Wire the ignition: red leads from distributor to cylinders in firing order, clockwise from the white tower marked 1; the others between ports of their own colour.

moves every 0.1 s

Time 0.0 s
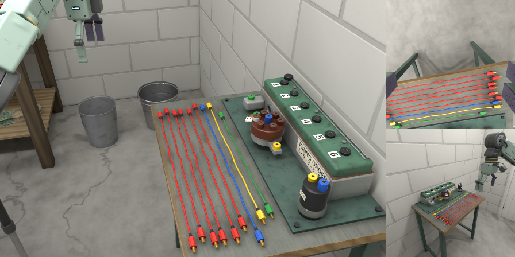C535 R433591465500600500500500600120e407573390

hold
B505498500
B516495500
B531489500
B545485500
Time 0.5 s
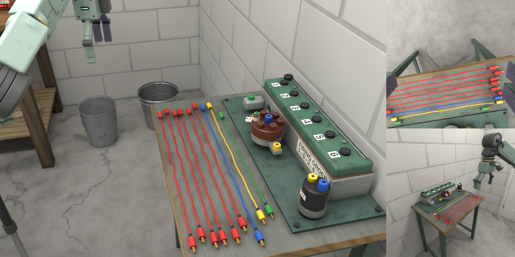C535 R441591462500600500500500600120e413573388

B552482500
B554481500
B549483500
B539487500
B525492500
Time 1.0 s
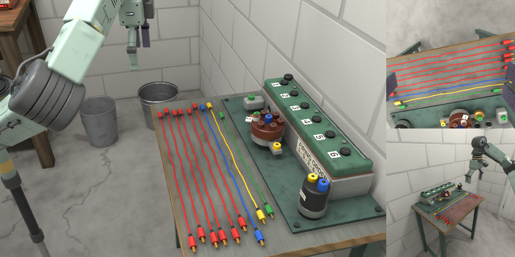C535 R466591453500600500500500600120e438573379

hold
hold
hold
hold
hold
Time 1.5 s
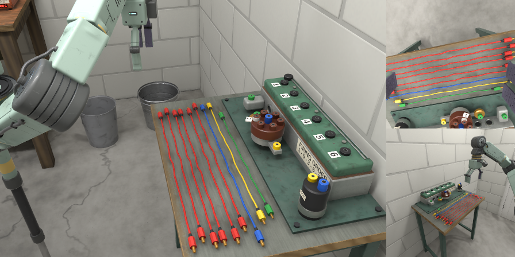C535 R467591453500600500500500600120e441573378

hold
R505502504500506500460
R511506509500512500460
R516510513500519499460
R518512515500525499460
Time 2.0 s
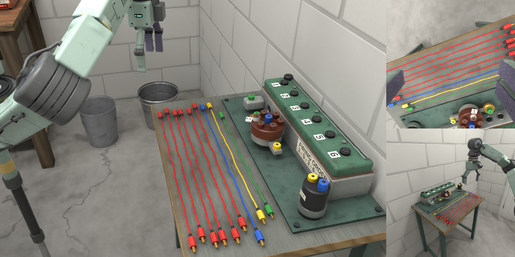C535 R471593456500600500516500599108e441571380

R519514515500531499460e508498512
R519514515500533499460e516507513
R518514514500534499460e515509512
R516513512499534499460e509502512
R513512511499534498460e509504511
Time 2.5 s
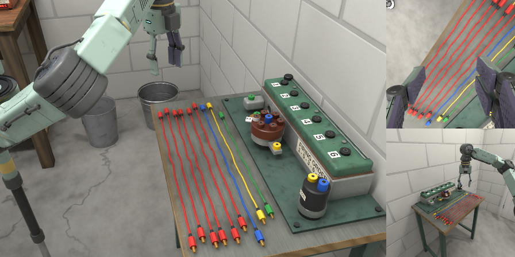C535 R481601464501600498572501569058e446572387

R513512511499535498461e510505510
R513513510500535499500e512509510
R512512509500534500500e509504510
R511512510499535500500e506500511
R511510509499534499500e508503511
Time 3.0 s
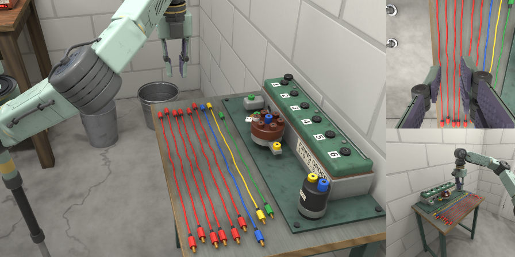C535 R487607470500600495599501514023e451574393

R511510509499534499500e508505511
R512512509499535500500
R511512509499535500500e506502511
R511511509499535500500e509507510
R511511509499534500500e507505509
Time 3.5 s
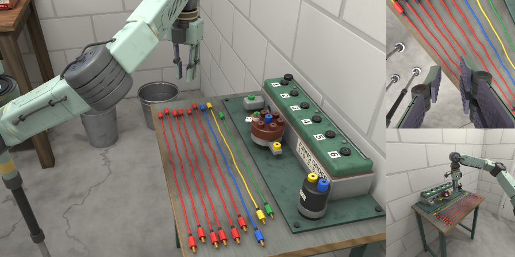C535 R493613474497600494589500454023e455576399

R511512509499535500500e504500510
R511512509499534500500e506505510
R511513509500534500500e509512508
R512514510500535500500e508510509
R512514510499535501500
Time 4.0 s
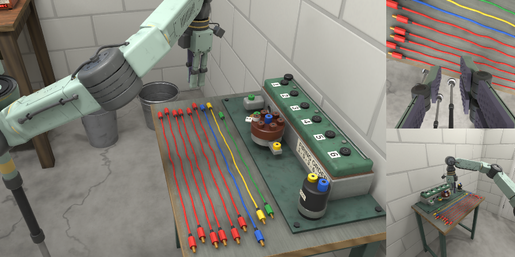C535 R498619478493600496551500414023e459579404

R512514511500535501500
R514515511500535501500
R514516511500534501500
R514517512500534501500e508510509
R515519512500535501500e510516508
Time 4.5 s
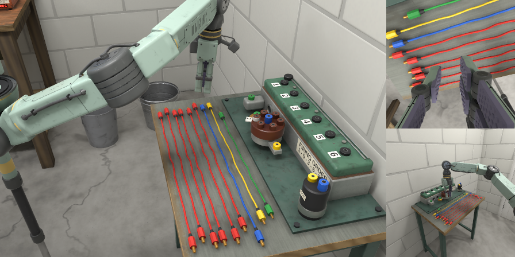C535 R505628485490599501485500401023e461581410

R516520513500535501500e509515509
R516521513501535501500
R516521514501534500500
R516523513501535500500
R517523513501534501500
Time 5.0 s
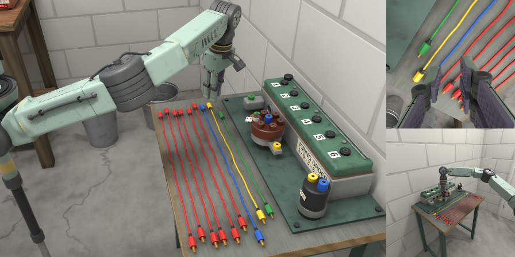C535 R514639492491599509430500428023e465587414

R516525513501533501500
R516526513501533500500
R514526512501530500500
R512525509501526500500
R508522506501518500500
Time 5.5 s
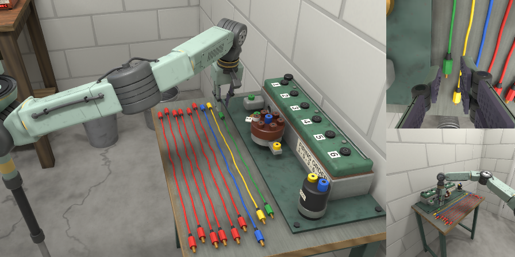C535 R521652498495599514404499473023e467592418

R504517503501511499500
R501509501500505499500
R500503500
hold
R500500500
R500501500
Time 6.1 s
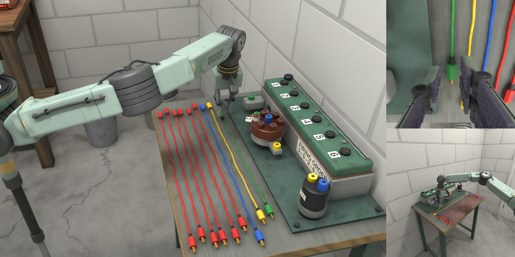C535 R522656498497599514402500480023e468593418

R500507501
R500514501
R500517501
R500515501
R500510501
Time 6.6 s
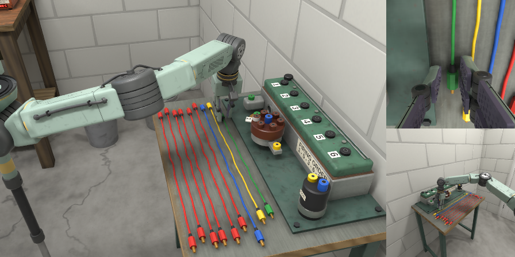C535 R522662499497599514402500480023e468596418

R500507500
hold
hold
hold
R500500500501500500477
hold
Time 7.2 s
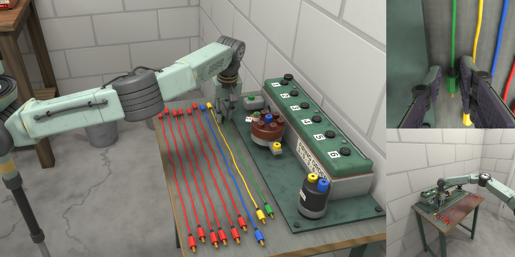C535 R522663499497599514402500480023e469597418

hold
hold
hold
hold
hold
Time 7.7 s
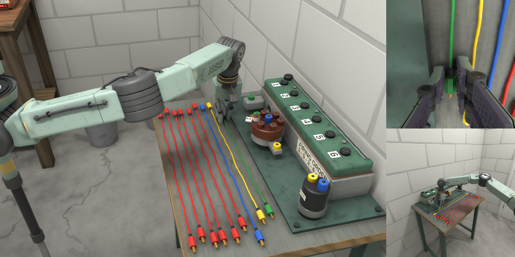C535 R522664499497599515402500480014e469597418

hold
hold
hold
R501491499498498500500
R503483497495496499500
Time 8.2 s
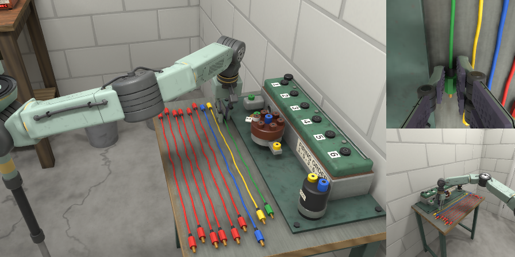C535 R522663498497599514402500479014e469596418

R504479495488492497500
R505483493481487495500
R506484493476483492500
R507485493474481489500
R507486492474480487500e494489526
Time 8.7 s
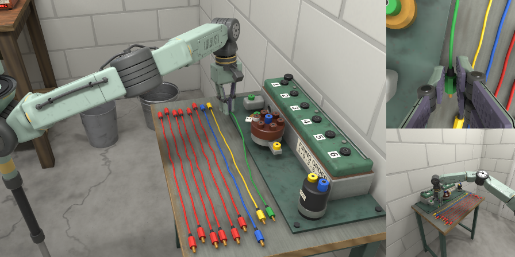C535 R525653495508598482410500456014e466589433

R507487493475479485500e495492517
R508488493476480483500e495491511
R509487494477480482500e496492505
R509488494479480481500e499497497
R509489493481480479500e501499491
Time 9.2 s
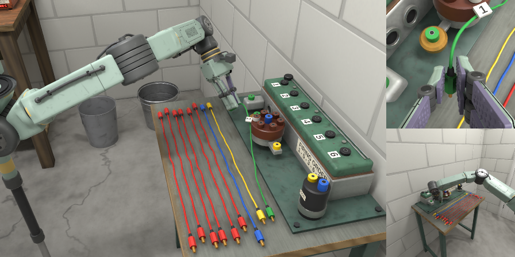C535 R529647492547576455432500427014e464585437

R510489493482480477500e502501486
R510488494484481477500e503504483
R512489494485480476500e503505480
R514489493487481475500e504508477
R516489493490482476500e502505478
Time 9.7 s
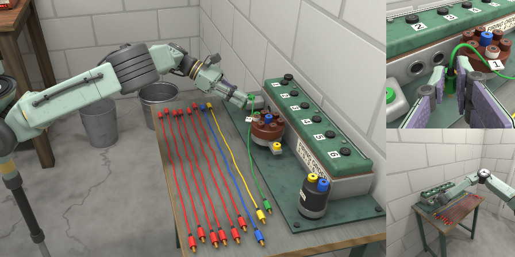C535 R535641488586535463461499408014e466587428

R517492493494486481500
R518496493496491488500
R517500493
R511501496
R505500498
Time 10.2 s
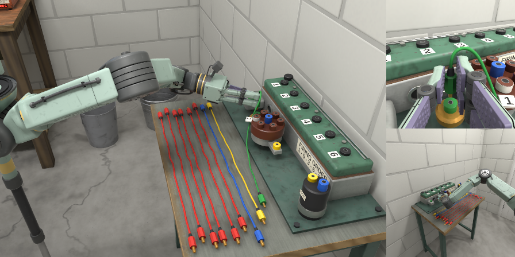C535 R543639485595516474474499403014e466588423

hold
R500500500
hold
hold
R499500500
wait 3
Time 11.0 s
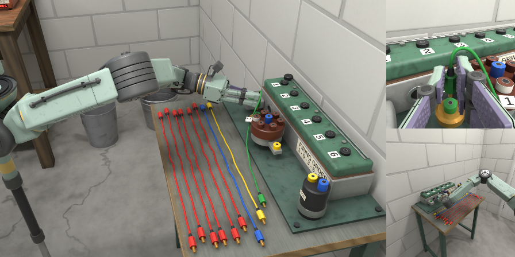C535 R543639485595516474474499403014e466588423

R500505500
R501510500
R501512500
R500511500
R500510500
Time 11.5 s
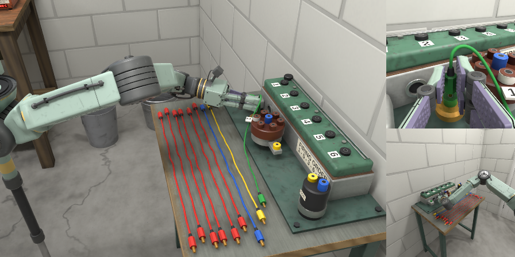C535 R543643485595515474474499403014e467591423

R501512500500500501500
R502516500501500503500
R502519500501500504500
R503523500501500505500
R503525500501500505500
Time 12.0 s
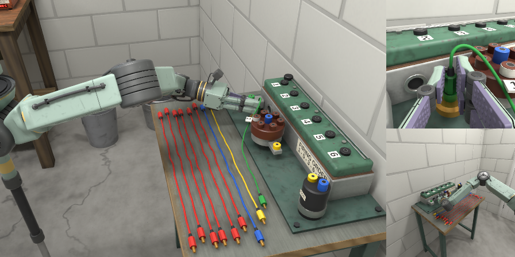C535 R543646485595515474473499404014e468593424

R503524500
hold
R502517500501499505500
R502510500501499504500
R501504500501499503500
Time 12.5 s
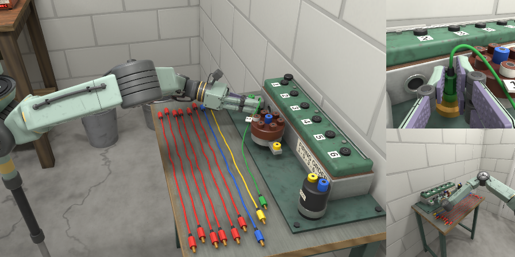C535 R543646485595515473473499404014e468593424

R501500500500499502500e498493499
R501499500
hold
R500499500501500500500
hold
hold
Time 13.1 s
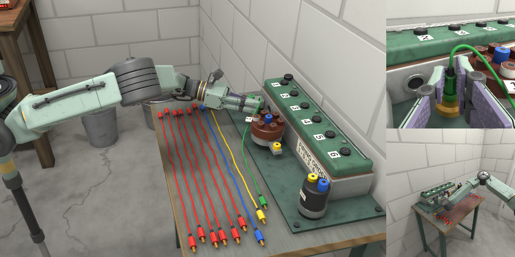C535 R543646485595516474474499403014e468592424

R500499500500500500510
R500500500500500500506
hold
hold
hold
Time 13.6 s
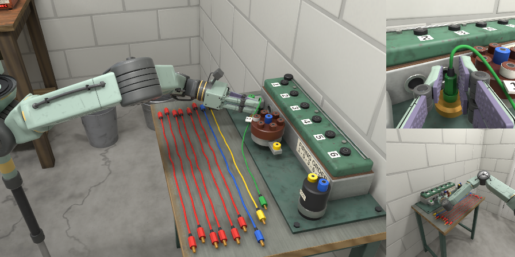C535 R543645485595516474474499403020e468592424

hold
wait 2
R490497501
R480493499500499501500
R474490490501493505500
R474490478502486511500e483481438
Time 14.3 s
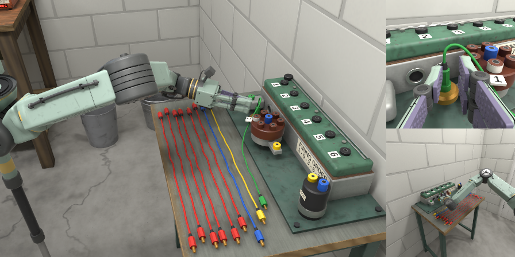C535 R535643483596521480480499402020e466588419

R480492467502480516500e472481416
R488494463501477519503e462491404
R494497464500475520500e458508409
R497499464498474521500e456521416
R500498467497474519500e459521435
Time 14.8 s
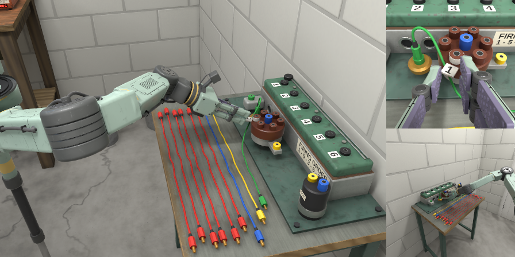C535 R530641465583553518522498402023e448587375

R501499468495474519500e462505457
R502499471494475517500e470491477
R503498472493476516500e484502485
R504500473491477515500e500522489
R503503472489475516500e510529495
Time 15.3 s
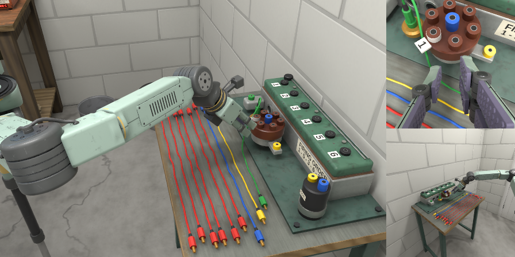C535 R531640451555575537557498418023e437591361

R503504471487473516500
R503504470485473515500
R503505470483473513500
R504505469482473511500
R505506467480473510500
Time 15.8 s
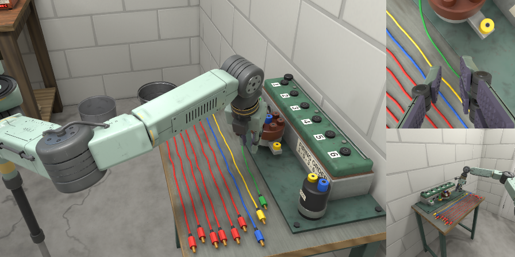C535 R533643434514595529591500458023e447597368

R506507465479473508500
R507509464479474505500
R509512462478474504500
R509515463479477502500
R509519466481479500500
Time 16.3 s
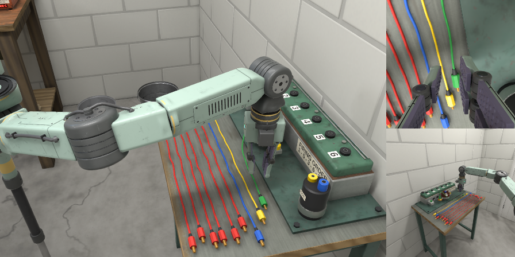C535 R537649415500600497600500502023e455595380

R508521473486483499500
R505520484491489499500
R503515492494495499500
R501508497497498499500
hold
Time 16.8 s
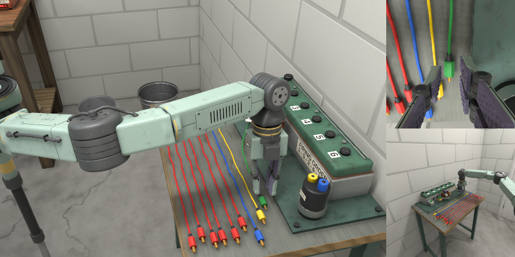C535 R539656409503599485599500516023e456597380

hold
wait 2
R499506500
R499513500500499501500
R499516500
R500513501
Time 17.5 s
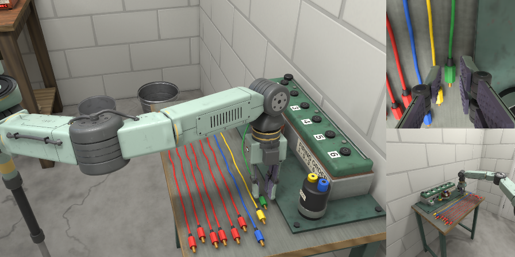C535 R539659409502599485599500517023e456599380

R500508500
R500505500500500500495
R502503501
R504501502
R503501502
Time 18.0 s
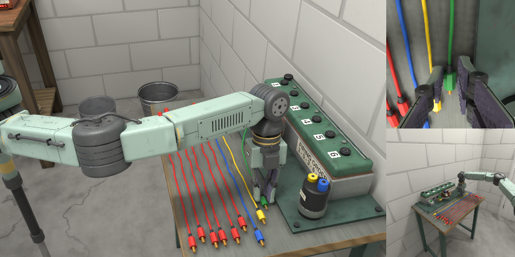C535 R540663410502599485599501517018e457600380

R500503501
hold
hold
hold
R500500500500500500482
hold
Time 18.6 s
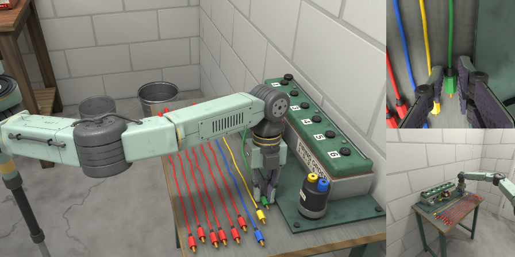C535 R540663410502599485599501517017e457601380

hold
hold
hold
hold
hold
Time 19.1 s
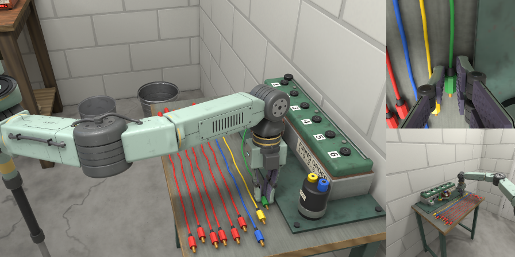C535 R540664410502599485599501517014e457601380

hold
hold
hold
R499489504501501500500
R497478510503502500500
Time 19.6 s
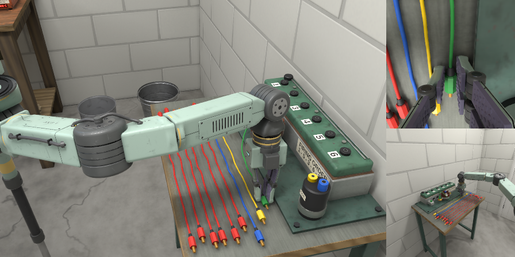C535 R540662410502599486599501516014e457600380

R494470522508504501500
R491468533514508502500
R489469544520511502500
R488472549524514501500
R489476551526515500500
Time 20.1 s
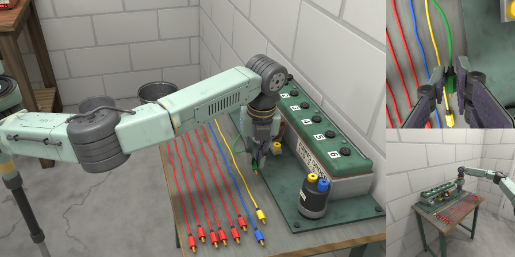C535 R536648426500600508600500504014e455597379

R492480550527515498500
R493483550528515496500
R494485550528516495500
R496487550528516493500
R498488551528516492500
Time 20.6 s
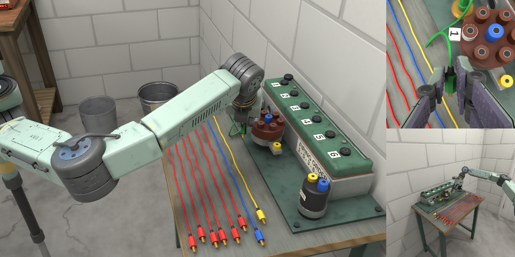C535 R531638454516583554596499473014e450606369

R499490550527516490500
R501491551527516488500e490520486
R504494552525516487500e495512493
R507496552524515486500
R507499545519512488500
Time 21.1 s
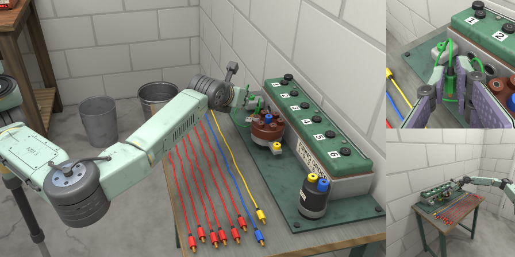C535 R533634480548547574585499447014e447613364

R505501538514508490500e512517511
R505503534512506491500
R510505533511507491500
R517508535510508491500
R520510534509507493500
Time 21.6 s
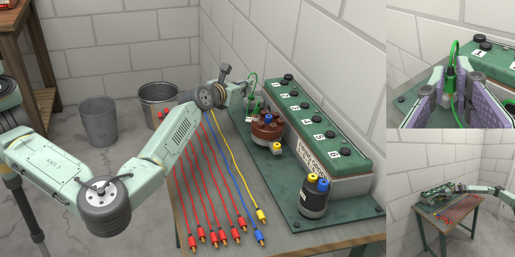C535 R538635498563522575577499436014e455636375

R517512527505504496500
R512509516502502498500
R506503507
hold
hold
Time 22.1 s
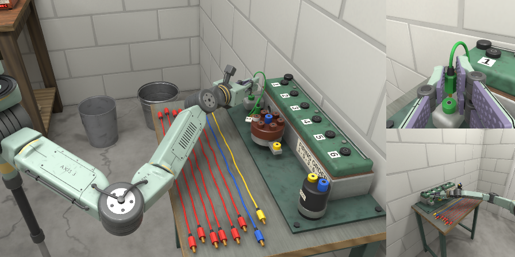C535 R543639506566515573574500433014e458648385

hold
R499505501
R498509501
R499511501e498505500
R500510500
R500510500499500500500
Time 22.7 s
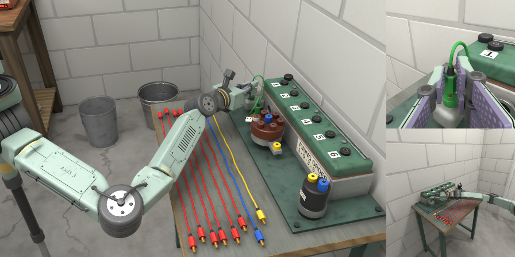C535 R543642506566515573574499433014e457651385

R500513501
R501518501498500502500
R502522501497500504500
R502525501
R502528501496500505500
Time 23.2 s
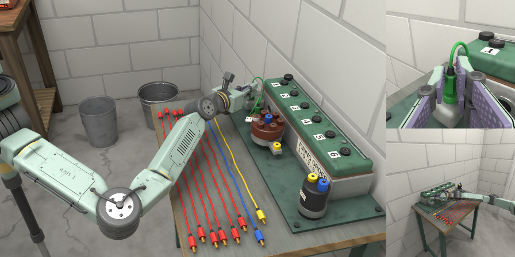C535 R542644506566514573574498433014e456653386

R503529502
R502525502
R502518502496501505500
R501511501497501504500
R501505501498501503500e503492499
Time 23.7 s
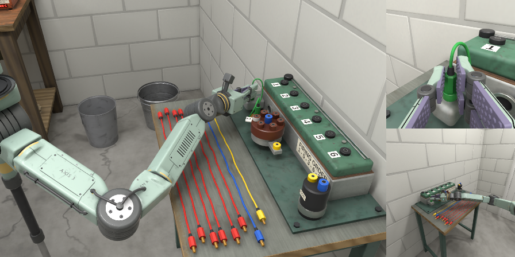C535 R542645506566514573574498433014e456654386

R500500501499500502500
R500499501
hold
R500499501500500501500
hold
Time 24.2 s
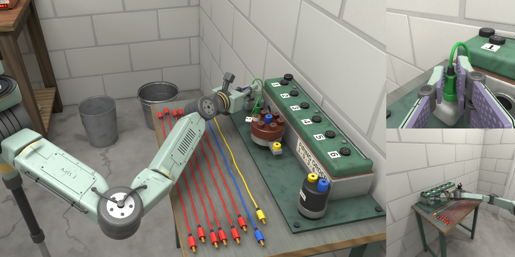C535 R543645506566516573574499433014e457652385

R500499500500500500510
R500500500500500500506
hold
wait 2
R500501500
hold
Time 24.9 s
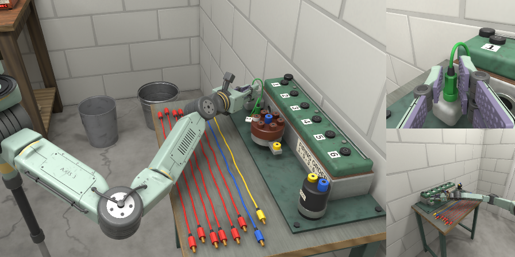C535 R543645507566516573574499433020e457652385

hold
hold
R493497492
R486494481500499501500
R480491467496496504500
R478492459491493507500
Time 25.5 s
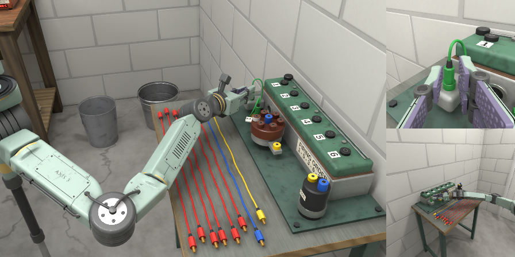C535 R539643502566517574575499434020e453648377

R481494458489492509500e483412455
R486498463489492509500
R491499467489492509500
R493498463487491509503e486485487
R493498454482488511500
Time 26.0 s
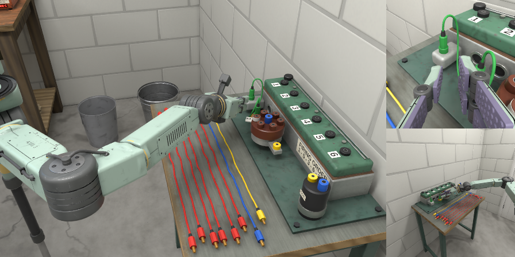C535 R531641480550542575584498445020e445612362

R491502447479484513500
R493500445476483512500
R495503446475483511500
R499505445473483510500
R501505447473483509500
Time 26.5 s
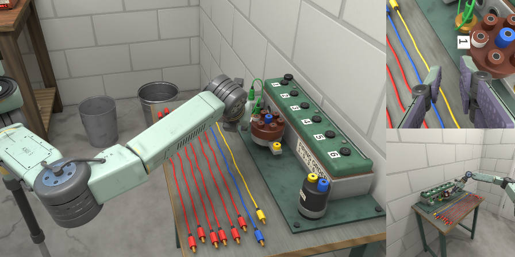C535 R528643452518578560596499472023e445610363

R503506446472483507500
R505508444471483505500
R507509443471484503500
R508510442472485501500
R510512441473486500500
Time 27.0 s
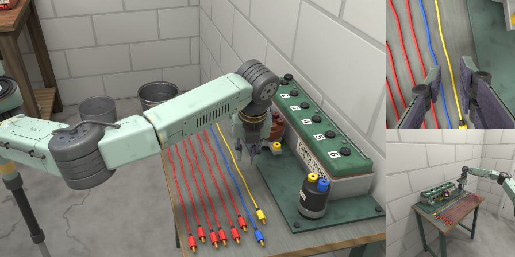C535 R531646424500598520600500502023e450598373

R511514441475487499500
R512516448479489498500
R511517457484491497500
R508517470489494498500
R505514483
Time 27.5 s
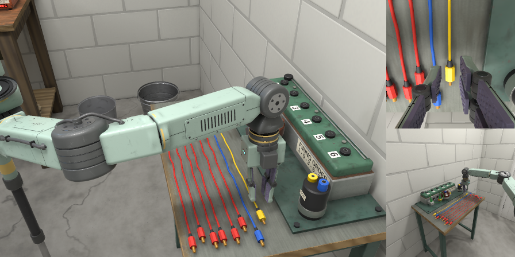C535 R536654400502599488598501520023e451597374

R503508493
R501503498499500499500
hold
hold
R500506500499500500500
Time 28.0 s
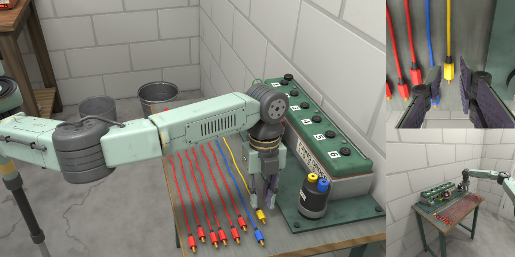C535 R536656399503599486598500521023e451597373

R500512501
R500516501499500500500
R500515500
R500511500
R500506500
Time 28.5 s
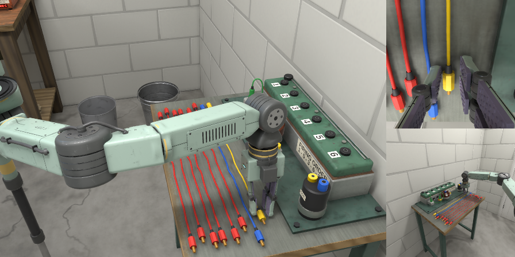C535 R536663399503599485598500521023e451600373

R500502500
hold
R500500500500500500477
hold
R500500500
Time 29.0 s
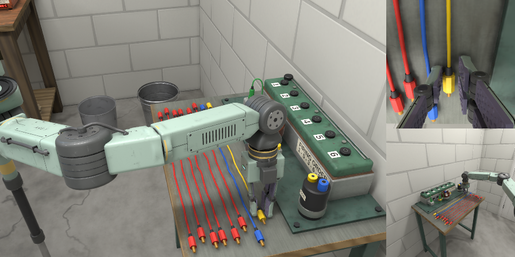C535 R536664399503599485598500521016e451600373

hold
hold
hold
hold
hold
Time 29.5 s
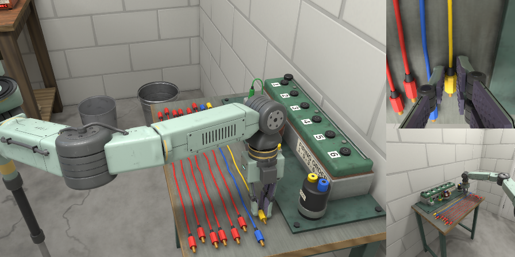C535 R536664399503599485598500521014e451600373

hold
hold
R501491501501502500500
R502483503503506500500
R504479505508513501500
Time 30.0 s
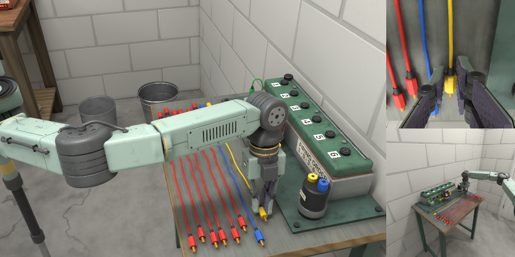C535 R537660399502599487599500517014e451599373

R505482506513520501500
R505484506517526500500
R505485506518529498500
R506485505518530496500
R507486505518530494500
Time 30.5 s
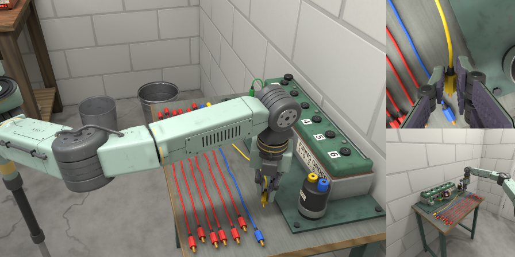C535 R539652402503599511597500477014e450601371

R506488505517529492500
R506488505517530490500
R507488505516529489500e470499472
R508488504514530487500e469496474
R508489503512530486500
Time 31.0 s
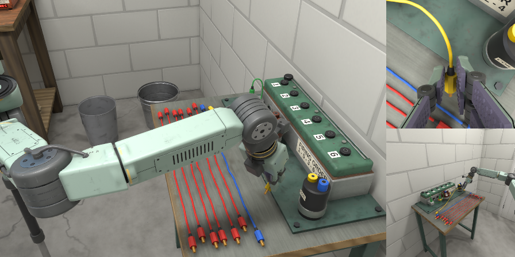C535 R543645405534589531568499427014e437601358

R507490503511529484500
R507488502509529483500
R507488502507529483500e479476495
R507489503505529483500e489487498
R507491503504528483500e501510497
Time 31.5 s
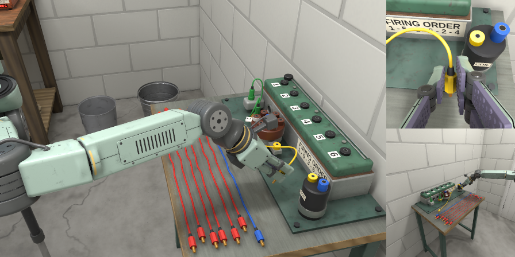C535 R547639406571569515522498403014e425593352

R509490502502529482500e512518501
R510487501500530481500e522515509
R511486501497531480500e531507518
R511486500495531480500e539498529
R512486499493531482500e545496538
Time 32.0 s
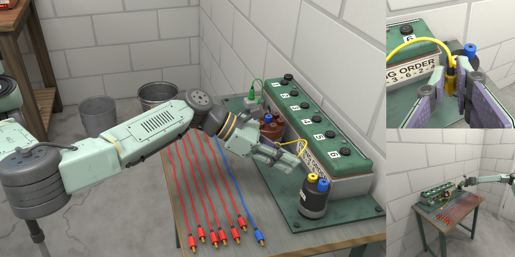C535 R552634407587542473471499404014e437599358

R513486498492531483500e548500545
R515488497491528485500
R516491495491524488500e537501546
R516495493494515493500e523493535
R516499491e510494518
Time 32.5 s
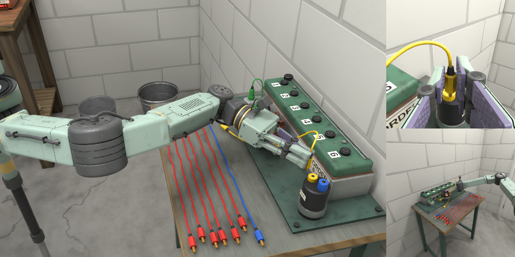C535 R559629406574516434434499425014e456598380

R510501491
R504501495500500500500
hold
R500500500
hold
R501503500
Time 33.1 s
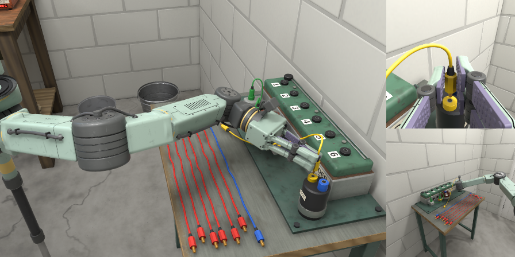C535 R562629404573516434433499426014e456598381

R500506500
R500508500499500499500
R500509500
R500510501500500500500
R501511500501500501500
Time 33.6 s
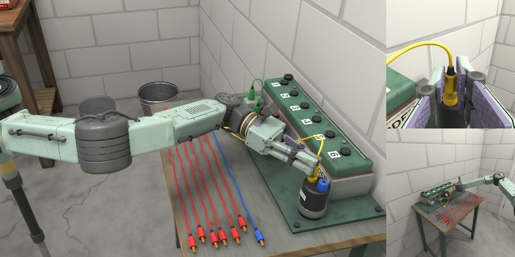C535 R562632404573514433433499426014e457600381

R501515500502500502500e502499503
R502519500502500503500e502494506
R502522499503500504500e502497505
R502524499
R502524499504500504500
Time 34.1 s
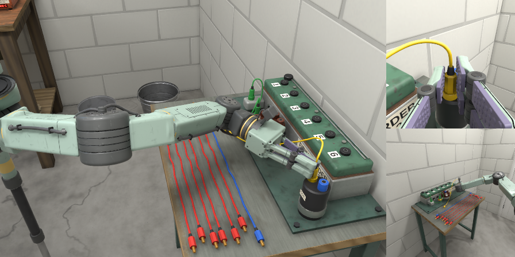C535 R562634404573514433433499426014e458598383

hold
R502518499503500504500
R501511500502500503500
R501504500
R500499500501499501500
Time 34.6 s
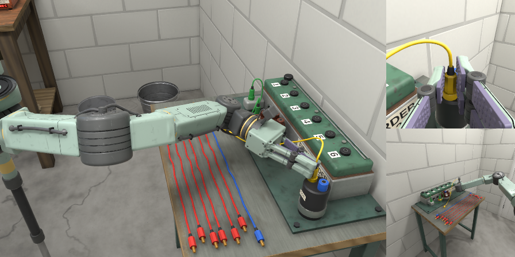C535 R562634404573515433432499426014e458598383

R500498500
hold
hold
R500499500500500500510
R500500500500500500506
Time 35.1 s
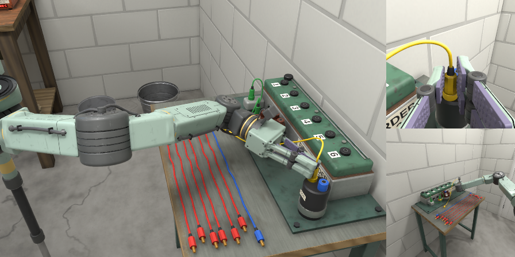C535 R562634404573515434433499426017e457597382

hold
hold
hold
R500501500
hold
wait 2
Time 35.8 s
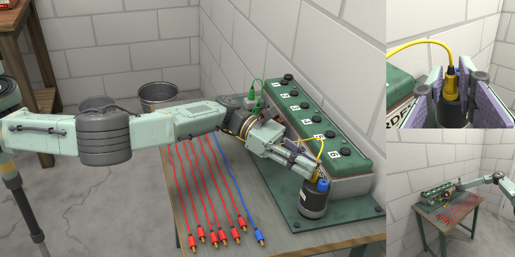C535 R562634404573515434433499426020e457597383

R492497508
R484495517501500501500
R475493528505501505500
R470495535509503510500
R468496543514504515500
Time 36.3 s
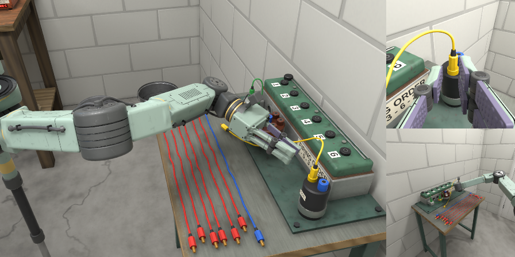C535 R551632416570528434431499427020e457595384

R469499545518505518503
R472503547521505520500e509500517
R474506547522505521500
R477508546523505521500e510501521
R479510546524505522500e509500521
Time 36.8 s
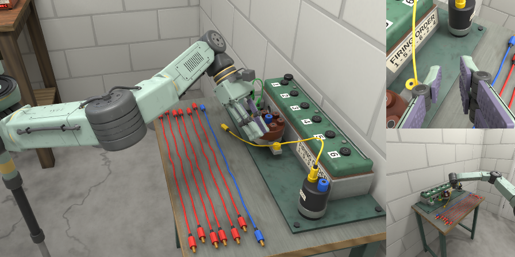C535 R537634439547572448426500433023e462595393

R481511545524506521500e508499521
R482513546524506520500e508502520
R484516546524505519500e507504517
R485517547525505519500e507508515
R487520549525505518500
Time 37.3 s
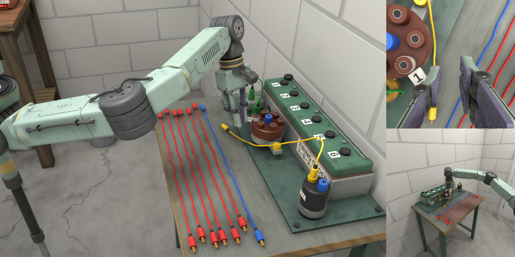C535 R529641461516596478420499440023e466596403

R488523548524505516500
R490526544520504513500
R492527538517503511500
R496523525511502507500
R498519514506501503500
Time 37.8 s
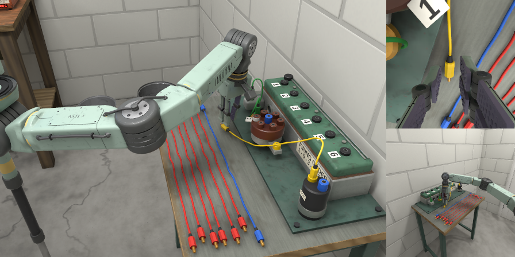C535 R524653481493599510416499445023e470609408

R499511505
R500504502501500500500
hold
R500500500
R500501499
R500507498500502500500
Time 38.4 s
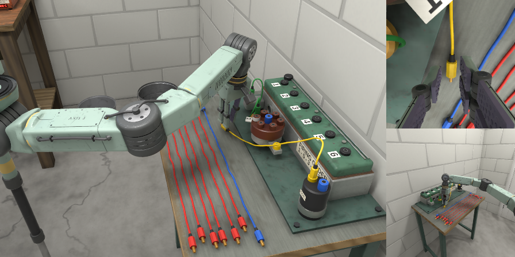C535 R524656483492599512416500445023e470611408

R500513498500504501500
R499516499
R500514500500501500500
R500510500
R500507500
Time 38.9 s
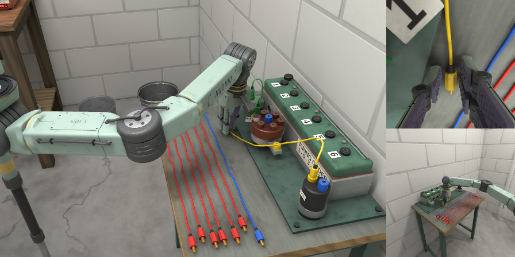C535 R524662482492599513414500448023e470615407

hold
hold
R500500500500500500477
hold
hold
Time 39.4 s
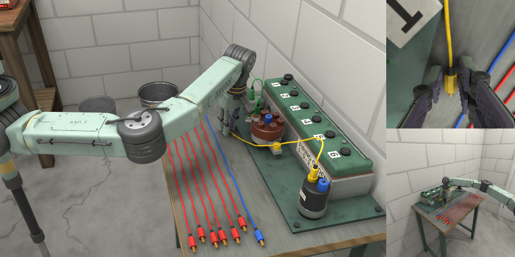C535 R524664482492599513414500448018e470615407

hold
hold
hold
hold
hold
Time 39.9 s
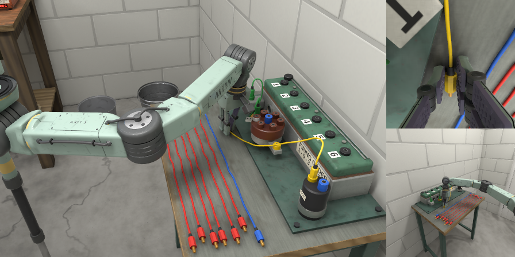C535 R524664482492599513414500448014e470615407

hold
hold
R500490497499499499500
R500479494497496498500
R501472487491490494500
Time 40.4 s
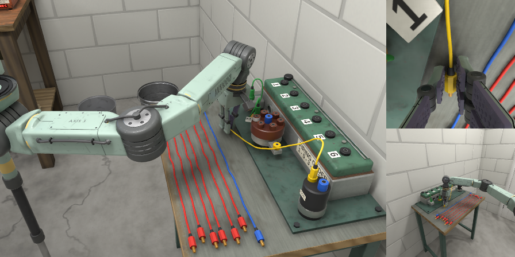C535 R524660481493599511416500446014e470612407

R503472481486483490500
R504475477483479486500
R505478475482476483500
R505482474483475481500
R506485475485476480500
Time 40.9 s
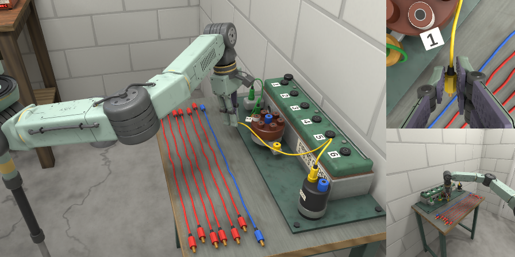C535 R526647470521597485441500419014e466598402

R507486476488476479500
R507487477490475478500e480489461
R508489477492475476500
R509490477493475475500
R510490477496475475500
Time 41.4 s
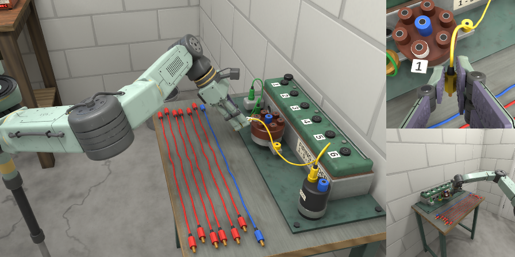C535 R530641457564576488482500402014e455593382

R510491478498476476500
R512493477501476476500
R514494477503475475500
R519496477505475475500
R523498480507476476500
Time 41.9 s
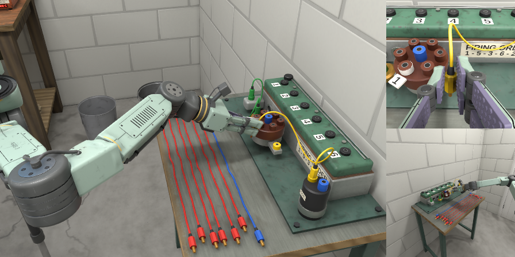C535 R536638447587545519522500402014e435607355

R528503485508478479500
R529507492507482483500e490568494
R527510500505490490500e504556506
R521510504e510537511
R512506504
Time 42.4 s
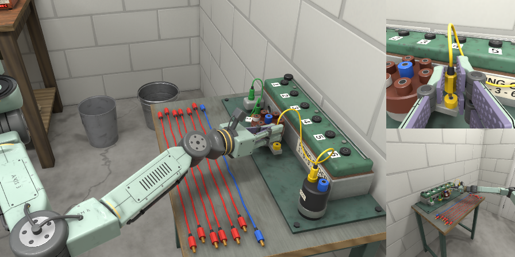C535 R549640443586516549550499413014e431634352

R505503501
R502501500500500500500
hold
R500500500
hold
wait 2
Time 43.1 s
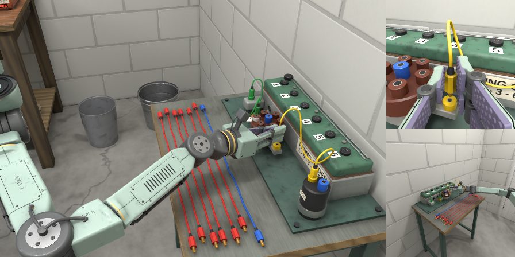C535 R551641444586516549550499413014e432635353

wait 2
R501503500500500499500
R501506501e499514502
R501509501500500499500e499518503
R500509501e498517503
R500510500e498515503
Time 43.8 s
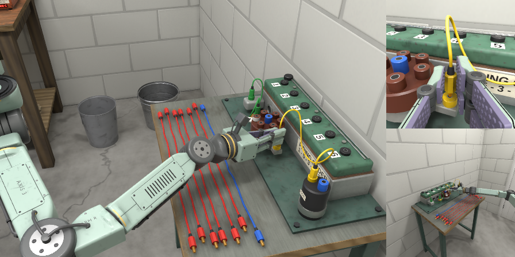C535 R551644444586515549550499413014e432641354

R501512500499500501500e499512503
R501516500498500502500e500513504
R502518500498500503500e500512504
R502522500498500504500e500509503
R503522500498501505500e501506503
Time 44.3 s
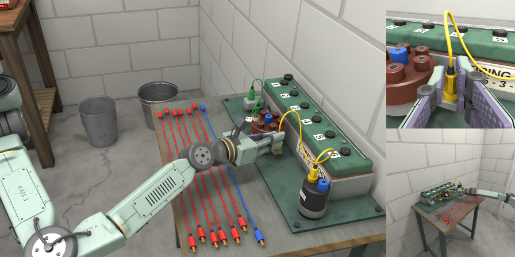C535 R551647444586514549550498414014e431648355

R503524500e502502502
R503523500e502497500
R503517500498500505500e503494499
R502510500499500505500
R502504500499500503500
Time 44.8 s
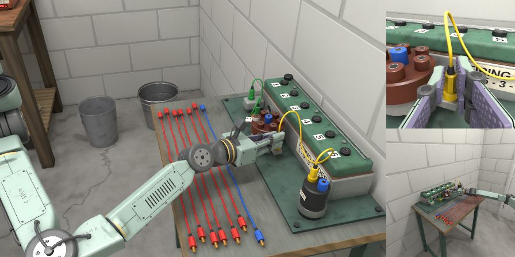C535 R551647444586514549550498413014e430650356

R501499500500501502500
R501498500
hold
hold
R500499500500500500510
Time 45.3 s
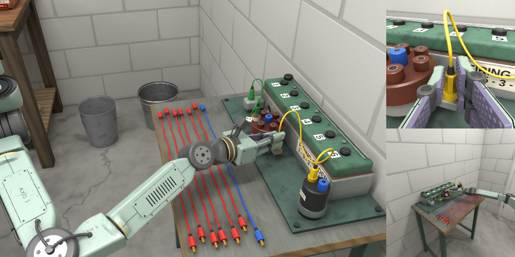C535 R551646444586516549549499413014e431649356

R500500500500500499506
hold
hold
hold
hold
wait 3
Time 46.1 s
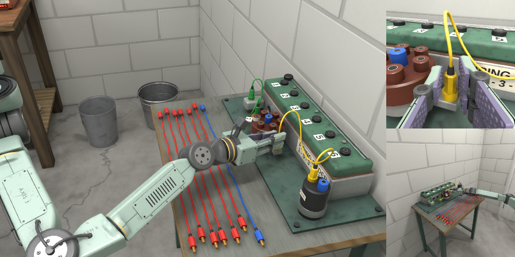C535 R551646444586515549549498413020e431650356

R492497494
R484495487500499501500
R482495483498496504500
R484497484496493507500
R486498484494491509500
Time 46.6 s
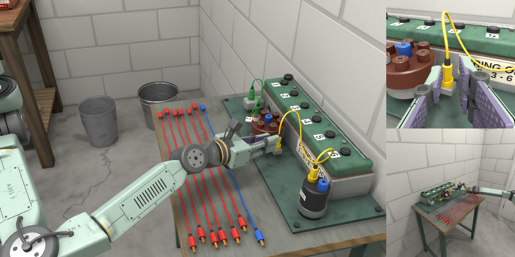C535 R545645439584519551553499415020e425637348

R488499486494492509500
R492499486495493507500
R495502491496494506500
R497500490496495505500
R497497490495495505500e505425536
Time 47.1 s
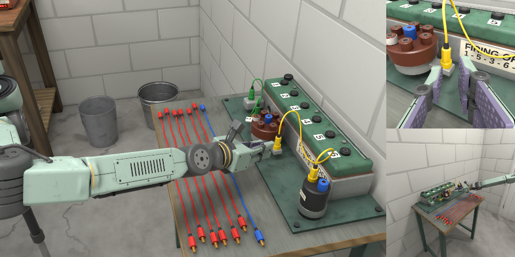C535 R541645433573534559563499422020e424590353

R496496490495494506500e502451527
R495499492495494506500e500474516
R495501491495493507503e499487508
R495501490494492508500e500494504
R496501489494494508500e501495504
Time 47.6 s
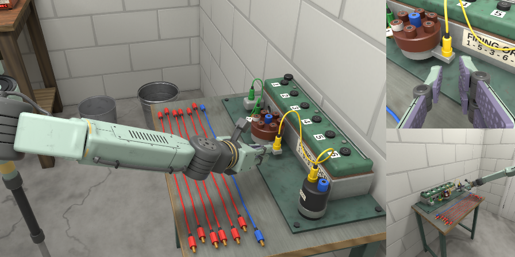C535 R539644428563546563571499430021e424576361

R498501493496497505500
R499501498
hold
hold
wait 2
R502499502499499498500
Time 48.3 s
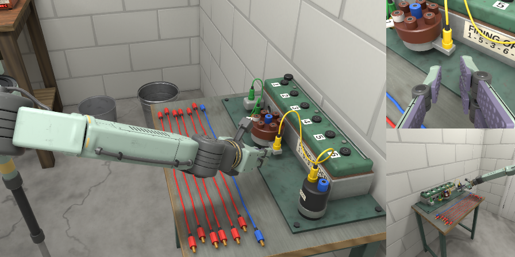C535 R538644425557552563574500433023e424574362

R504498504498499496500
R506497506497499493500
R507496507496498491500e503503499
R509494508494498489500e503502500
R511494510492498487500e505504500
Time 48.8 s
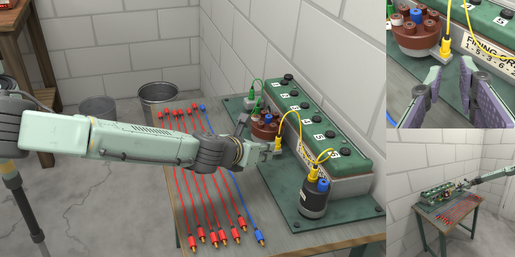C535 R541642428562549562575486436023e425576362

R512494512491498485500e505506499
R512494512489497484500e506507499
R511494512487498483500e506508499
R511494512485498483500
R510496511482499484500
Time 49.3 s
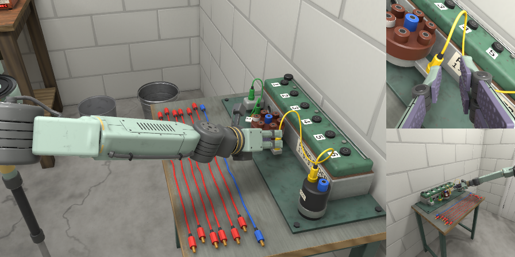C535 R547639434572542555569453445023e429579361

R509496510480499484500e507509500
R507498510479498486500e507510499
R504502509478498488500e508511499
R502503506476499490500e507511499
R502502497475502492500e506512498
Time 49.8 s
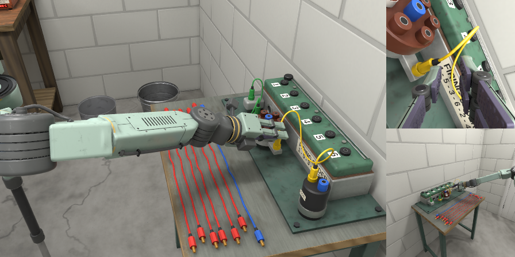C535 R550639439581542541555421472023e432584361

R503500484476506496500e503514495
R501500472477509500500e501516493
R496503466478510505500e499515492
R489506466479508509500e499515492
R483508469480505513500e499516492
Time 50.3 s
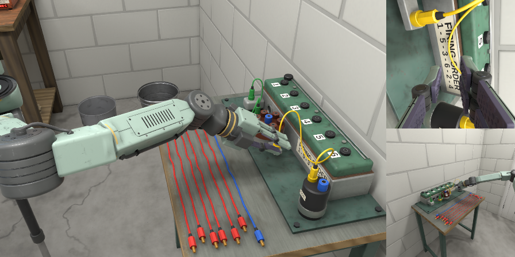C535 R549640426583555511555417499023e433592358

R478509473482502515500e498514493
R476509478484500515500e499512495
R475508481486499514500e499510496
R476507485488498514500e499510496
R479505488491497512500e499508497
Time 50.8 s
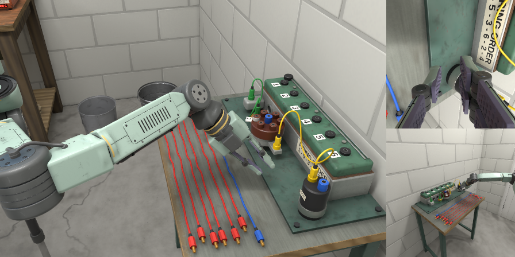C535 R536644415566574493574436520023e432598355

R483504491493497510500e500506498
R487503493495497508500e499503498
R492502497497498505500e501502500
hold
R499500500
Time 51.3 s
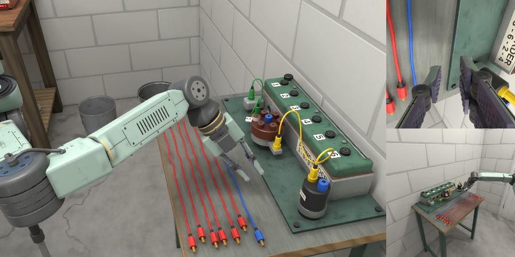C535 R531646412558581490580447528023e432600354

hold
hold
R501501491500501503500
R502503481499502508500
R504505470499503514500
R504507465499504519500
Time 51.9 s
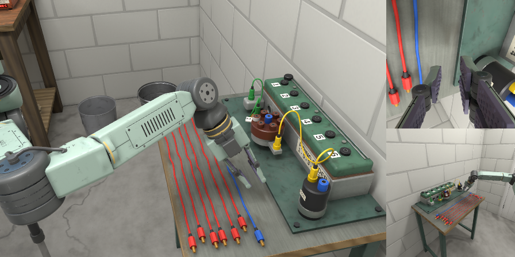C535 R531646407551585488584453527023e432599355

R503508462499504523500
R503509460499504526500
R502512463500503524500
R502514468500502520500
R502515477500502513500
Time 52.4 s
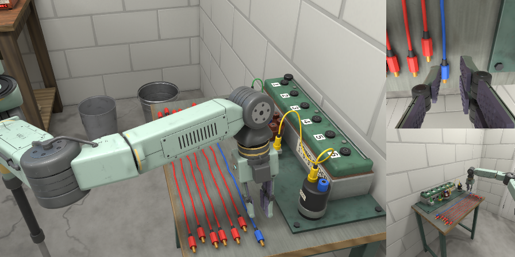C535 R533652386510599486598494521023e443600363

R501514486499501507500
R501509494
R500503497
hold
hold
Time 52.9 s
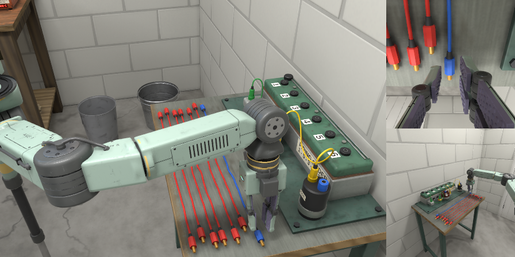C535 R533656382503599485598500520023e445602365

R500506501
R500513500501500500500
R500517500
R500515500
R500510501
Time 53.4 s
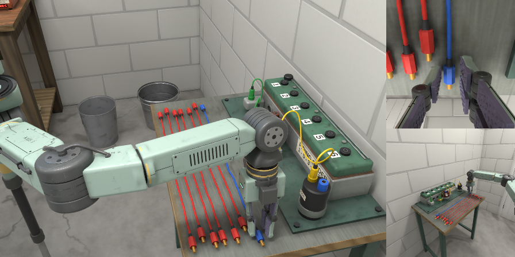C535 R533662383503599486598500520023e445605364

R500506500500500500495
R501503500
R502502501
R501500503
R499500505
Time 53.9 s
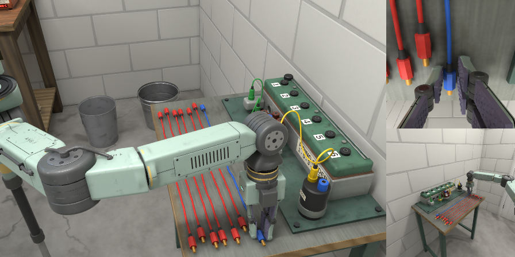C535 R534664383503599486598500520018e446606364

R498499504
R499500502
R500500501
R500500501500500500482
R500500500
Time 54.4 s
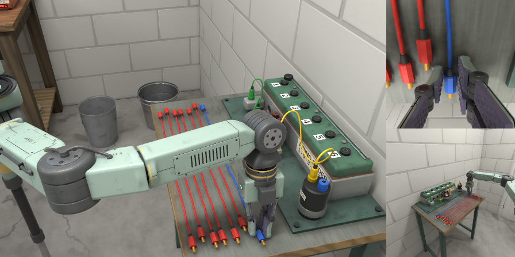C535 R533663384503599486598500520017e445605364

hold
hold
hold
hold
hold
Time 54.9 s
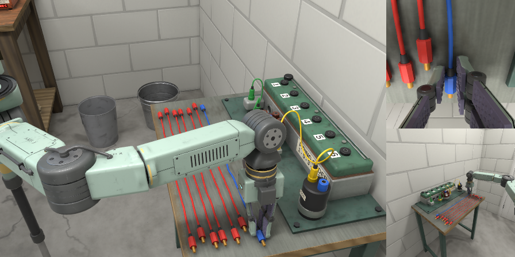C535 R533663384503599486598500520014e445605364

hold
hold
hold
R500491500501502500500
R500481501502505501500
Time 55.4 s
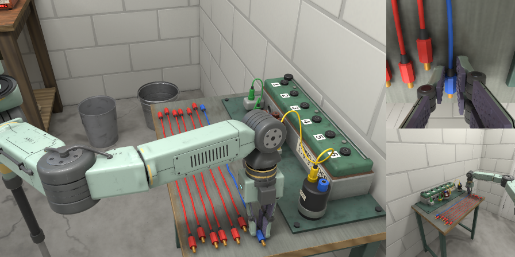C535 R533663384503599486598500520014e445605364

R501475501507512501500
R501476502511519501500
R502476502515525500500
R503477502516527499500
R503478502517528497500
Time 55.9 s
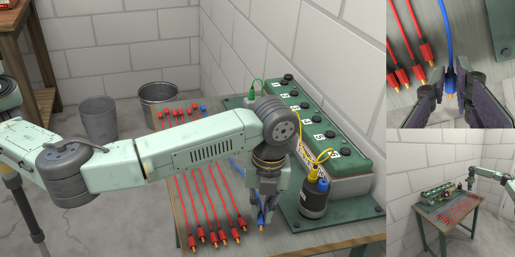C535 R534651385501600503599500490014e446603365

R504479502518527495500
R505479502518527492500
R505480502517527491500
R506480503517526489500
R507479503517525487500
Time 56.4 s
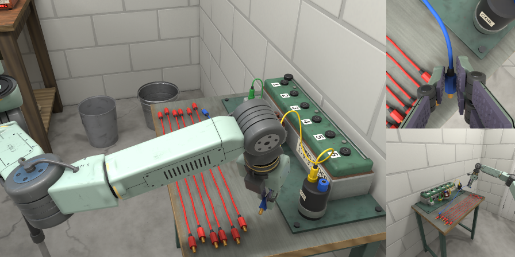C535 R537639387524592531580499440014e435605355

R508479503516524484500
R509479503516524482500e466518477
R512479503515523480500e467518480
R514479503513522479500e471518484
R518478503512520477500e477517488
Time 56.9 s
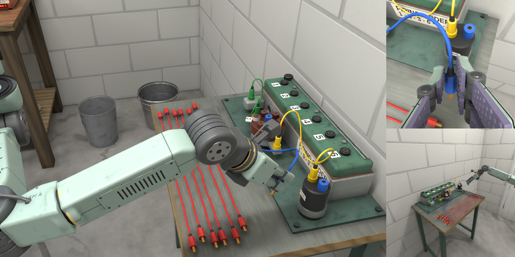C535 R542628388564569534548499412014e419613345

R521480504511518475500e481517491
R527486506510516473500e490520495
R531491508509514472500
R533499509506509476500
R533508508505506480500
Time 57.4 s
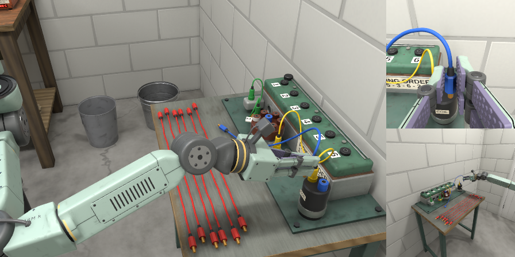C535 R556621391593527523524499403014e417626344

R528513506503504487500
R521514504
R512509501
hold
hold
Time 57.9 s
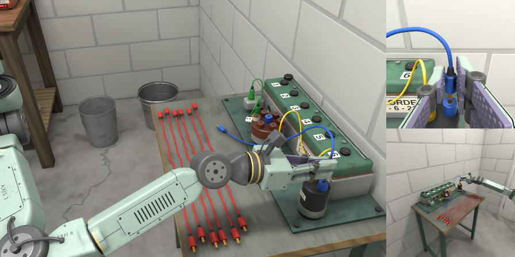C535 R565626393597516520520499402014e424639349

hold
hold
R500503501
R500506501500499499500
R500509501
R500510500
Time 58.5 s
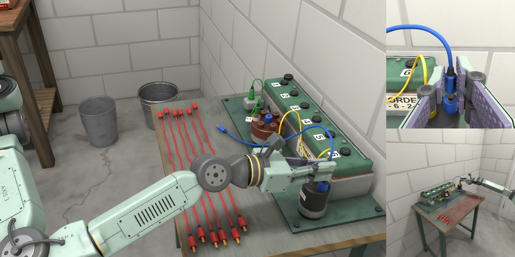C535 R565628394597515521521499402014e424641349

R500510500
R501512500500500501500
R502516500500500503500
R502520500500500504500
R503523501499501505500
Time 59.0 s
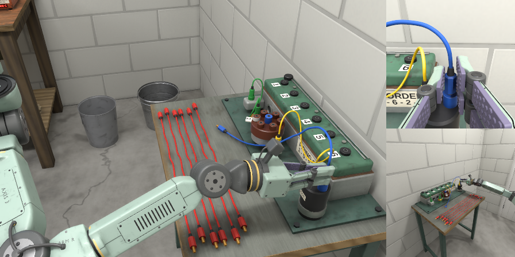C535 R565631393597515521521499402014e423644349

R503524501499501505500e501499500
R503524501e501495499
Re501496499
R503517500500500506500
R502510500500500504500
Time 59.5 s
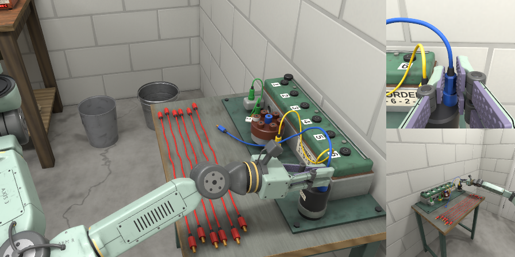C535 R565632393597514520521498402014e423644349

R501504500501500503500
R501499501501500502500
R501498501
hold
hold
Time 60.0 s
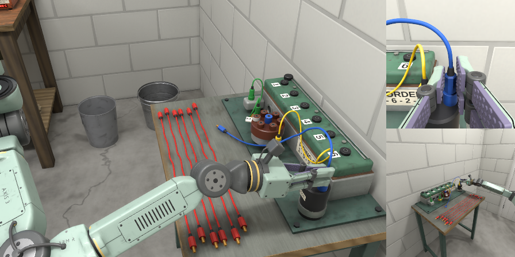C535 R565632393597516520521499402014e423643349

R500499501500500500510
R500500501500500500506
R500501500
hold
hold
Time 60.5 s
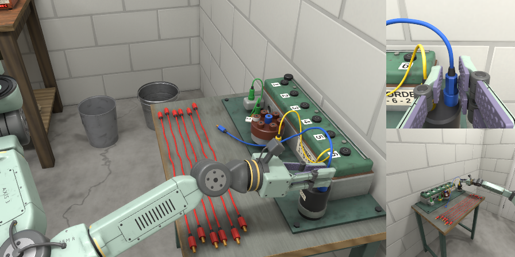C535 R565632394597516520521499402020e423642349

hold
hold
hold
R489498501
R477495503500501501500
R466496513499504506500
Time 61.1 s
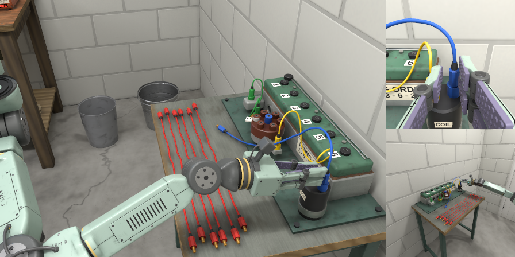C535 R560631394597516520520499402020e420644348

R461498526498508512500e495497497
R462503538498513519500e514482502
R467506544499516523503e533468509
R472509548500517525500e548460519
R476510548501519527500
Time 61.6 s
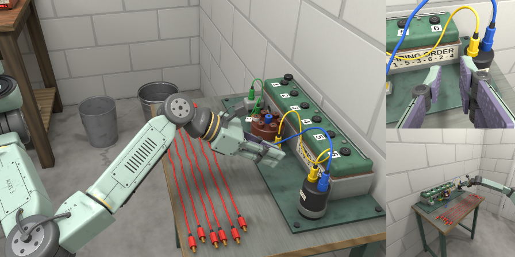C535 R541633414586550496495500400023e429635351

R479510547503519528500
R481511547505520528500
R483512546507519527500
R484512547508519526500
R485512548510519526500
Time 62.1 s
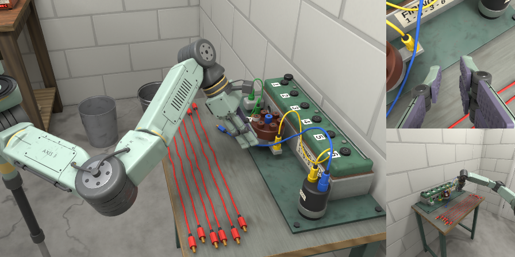C535 R533638436553582481464501407023e456620375

R486512548511519525500e519443541
R487514548513519524500e510436534
R487511546515520522500e509456535
R488517553517518521500e513490536
R490518552517517518500e514508532
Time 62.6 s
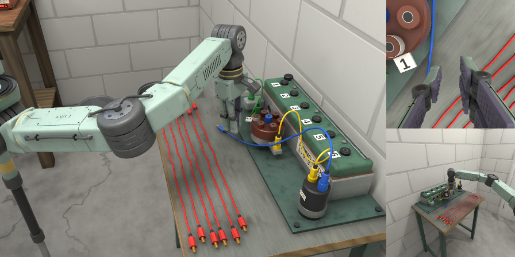C535 R525647464505600495433500426023e465602396

R490520550516515514500
R492520542513511511500
R495520531509507507500
R498517519505504504500
R499510508502502501500
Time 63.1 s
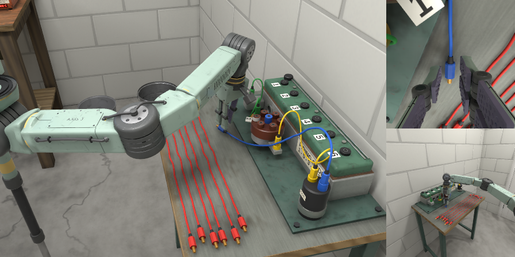C535 R522655480491599511422500437023e469611406

hold
R500500500
hold
R500501500
R500506500500502500500
R500512499500503500500
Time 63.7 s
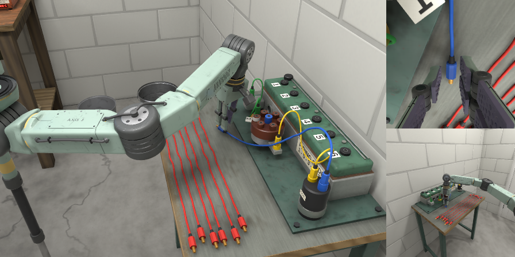C535 R522657481491599512421500438023e470612406

R500515499500503500500
R500515500
R500511500
R500507500
hold
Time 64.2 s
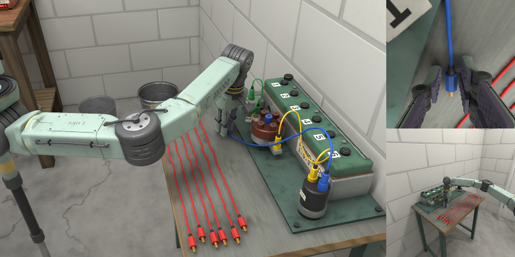C535 R522663481492599512420500440023e470615404

hold
R500500500500500500477
hold
hold
hold
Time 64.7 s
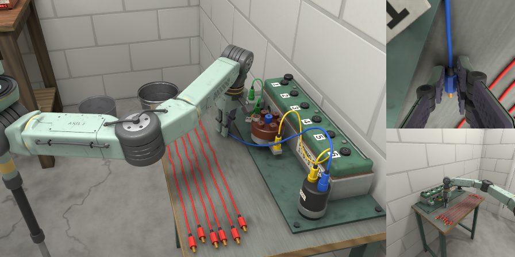C535 R522664481492599512420500440015e470615404

hold
hold
hold
hold
hold
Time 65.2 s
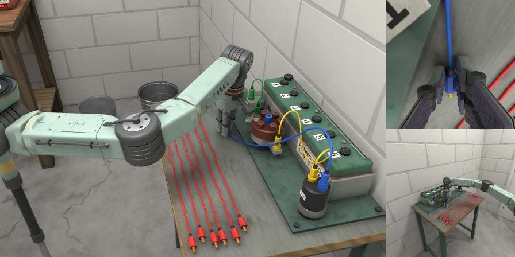C535 R522664481492599512420500440014e470615404

hold
R500490499499499499500
R501479498496498497500
R503471496489495492500
R505471495483493487500
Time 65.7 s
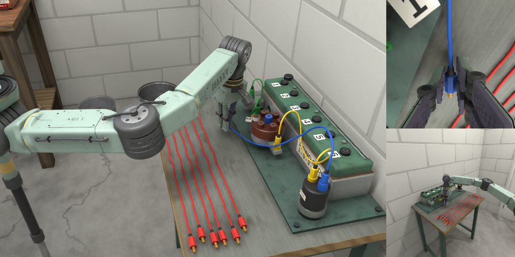C535 R522657480496600505422500438014e469609406

R507471494478491482500
R508472493476490479500
R508474493477489477500
R509475493477489476500
R511476492478489475500
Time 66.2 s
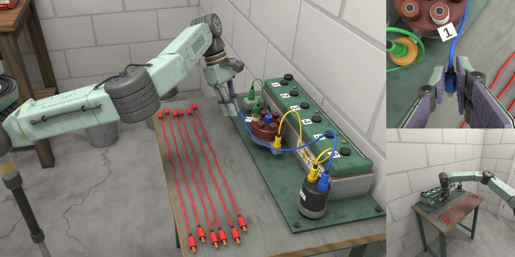C535 R526644477531591473433500426014e466591413

R512477492479489474500
R514478491480489474500e493483502
R515479491482490474500e498496497
R519481489483490473500e499499494
R522484488484490472500
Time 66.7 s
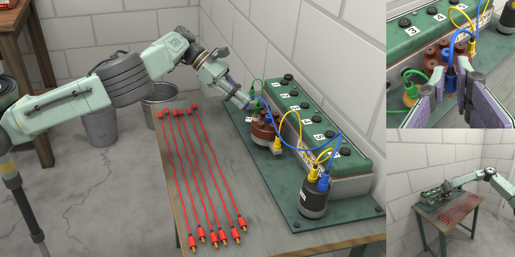C535 R534631472576548456450500413014e464584413

R525489487486491475500
R527494487489492479500
R524500488494495488500
R519504490
R511503494
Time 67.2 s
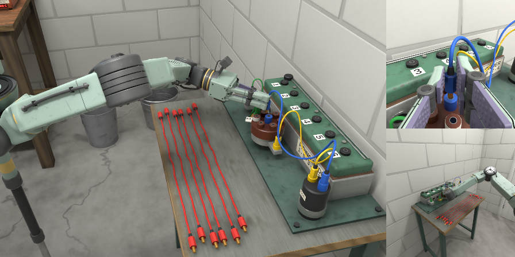C535 R546629466590516460460499409014e463585411

hold
hold
hold
R500503500500501499500
R500506501
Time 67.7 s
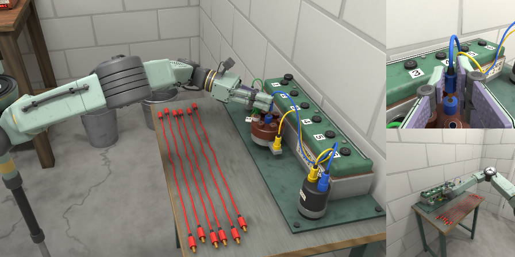C535 R547629465590517460460499409014e464585411

R500509501
R500510500
R500510499
R501512500
R501517500501500503500
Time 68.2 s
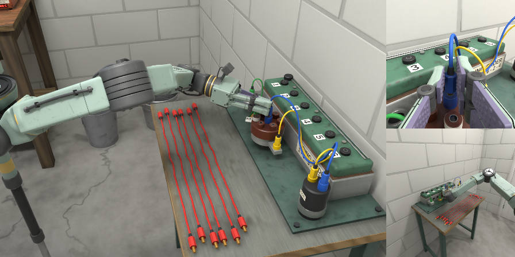C535 R547633465590515459459500409014e465588412

R502520500501500504500
R503524500502499505500
R503524500
R503524500502499506500
hold
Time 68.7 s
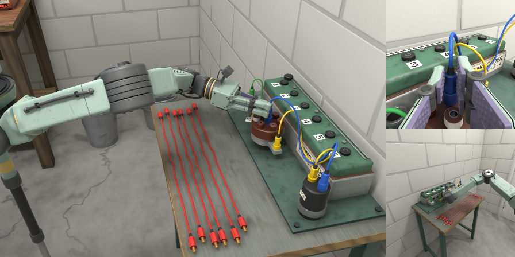C535 R547635465590514459459500409014e466590412

R502518500502500505500
R502511500501500504500
R501504500501499503500e497494499
R501500500501499502500
R500499500
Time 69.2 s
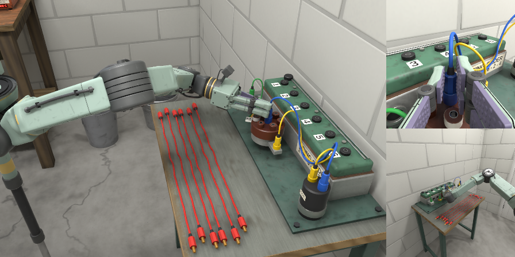C535 R547635465590515459459499409014e465588412

hold
R500499501500500500500
hold
hold
R500500500500500500510
R500500500500500500506
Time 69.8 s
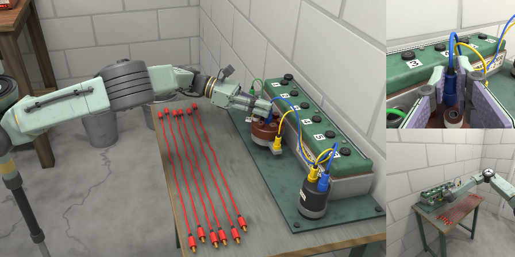C535 R547635465590516459459499409014e465588412

hold
R500501500
hold
hold
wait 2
R489498502
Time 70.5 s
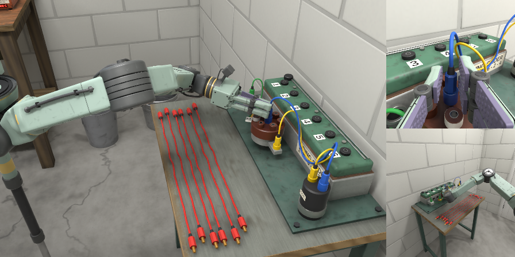C535 R547635465590516459459499409020e465588412

R478495503501498501500
R470495495502491505500e487487469
R469498483504484511500e477491437
R473503472505477517500e466506411
R479505468504473520503e456524399
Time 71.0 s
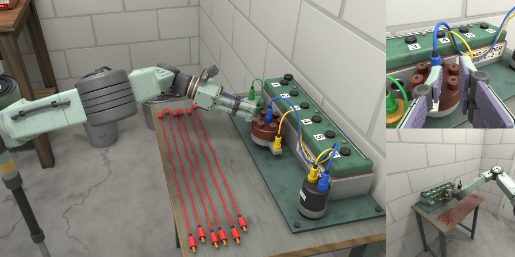C535 R534634460593530479478499402020e456585390

R485506466502471520500e448535405
R489506468500471520500e444523426
R491506469498471520500e444501449
R493505471497471519500
R494505472496472518500
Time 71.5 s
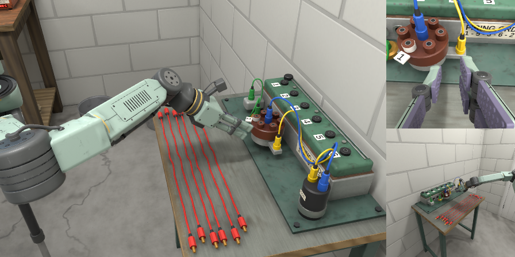C535 R528638444575563521529498404023e431591357

R496504474494474517500e483505487
R497505474492474516500e501528490
R496508473489471517500e512532496
R495510472487471516500
R495509471485470515500
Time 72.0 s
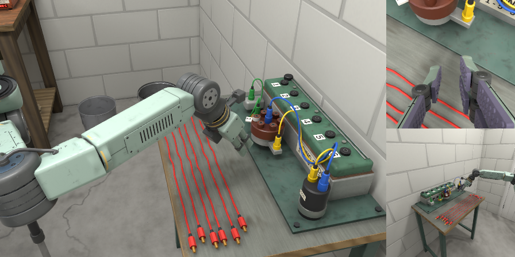C535 R526640431542583537567499426023e430599353

R496509471484471513500
R497510470482471511500
R498511468480471509500
R499511466479471508500
R499512464478471506500
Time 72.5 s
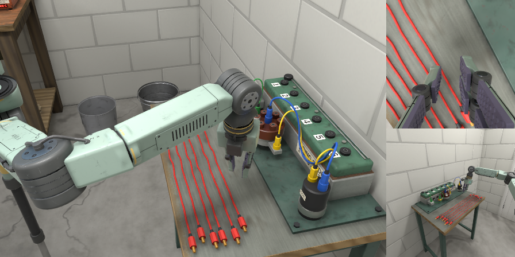C535 R524646414506598519597499474023e441598362

R500514462478472503500
R501515462480474501500
R501516465483478500500
R501516473487484499500
R501515481492490498500
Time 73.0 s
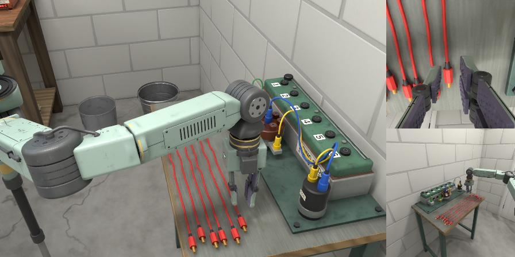C535 R525653396502599489599500516023e442596364

R501511490496495499500
hold
R500501500
hold
hold
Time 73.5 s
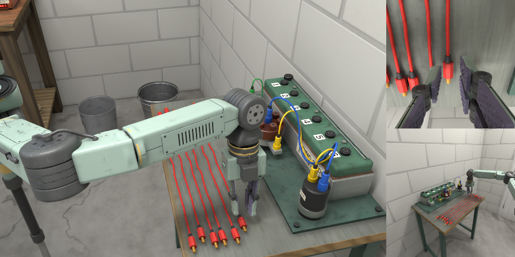C535 R525656394503599486598500520023e441597363

R500504500
R499510500499500500500
R499515500
R499515500
R500512500
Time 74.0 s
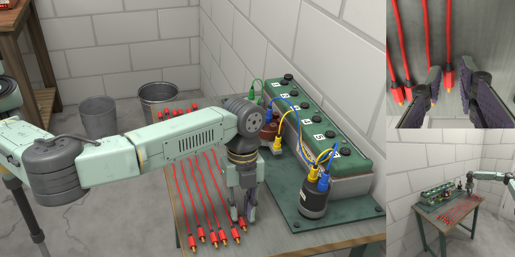C535 R525662394503599485598500520023e442599363

R500508500
hold
hold
R500500500500500500477
hold
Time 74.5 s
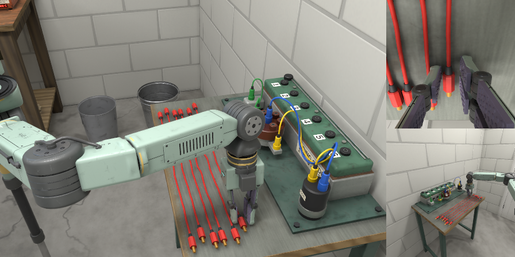C535 R525664394503599485598500520021e442600362

hold
hold
hold
hold
hold
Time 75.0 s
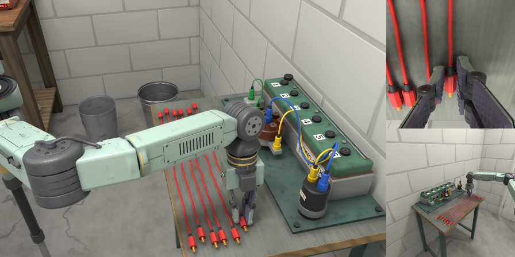C535 R525664394503599485598500520014e442600362

hold
hold
hold
R502490501501501500500
R505478503503503501500
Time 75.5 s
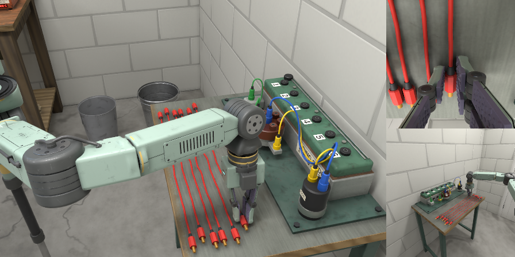C535 R525661394503599486598500519014e442600363

R511468506509508501500
R517465509514514501500
R521464511519520501500
R523465513521522500500
R524468513523524498500
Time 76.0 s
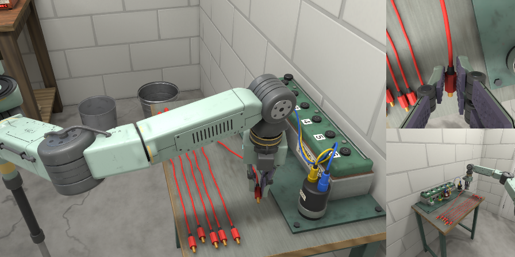C535 R535643399501599515599500489014e447598368

R523472513522523496500
R524474513522524493500
R525474512522524491500
R526476511521524489500
R526477511521525488500
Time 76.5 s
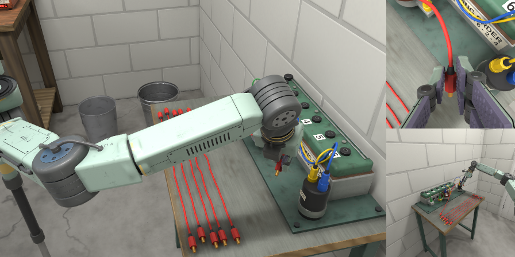C535 R547630406527585546586500449014e445602365

R526479512519524486500
R528479512518524484500
R530480513517525482500
R531481512515525481500
R532484512513524480500
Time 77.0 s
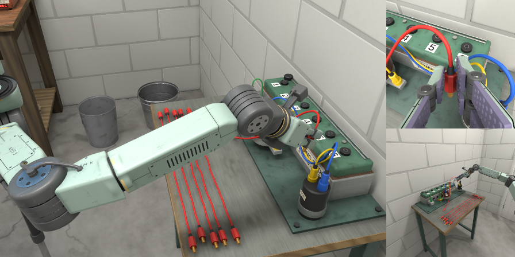C535 R563619412569556546556500417014e437607357

R533487513511523479500
R529493512508519482500
R523498511505514486500
R521502510503512488500
R522506511503511488500
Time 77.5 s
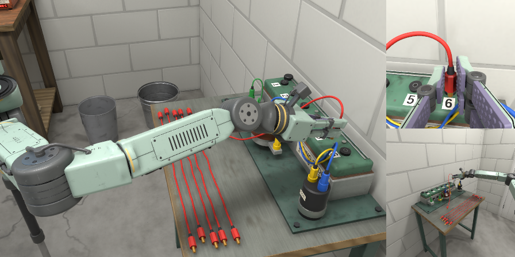C535 R577617417591530527529500404014e439601359

R524514511503512487500
R525522507502512488500
R519524505501509492500
R510519503
R503510502
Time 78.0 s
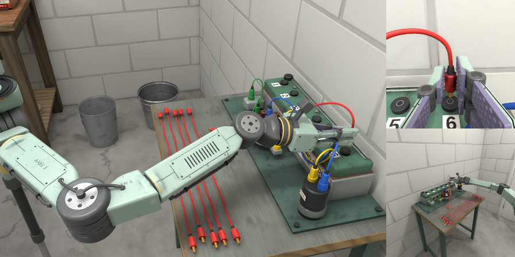C535 R586626420597517515515500401014e448627365

R501504501
hold
R500500500
R500501500
R500503499500499499500
R499505499500499498500
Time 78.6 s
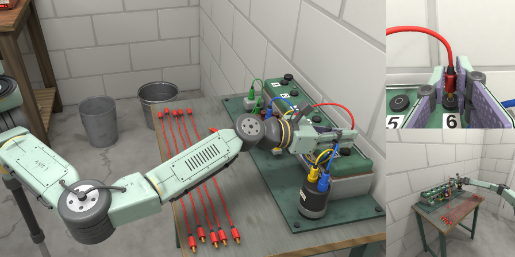C535 R586628420597516516516499401014e448628366

R499508499e498509499
R500509501e499506500
R501510501e500505501
R501512500500501501500
R502518500500501503500
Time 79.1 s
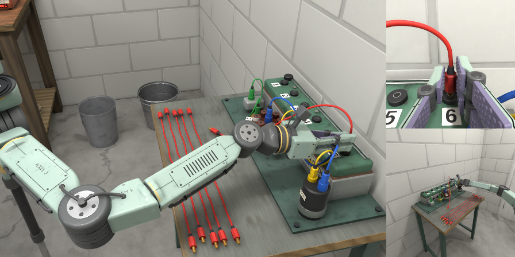C535 R586630420598514515516499401014e448632366

R502523500499500505500
R503525500499500505500
R503528500500500506500
R503528500
R503523500
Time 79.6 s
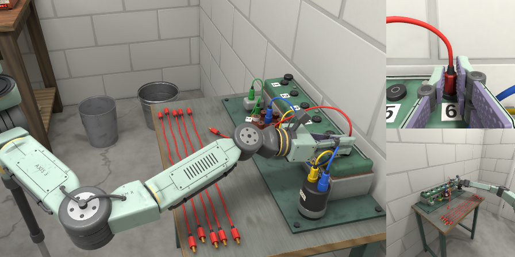C535 R586632420598514516516499401014e448633366

R502516500500501504500
R502509500500501503500
R501503500500501502500
R500499500501500501500e501492499
R500498500e499493498
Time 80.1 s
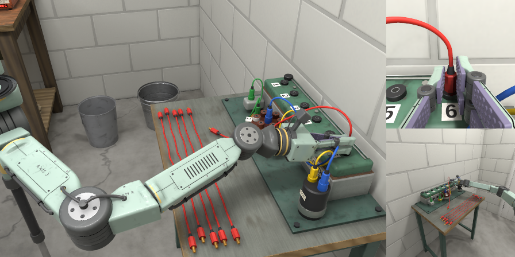C535 R586632420598515516516499401014e448633366

hold
hold
R500498500500500500510
R500499500500500500506
R500501500
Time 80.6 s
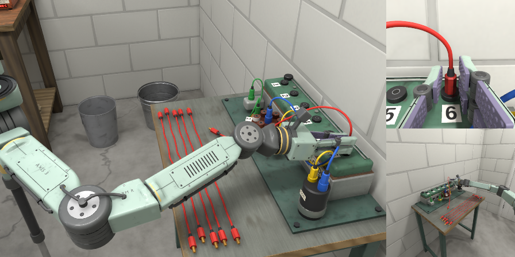C535 R586631420598515516516499401020e448632365

hold
hold
hold
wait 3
R489498499
R477495499500501501500
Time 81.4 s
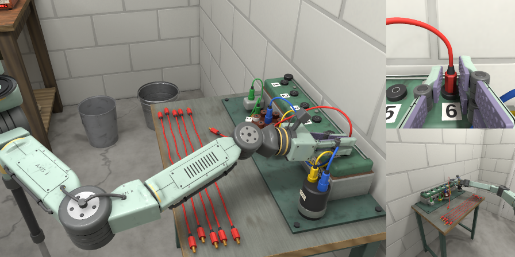C535 R584632420598515516516499401020e447632365

R463493501500504506500e483488482
R455493506499508513500e487474485
R451497513499512519500e496462493
R451501520499515523503
R454505524500516526500
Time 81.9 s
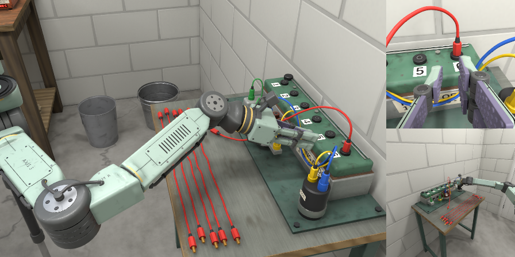C535 R562630424592538500500500400020e443620360

R457507527502517527500
R460509530504518528500
R464510531505518527500
R467511533507518527500
R468512534509518527500e526488542
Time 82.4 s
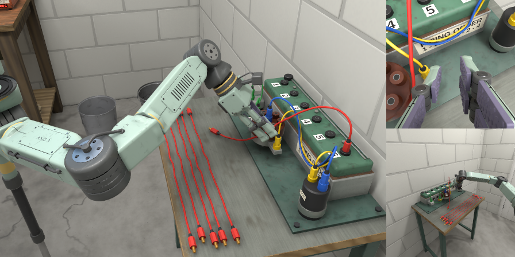C535 R542634439562576481470500405023e456608376

R469513536511518527500e521481541
R471514536512518525500e515478536
R472515538513518524500e512481533
R473517540515518523500e511493528
R475519541516517521500e509501522
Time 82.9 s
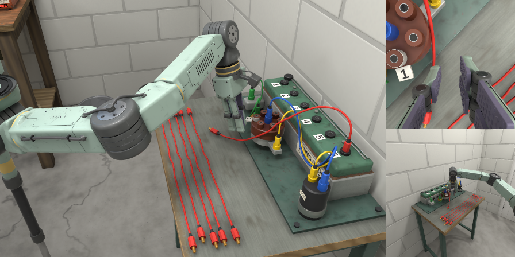C535 R528641456522596485444500417023e464600394

R476522542516516519500e508507517
R478524540515514516500
R482523535512511512500
R489521524508507507500
R494518515505504504500
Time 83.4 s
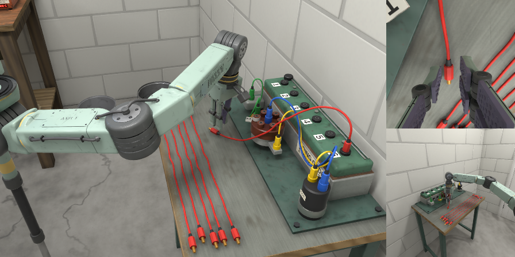C535 R517654476492599509424499434023e467607400

R497511506
hold
hold
hold
R500505500498498497500
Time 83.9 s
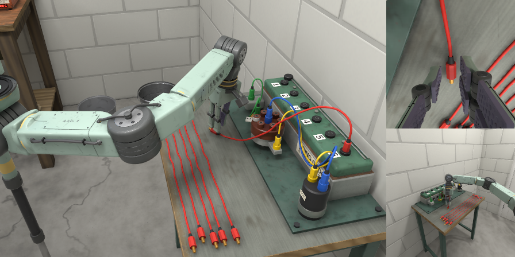C535 R516656478491599511424500435023e468609400

R500511500496497495500
R499514500
R500513500499499499500
R500511500
R500508500
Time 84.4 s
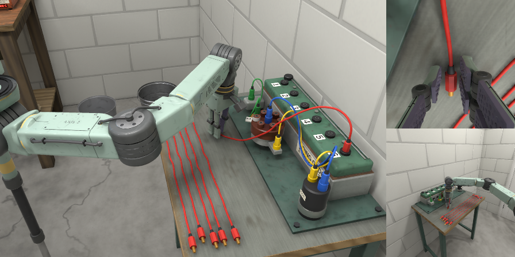C535 R516663478494600507426500433023e468610400

hold
hold
R500499500500500500477
hold
hold
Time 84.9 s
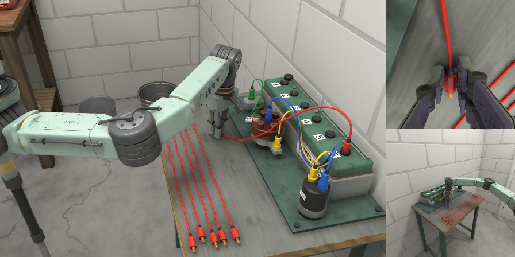C535 R516663478494600507426500433015e468611400

hold
hold
hold
hold
hold
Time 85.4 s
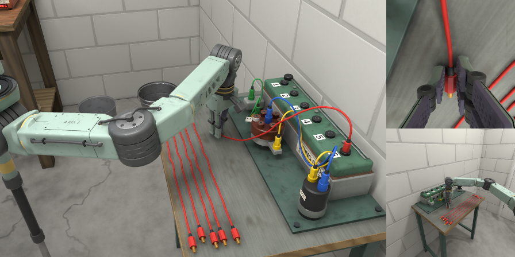C535 R516663478494600507426500433014e468611400

hold
hold
R501491499499499499500
R502480498498496498500
R504471496495489494500
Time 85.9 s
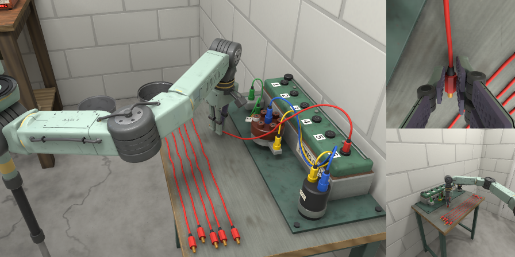C535 R516658477496600505428501430014e468608400

R506470493491483490500
R509471490489478487500
R511473488489475485500
R512476487490474483500
R513478487492474481500
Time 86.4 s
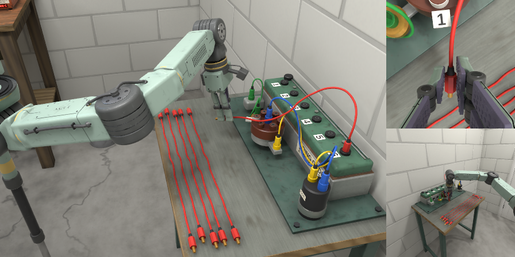C535 R521645472520598491459501409014e464596399

R514480488494475481500
R514482488495475481500
R514483487497474480500
R514485488499474480500e481508459
R516485487502473480500
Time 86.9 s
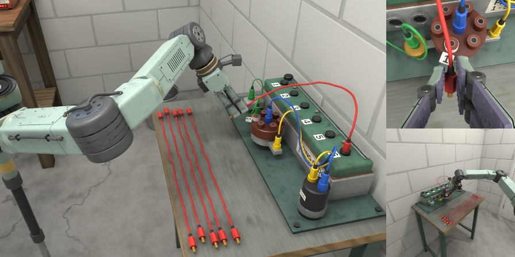C535 R529635466558581505509500400014e456593383

R516487488504474481500
R516487488505474480500
R516488489507474481500
R517488488509474481500
R518490487510474482500
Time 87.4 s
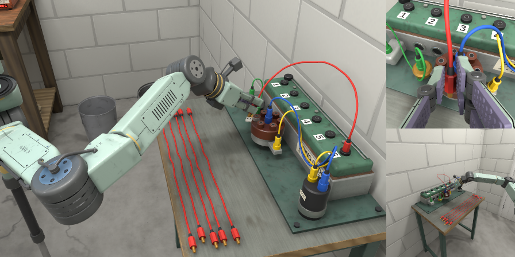C535 R538628460570556544553500415014e444609362

R518491488511475484500
R519492488512476486500
R522494489513478488500
R525497490513478488500
R525502494513479489500
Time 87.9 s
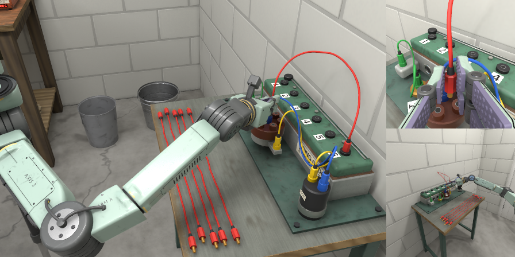C535 R549625454554527580583500444014e441636360

R525509501513480491500
R521514508510485493500
R516515512
R509512510
R503505506
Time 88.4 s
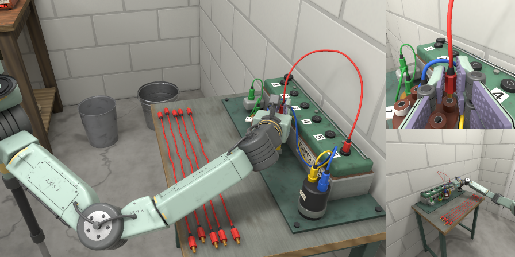C535 R557631457541514590591499459014e450651375

R501502502
hold
hold
R500502500
R500505501501499499500
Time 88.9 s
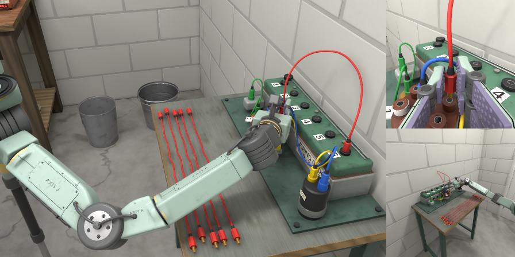C535 R557632458541514590591498459014e450651375

R500508501
R500510500
R500511500
R500512500499500501500
R501516500498500501500
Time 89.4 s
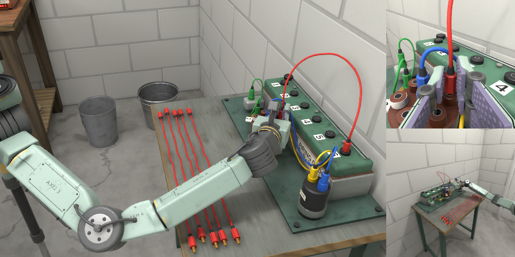C535 R557635458540512591591498459014e450654377

R501519501497500502500
R501522501496500502500
R502523501495500503500
R502524501
R502523501
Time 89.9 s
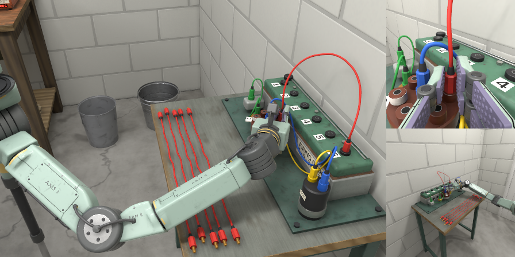C535 R557636458541512590591497459014e449655377

R502517501496500503500
R501510501497500503500
R501504501498500502500
R500499500499500501500
R500498500
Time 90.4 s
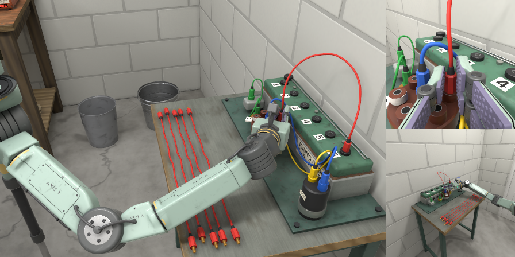C535 R557636458541513590591498459014e449655377

hold
R500498500
hold
R500498500500500500510
R500499500500500500506
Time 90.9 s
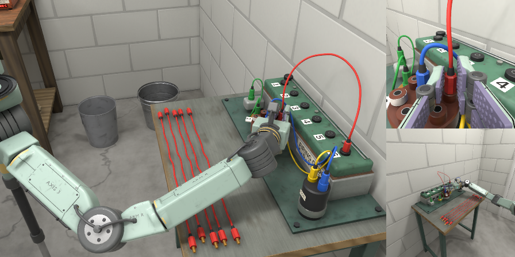C535 R557636458541513590591498459017e449654376

hold
R500503500
hold
R500501500
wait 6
R500501500
hold
hold
hold
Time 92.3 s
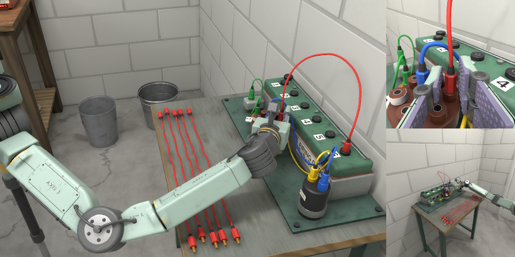C535 R557636458541513590591498459020e449655376

R495494493
R488487486
R475481486495503503500
R464481494489507506500
R461486506485513509500
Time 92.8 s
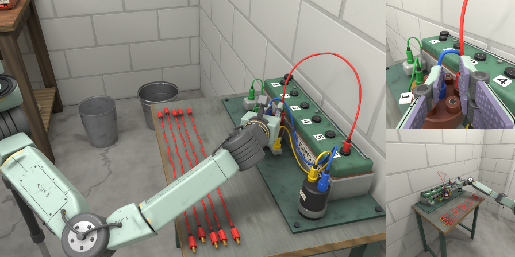C535 R548630453544521587589498455020e443649366

R463494516484518511503e480435463
R468500520485520512500e488424476
R473503520487521512500e498436492
R478504519489523512500e510450508
R480504519490527513500e520456520
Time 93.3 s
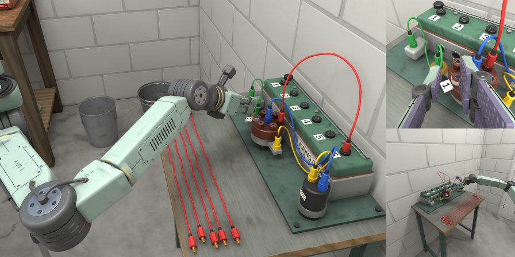C535 R532630462563551558568499427023e439617357

R481504519491529515500e527452532
R481503519492530516500
R482505519494530516500
R482506519495529517500
R481506520497529518500
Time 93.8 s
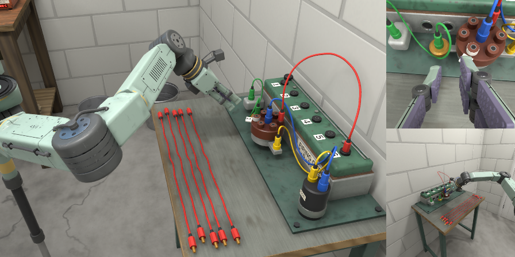C535 R522632472565575515523500403023e453595377

R480507520498529519500
R480508521500529519500
R481509522502528519500
R480509523504527519500
R480511524506527518500
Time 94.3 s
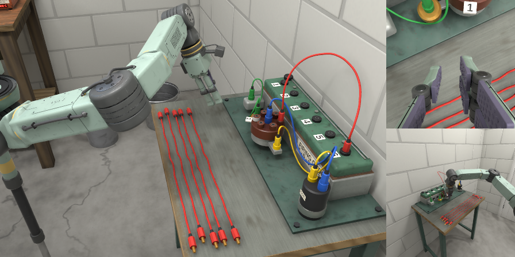C535 R512636483536593489472500404023e464590403

R481512524508528516500e509504530
R482512524509529515500
R482512524510529514500
R483514524511529512500
R484516524511530510500
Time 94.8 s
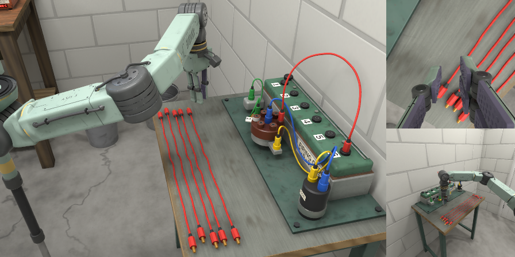C535 R502643495505600494428500431023e468595415

R485517522511530508500
R486519521511529506500
R489520517510526504500
R492520513508522503500
R495518507506515502500
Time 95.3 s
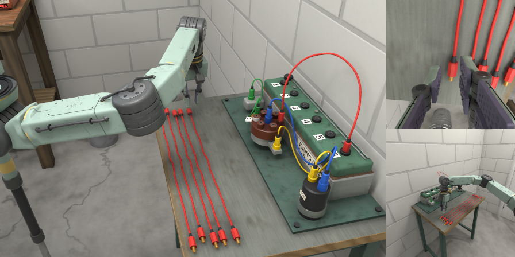C535 R495652505497599512404500473023e469602413

R497513503503508501500
R499506501
hold
R501500500
hold
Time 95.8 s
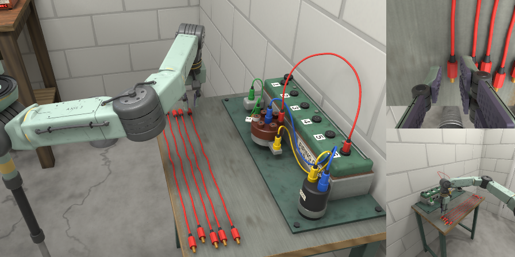C535 R495656506497599515402500480023e469603411

hold
R500507500
R500514500
R500518500
R500515500
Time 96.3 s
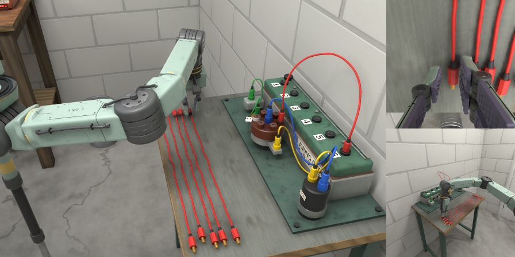C535 R495660506497599514402500479023e470606411

R500511500
R500506499
R500503500
R500501500
hold
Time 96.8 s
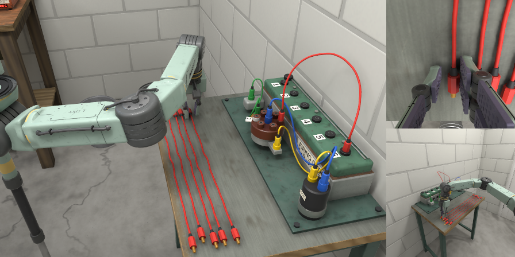C535 R495664506497599514402500479023e470607411

R500500500500500500477
hold
hold
hold
hold
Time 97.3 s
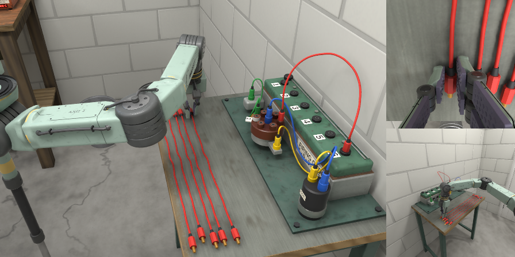C535 R495664506497599514402500480014e470607411

hold
hold
hold
hold
hold
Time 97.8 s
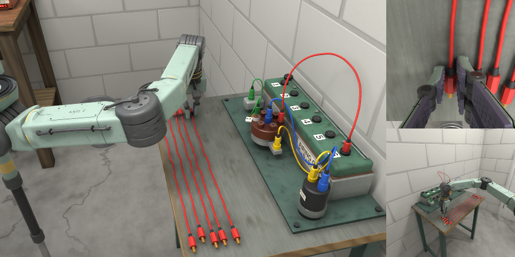C535 R495664506497599514402500480014e470607411

R503489499499499500500
R508478498497498499500
R519467495491494497500
R529465493484490495500
R539464491478486493500
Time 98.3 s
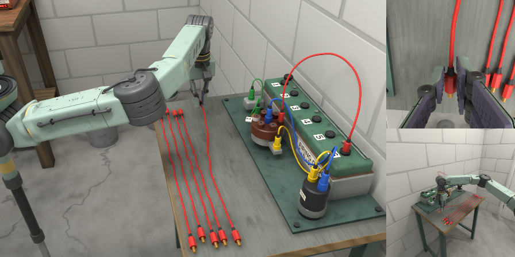C535 R504650504501600499405500469014e469599419

R542467490475485491500
R544470488474485489500
R545472487473485486500
R546475486472486484500
R547476486472486482500
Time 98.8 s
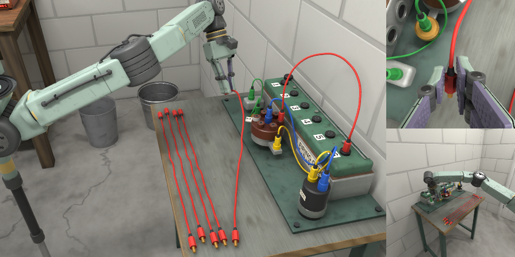C535 R527636498526587458416499446014e465589444

R547479486473488481500
R549480484474489480500
R550482483474490480500
R551483482475491479500
R554486479476493479500
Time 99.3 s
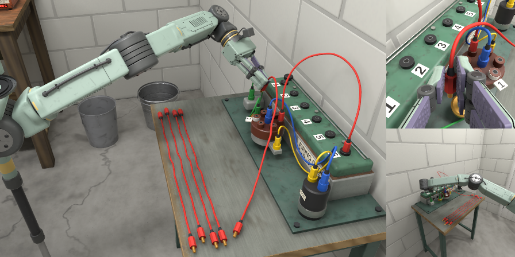C535 R552626489559547434426499433014e462591456

R555490476478494480500e507527507
R550496475482495483500e509530503
R544502474486496487500
R533505479492498492500
R521507485
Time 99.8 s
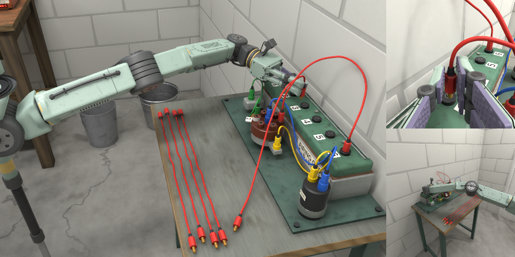C535 R574625477569517429428499430014e465604460

R511505492499499499500
hold
hold
hold
hold
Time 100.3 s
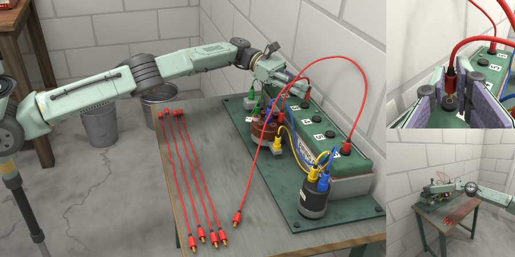C535 R575626476570516430429499429014e465606460

hold
R500503501499500500500
R501506501
R501509501499500500500
R500510500
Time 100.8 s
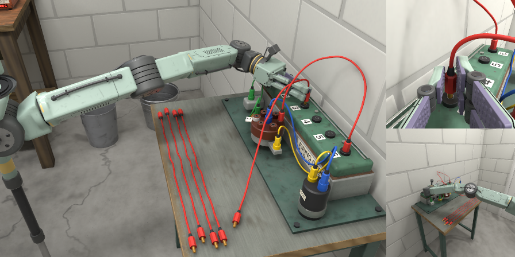C535 R576629476569515430429498430014e465608461

R500510500
R501511500501499501500
R501515500
R502519500502500503500
R502521500503500504500
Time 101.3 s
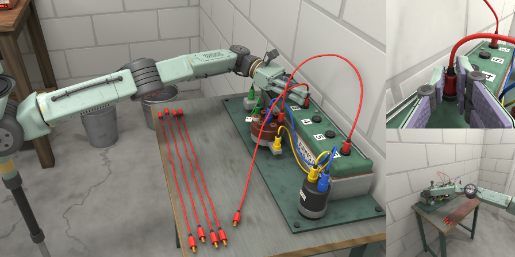C535 R576632476569515430429498430014e465610461

R502523500
R502524500
hold
R502518500502500504500
R501511500502500503500
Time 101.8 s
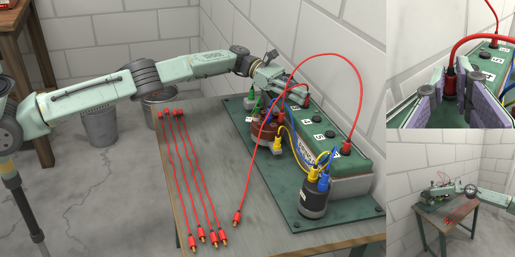C535 R576632476570514430429499429014e465611461

R501504500501500502500
R501500500
R500498500500500501500
hold
hold
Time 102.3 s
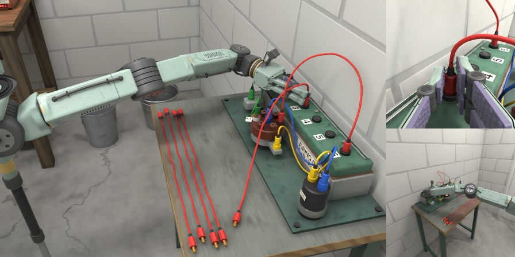C535 R576632476570515430429498429014e465610460

R500499500500500500510
R500500500500500500506
hold
hold
hold
hold
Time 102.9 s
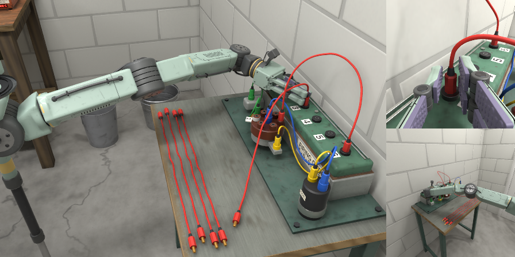C535 R576632476570515430429498429020e465610460

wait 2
R493494505
R485488508501499500500
R478483505502496502500
R476483497504493505500e504460453
R475483491506490506500e502459445
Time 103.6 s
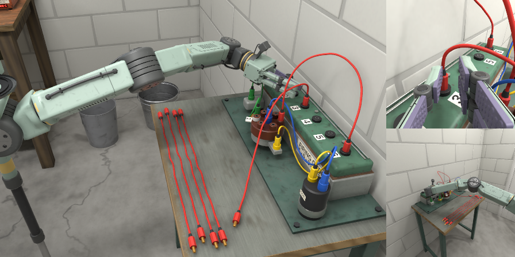C535 R568626478573519434434498425020e466597450

R473485483507487508500e495456432
R470487474508483512503e490461417
R471491466509480515500e487478404
R474495463509478516500e484499401
R476498461508476518500e481518402
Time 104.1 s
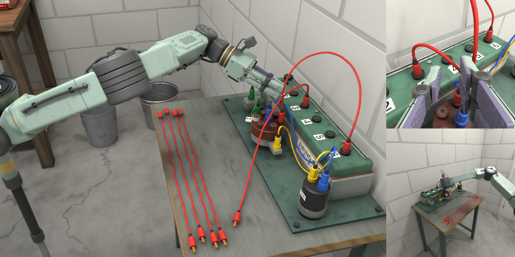C535 R555621467582540460457498410022e462583408

R477499460506475519500e479535410
R479499458504475520500e475534424
R481502461503475520500e472525441
R482504463501475520500
R482506464499475520500
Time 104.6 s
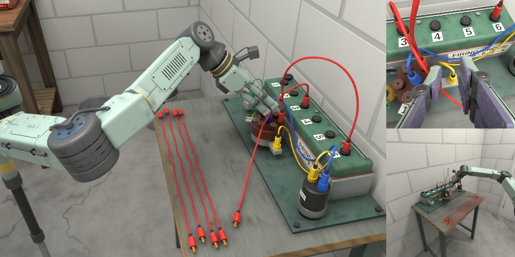C535 R544621447573569499500498400022e449596372

R483507463498474520500
R483509463496474520500
R484510463494474519500e492503491
R484512463492475518500
R484514463490475518500
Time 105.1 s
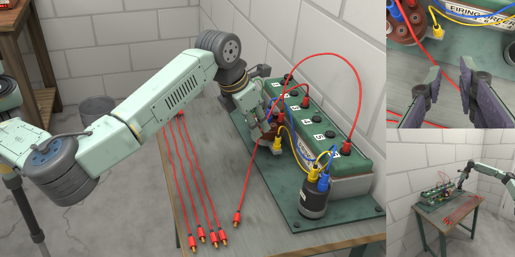C535 R535625429540589519545499411023e443600364

R484517462489475517500
R485520463487476515500
R485524462486476514500
R487530463485476513500
R489536465484477511500e500496502
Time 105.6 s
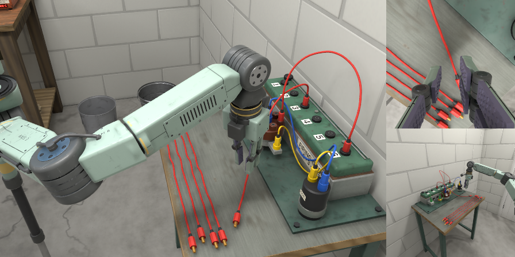C535 R527635409507599509579500439023e445601365

R491539471485479509500e499496501
R493539479487483506500
R496534488491488504500
R498526494495493502500
R499515498497497501500
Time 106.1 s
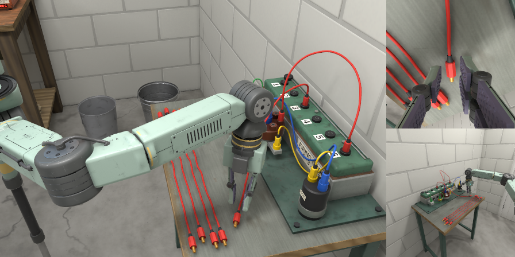C535 R523655397495599487594500466023e446602365

R500506500499499500500
hold
hold
R500500500
hold
R500503499500498500500
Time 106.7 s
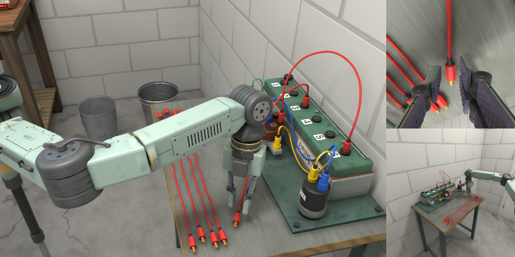C535 R523656397495599486594500467023e446603365

R499508499500495500500
R498513499500494500500
R499514499500496500500
R499513499
R500509500
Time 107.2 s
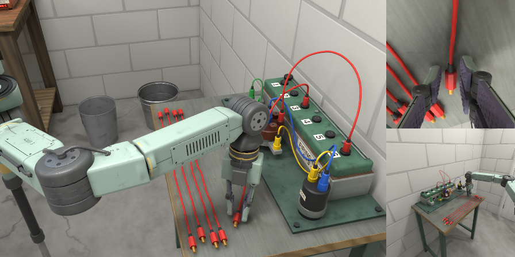C535 R523663397496599486596500474023e445605364

R500505500
hold
R500501500
R500500500500500500477
hold
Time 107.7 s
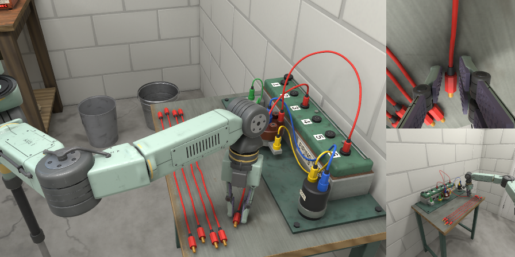C535 R523664397496599486596500474018e445606364

hold
hold
hold
hold
hold
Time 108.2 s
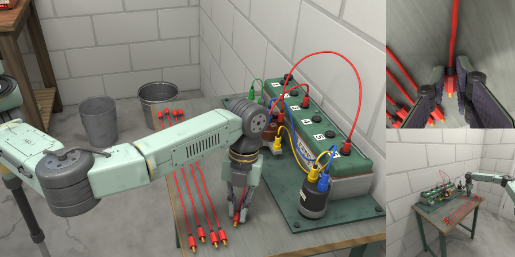C535 R523663397496599486596500474014e445606364

hold
hold
hold
R501490505501501500500
R501480512502504499500
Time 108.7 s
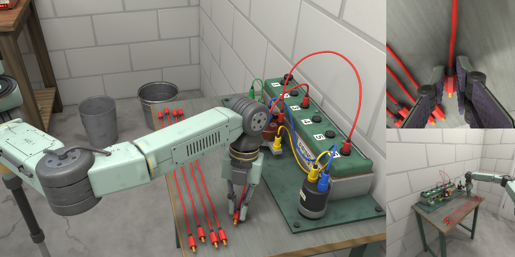C535 R523661398496599487596500473014e445606364

R502472524507510497500
R502472534512517496500
R504474539515522493500
R505476542517526490500
R505479541517527488500
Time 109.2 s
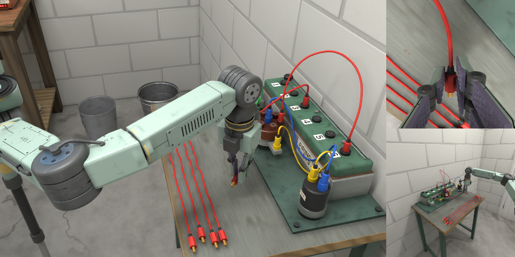C535 R525647417508599509580499440014e445603364

R505481539516527487500
R506483537515527485500
R506484536514528483500
R506486535512528482500
R507487534509528481500e497491500
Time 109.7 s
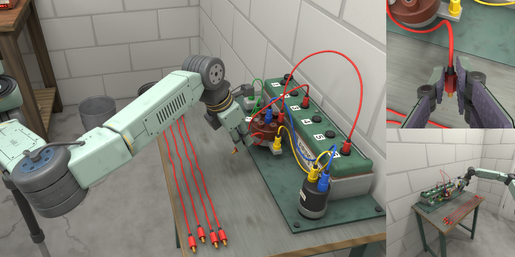C535 R528639435544588519542499409014e439602360

R508487534507529480500
R508487534505528479500
R508487534503528479500
R509488534502528478500e531483541
R511488534499528478500e542499552
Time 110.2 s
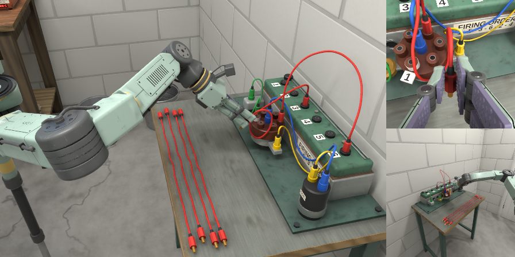C535 R532633453576564494493499400014e447592371

R512488535497529478500e546503566
R513489536495529479500e543497581
R515489537492529480500e534490592
R521491537490528481500
R527495533489527483500e518509598
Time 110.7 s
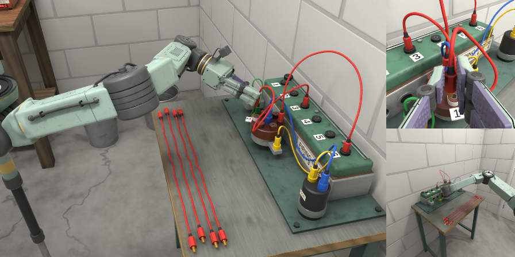C535 R541628472580532449446499416014e466592413

R532503520490523486500e510516584
R534509505491518489500e503516564
R529511491495510494500e501513532
R520509487
R510506490
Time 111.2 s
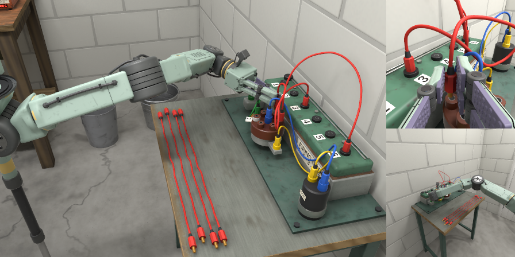C535 R554631473570516430429500430014e469598440

R503503495
hold
hold
hold
R500503499499500500500
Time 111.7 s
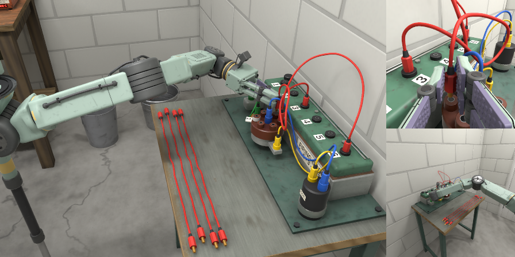C535 R554632472570516430429499429014e469599439

R500505499
R500508499
R500509499
R500510499
R501512499
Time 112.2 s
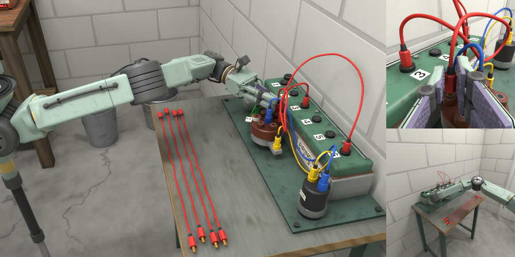C535 R554634472570514430429500429014e469600439

R501517499501500502500
R502520499502500503500
R503524499503500504500
R503527499503500505500e501505502
R503524499e500501503
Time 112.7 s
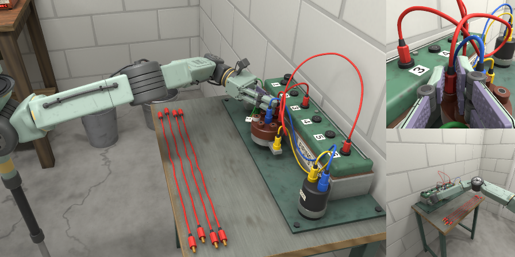C535 R554637472570514430429500430014e470602440

Re499499501
R503518499502500505500
R502511499501500504500
R501505499501500503500
R501500499500499501500
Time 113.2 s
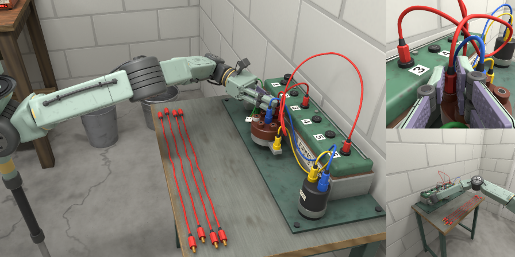C535 R554637472569515429429499430014e469599441

R501499499
hold
hold
R501500499500500500510
R501500499500500500506
hold
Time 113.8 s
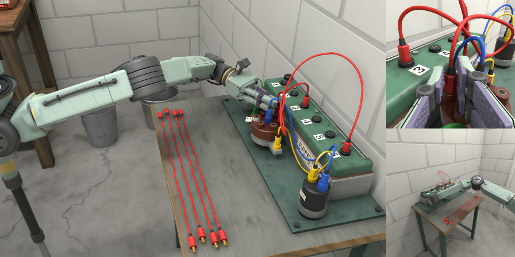C535 R554636472570515430429499429015e469599440

R500501500
hold
hold
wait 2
R493494506
R484488512502500501500
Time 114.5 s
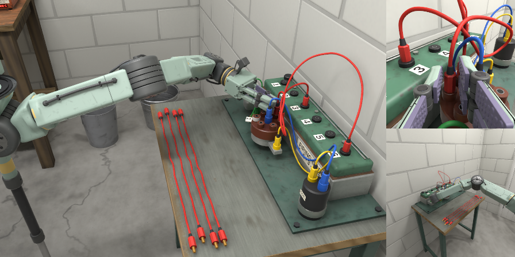C535 R553635473570515430429499429020e469598441

R475486517508501507500
R470490516515502515500
R467493516521502520500
R466497516524503522503
R467501514525504523500
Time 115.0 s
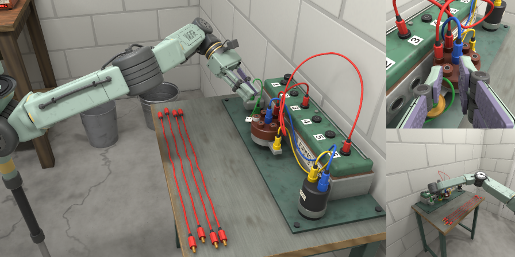C535 R537631481557555439427500431021e467591436

R467504514526505524500
R467505512526506522500
R466506512526507522500e500498482
R465509512526509521500e500501478
R463510514527511520500e501503476
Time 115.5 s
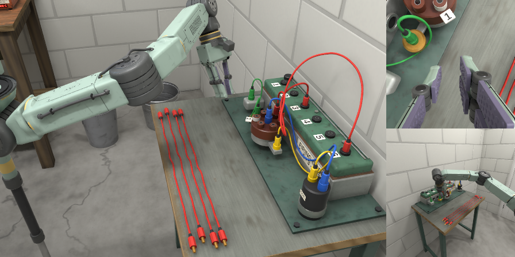C535 R519634488523592469420500441023e467591427

R461513514527513518500e501508469
R459516514526515516500
R456521514523517513500
R456527514521519510500
R460532512516519507500
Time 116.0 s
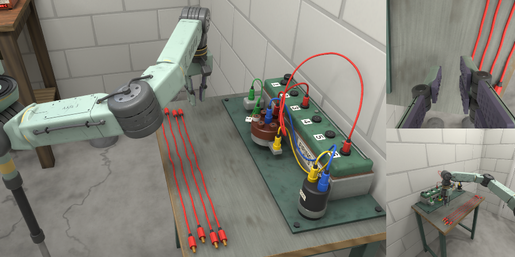C535 R498644495499600507406501466023e468600409

R468534509511516505500
R480530506506511503500
R490523503503506502500
R497512501501503501500
R499505500
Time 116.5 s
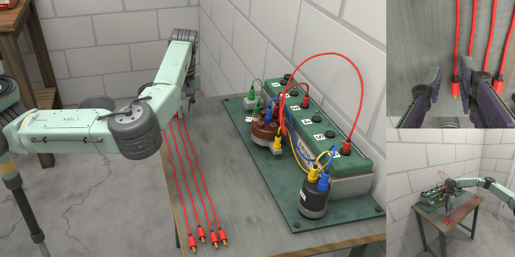C535 R490656497497599514402500479023e468608402

hold
hold
R500507499
R500514499
R500517500
R500515500
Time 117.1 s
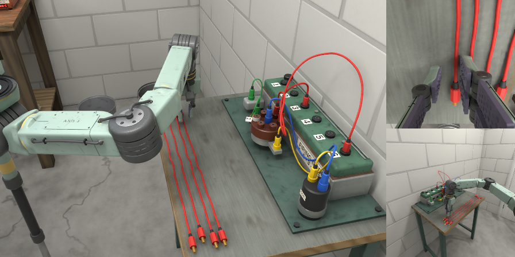C535 R490660496497599514402500480023e468610401

R500511500
R501507500501500500495
R503503501
R506501501
R507500501
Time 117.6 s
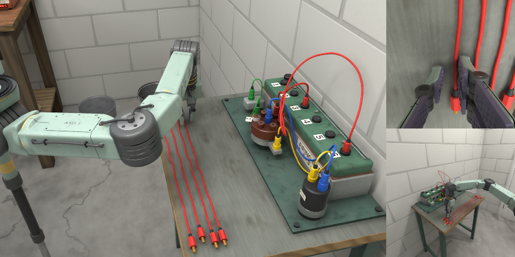C535 R491664497497599515402500480018e468612401

R507500501500500500505
R502500501
R498500500
R496500500
hold
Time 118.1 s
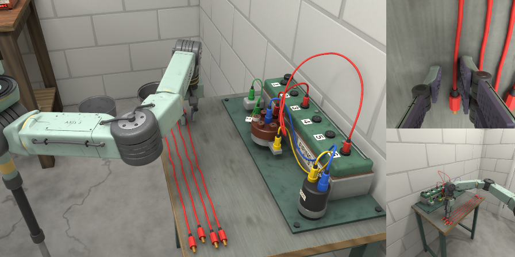C535 R492664497497599515402500479023e468612401

hold
hold
R499500503499499500500
R498500508499498500500
R497500513
R496500514
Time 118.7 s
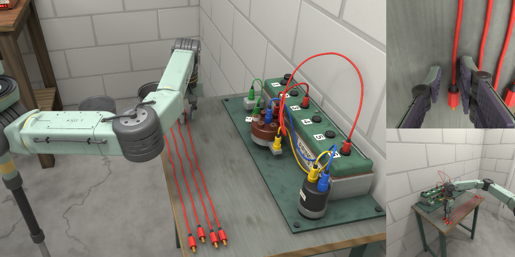C535 R491664500496599514402500478023e469611404

R496500515
R497500513
R498500509
hold
hold
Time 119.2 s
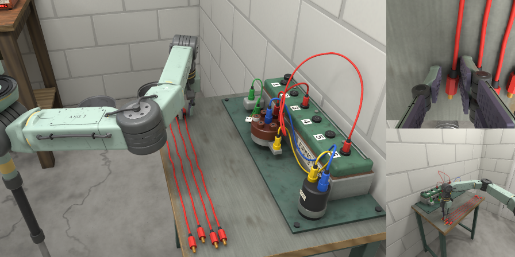C535 R490664505497599514402500478023e470611409

R500500500500500500477
hold
hold
hold
hold
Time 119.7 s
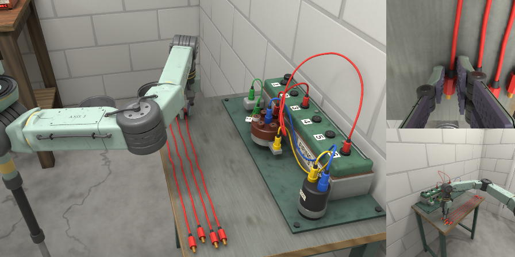C535 R490664505497599514402500478015e470611409

hold
hold
hold
hold
hold
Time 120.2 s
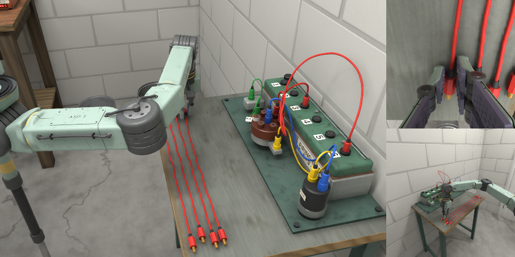C535 R490664505497599514402500478014e470611409

R503490500499499500500
R509479499497497499500e500490507
R519470497491493497500e501481522
R528468494485488495500
R535469493480484493500
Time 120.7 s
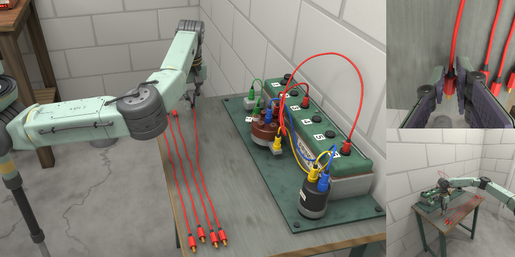C535 R495655504498600506404500471014e470604417

R538472492478482491500
R539475493477481489500
R539477493476480486500
R539480493476479484500
R539481492478479483500
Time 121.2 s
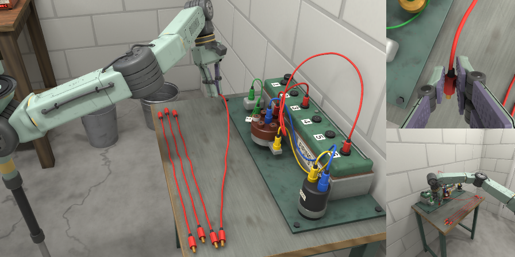C535 R516640500524591467421498439014e467591438

R538483492479480482500
R538483493480480481500
R539484495481479480500
R541485494483479478500
R543486493485479477500e503502483
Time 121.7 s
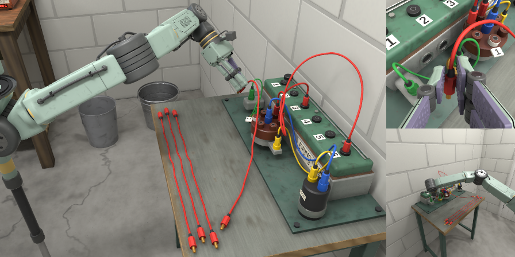C535 R536632497564563456446496416014e464585440

R543487493486480477500e509515476
R547488493488480477500e508513475
R548488494490481477500
R547491493492484480500
R543496493494487484500
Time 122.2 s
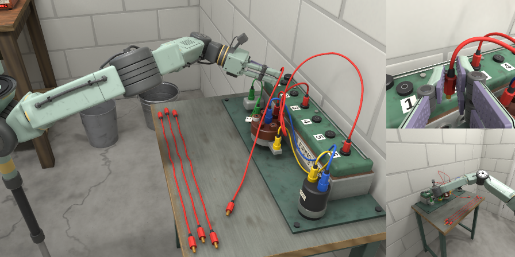C535 R560625494593524472473494404014e467590431

R535501494497492491500
R524503495
R513503498500499499500
hold
hold
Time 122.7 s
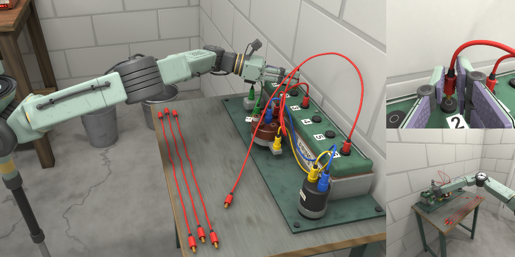C535 R571626492596515478479493402014e468594430

hold
hold
hold
R500503499
R500506499
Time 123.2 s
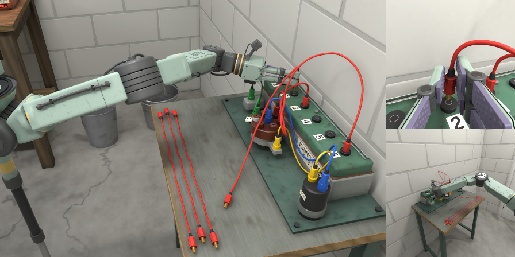C535 R571626492596515478479493402014e468594430

R500509499499500500500
R500510500
R500510500
R500512499500500501500
R501517499501500503500
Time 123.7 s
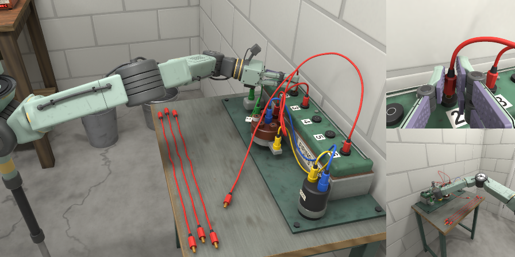C535 R571629492597514478479493402014e469596430

R502521499501500504500
R502524499500500505500
R503527499500501506500
R503526498
hold
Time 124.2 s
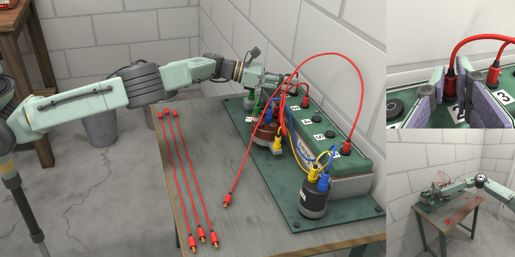C535 R571631492597514478479494402014e469598430

R502517498500500505500
R501510498499500504500
R501504499499500503500
R500499499499500502500e498493500
R500498498499500501500
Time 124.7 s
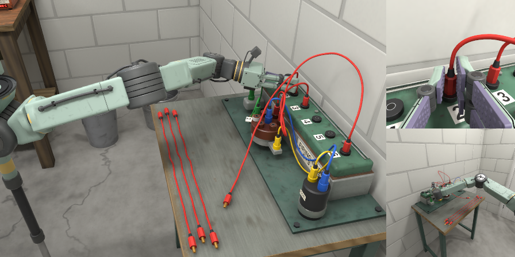C535 R571631492596515479479493402014e469597430

hold
hold
R500499498499500500510
R500500499499500500506
hold
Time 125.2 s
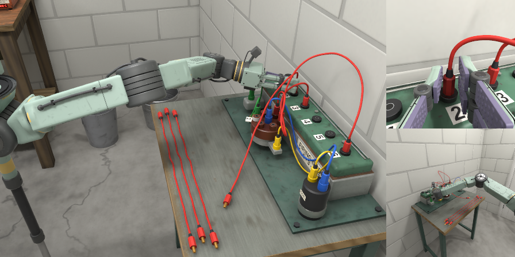C535 R571631492596515479479493402020e469596430

hold
hold
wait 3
R489497501
R477495501500500501500
R464493498501495506500
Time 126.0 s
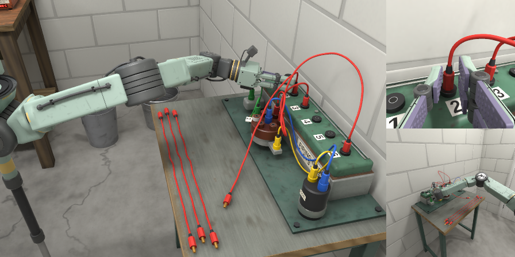C535 R568630492597515479480492402020e468594428

R456495492503490511500e489477455
R454498480503486516500e487489432
R456502472502483521503e484505418
R462505465501481523500e479515417
R467506463500480523500e473516424
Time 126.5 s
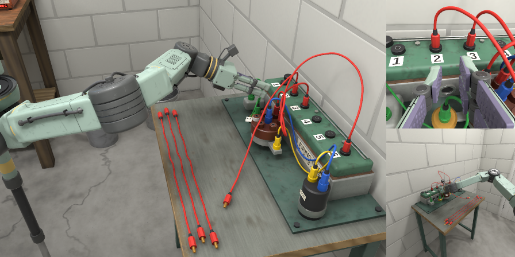C535 R547630484592540500503493400022e461591395

R472508462498479524500e469509436
R476509462496479524500
R478509461495479524500
R480510460493479524500
R482511461491479523500
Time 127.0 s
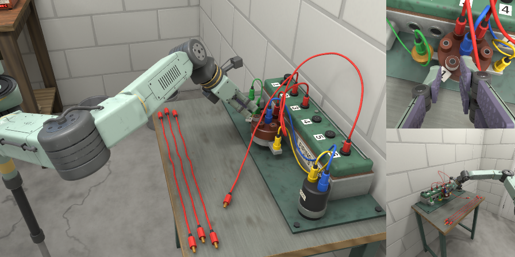C535 R532635461559577525544496410023e447593370

R483513460489479523500
R483513459487478522500
R484514457486479520500
R486515455484479519500
R487516454483480517500
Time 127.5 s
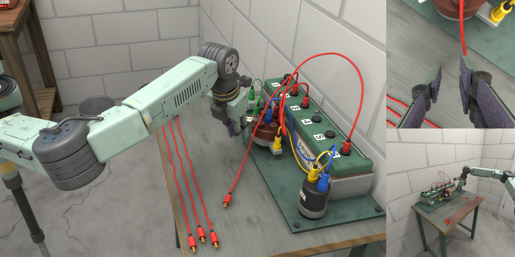C535 R524641440519596519574499433023e446595369

R488518452482480516500
R489520450481481514500
R491521453483484511500
R492521460486487507500
R495520470490491505500e498500498
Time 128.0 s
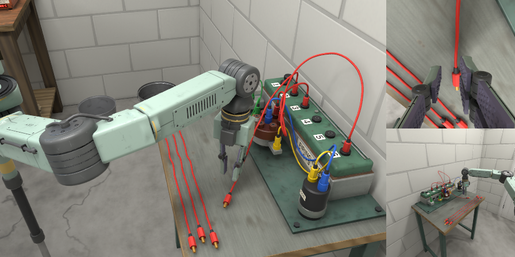C535 R519651417496600492591500458023e448595370

R497517482494495503500e499499499
R499509493
hold
hold
R500500500
R500501500
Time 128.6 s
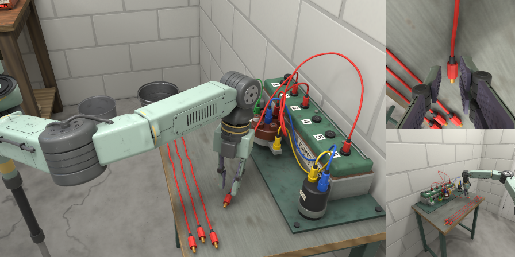C535 R519656412494599486593501462023e447595370

R501506499503499498500
R502512498506498496500
R501515498506499497500
R500515499
R500511500
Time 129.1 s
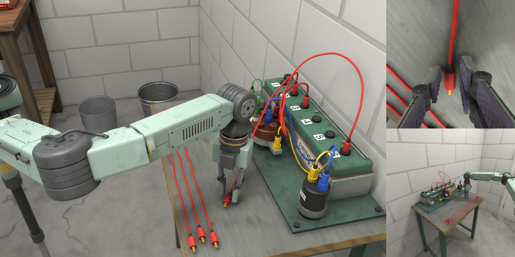C535 R519661411498600493593500464023e445599366

R500507500
hold
hold
R500500500
R500500500500500500477
hold
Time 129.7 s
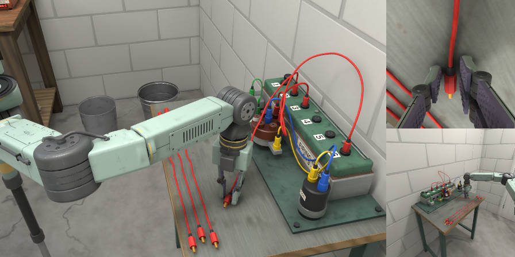C535 R519663411498600493593500464023e445600366

hold
hold
hold
hold
hold
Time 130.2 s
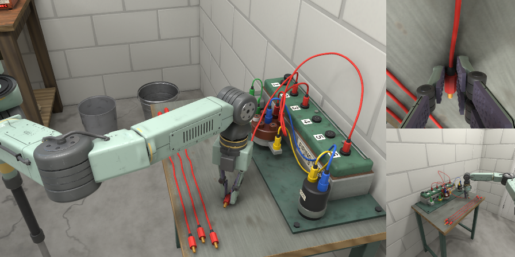C535 R519663411497600493593500464014e445600366

hold
hold
hold
R502490503501500500500
R504480506504501498500
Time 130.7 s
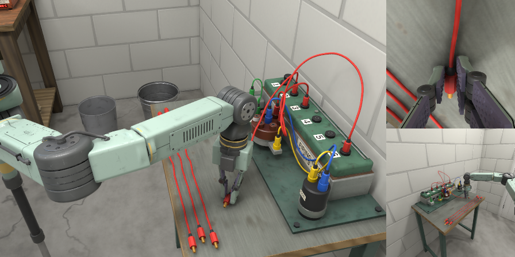C535 R519662412497600493593500464014e445599366

R509472513511503495500
R512471518519505492500
R516473523525506489500
R517475524528507486500
R518478524529507484500
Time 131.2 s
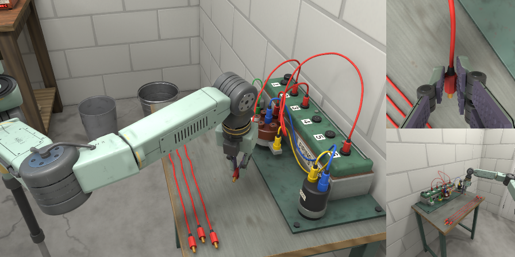C535 R525649420511597521590499457014e440603360

R517479524530507484500
R517481524529507483500
R518482524528508482500
R519483524528508481500
R519484525527507480500
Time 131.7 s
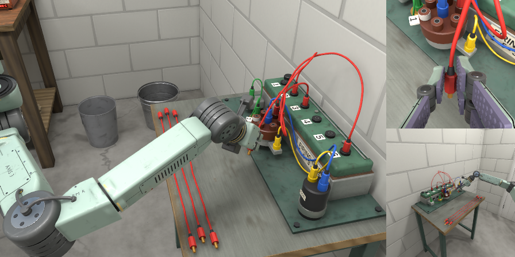C535 R535638434544563564583499444014e432624351

R520484527526507480500
R521485529525508480500
R522488529521507482500
R522492529516505485500
R519497526509503491500
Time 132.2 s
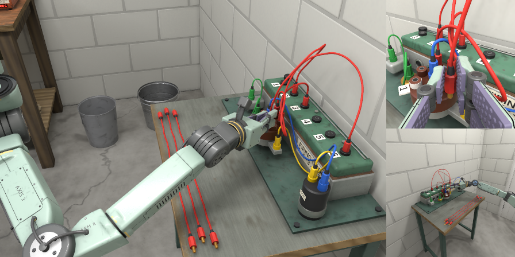C535 R545631446564521574575498434014e433647356

R515501519
R508502510
R503501503500500500500
hold
hold
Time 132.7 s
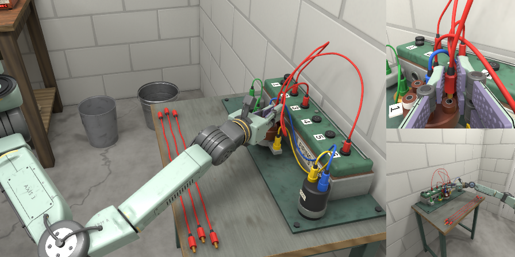C535 R550631453567513573574498433014e437648360

hold
R499503501501500499500
R499506501
R499509501501500499500
R500510500
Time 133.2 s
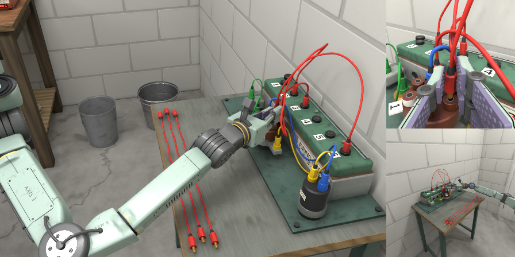C535 R550633453567512573574498433014e436650360

R500511500
R500512501499499501500
R501515501498500502500
R501519502497500503500
R502521502497500503500
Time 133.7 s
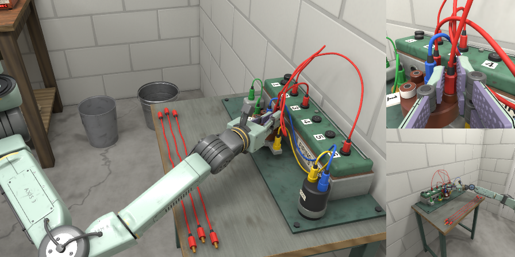C535 R550637453567511573574497433014e435653361

R502523502497499504500
R502524502
R502523502
R502517502497500505500
R501510502498500504500
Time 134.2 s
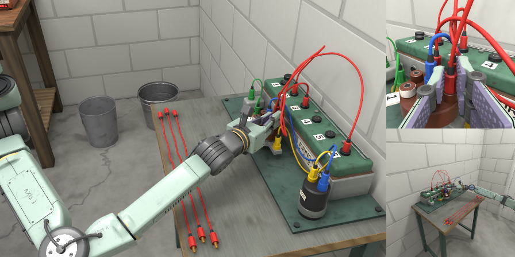C535 R550637453567510573574496433014e435654361

R501504501499500503500
R500499501
R500498501500499502500
hold
hold
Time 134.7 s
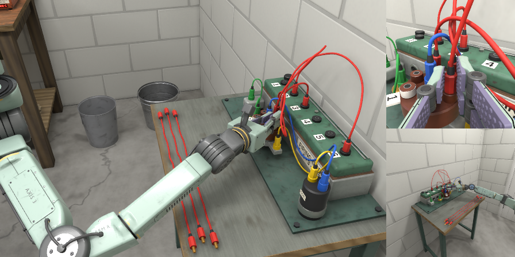C535 R550637453567512574574498433014e435653361

hold
R499499501500500499510
R499500501500500499505
hold
hold
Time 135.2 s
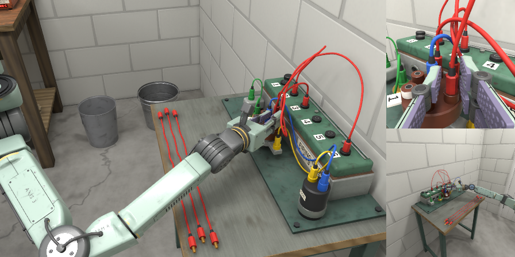C535 R550636453567512574574497433024e435653361

hold
hold
hold
hold
hold
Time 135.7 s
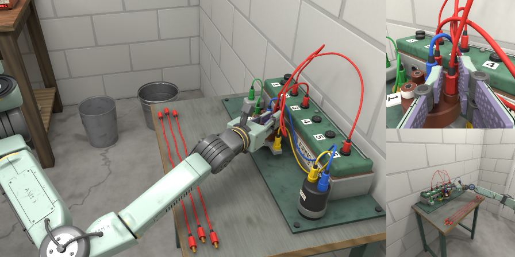C535 R550637453567512574574497433019e435653361

R494499491
R487498482499500501500
R480499470495496505500
R476501464490491509500
R474503459485486512500
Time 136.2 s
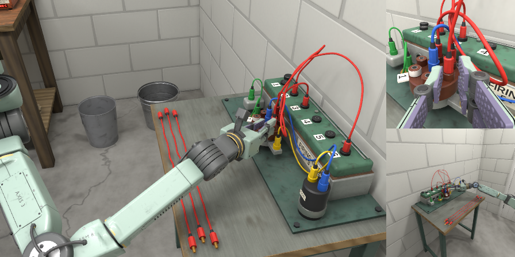C535 R544636444563518575577498436019e428651355

R474504460481483514504
R476505461478481514500
R477506462476481514500
R479507464475481512500
R480506466475481510500
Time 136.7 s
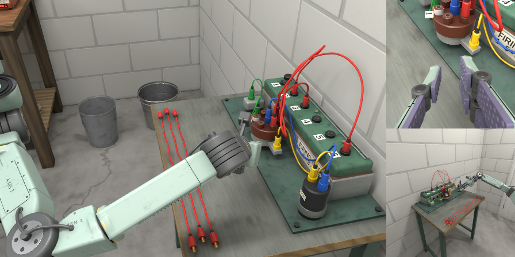C535 R530640422529561574594498465023e431631351

R481507466474481508500
R481507465472481507500
R482508464472482505500
R483509464472482504500
R482510463472481502500
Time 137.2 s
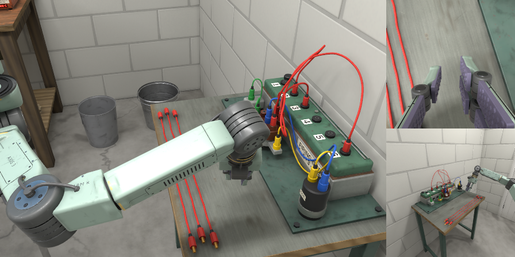C535 R521644404502591542600499497023e436613355

R482510463473482500500
R481512460472482497500
R482513459474483496500
R483515462478485496500
R486517466482488496500
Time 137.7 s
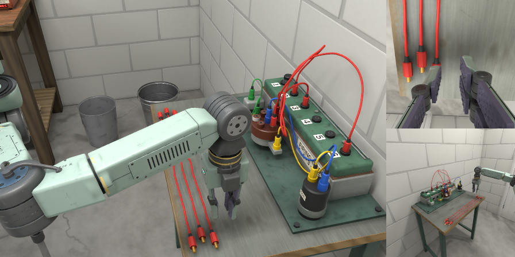C535 R512650384501600498596500528023e429604351

R490517476488492497500
R494515486494495498500
R497509494498498499500
hold
R500500500
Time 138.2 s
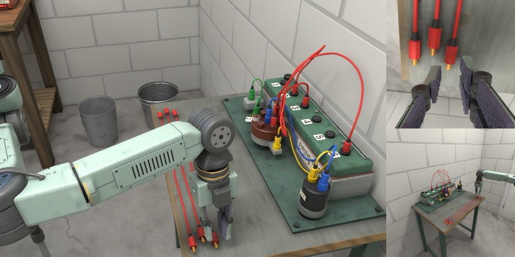C535 R509656377505599487593500536023e423604348

hold
R500501500
R500507499499500500500
R501513499
R501516499
R500514500
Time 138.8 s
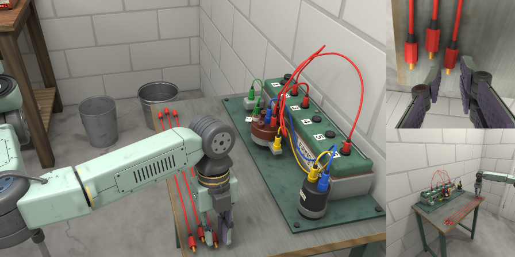C535 R509661376505599486593501536023e424606348

R500510500
R501507500500500500494
R505503502
R508501505
R505500509
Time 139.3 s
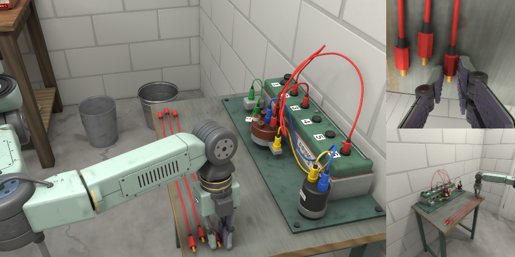C535 R510664377505599486593501536017e425607349

R498500512
R494500515
R494500514
R496500510
hold
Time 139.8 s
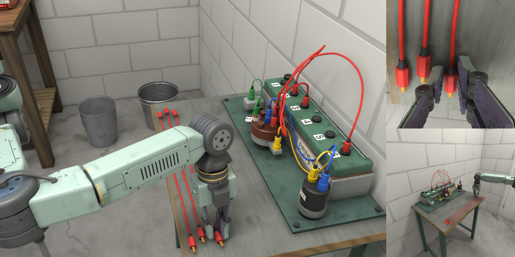C535 R509664383505599486593501536017e426607349

hold
hold
R500500500500500500483
hold
hold
hold
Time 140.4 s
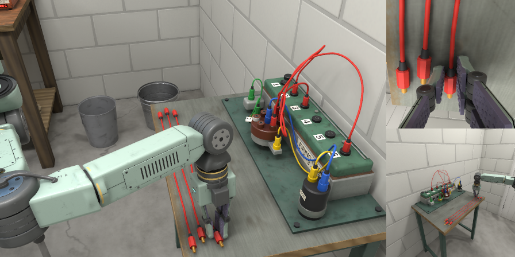C535 R509664384505599486593501536015e426607349

hold
hold
hold
hold
hold
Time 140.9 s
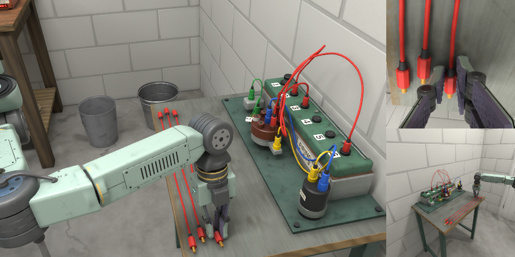C535 R509664384505599486593501536014e426607349

hold
R502490502501502500500
R505478506503505501500
R510469512507512502500
R515466517511519503500
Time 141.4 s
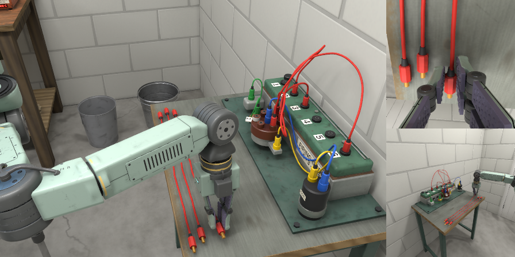C535 R510658385503599489595500531014e429604351

R521466522516523503500
R525467526520524501500
R527469528522524499500
R529471529524522497500
R531474530525521495500
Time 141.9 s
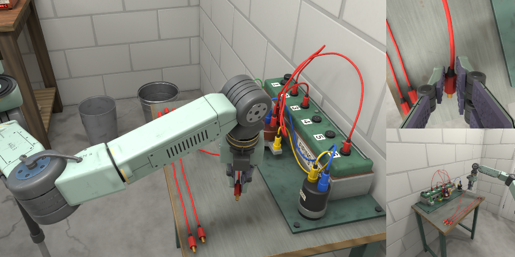C535 R524639400503597525599500486014e438604358

R532477528525521493500
R532480527525522491500
R532481526523523489500
R532484524521525487500
R531486523519526486500
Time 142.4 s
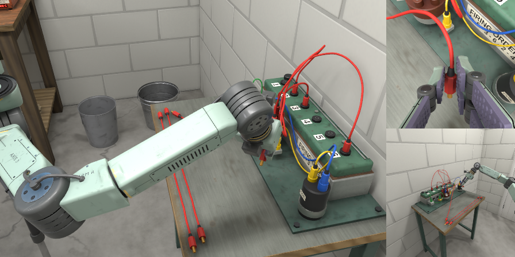C535 R540629414534577555586499448014e438613356

R532488522517527484500
R533489521515528483500
R535490521514528481500e495508496
R536492521512526480500
R536495523510521481500e511501508
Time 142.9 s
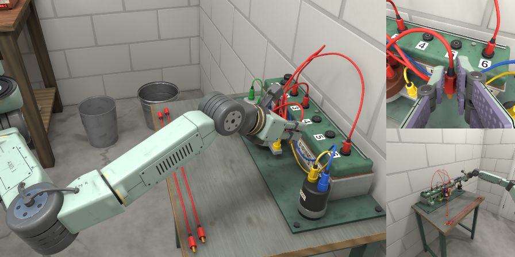C535 R558624424577546544551498414014e435618354

R536497524508516481500e521518515
R537500522506513482500
R541506521505510483500
R538508518504506487500
R529510513
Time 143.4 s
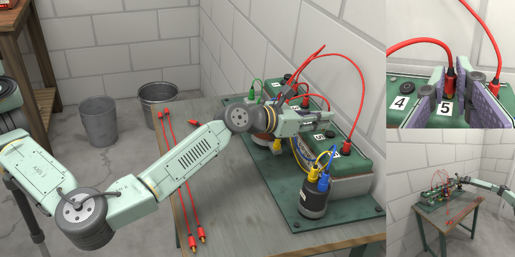C535 R576624434593520531532498405014e448634366

R518507507
R508503503
hold
hold
hold
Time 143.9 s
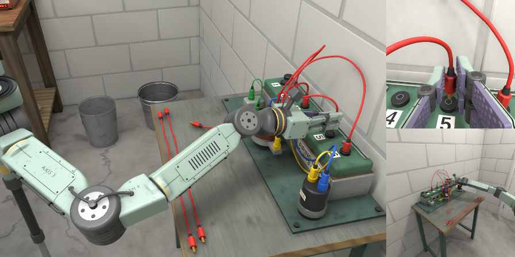C535 R583626437594516530530498405014e451636370

hold
hold
R499502501500500499500
R498505501
R498508501500500499500
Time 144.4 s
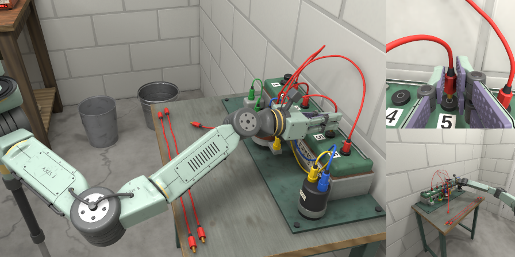C535 R582627437594515530530497405014e451638370

R500509500
R500510500
R501513500499500501500
R501517500499500503500
R502520500499500504500
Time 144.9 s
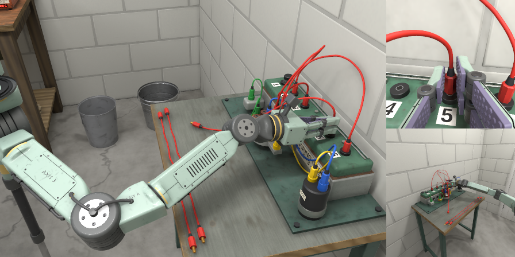C535 R582630437594514530531496405014e450641371

R503524500499500505500
R503527500499501506500
R503524500
R503523500
R502517500499500505500
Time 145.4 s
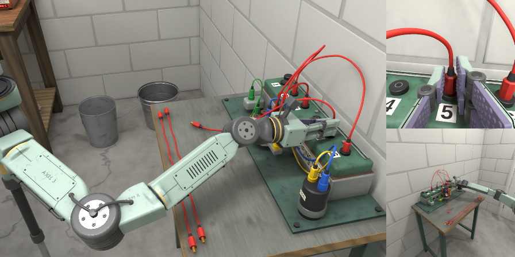C535 R582632437594514530531497405014e450643371

R501510500499500503500e501493499
R501504500500500502500
R500499500500500501500
R500498500
hold
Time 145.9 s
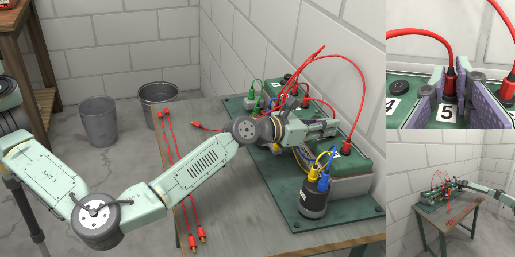C535 R582632437594515530531497405014e450641370

hold
R500499500500500500510
R500500500500500500506
hold
hold
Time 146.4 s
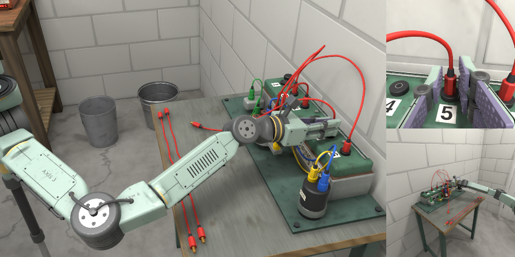C535 R582631437594515530531497405020e450641370

hold
hold
hold
hold
R489498498
R477495496500501501500
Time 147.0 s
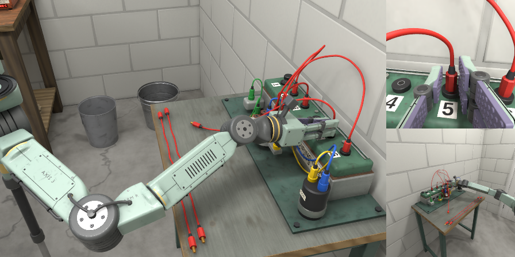C535 R579631437594515530531497405020e449641370

R462493496499504506500e484498482
R453494500497508512500e488485483
R447497507496512518500e497474490
R447501514496514523503e508466500
R448505520497516526500e520462514
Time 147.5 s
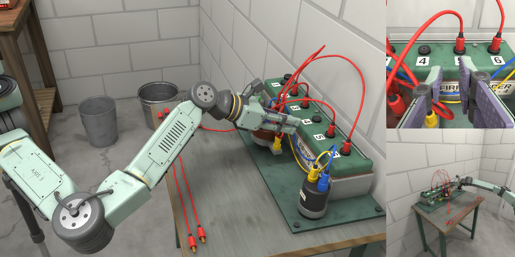C535 R557629439591538515516498401021e446634364

R453508523498517527500e527462525
R457509526500518528500
R459510528501518529500
R461511529503518528500e527470541
R462513531505518528500e521462539
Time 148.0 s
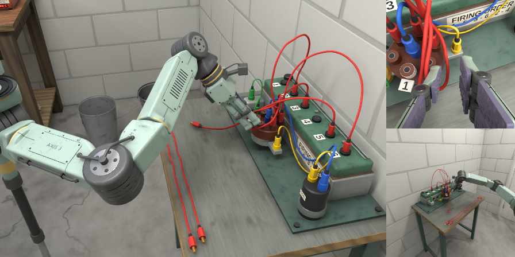C535 R533635453560579489483500401023e459618380

R464513532506518527500e515458536
R465514535508518527500e511462534
R466516536510517526500e508470530
R467517536511517525500e505477525
R466519539513517524500e506490522
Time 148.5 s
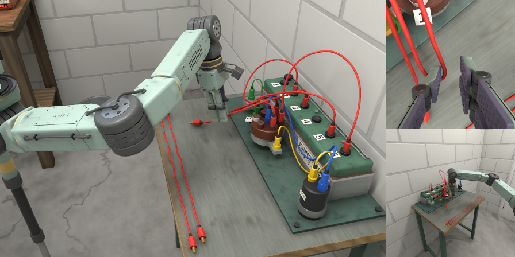C535 R516643470516598491453500412023e464600396

R466522542514516522500e509509519
R467526541513513520500
R468528537511509517500
R467530532508503514500
R498499501500500500500 B500500500
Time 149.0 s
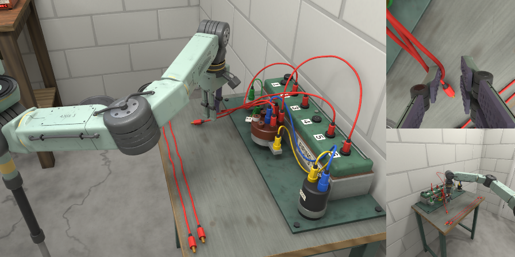C535 R512647480502600505434505425025e467603400

hold
hold
hold
hold
R493504504
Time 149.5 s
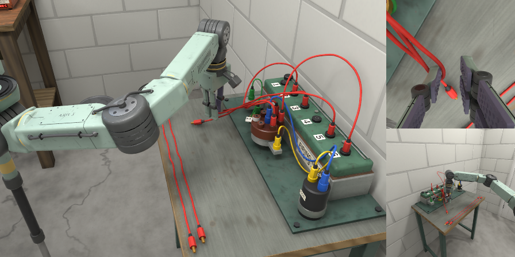C535 R513646480503600505433506426024e467602400

hold
R494504503
R495504502
R496503502
R496503502
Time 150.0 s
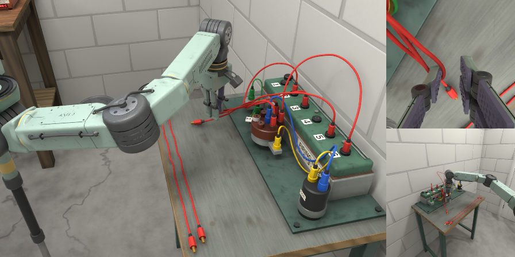C535 R514646480502600505433505426023e467602400

R496503502
R497503501
R498502501500497502503
hold
R498500502498498501500
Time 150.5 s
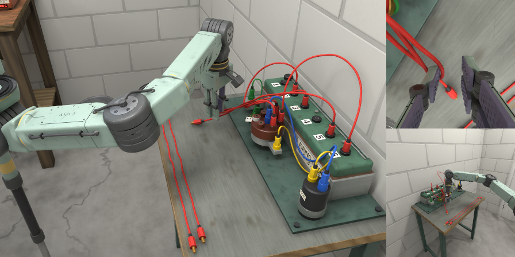C535 R514646479501600505434504425027e467602401

R500498501494499501496
R502493501490499497500
R503487501488498492500
R502481501487498487500
R502479500487499485500
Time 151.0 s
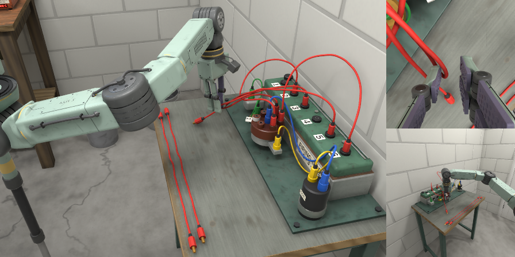C535 R515640480514598486434499424023e467594408

R500478501488499486500
R498478501489499488500
R497482502491500490500
R497487502494500493500
R499492501497500496500
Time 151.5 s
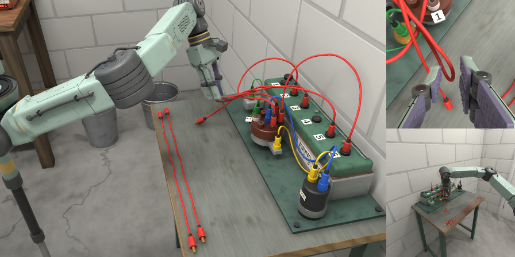C535 R514631481531591472435499424023e464584413

hold
hold
hold
R493500506499498500500
R485500513499496499500
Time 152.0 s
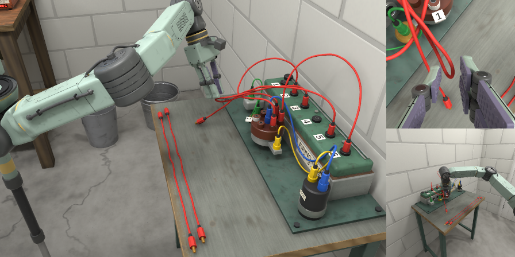C535 R514630481532590471435499424023e463583414

R477503520499492498500
R472509523498489497500
R471521523497486496500
R474532521497484496500e506511504
R482539514498485496500
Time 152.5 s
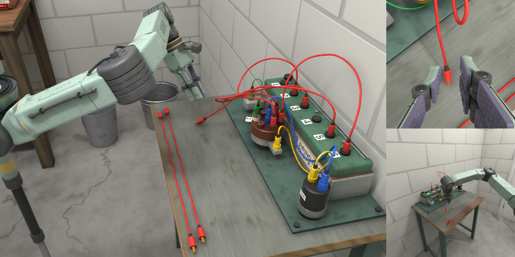C535 R499640493545586477455499411023e464584417

R492537507499488497500
R499529501500493498500
R502520500500496499500
R502511499500498500500
hold
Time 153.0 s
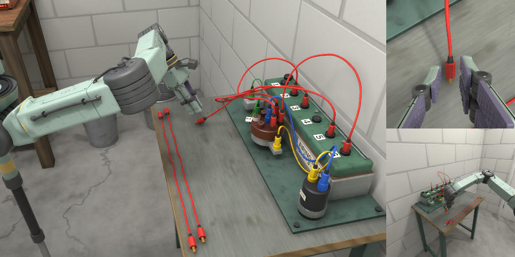C535 R499651494549585481464499407023e466590416

hold
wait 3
R501499501
hold
hold
hold
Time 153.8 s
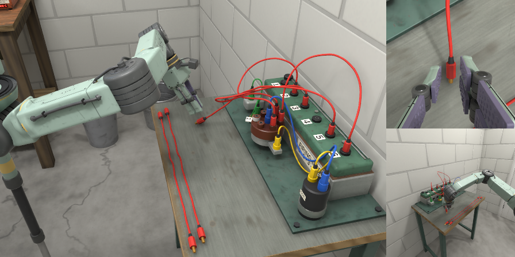C535 R499651494549585481464500407023e466590416

R502504499
R504508498500500499500
R505510497
R504509497500499499500
R504509498
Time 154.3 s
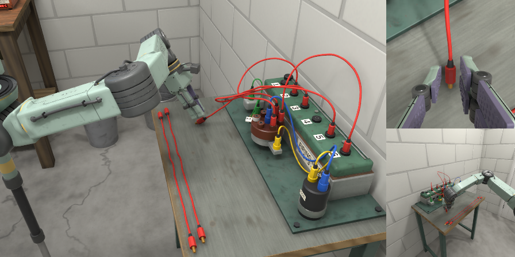C535 R501655493550584481465500406023e467591415

R505510498
R506510498
R506510497
R505508498
R504505499
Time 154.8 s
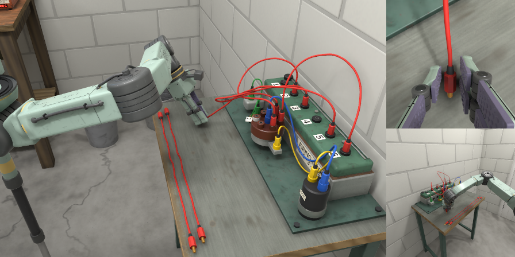C535 R503660492550584481465500406023e468594414

hold
hold
R500500500500500500477
hold
hold
hold
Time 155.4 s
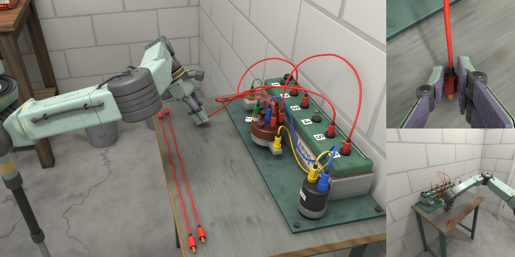C535 R504660492550584481465500406015e468594414

hold
hold
hold
hold
hold
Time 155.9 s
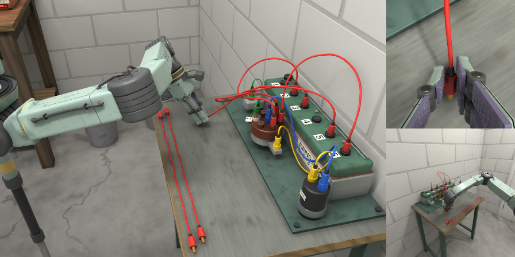C535 R504660492550584481465500406014e468594414

hold
R498491500
R497480500
R497466500499500498500
R497457500498500495500
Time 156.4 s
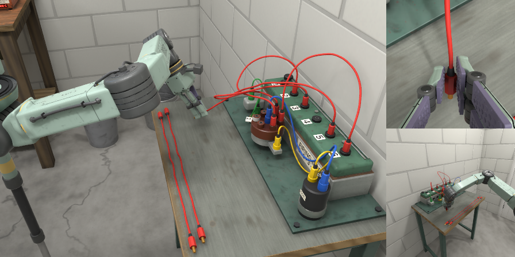C535 R503652492551584481465500406014e466590414

R498449499497500491500e490475502
R501446496495499487500e493484502
R507445493493499483500e491482502
R513449490492499480500e489479502
R522455487491499478500e493487499
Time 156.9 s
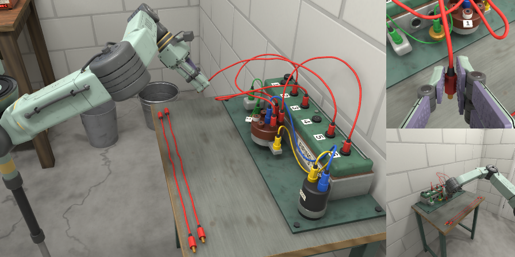C535 R505625489570567475467500406014e461579414

R531462485491499476500e497495496
R539474482491499476500e502506492
R543482478491499476500e501506489
R546494475492499478500
R547503475493499479500
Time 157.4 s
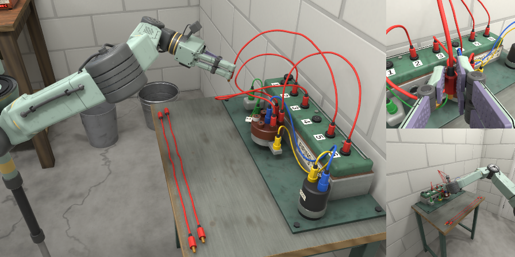C535 R524612480590529469468499405014e461580410

R545518478495499485500
R541531482496499490500
R533538488
R524538494
R516531500e508516505
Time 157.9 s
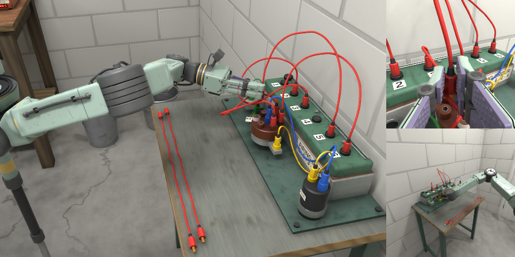C535 R542624472594512468468499405014e465589408

R509520503e504505510
R504510502e501499507
R502505501e500499503
hold
hold
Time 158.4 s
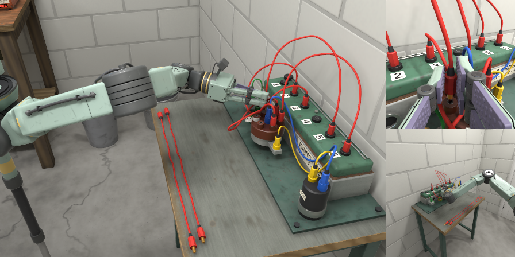C535 R546631473594513469469499405014e466590411

hold
hold
hold
R501503499
R501506499
R501508500499500499500
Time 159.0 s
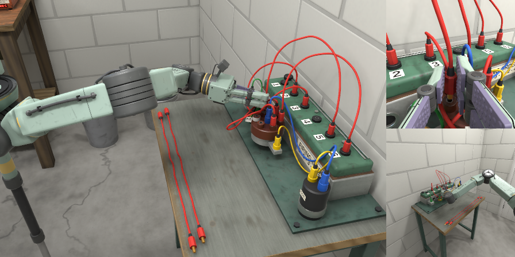C535 R546633473594512469469499405014e466591411

R501510500
R501511500500499501500
R500513500
R501516500501500503500
R501520500501500504500
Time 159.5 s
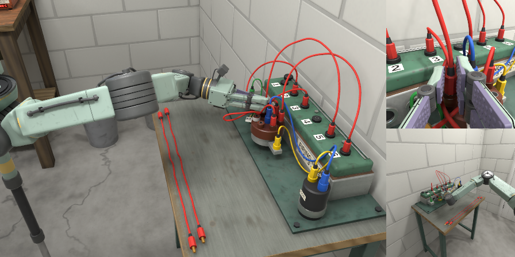C535 R546636473594511469469499405014e467593412

R502523500501500505500
R502524499501500505500
R502525499
hold
R502518499502500505500
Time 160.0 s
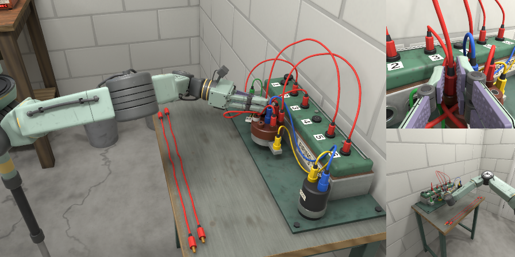C535 R546637473594511469469498405014e468594412

R501511500502500504500
R500505500501500502500
R500500500501500500500
R500499500501500500500
hold
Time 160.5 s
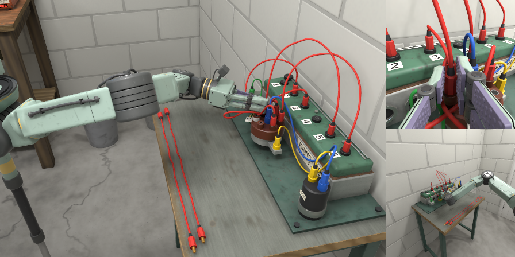C535 R546636473594513469469498405014e467593411

hold
R500500500500500500510
R500501500500500500506
hold
R500503499
hold
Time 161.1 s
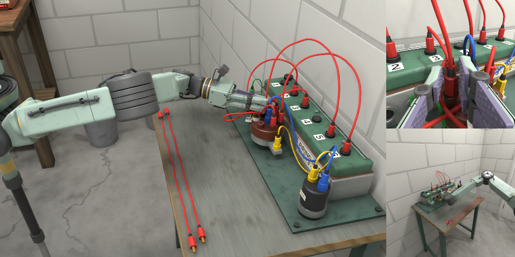C535 R546636473594512469469498405020e467593411

hold
hold
hold
R496493501
R491482503501500502500e494485499
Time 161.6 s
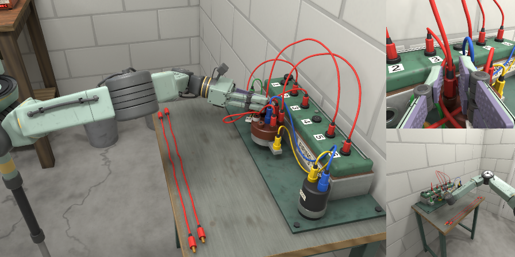C535 R545634473594512469469498405020e467593411

R481474507503500508500
R472471510505501515503
R464474513508502522500e494489493
R462480514510504526500e500502496
R463487514511505528500e504507503
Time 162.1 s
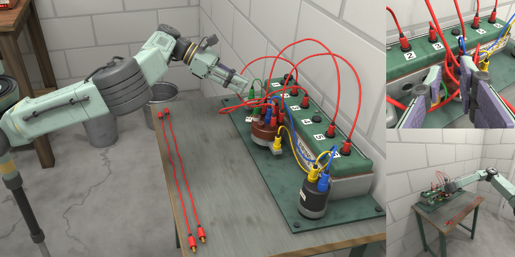C535 R529622479583546470466499406023e463586408

R464491514512507529500e502499509
R466496513512509528500e502497513
R466498513513510528500
R467504513514512527500
R467507513514514526500e504506512
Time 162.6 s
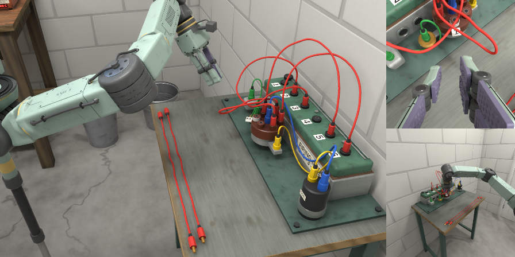C535 R511620485545585474451500413023e465587414

R467512513515517524500e500498506
R466514512516519522500e500501500
R467518511516521519500e501505492
R468522511516523516500e501508486
R469525510515525513500e502514481
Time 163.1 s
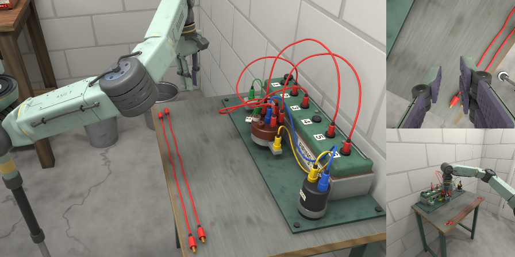C535 R494629491508599492423501436023e465588412

R468530510515526511500e503522477
R471536509514526509500
R474541508513526507500
R479542506510522505500
R485540505506517503500
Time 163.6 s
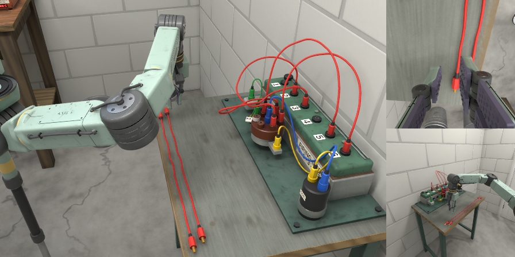C535 R482646495497599512404500471023e466600400

R490533504503510501500
R494524502
R497512501501501500500
hold
hold
hold
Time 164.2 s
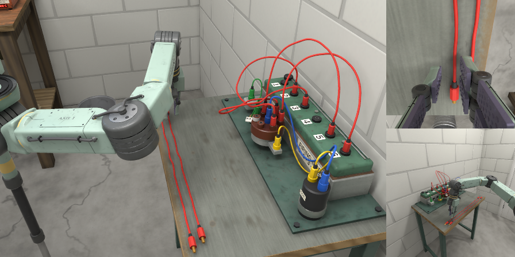C535 R478656496497599515402500480023e466605398

R500506499
R500512499499499500500
R500515500
R500514501
R500511500
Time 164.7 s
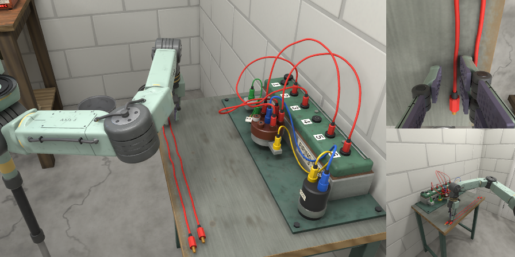C535 R478662496497599514402500479023e467607398

R500506500500500500495
R502503500
R504501501
R505500501
R505500501500500500505
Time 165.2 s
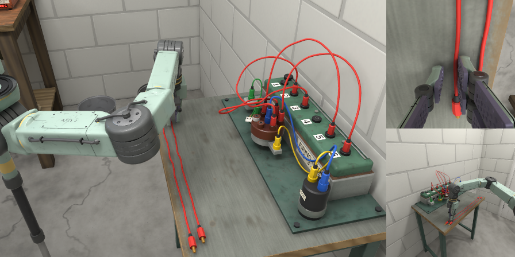C535 R480663496497599514402500479018e467608398

R501500500
R497500499
hold
hold
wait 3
R498500506500497500500
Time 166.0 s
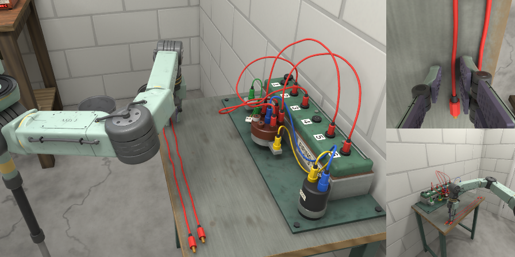C535 R479663496497599514402500479023e467607398

R497500512501494500500
R496500517
R496500519500498500500e506504519
R495500520e505501518
R495501517e504501516
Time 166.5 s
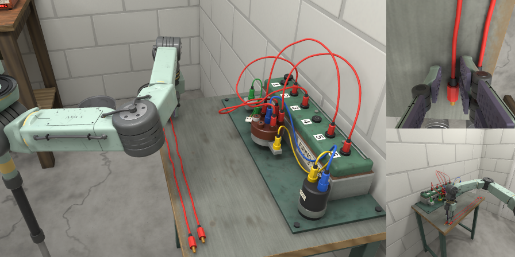C535 R478663503496599514404500473023e469608406

R497500510
R499500505
hold
hold
R500500500500500500477
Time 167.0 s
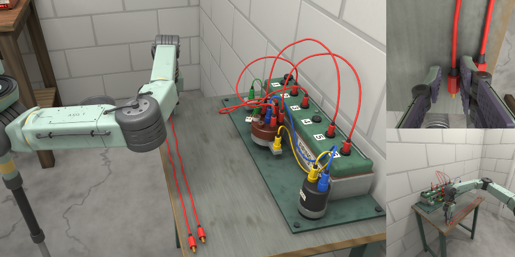C535 R477664507496599514404500473023e470608408

hold
hold
hold
hold
hold
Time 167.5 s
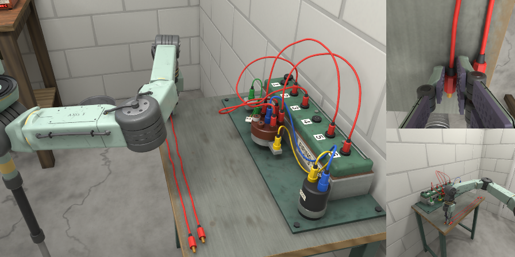C535 R477664507496599514404500473014e470608408

hold
hold
hold
hold
R501489499
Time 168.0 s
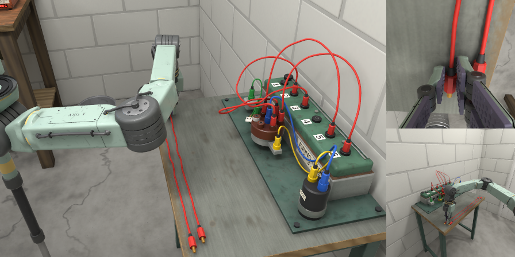C535 R477663507496599514404500473014e470608408

R503476498499498500500
R508463495494493498500
R513456493490487496500
R519455489487482495500
R525456485485479493500
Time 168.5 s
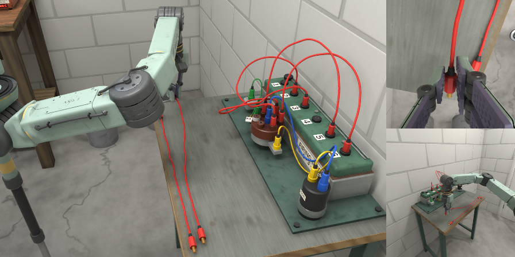C535 R483643503500600500411500454014e468597414

R528458483484477491500
R528461483484475489500
R527464484485475487500
R526465486485475485500
R525465488486476483500
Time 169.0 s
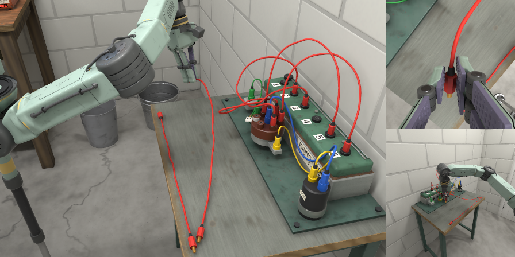C535 R497623495526594479439499421014e463582421

R525464490487477481500
R529463492487478479500e489481495
R531465497488482478500e496493497
R537467504488487475500e502503505
R541470511488492473500e504505515
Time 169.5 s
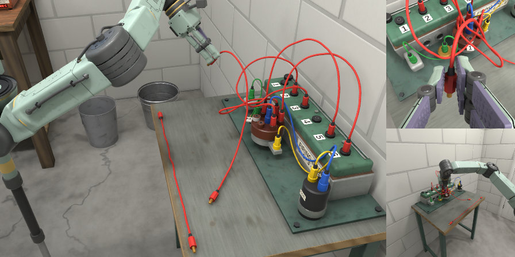C535 R514605494567570474466498406014e460575420

R545478521489496473500e506508528
R545485529490500473500e507512538
R546496535490501474500e506516548
R546505537491501476500
R549516532492501479500
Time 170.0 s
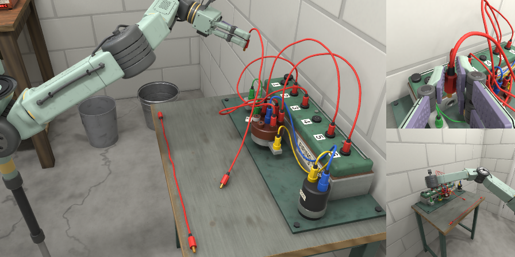C535 R537601510589529464464496407014e462581441

R552526524493500482500e504528539
R552535511496499489500e505529525
R550539500
R543541492
R535540490
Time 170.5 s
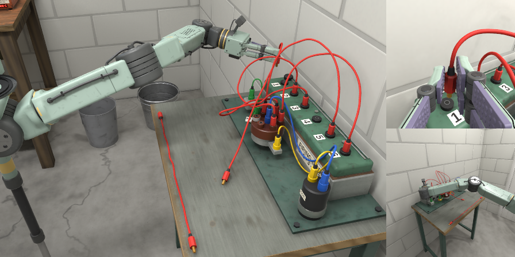C535 R562618512591516463463495407014e465597454

R524532492
R515523494
R507512497
R503506498
hold
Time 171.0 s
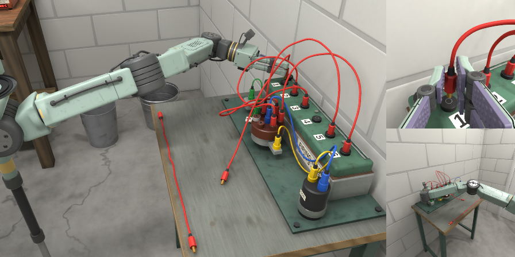C535 R567626510592516463464496407014e466603455

hold
hold
hold
hold
R500503501499499500500
R500506501
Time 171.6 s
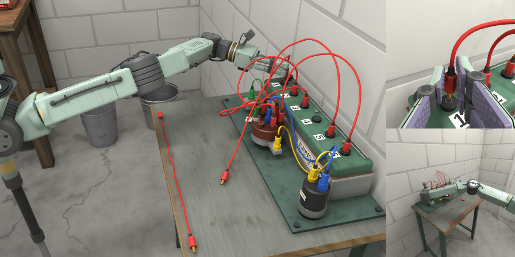C535 R567626510592516464464496407014e466603455

R500509501
R500509500
R500510500
R501512500
R501516500500500502500
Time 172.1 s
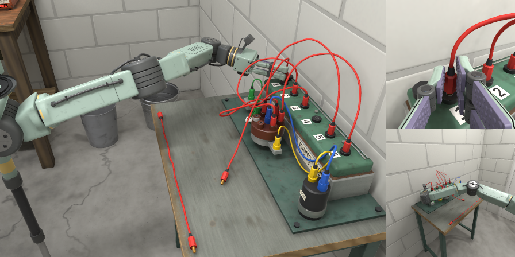C535 R567630510592515464464495407014e467605455

R502519500501500503500
R502523500501500505500
R503523500501500505500
R503524500
hold
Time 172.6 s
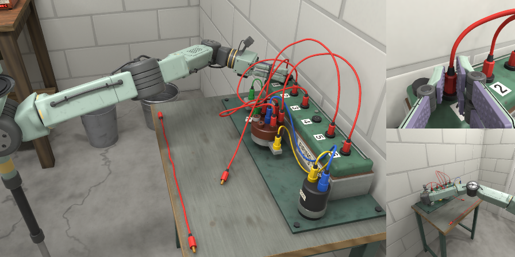C535 R567632510592515464464496407014e467607456

R502517500501500505500
R502510500500500504500
R501504500500500503500
R501499500499500501500
R500498500
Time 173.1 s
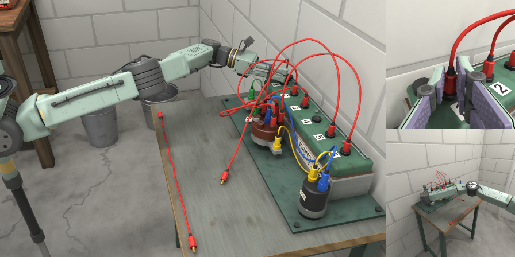C535 R567632510592515464464495407014e467606455

hold
hold
R500499500500500500510
R500500500500500500506
hold
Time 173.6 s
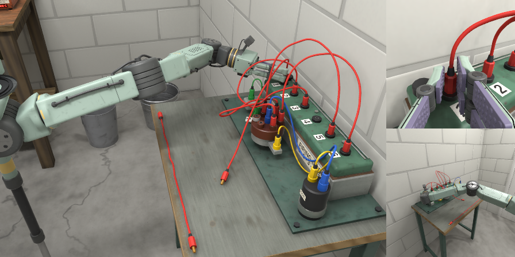C535 R567631510592516464464495407017e467606455

hold
hold
hold
hold
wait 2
R491498503
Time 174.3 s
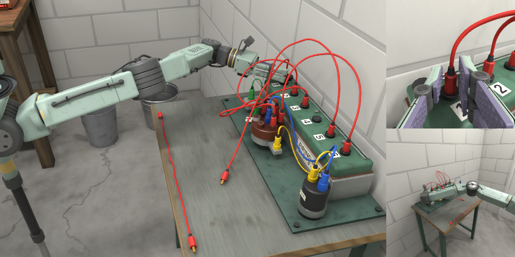C535 R567632510592516464464495407020e467606455

R480496507500499500500
R466493513501497502500
R457491514502495504503
R450487512503491507500
R446486508503488511500e498467465
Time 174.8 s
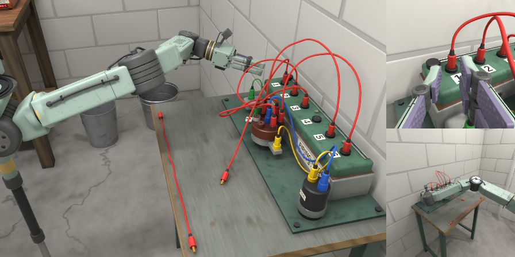C535 R547627516594523474474495403023e467598448

R445486498503486513500e496465455
R446487489503484515500e498477445
R450489478502483516500e500492433
R455490472502483516500e501509431
R460492465500482517500e496512427
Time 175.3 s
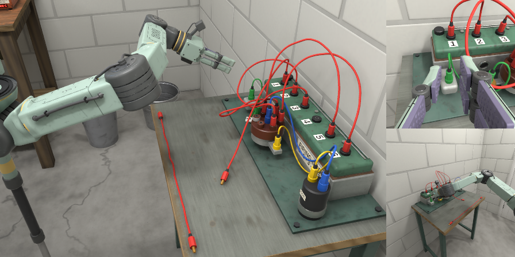C535 R521621507588548503505496400023e467589419

R466493460499481518500
R472495456498481518500
R477497455497481517500
R481499452496480517500
R484499449495480517500
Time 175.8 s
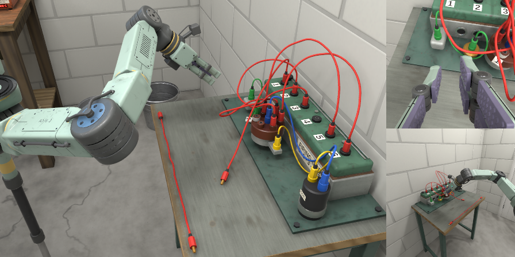C535 R508620484565572526539497408023e458595384

R487500448493480517500e474514455
R490501448492480517500e476511464
R494504447491480516500
R497507447490480515500
R501512448488480514500
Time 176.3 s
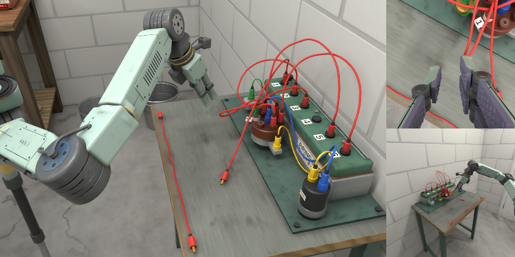C535 R505622457533590530569499428023e447602366

R505517450488481513500
R511526453488482511500
R516534457488483510500
R520541464488484508500
R522544472489486506500
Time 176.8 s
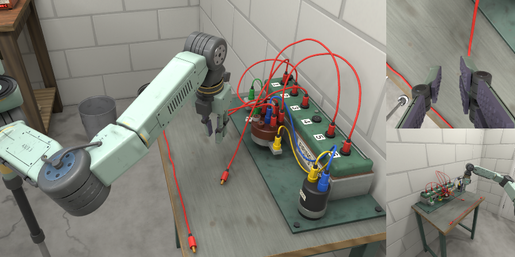C535 R512638436509598516588500452023e447607365

R520546480491490504500
R517542487494494503500
R512532493497497501500
R508522496
R504511498
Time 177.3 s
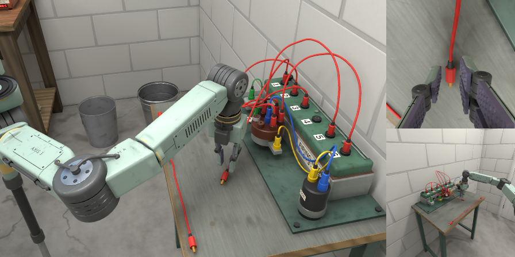C535 R519655431504599510592501460023e450614367

hold
hold
R499505500503500498500
R498511499506500496500
R498515499506501497500e491520489
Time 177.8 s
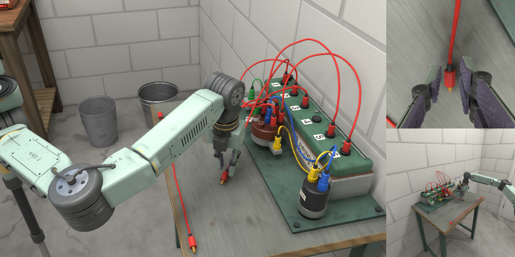C535 R519657431507599514592499460023e448617364

R499513500
R500511501
R500507500
R500503500
R500501500
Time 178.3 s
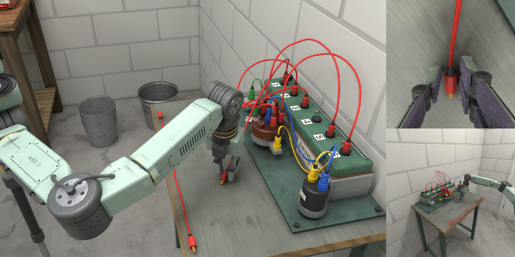C535 R518662431508598516591500459023e447621363

R500500500500500500477
hold
hold
hold
hold
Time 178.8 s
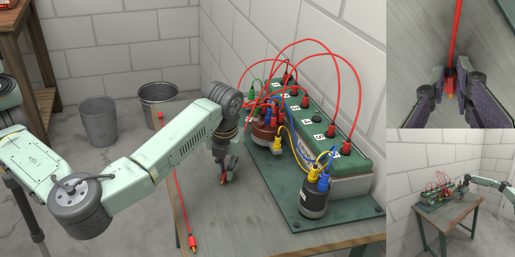C535 R518662431508598516591500459014e447621363

hold
hold
hold
hold
hold
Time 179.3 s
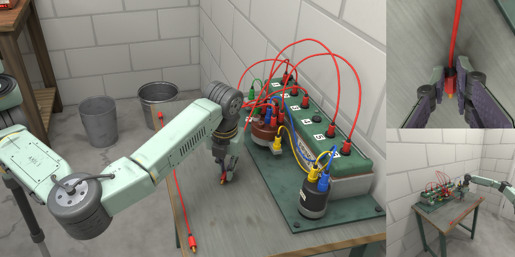C535 R518662431508598516591500459014e447621363

hold
hold
R500492501
R500483502501500499500
R502472502506503497500
R503466503512507494500
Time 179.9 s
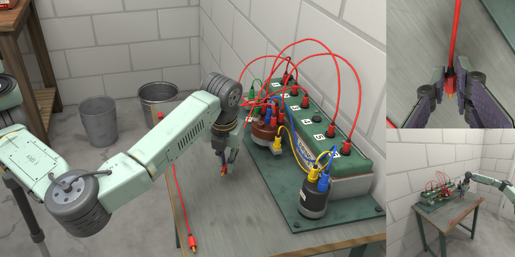C535 R519656431510598519591499458014e446619363

R505464505517510491500
R506465509521512488500
R507468511522512486500
R507472513523511485500
R507477515523510483500
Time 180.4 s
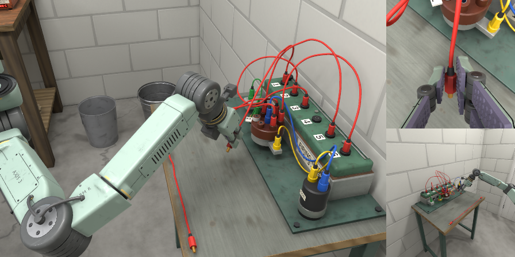C535 R522639436535581547581499441014e437627355

R508481516522510482500
R508484518522509481500
R508486520522508480500
R510491522521507480500e487558511
R512495525520505480500e492560520
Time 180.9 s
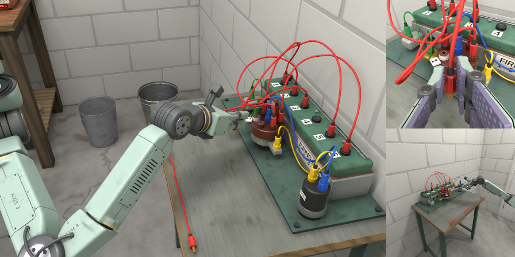C535 R526630445565542564570500429014e428651354

R517499530517504482500
R521501533513503485500
R523503532507502491500
R524505528
R519504520
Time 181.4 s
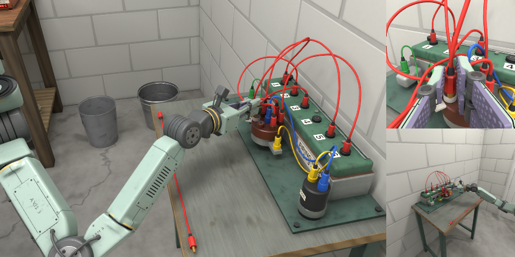C535 R537631462573514566567500426014e433668368

R514503513
R508502506
hold
hold
hold
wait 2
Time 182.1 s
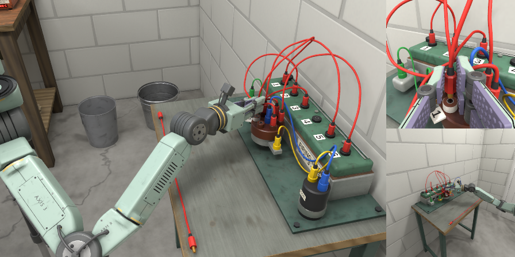C535 R540631464574515566567500426014e437667370

R500503500
R500506500500500499500
R500508500
R500509501
R500510501
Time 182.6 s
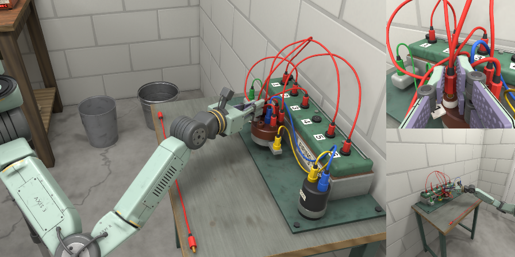C535 R540634464574514566567499426014e435669371

R501513500500500501500
R501518501498500503500
R502522501497500504500
R503525501496500505500
R503528502
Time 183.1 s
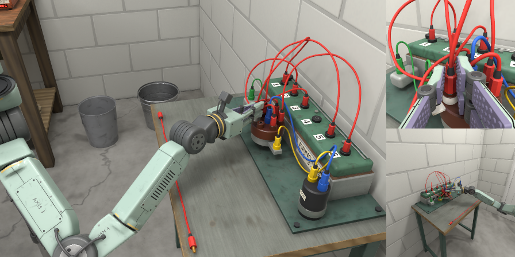C535 R540636464574511566567498426014e434672372

R503529502496500507500
R503525502
R503518502
R502511501497499505500
R501505501498499504500
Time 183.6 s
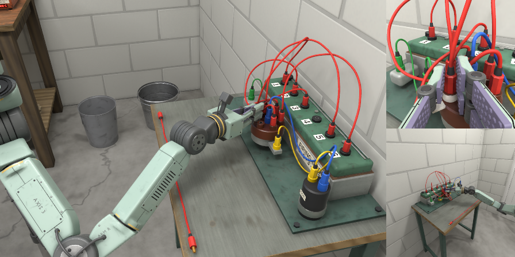C535 R540637464574512566567498426014e434672372

R501500501499500503500
R500499501500500502500
hold
R500499500
hold
R500499500500500500510
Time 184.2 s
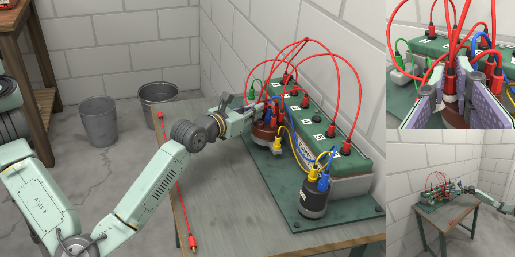C535 R540637464574514566567499426014e434671371

R500500500500500500506
hold
hold
hold
R500501500
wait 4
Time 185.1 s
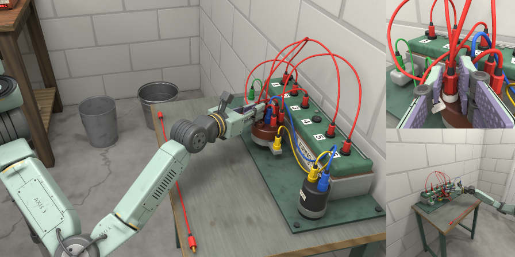C535 R540637464574514566567499426020e434671372

R493499492e493497492
R485498483499500501500
R478498470496500505500
R473500461491499511500
R472502455487501516500
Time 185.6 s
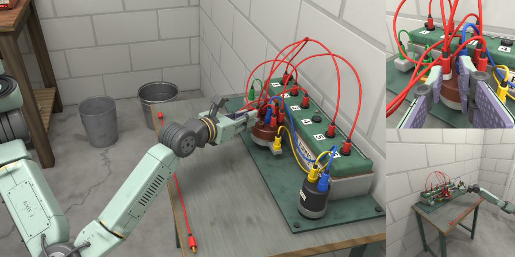C535 R533636455573520565567499425020e427667362

R472504453484503519503
R473507452482505522500
R475507454482504523500
R477508455481501524500
R477509455480496524500
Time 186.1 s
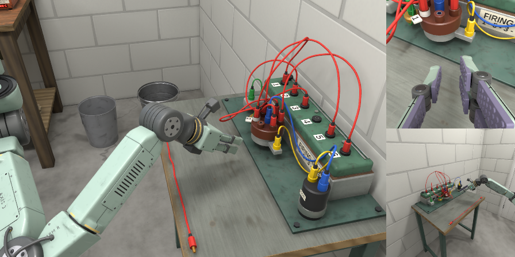C535 R519640429559565547563500422023e422643348

R478508459481489522500
R480507462481483520500
R482507467482478517500
R483507469483475514500
R485507470483473512500
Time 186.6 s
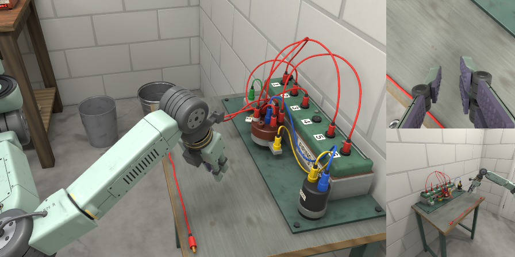C535 R508644410522592533583500445023e424625347

R486507472483473509500e507471504
R486507472482473507500e498459501
R486507470482473505500e492456500
R485508467482473503500e488458500
R485512466482474502500e485472498
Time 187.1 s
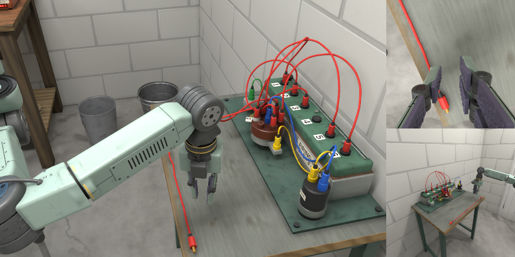C535 R502647396502599511599500486023e423606347

R485514466483477501500
R487515470486481500500
R490516477491487499500
R494514486495493499500
R497509494
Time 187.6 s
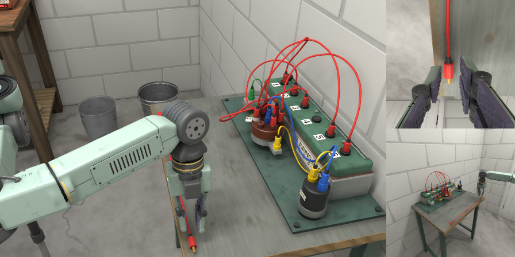C535 R495655381502599487598500520023e416604344

R499503498499499500500
R500500500
hold
R500501500
R500506500500501500500
R500512500
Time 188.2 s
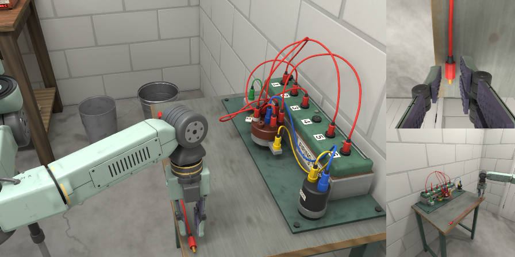C535 R495657380503599486598500521023e415604344

R500515501
R499515500
R500511500
R500507500
hold
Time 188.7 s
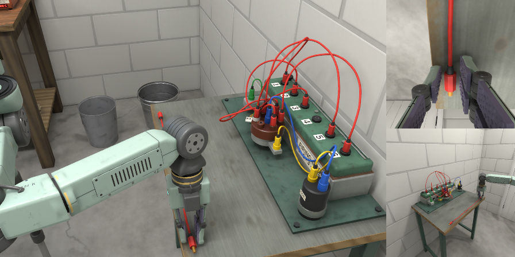C535 R495663380502599486598500520023e415607344

hold
hold
R500500500499500499477
hold
R500500500500500500500
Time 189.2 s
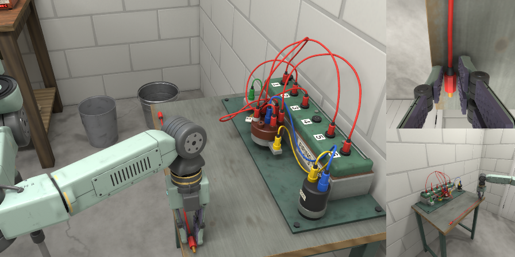C535 R495663380503599485598500520016e415607343

hold
hold
hold
hold
hold
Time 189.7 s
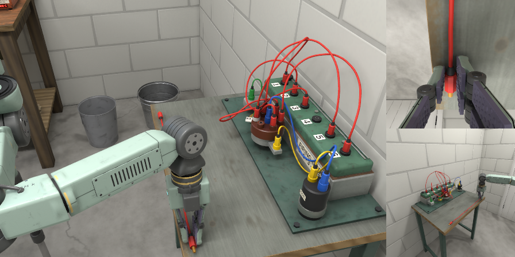C535 R495663380503599485598500520014e415607344

hold
hold
hold
hold
R503490502501501500500
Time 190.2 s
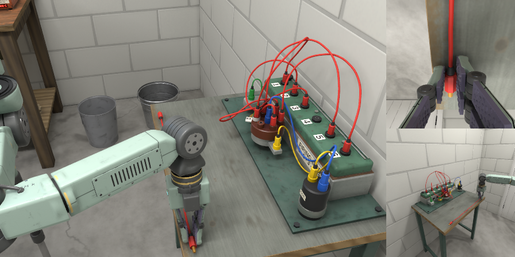C535 R495663380503599485598500520014e415607344

R508480506502501500500
R517472513506504501500
R526468521512507502500
R534468527517509502500
R538471531520511502500
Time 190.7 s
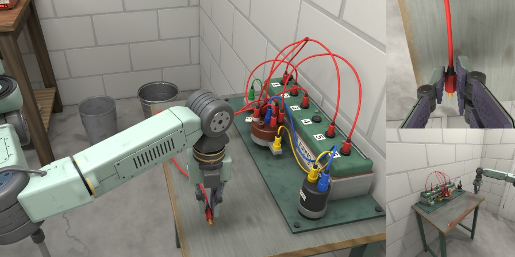C535 R505650388500600501599500511014e425604349

R540474533522513501500
R540476533523513499500
R539479531524513498500
R539481532525514497500
R540482532526515495500
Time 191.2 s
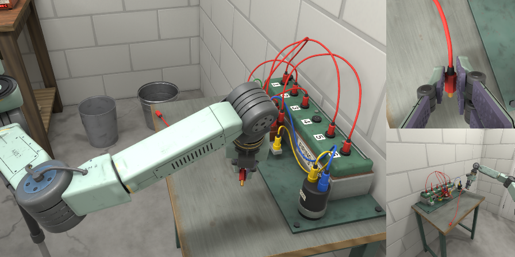C535 R527637407506589545599501486014e440609358

R540483532525515494500
R540484532525515493500
R540486532525515492500
R541486533524515490500
R541487533523515489500
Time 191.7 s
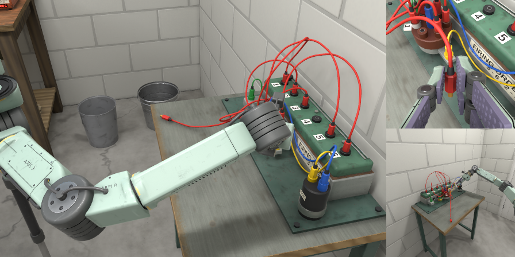C535 R548629424531561573592500461014e445621362

R542488535522515488500
R543490536521515487500
R544492538520514487500
R543495538517512487500
R540499537514510489500
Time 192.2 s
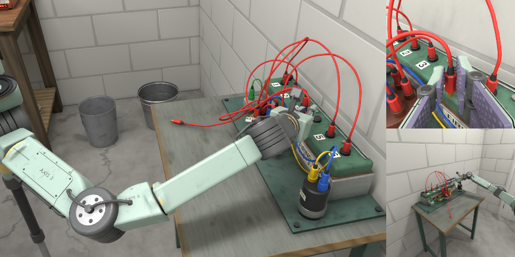C535 R568625441555528579582500443014e452636370

R535503533510508491500
R525505525505505495500
R516506518
R508503509
R502501503
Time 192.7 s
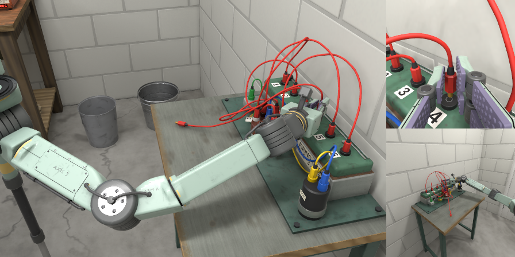C535 R580627453562516576578500437014e458641381

hold
hold
hold
hold
hold
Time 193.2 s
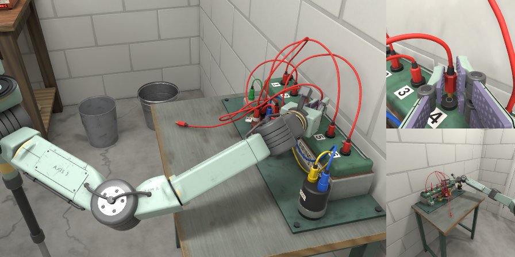C535 R580627453562517576578499437014e458641381

hold
hold
R499502500501500499500
R499504500
R499507500
R500508500
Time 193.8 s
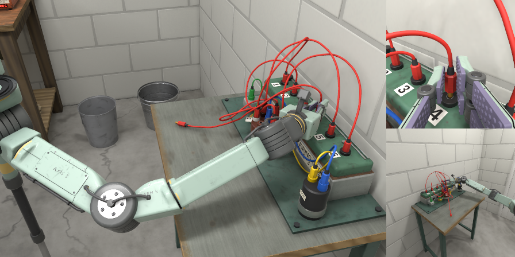C535 R579629453562515577578499437014e457642381

R500511501
R501512500499500501500
R501517501498500502500
R502522501497500503500
R502524501497500503500
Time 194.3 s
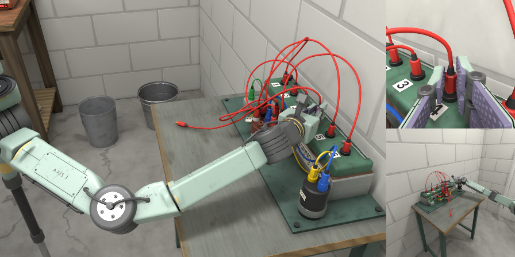C535 R579631453563514576577499437014e457645381

R503527501496500504500
R503528502
R503527502
R502517501497499504500
R502510501498499503500
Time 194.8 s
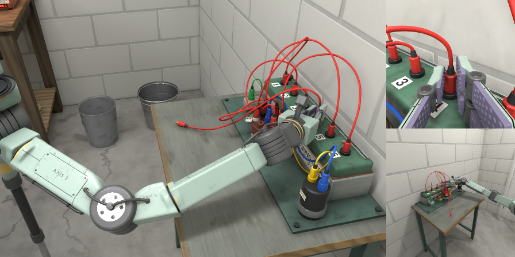C535 R579632453563515576577499437014e457645381

R501504501499499502500
R500499500500500501500
R500498500
hold
hold
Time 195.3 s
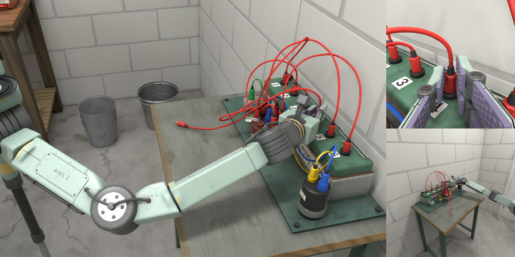C535 R579632453562515577578500437014e457645381

R500499500500500500510
R500500500500500500506
hold
hold
hold
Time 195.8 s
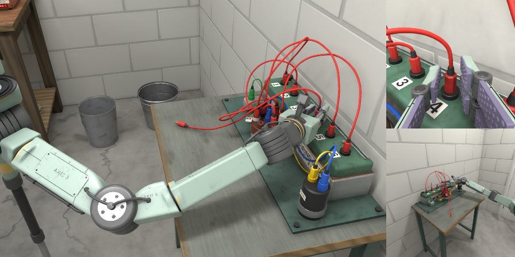C535 R579632453562516577578500437024e457644381

hold
hold
hold
R493499492
R486496483
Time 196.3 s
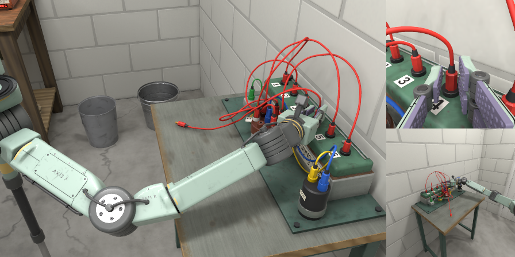C535 R578632452562516577578499437020e456645380

R478493472498502501500
R471491467496505504503
R463488462493509507500
R458487463491511509500
R454489470489513512500
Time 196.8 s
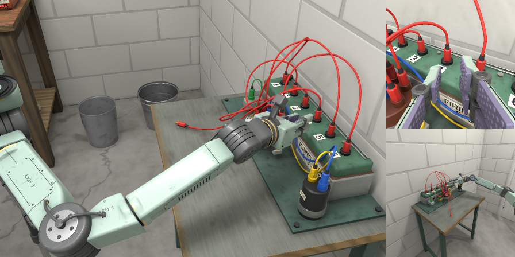C535 R560626434570529565568499427023e441636359

R450492476488515514500
R448495484489516516500e461433476
R448499490490517517500
R449501498490518518500
R450501504491518519500
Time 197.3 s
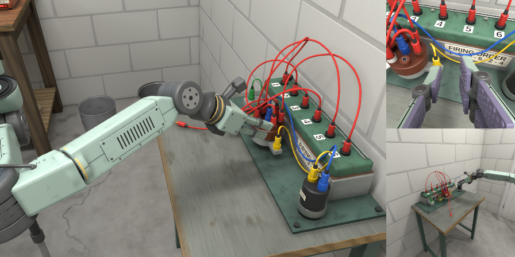C535 R534625428573559534543500410023e422602348

R452502511492518519500e498456513
R453505516493518521500e511469517
R457506521495518521500e526486520
R459507525496519521500e536496523
R461509529497519521500e543502528
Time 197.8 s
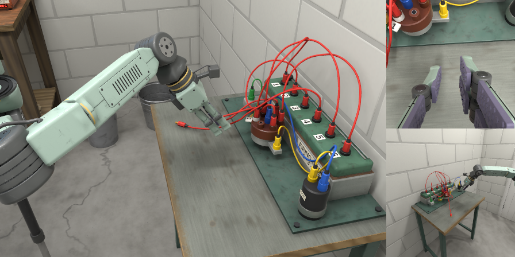C535 R511628437554584506511500401023e428589356

R464511532499519522500e543500532
R467512535500518522500e539494536
R469513539501518522500
R473514543503518521500
R478516546504518520500
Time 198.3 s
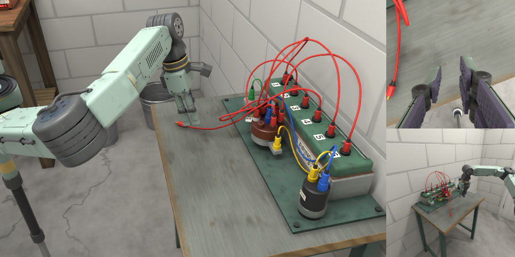C535 R496634453523597496481500402023e447587373

R483517549505517519500
R488517553506516517500
R493520553507514515500
R497525552507513514500
R500530541505510510500
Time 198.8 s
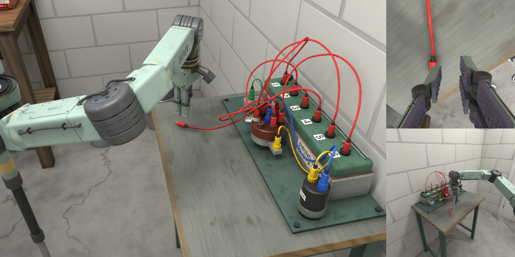C535 R490645482491599504453499412023e462592394

R501533530504507506500
R502529517503503502500e509520509
R501522509e506517504
R501511504e502508500
hold
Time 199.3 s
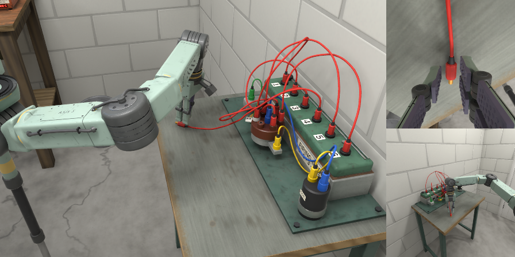C535 R491656489488599507449500414023e466601400

R500500499
hold
R500501500
R499505500499502498500
R499510500497503496500
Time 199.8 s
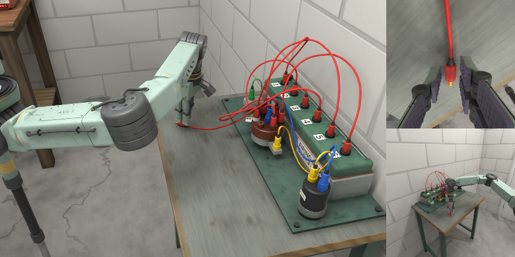C535 R490658489489599507448500415023e466600400

R499513500
R500514500
R500511500
R500507500
R500503500
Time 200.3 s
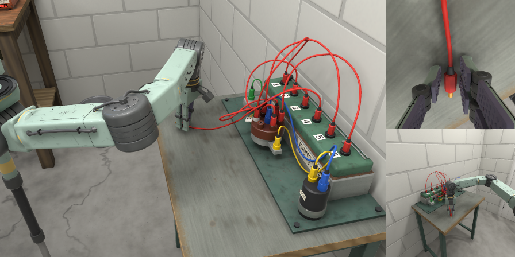C535 R490663489491599505447500415023e467601400

hold
R500500500
R500500500500501500477
hold
R500500500
hold
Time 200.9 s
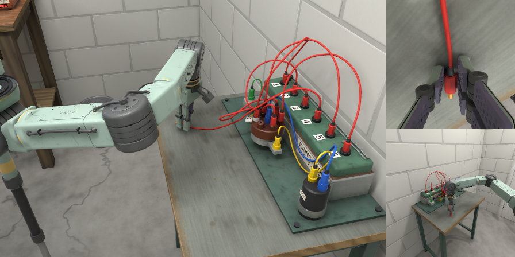C535 R490663489491599505446500416016e467602400

hold
hold
hold
hold
hold
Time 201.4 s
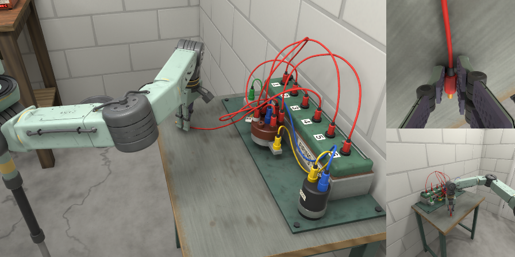C535 R490663489492599505446500416015e467602400

hold
R501490498500499500500
R503479494500498499500
R507468488498493496500
R509464481496487493500
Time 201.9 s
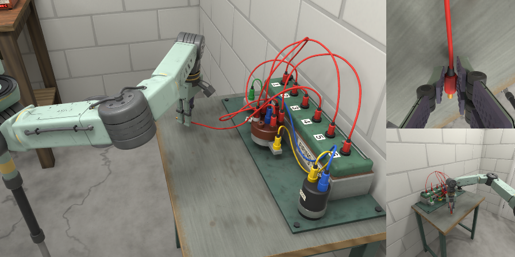C535 R492656486494600504450500413014e465598399

R512467472495481490500
R513474464494478487500
R513481460494477483500
R512485462495477480500
R510487465497477479500e478508457
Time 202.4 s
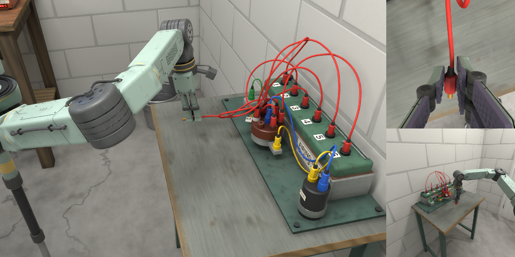C535 R498643469520598497486500401014e456588385

R509487467498478477500e477521453
R509488469500479476500
R509488471502479475500
R510488473505480474500
R512489474507480474500
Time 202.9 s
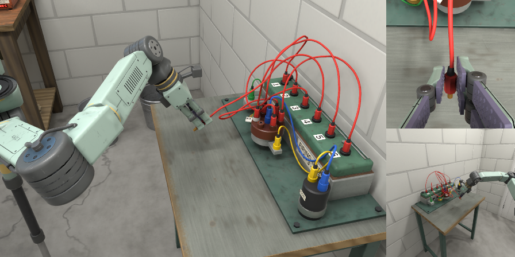C535 R503636453558580514524499403014e439600360

R516490476508481474500
R519490477510482474500
R522491480512483475500
R526493483514483476500
R530494489515483476500
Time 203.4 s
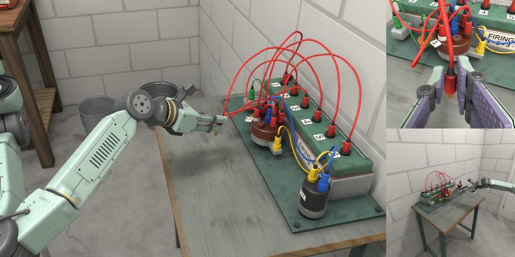C535 R513631442576543548554499416014e415630343

R535495497516485477500e487547503
R540496511512490484500e516526512
R544498523508494491500e537514519
R542501530504497496500e544510523
R536504530e540510524
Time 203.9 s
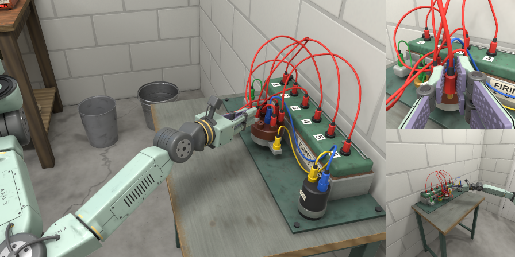C535 R532630447574514566567498426014e423644349

R526504524e531507520
R517503516
R509502509
R503500504
hold
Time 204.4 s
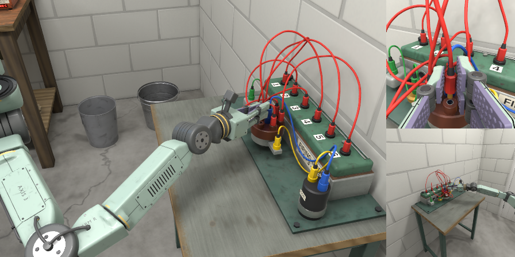C535 R542631456574513566567498426014e433646355

hold
R500501501
R500504500
R500507500
R500509500501501499500
R500509500
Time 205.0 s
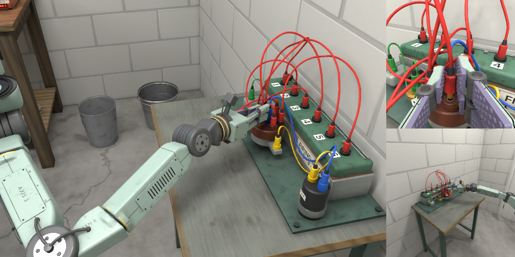C535 R542633456574512566567498426014e432648356

R500510500500500500500
R501512501
R501516501498500503500
R502519501
R502522501497500504500
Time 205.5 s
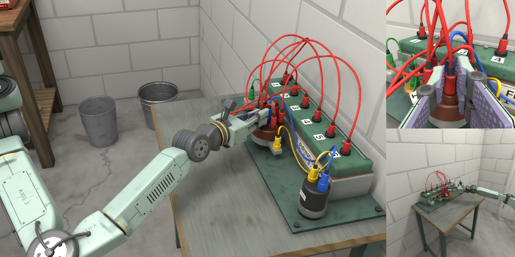C535 R542637456574512566566498425014e431651356

R503523501497500505500
R503524502
R503523502
R502517501497500505500
R502510501498500504500e502491498
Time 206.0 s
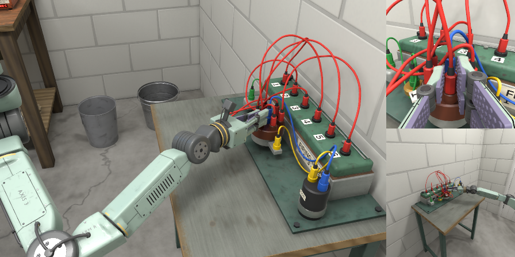C535 R541637456574511566567497425014e431652357

R501504501499500503500e502491498
R501499501e502492498
R501498501500500502500
hold
hold
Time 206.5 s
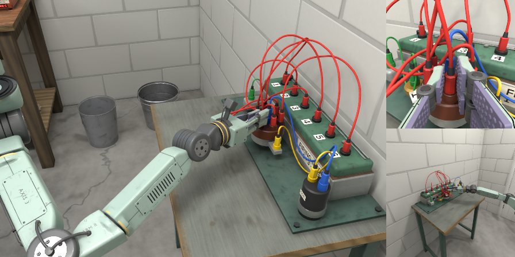C535 R542636456574513566567498425014e431650356

R500499500500500500510
R500500500500500499505
hold
hold
hold
hold
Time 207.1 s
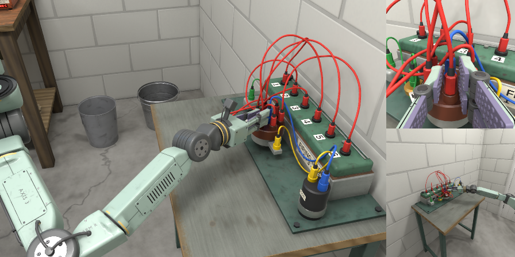C535 R542636456574512566567498425020e431650356

hold
R494499495
R486496488
R477491480
R472488476
R468484472
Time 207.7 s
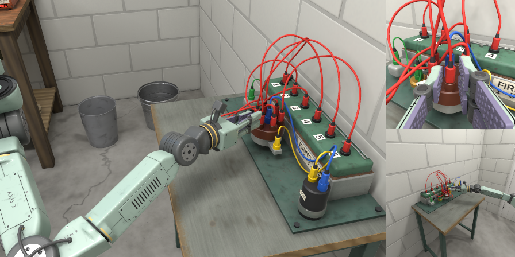C535 R535634450575512566566498425020e422648350

R466482470500499501540e460471475
R469480472e461468477
R474481478e467472483
R481484484e474480488
R488489490e485486494
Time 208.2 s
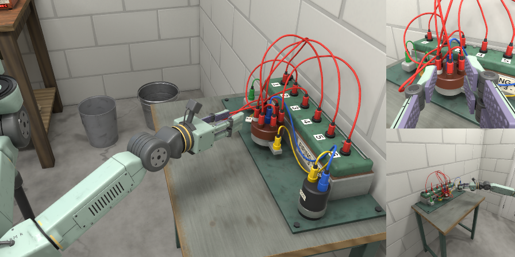C535 R519624436574513566567498425038e405636340

R494494495e492494497
Re496498498
hold
hold
hold
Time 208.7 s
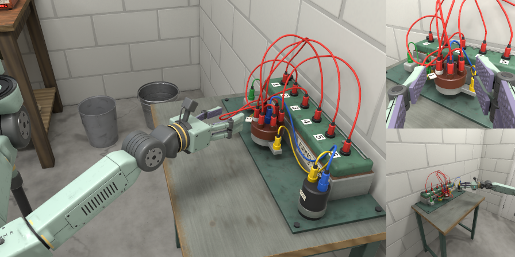C535 R517623434574513566567498426060e403634339

hold
hold
hold
hold
hold
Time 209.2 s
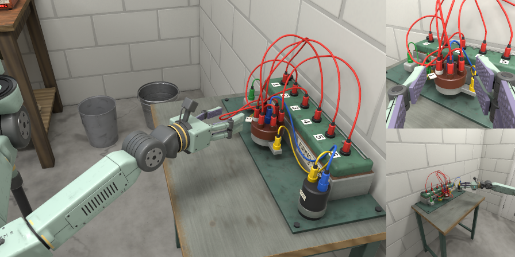C535 R518623434574513566567498426060e403634339

done
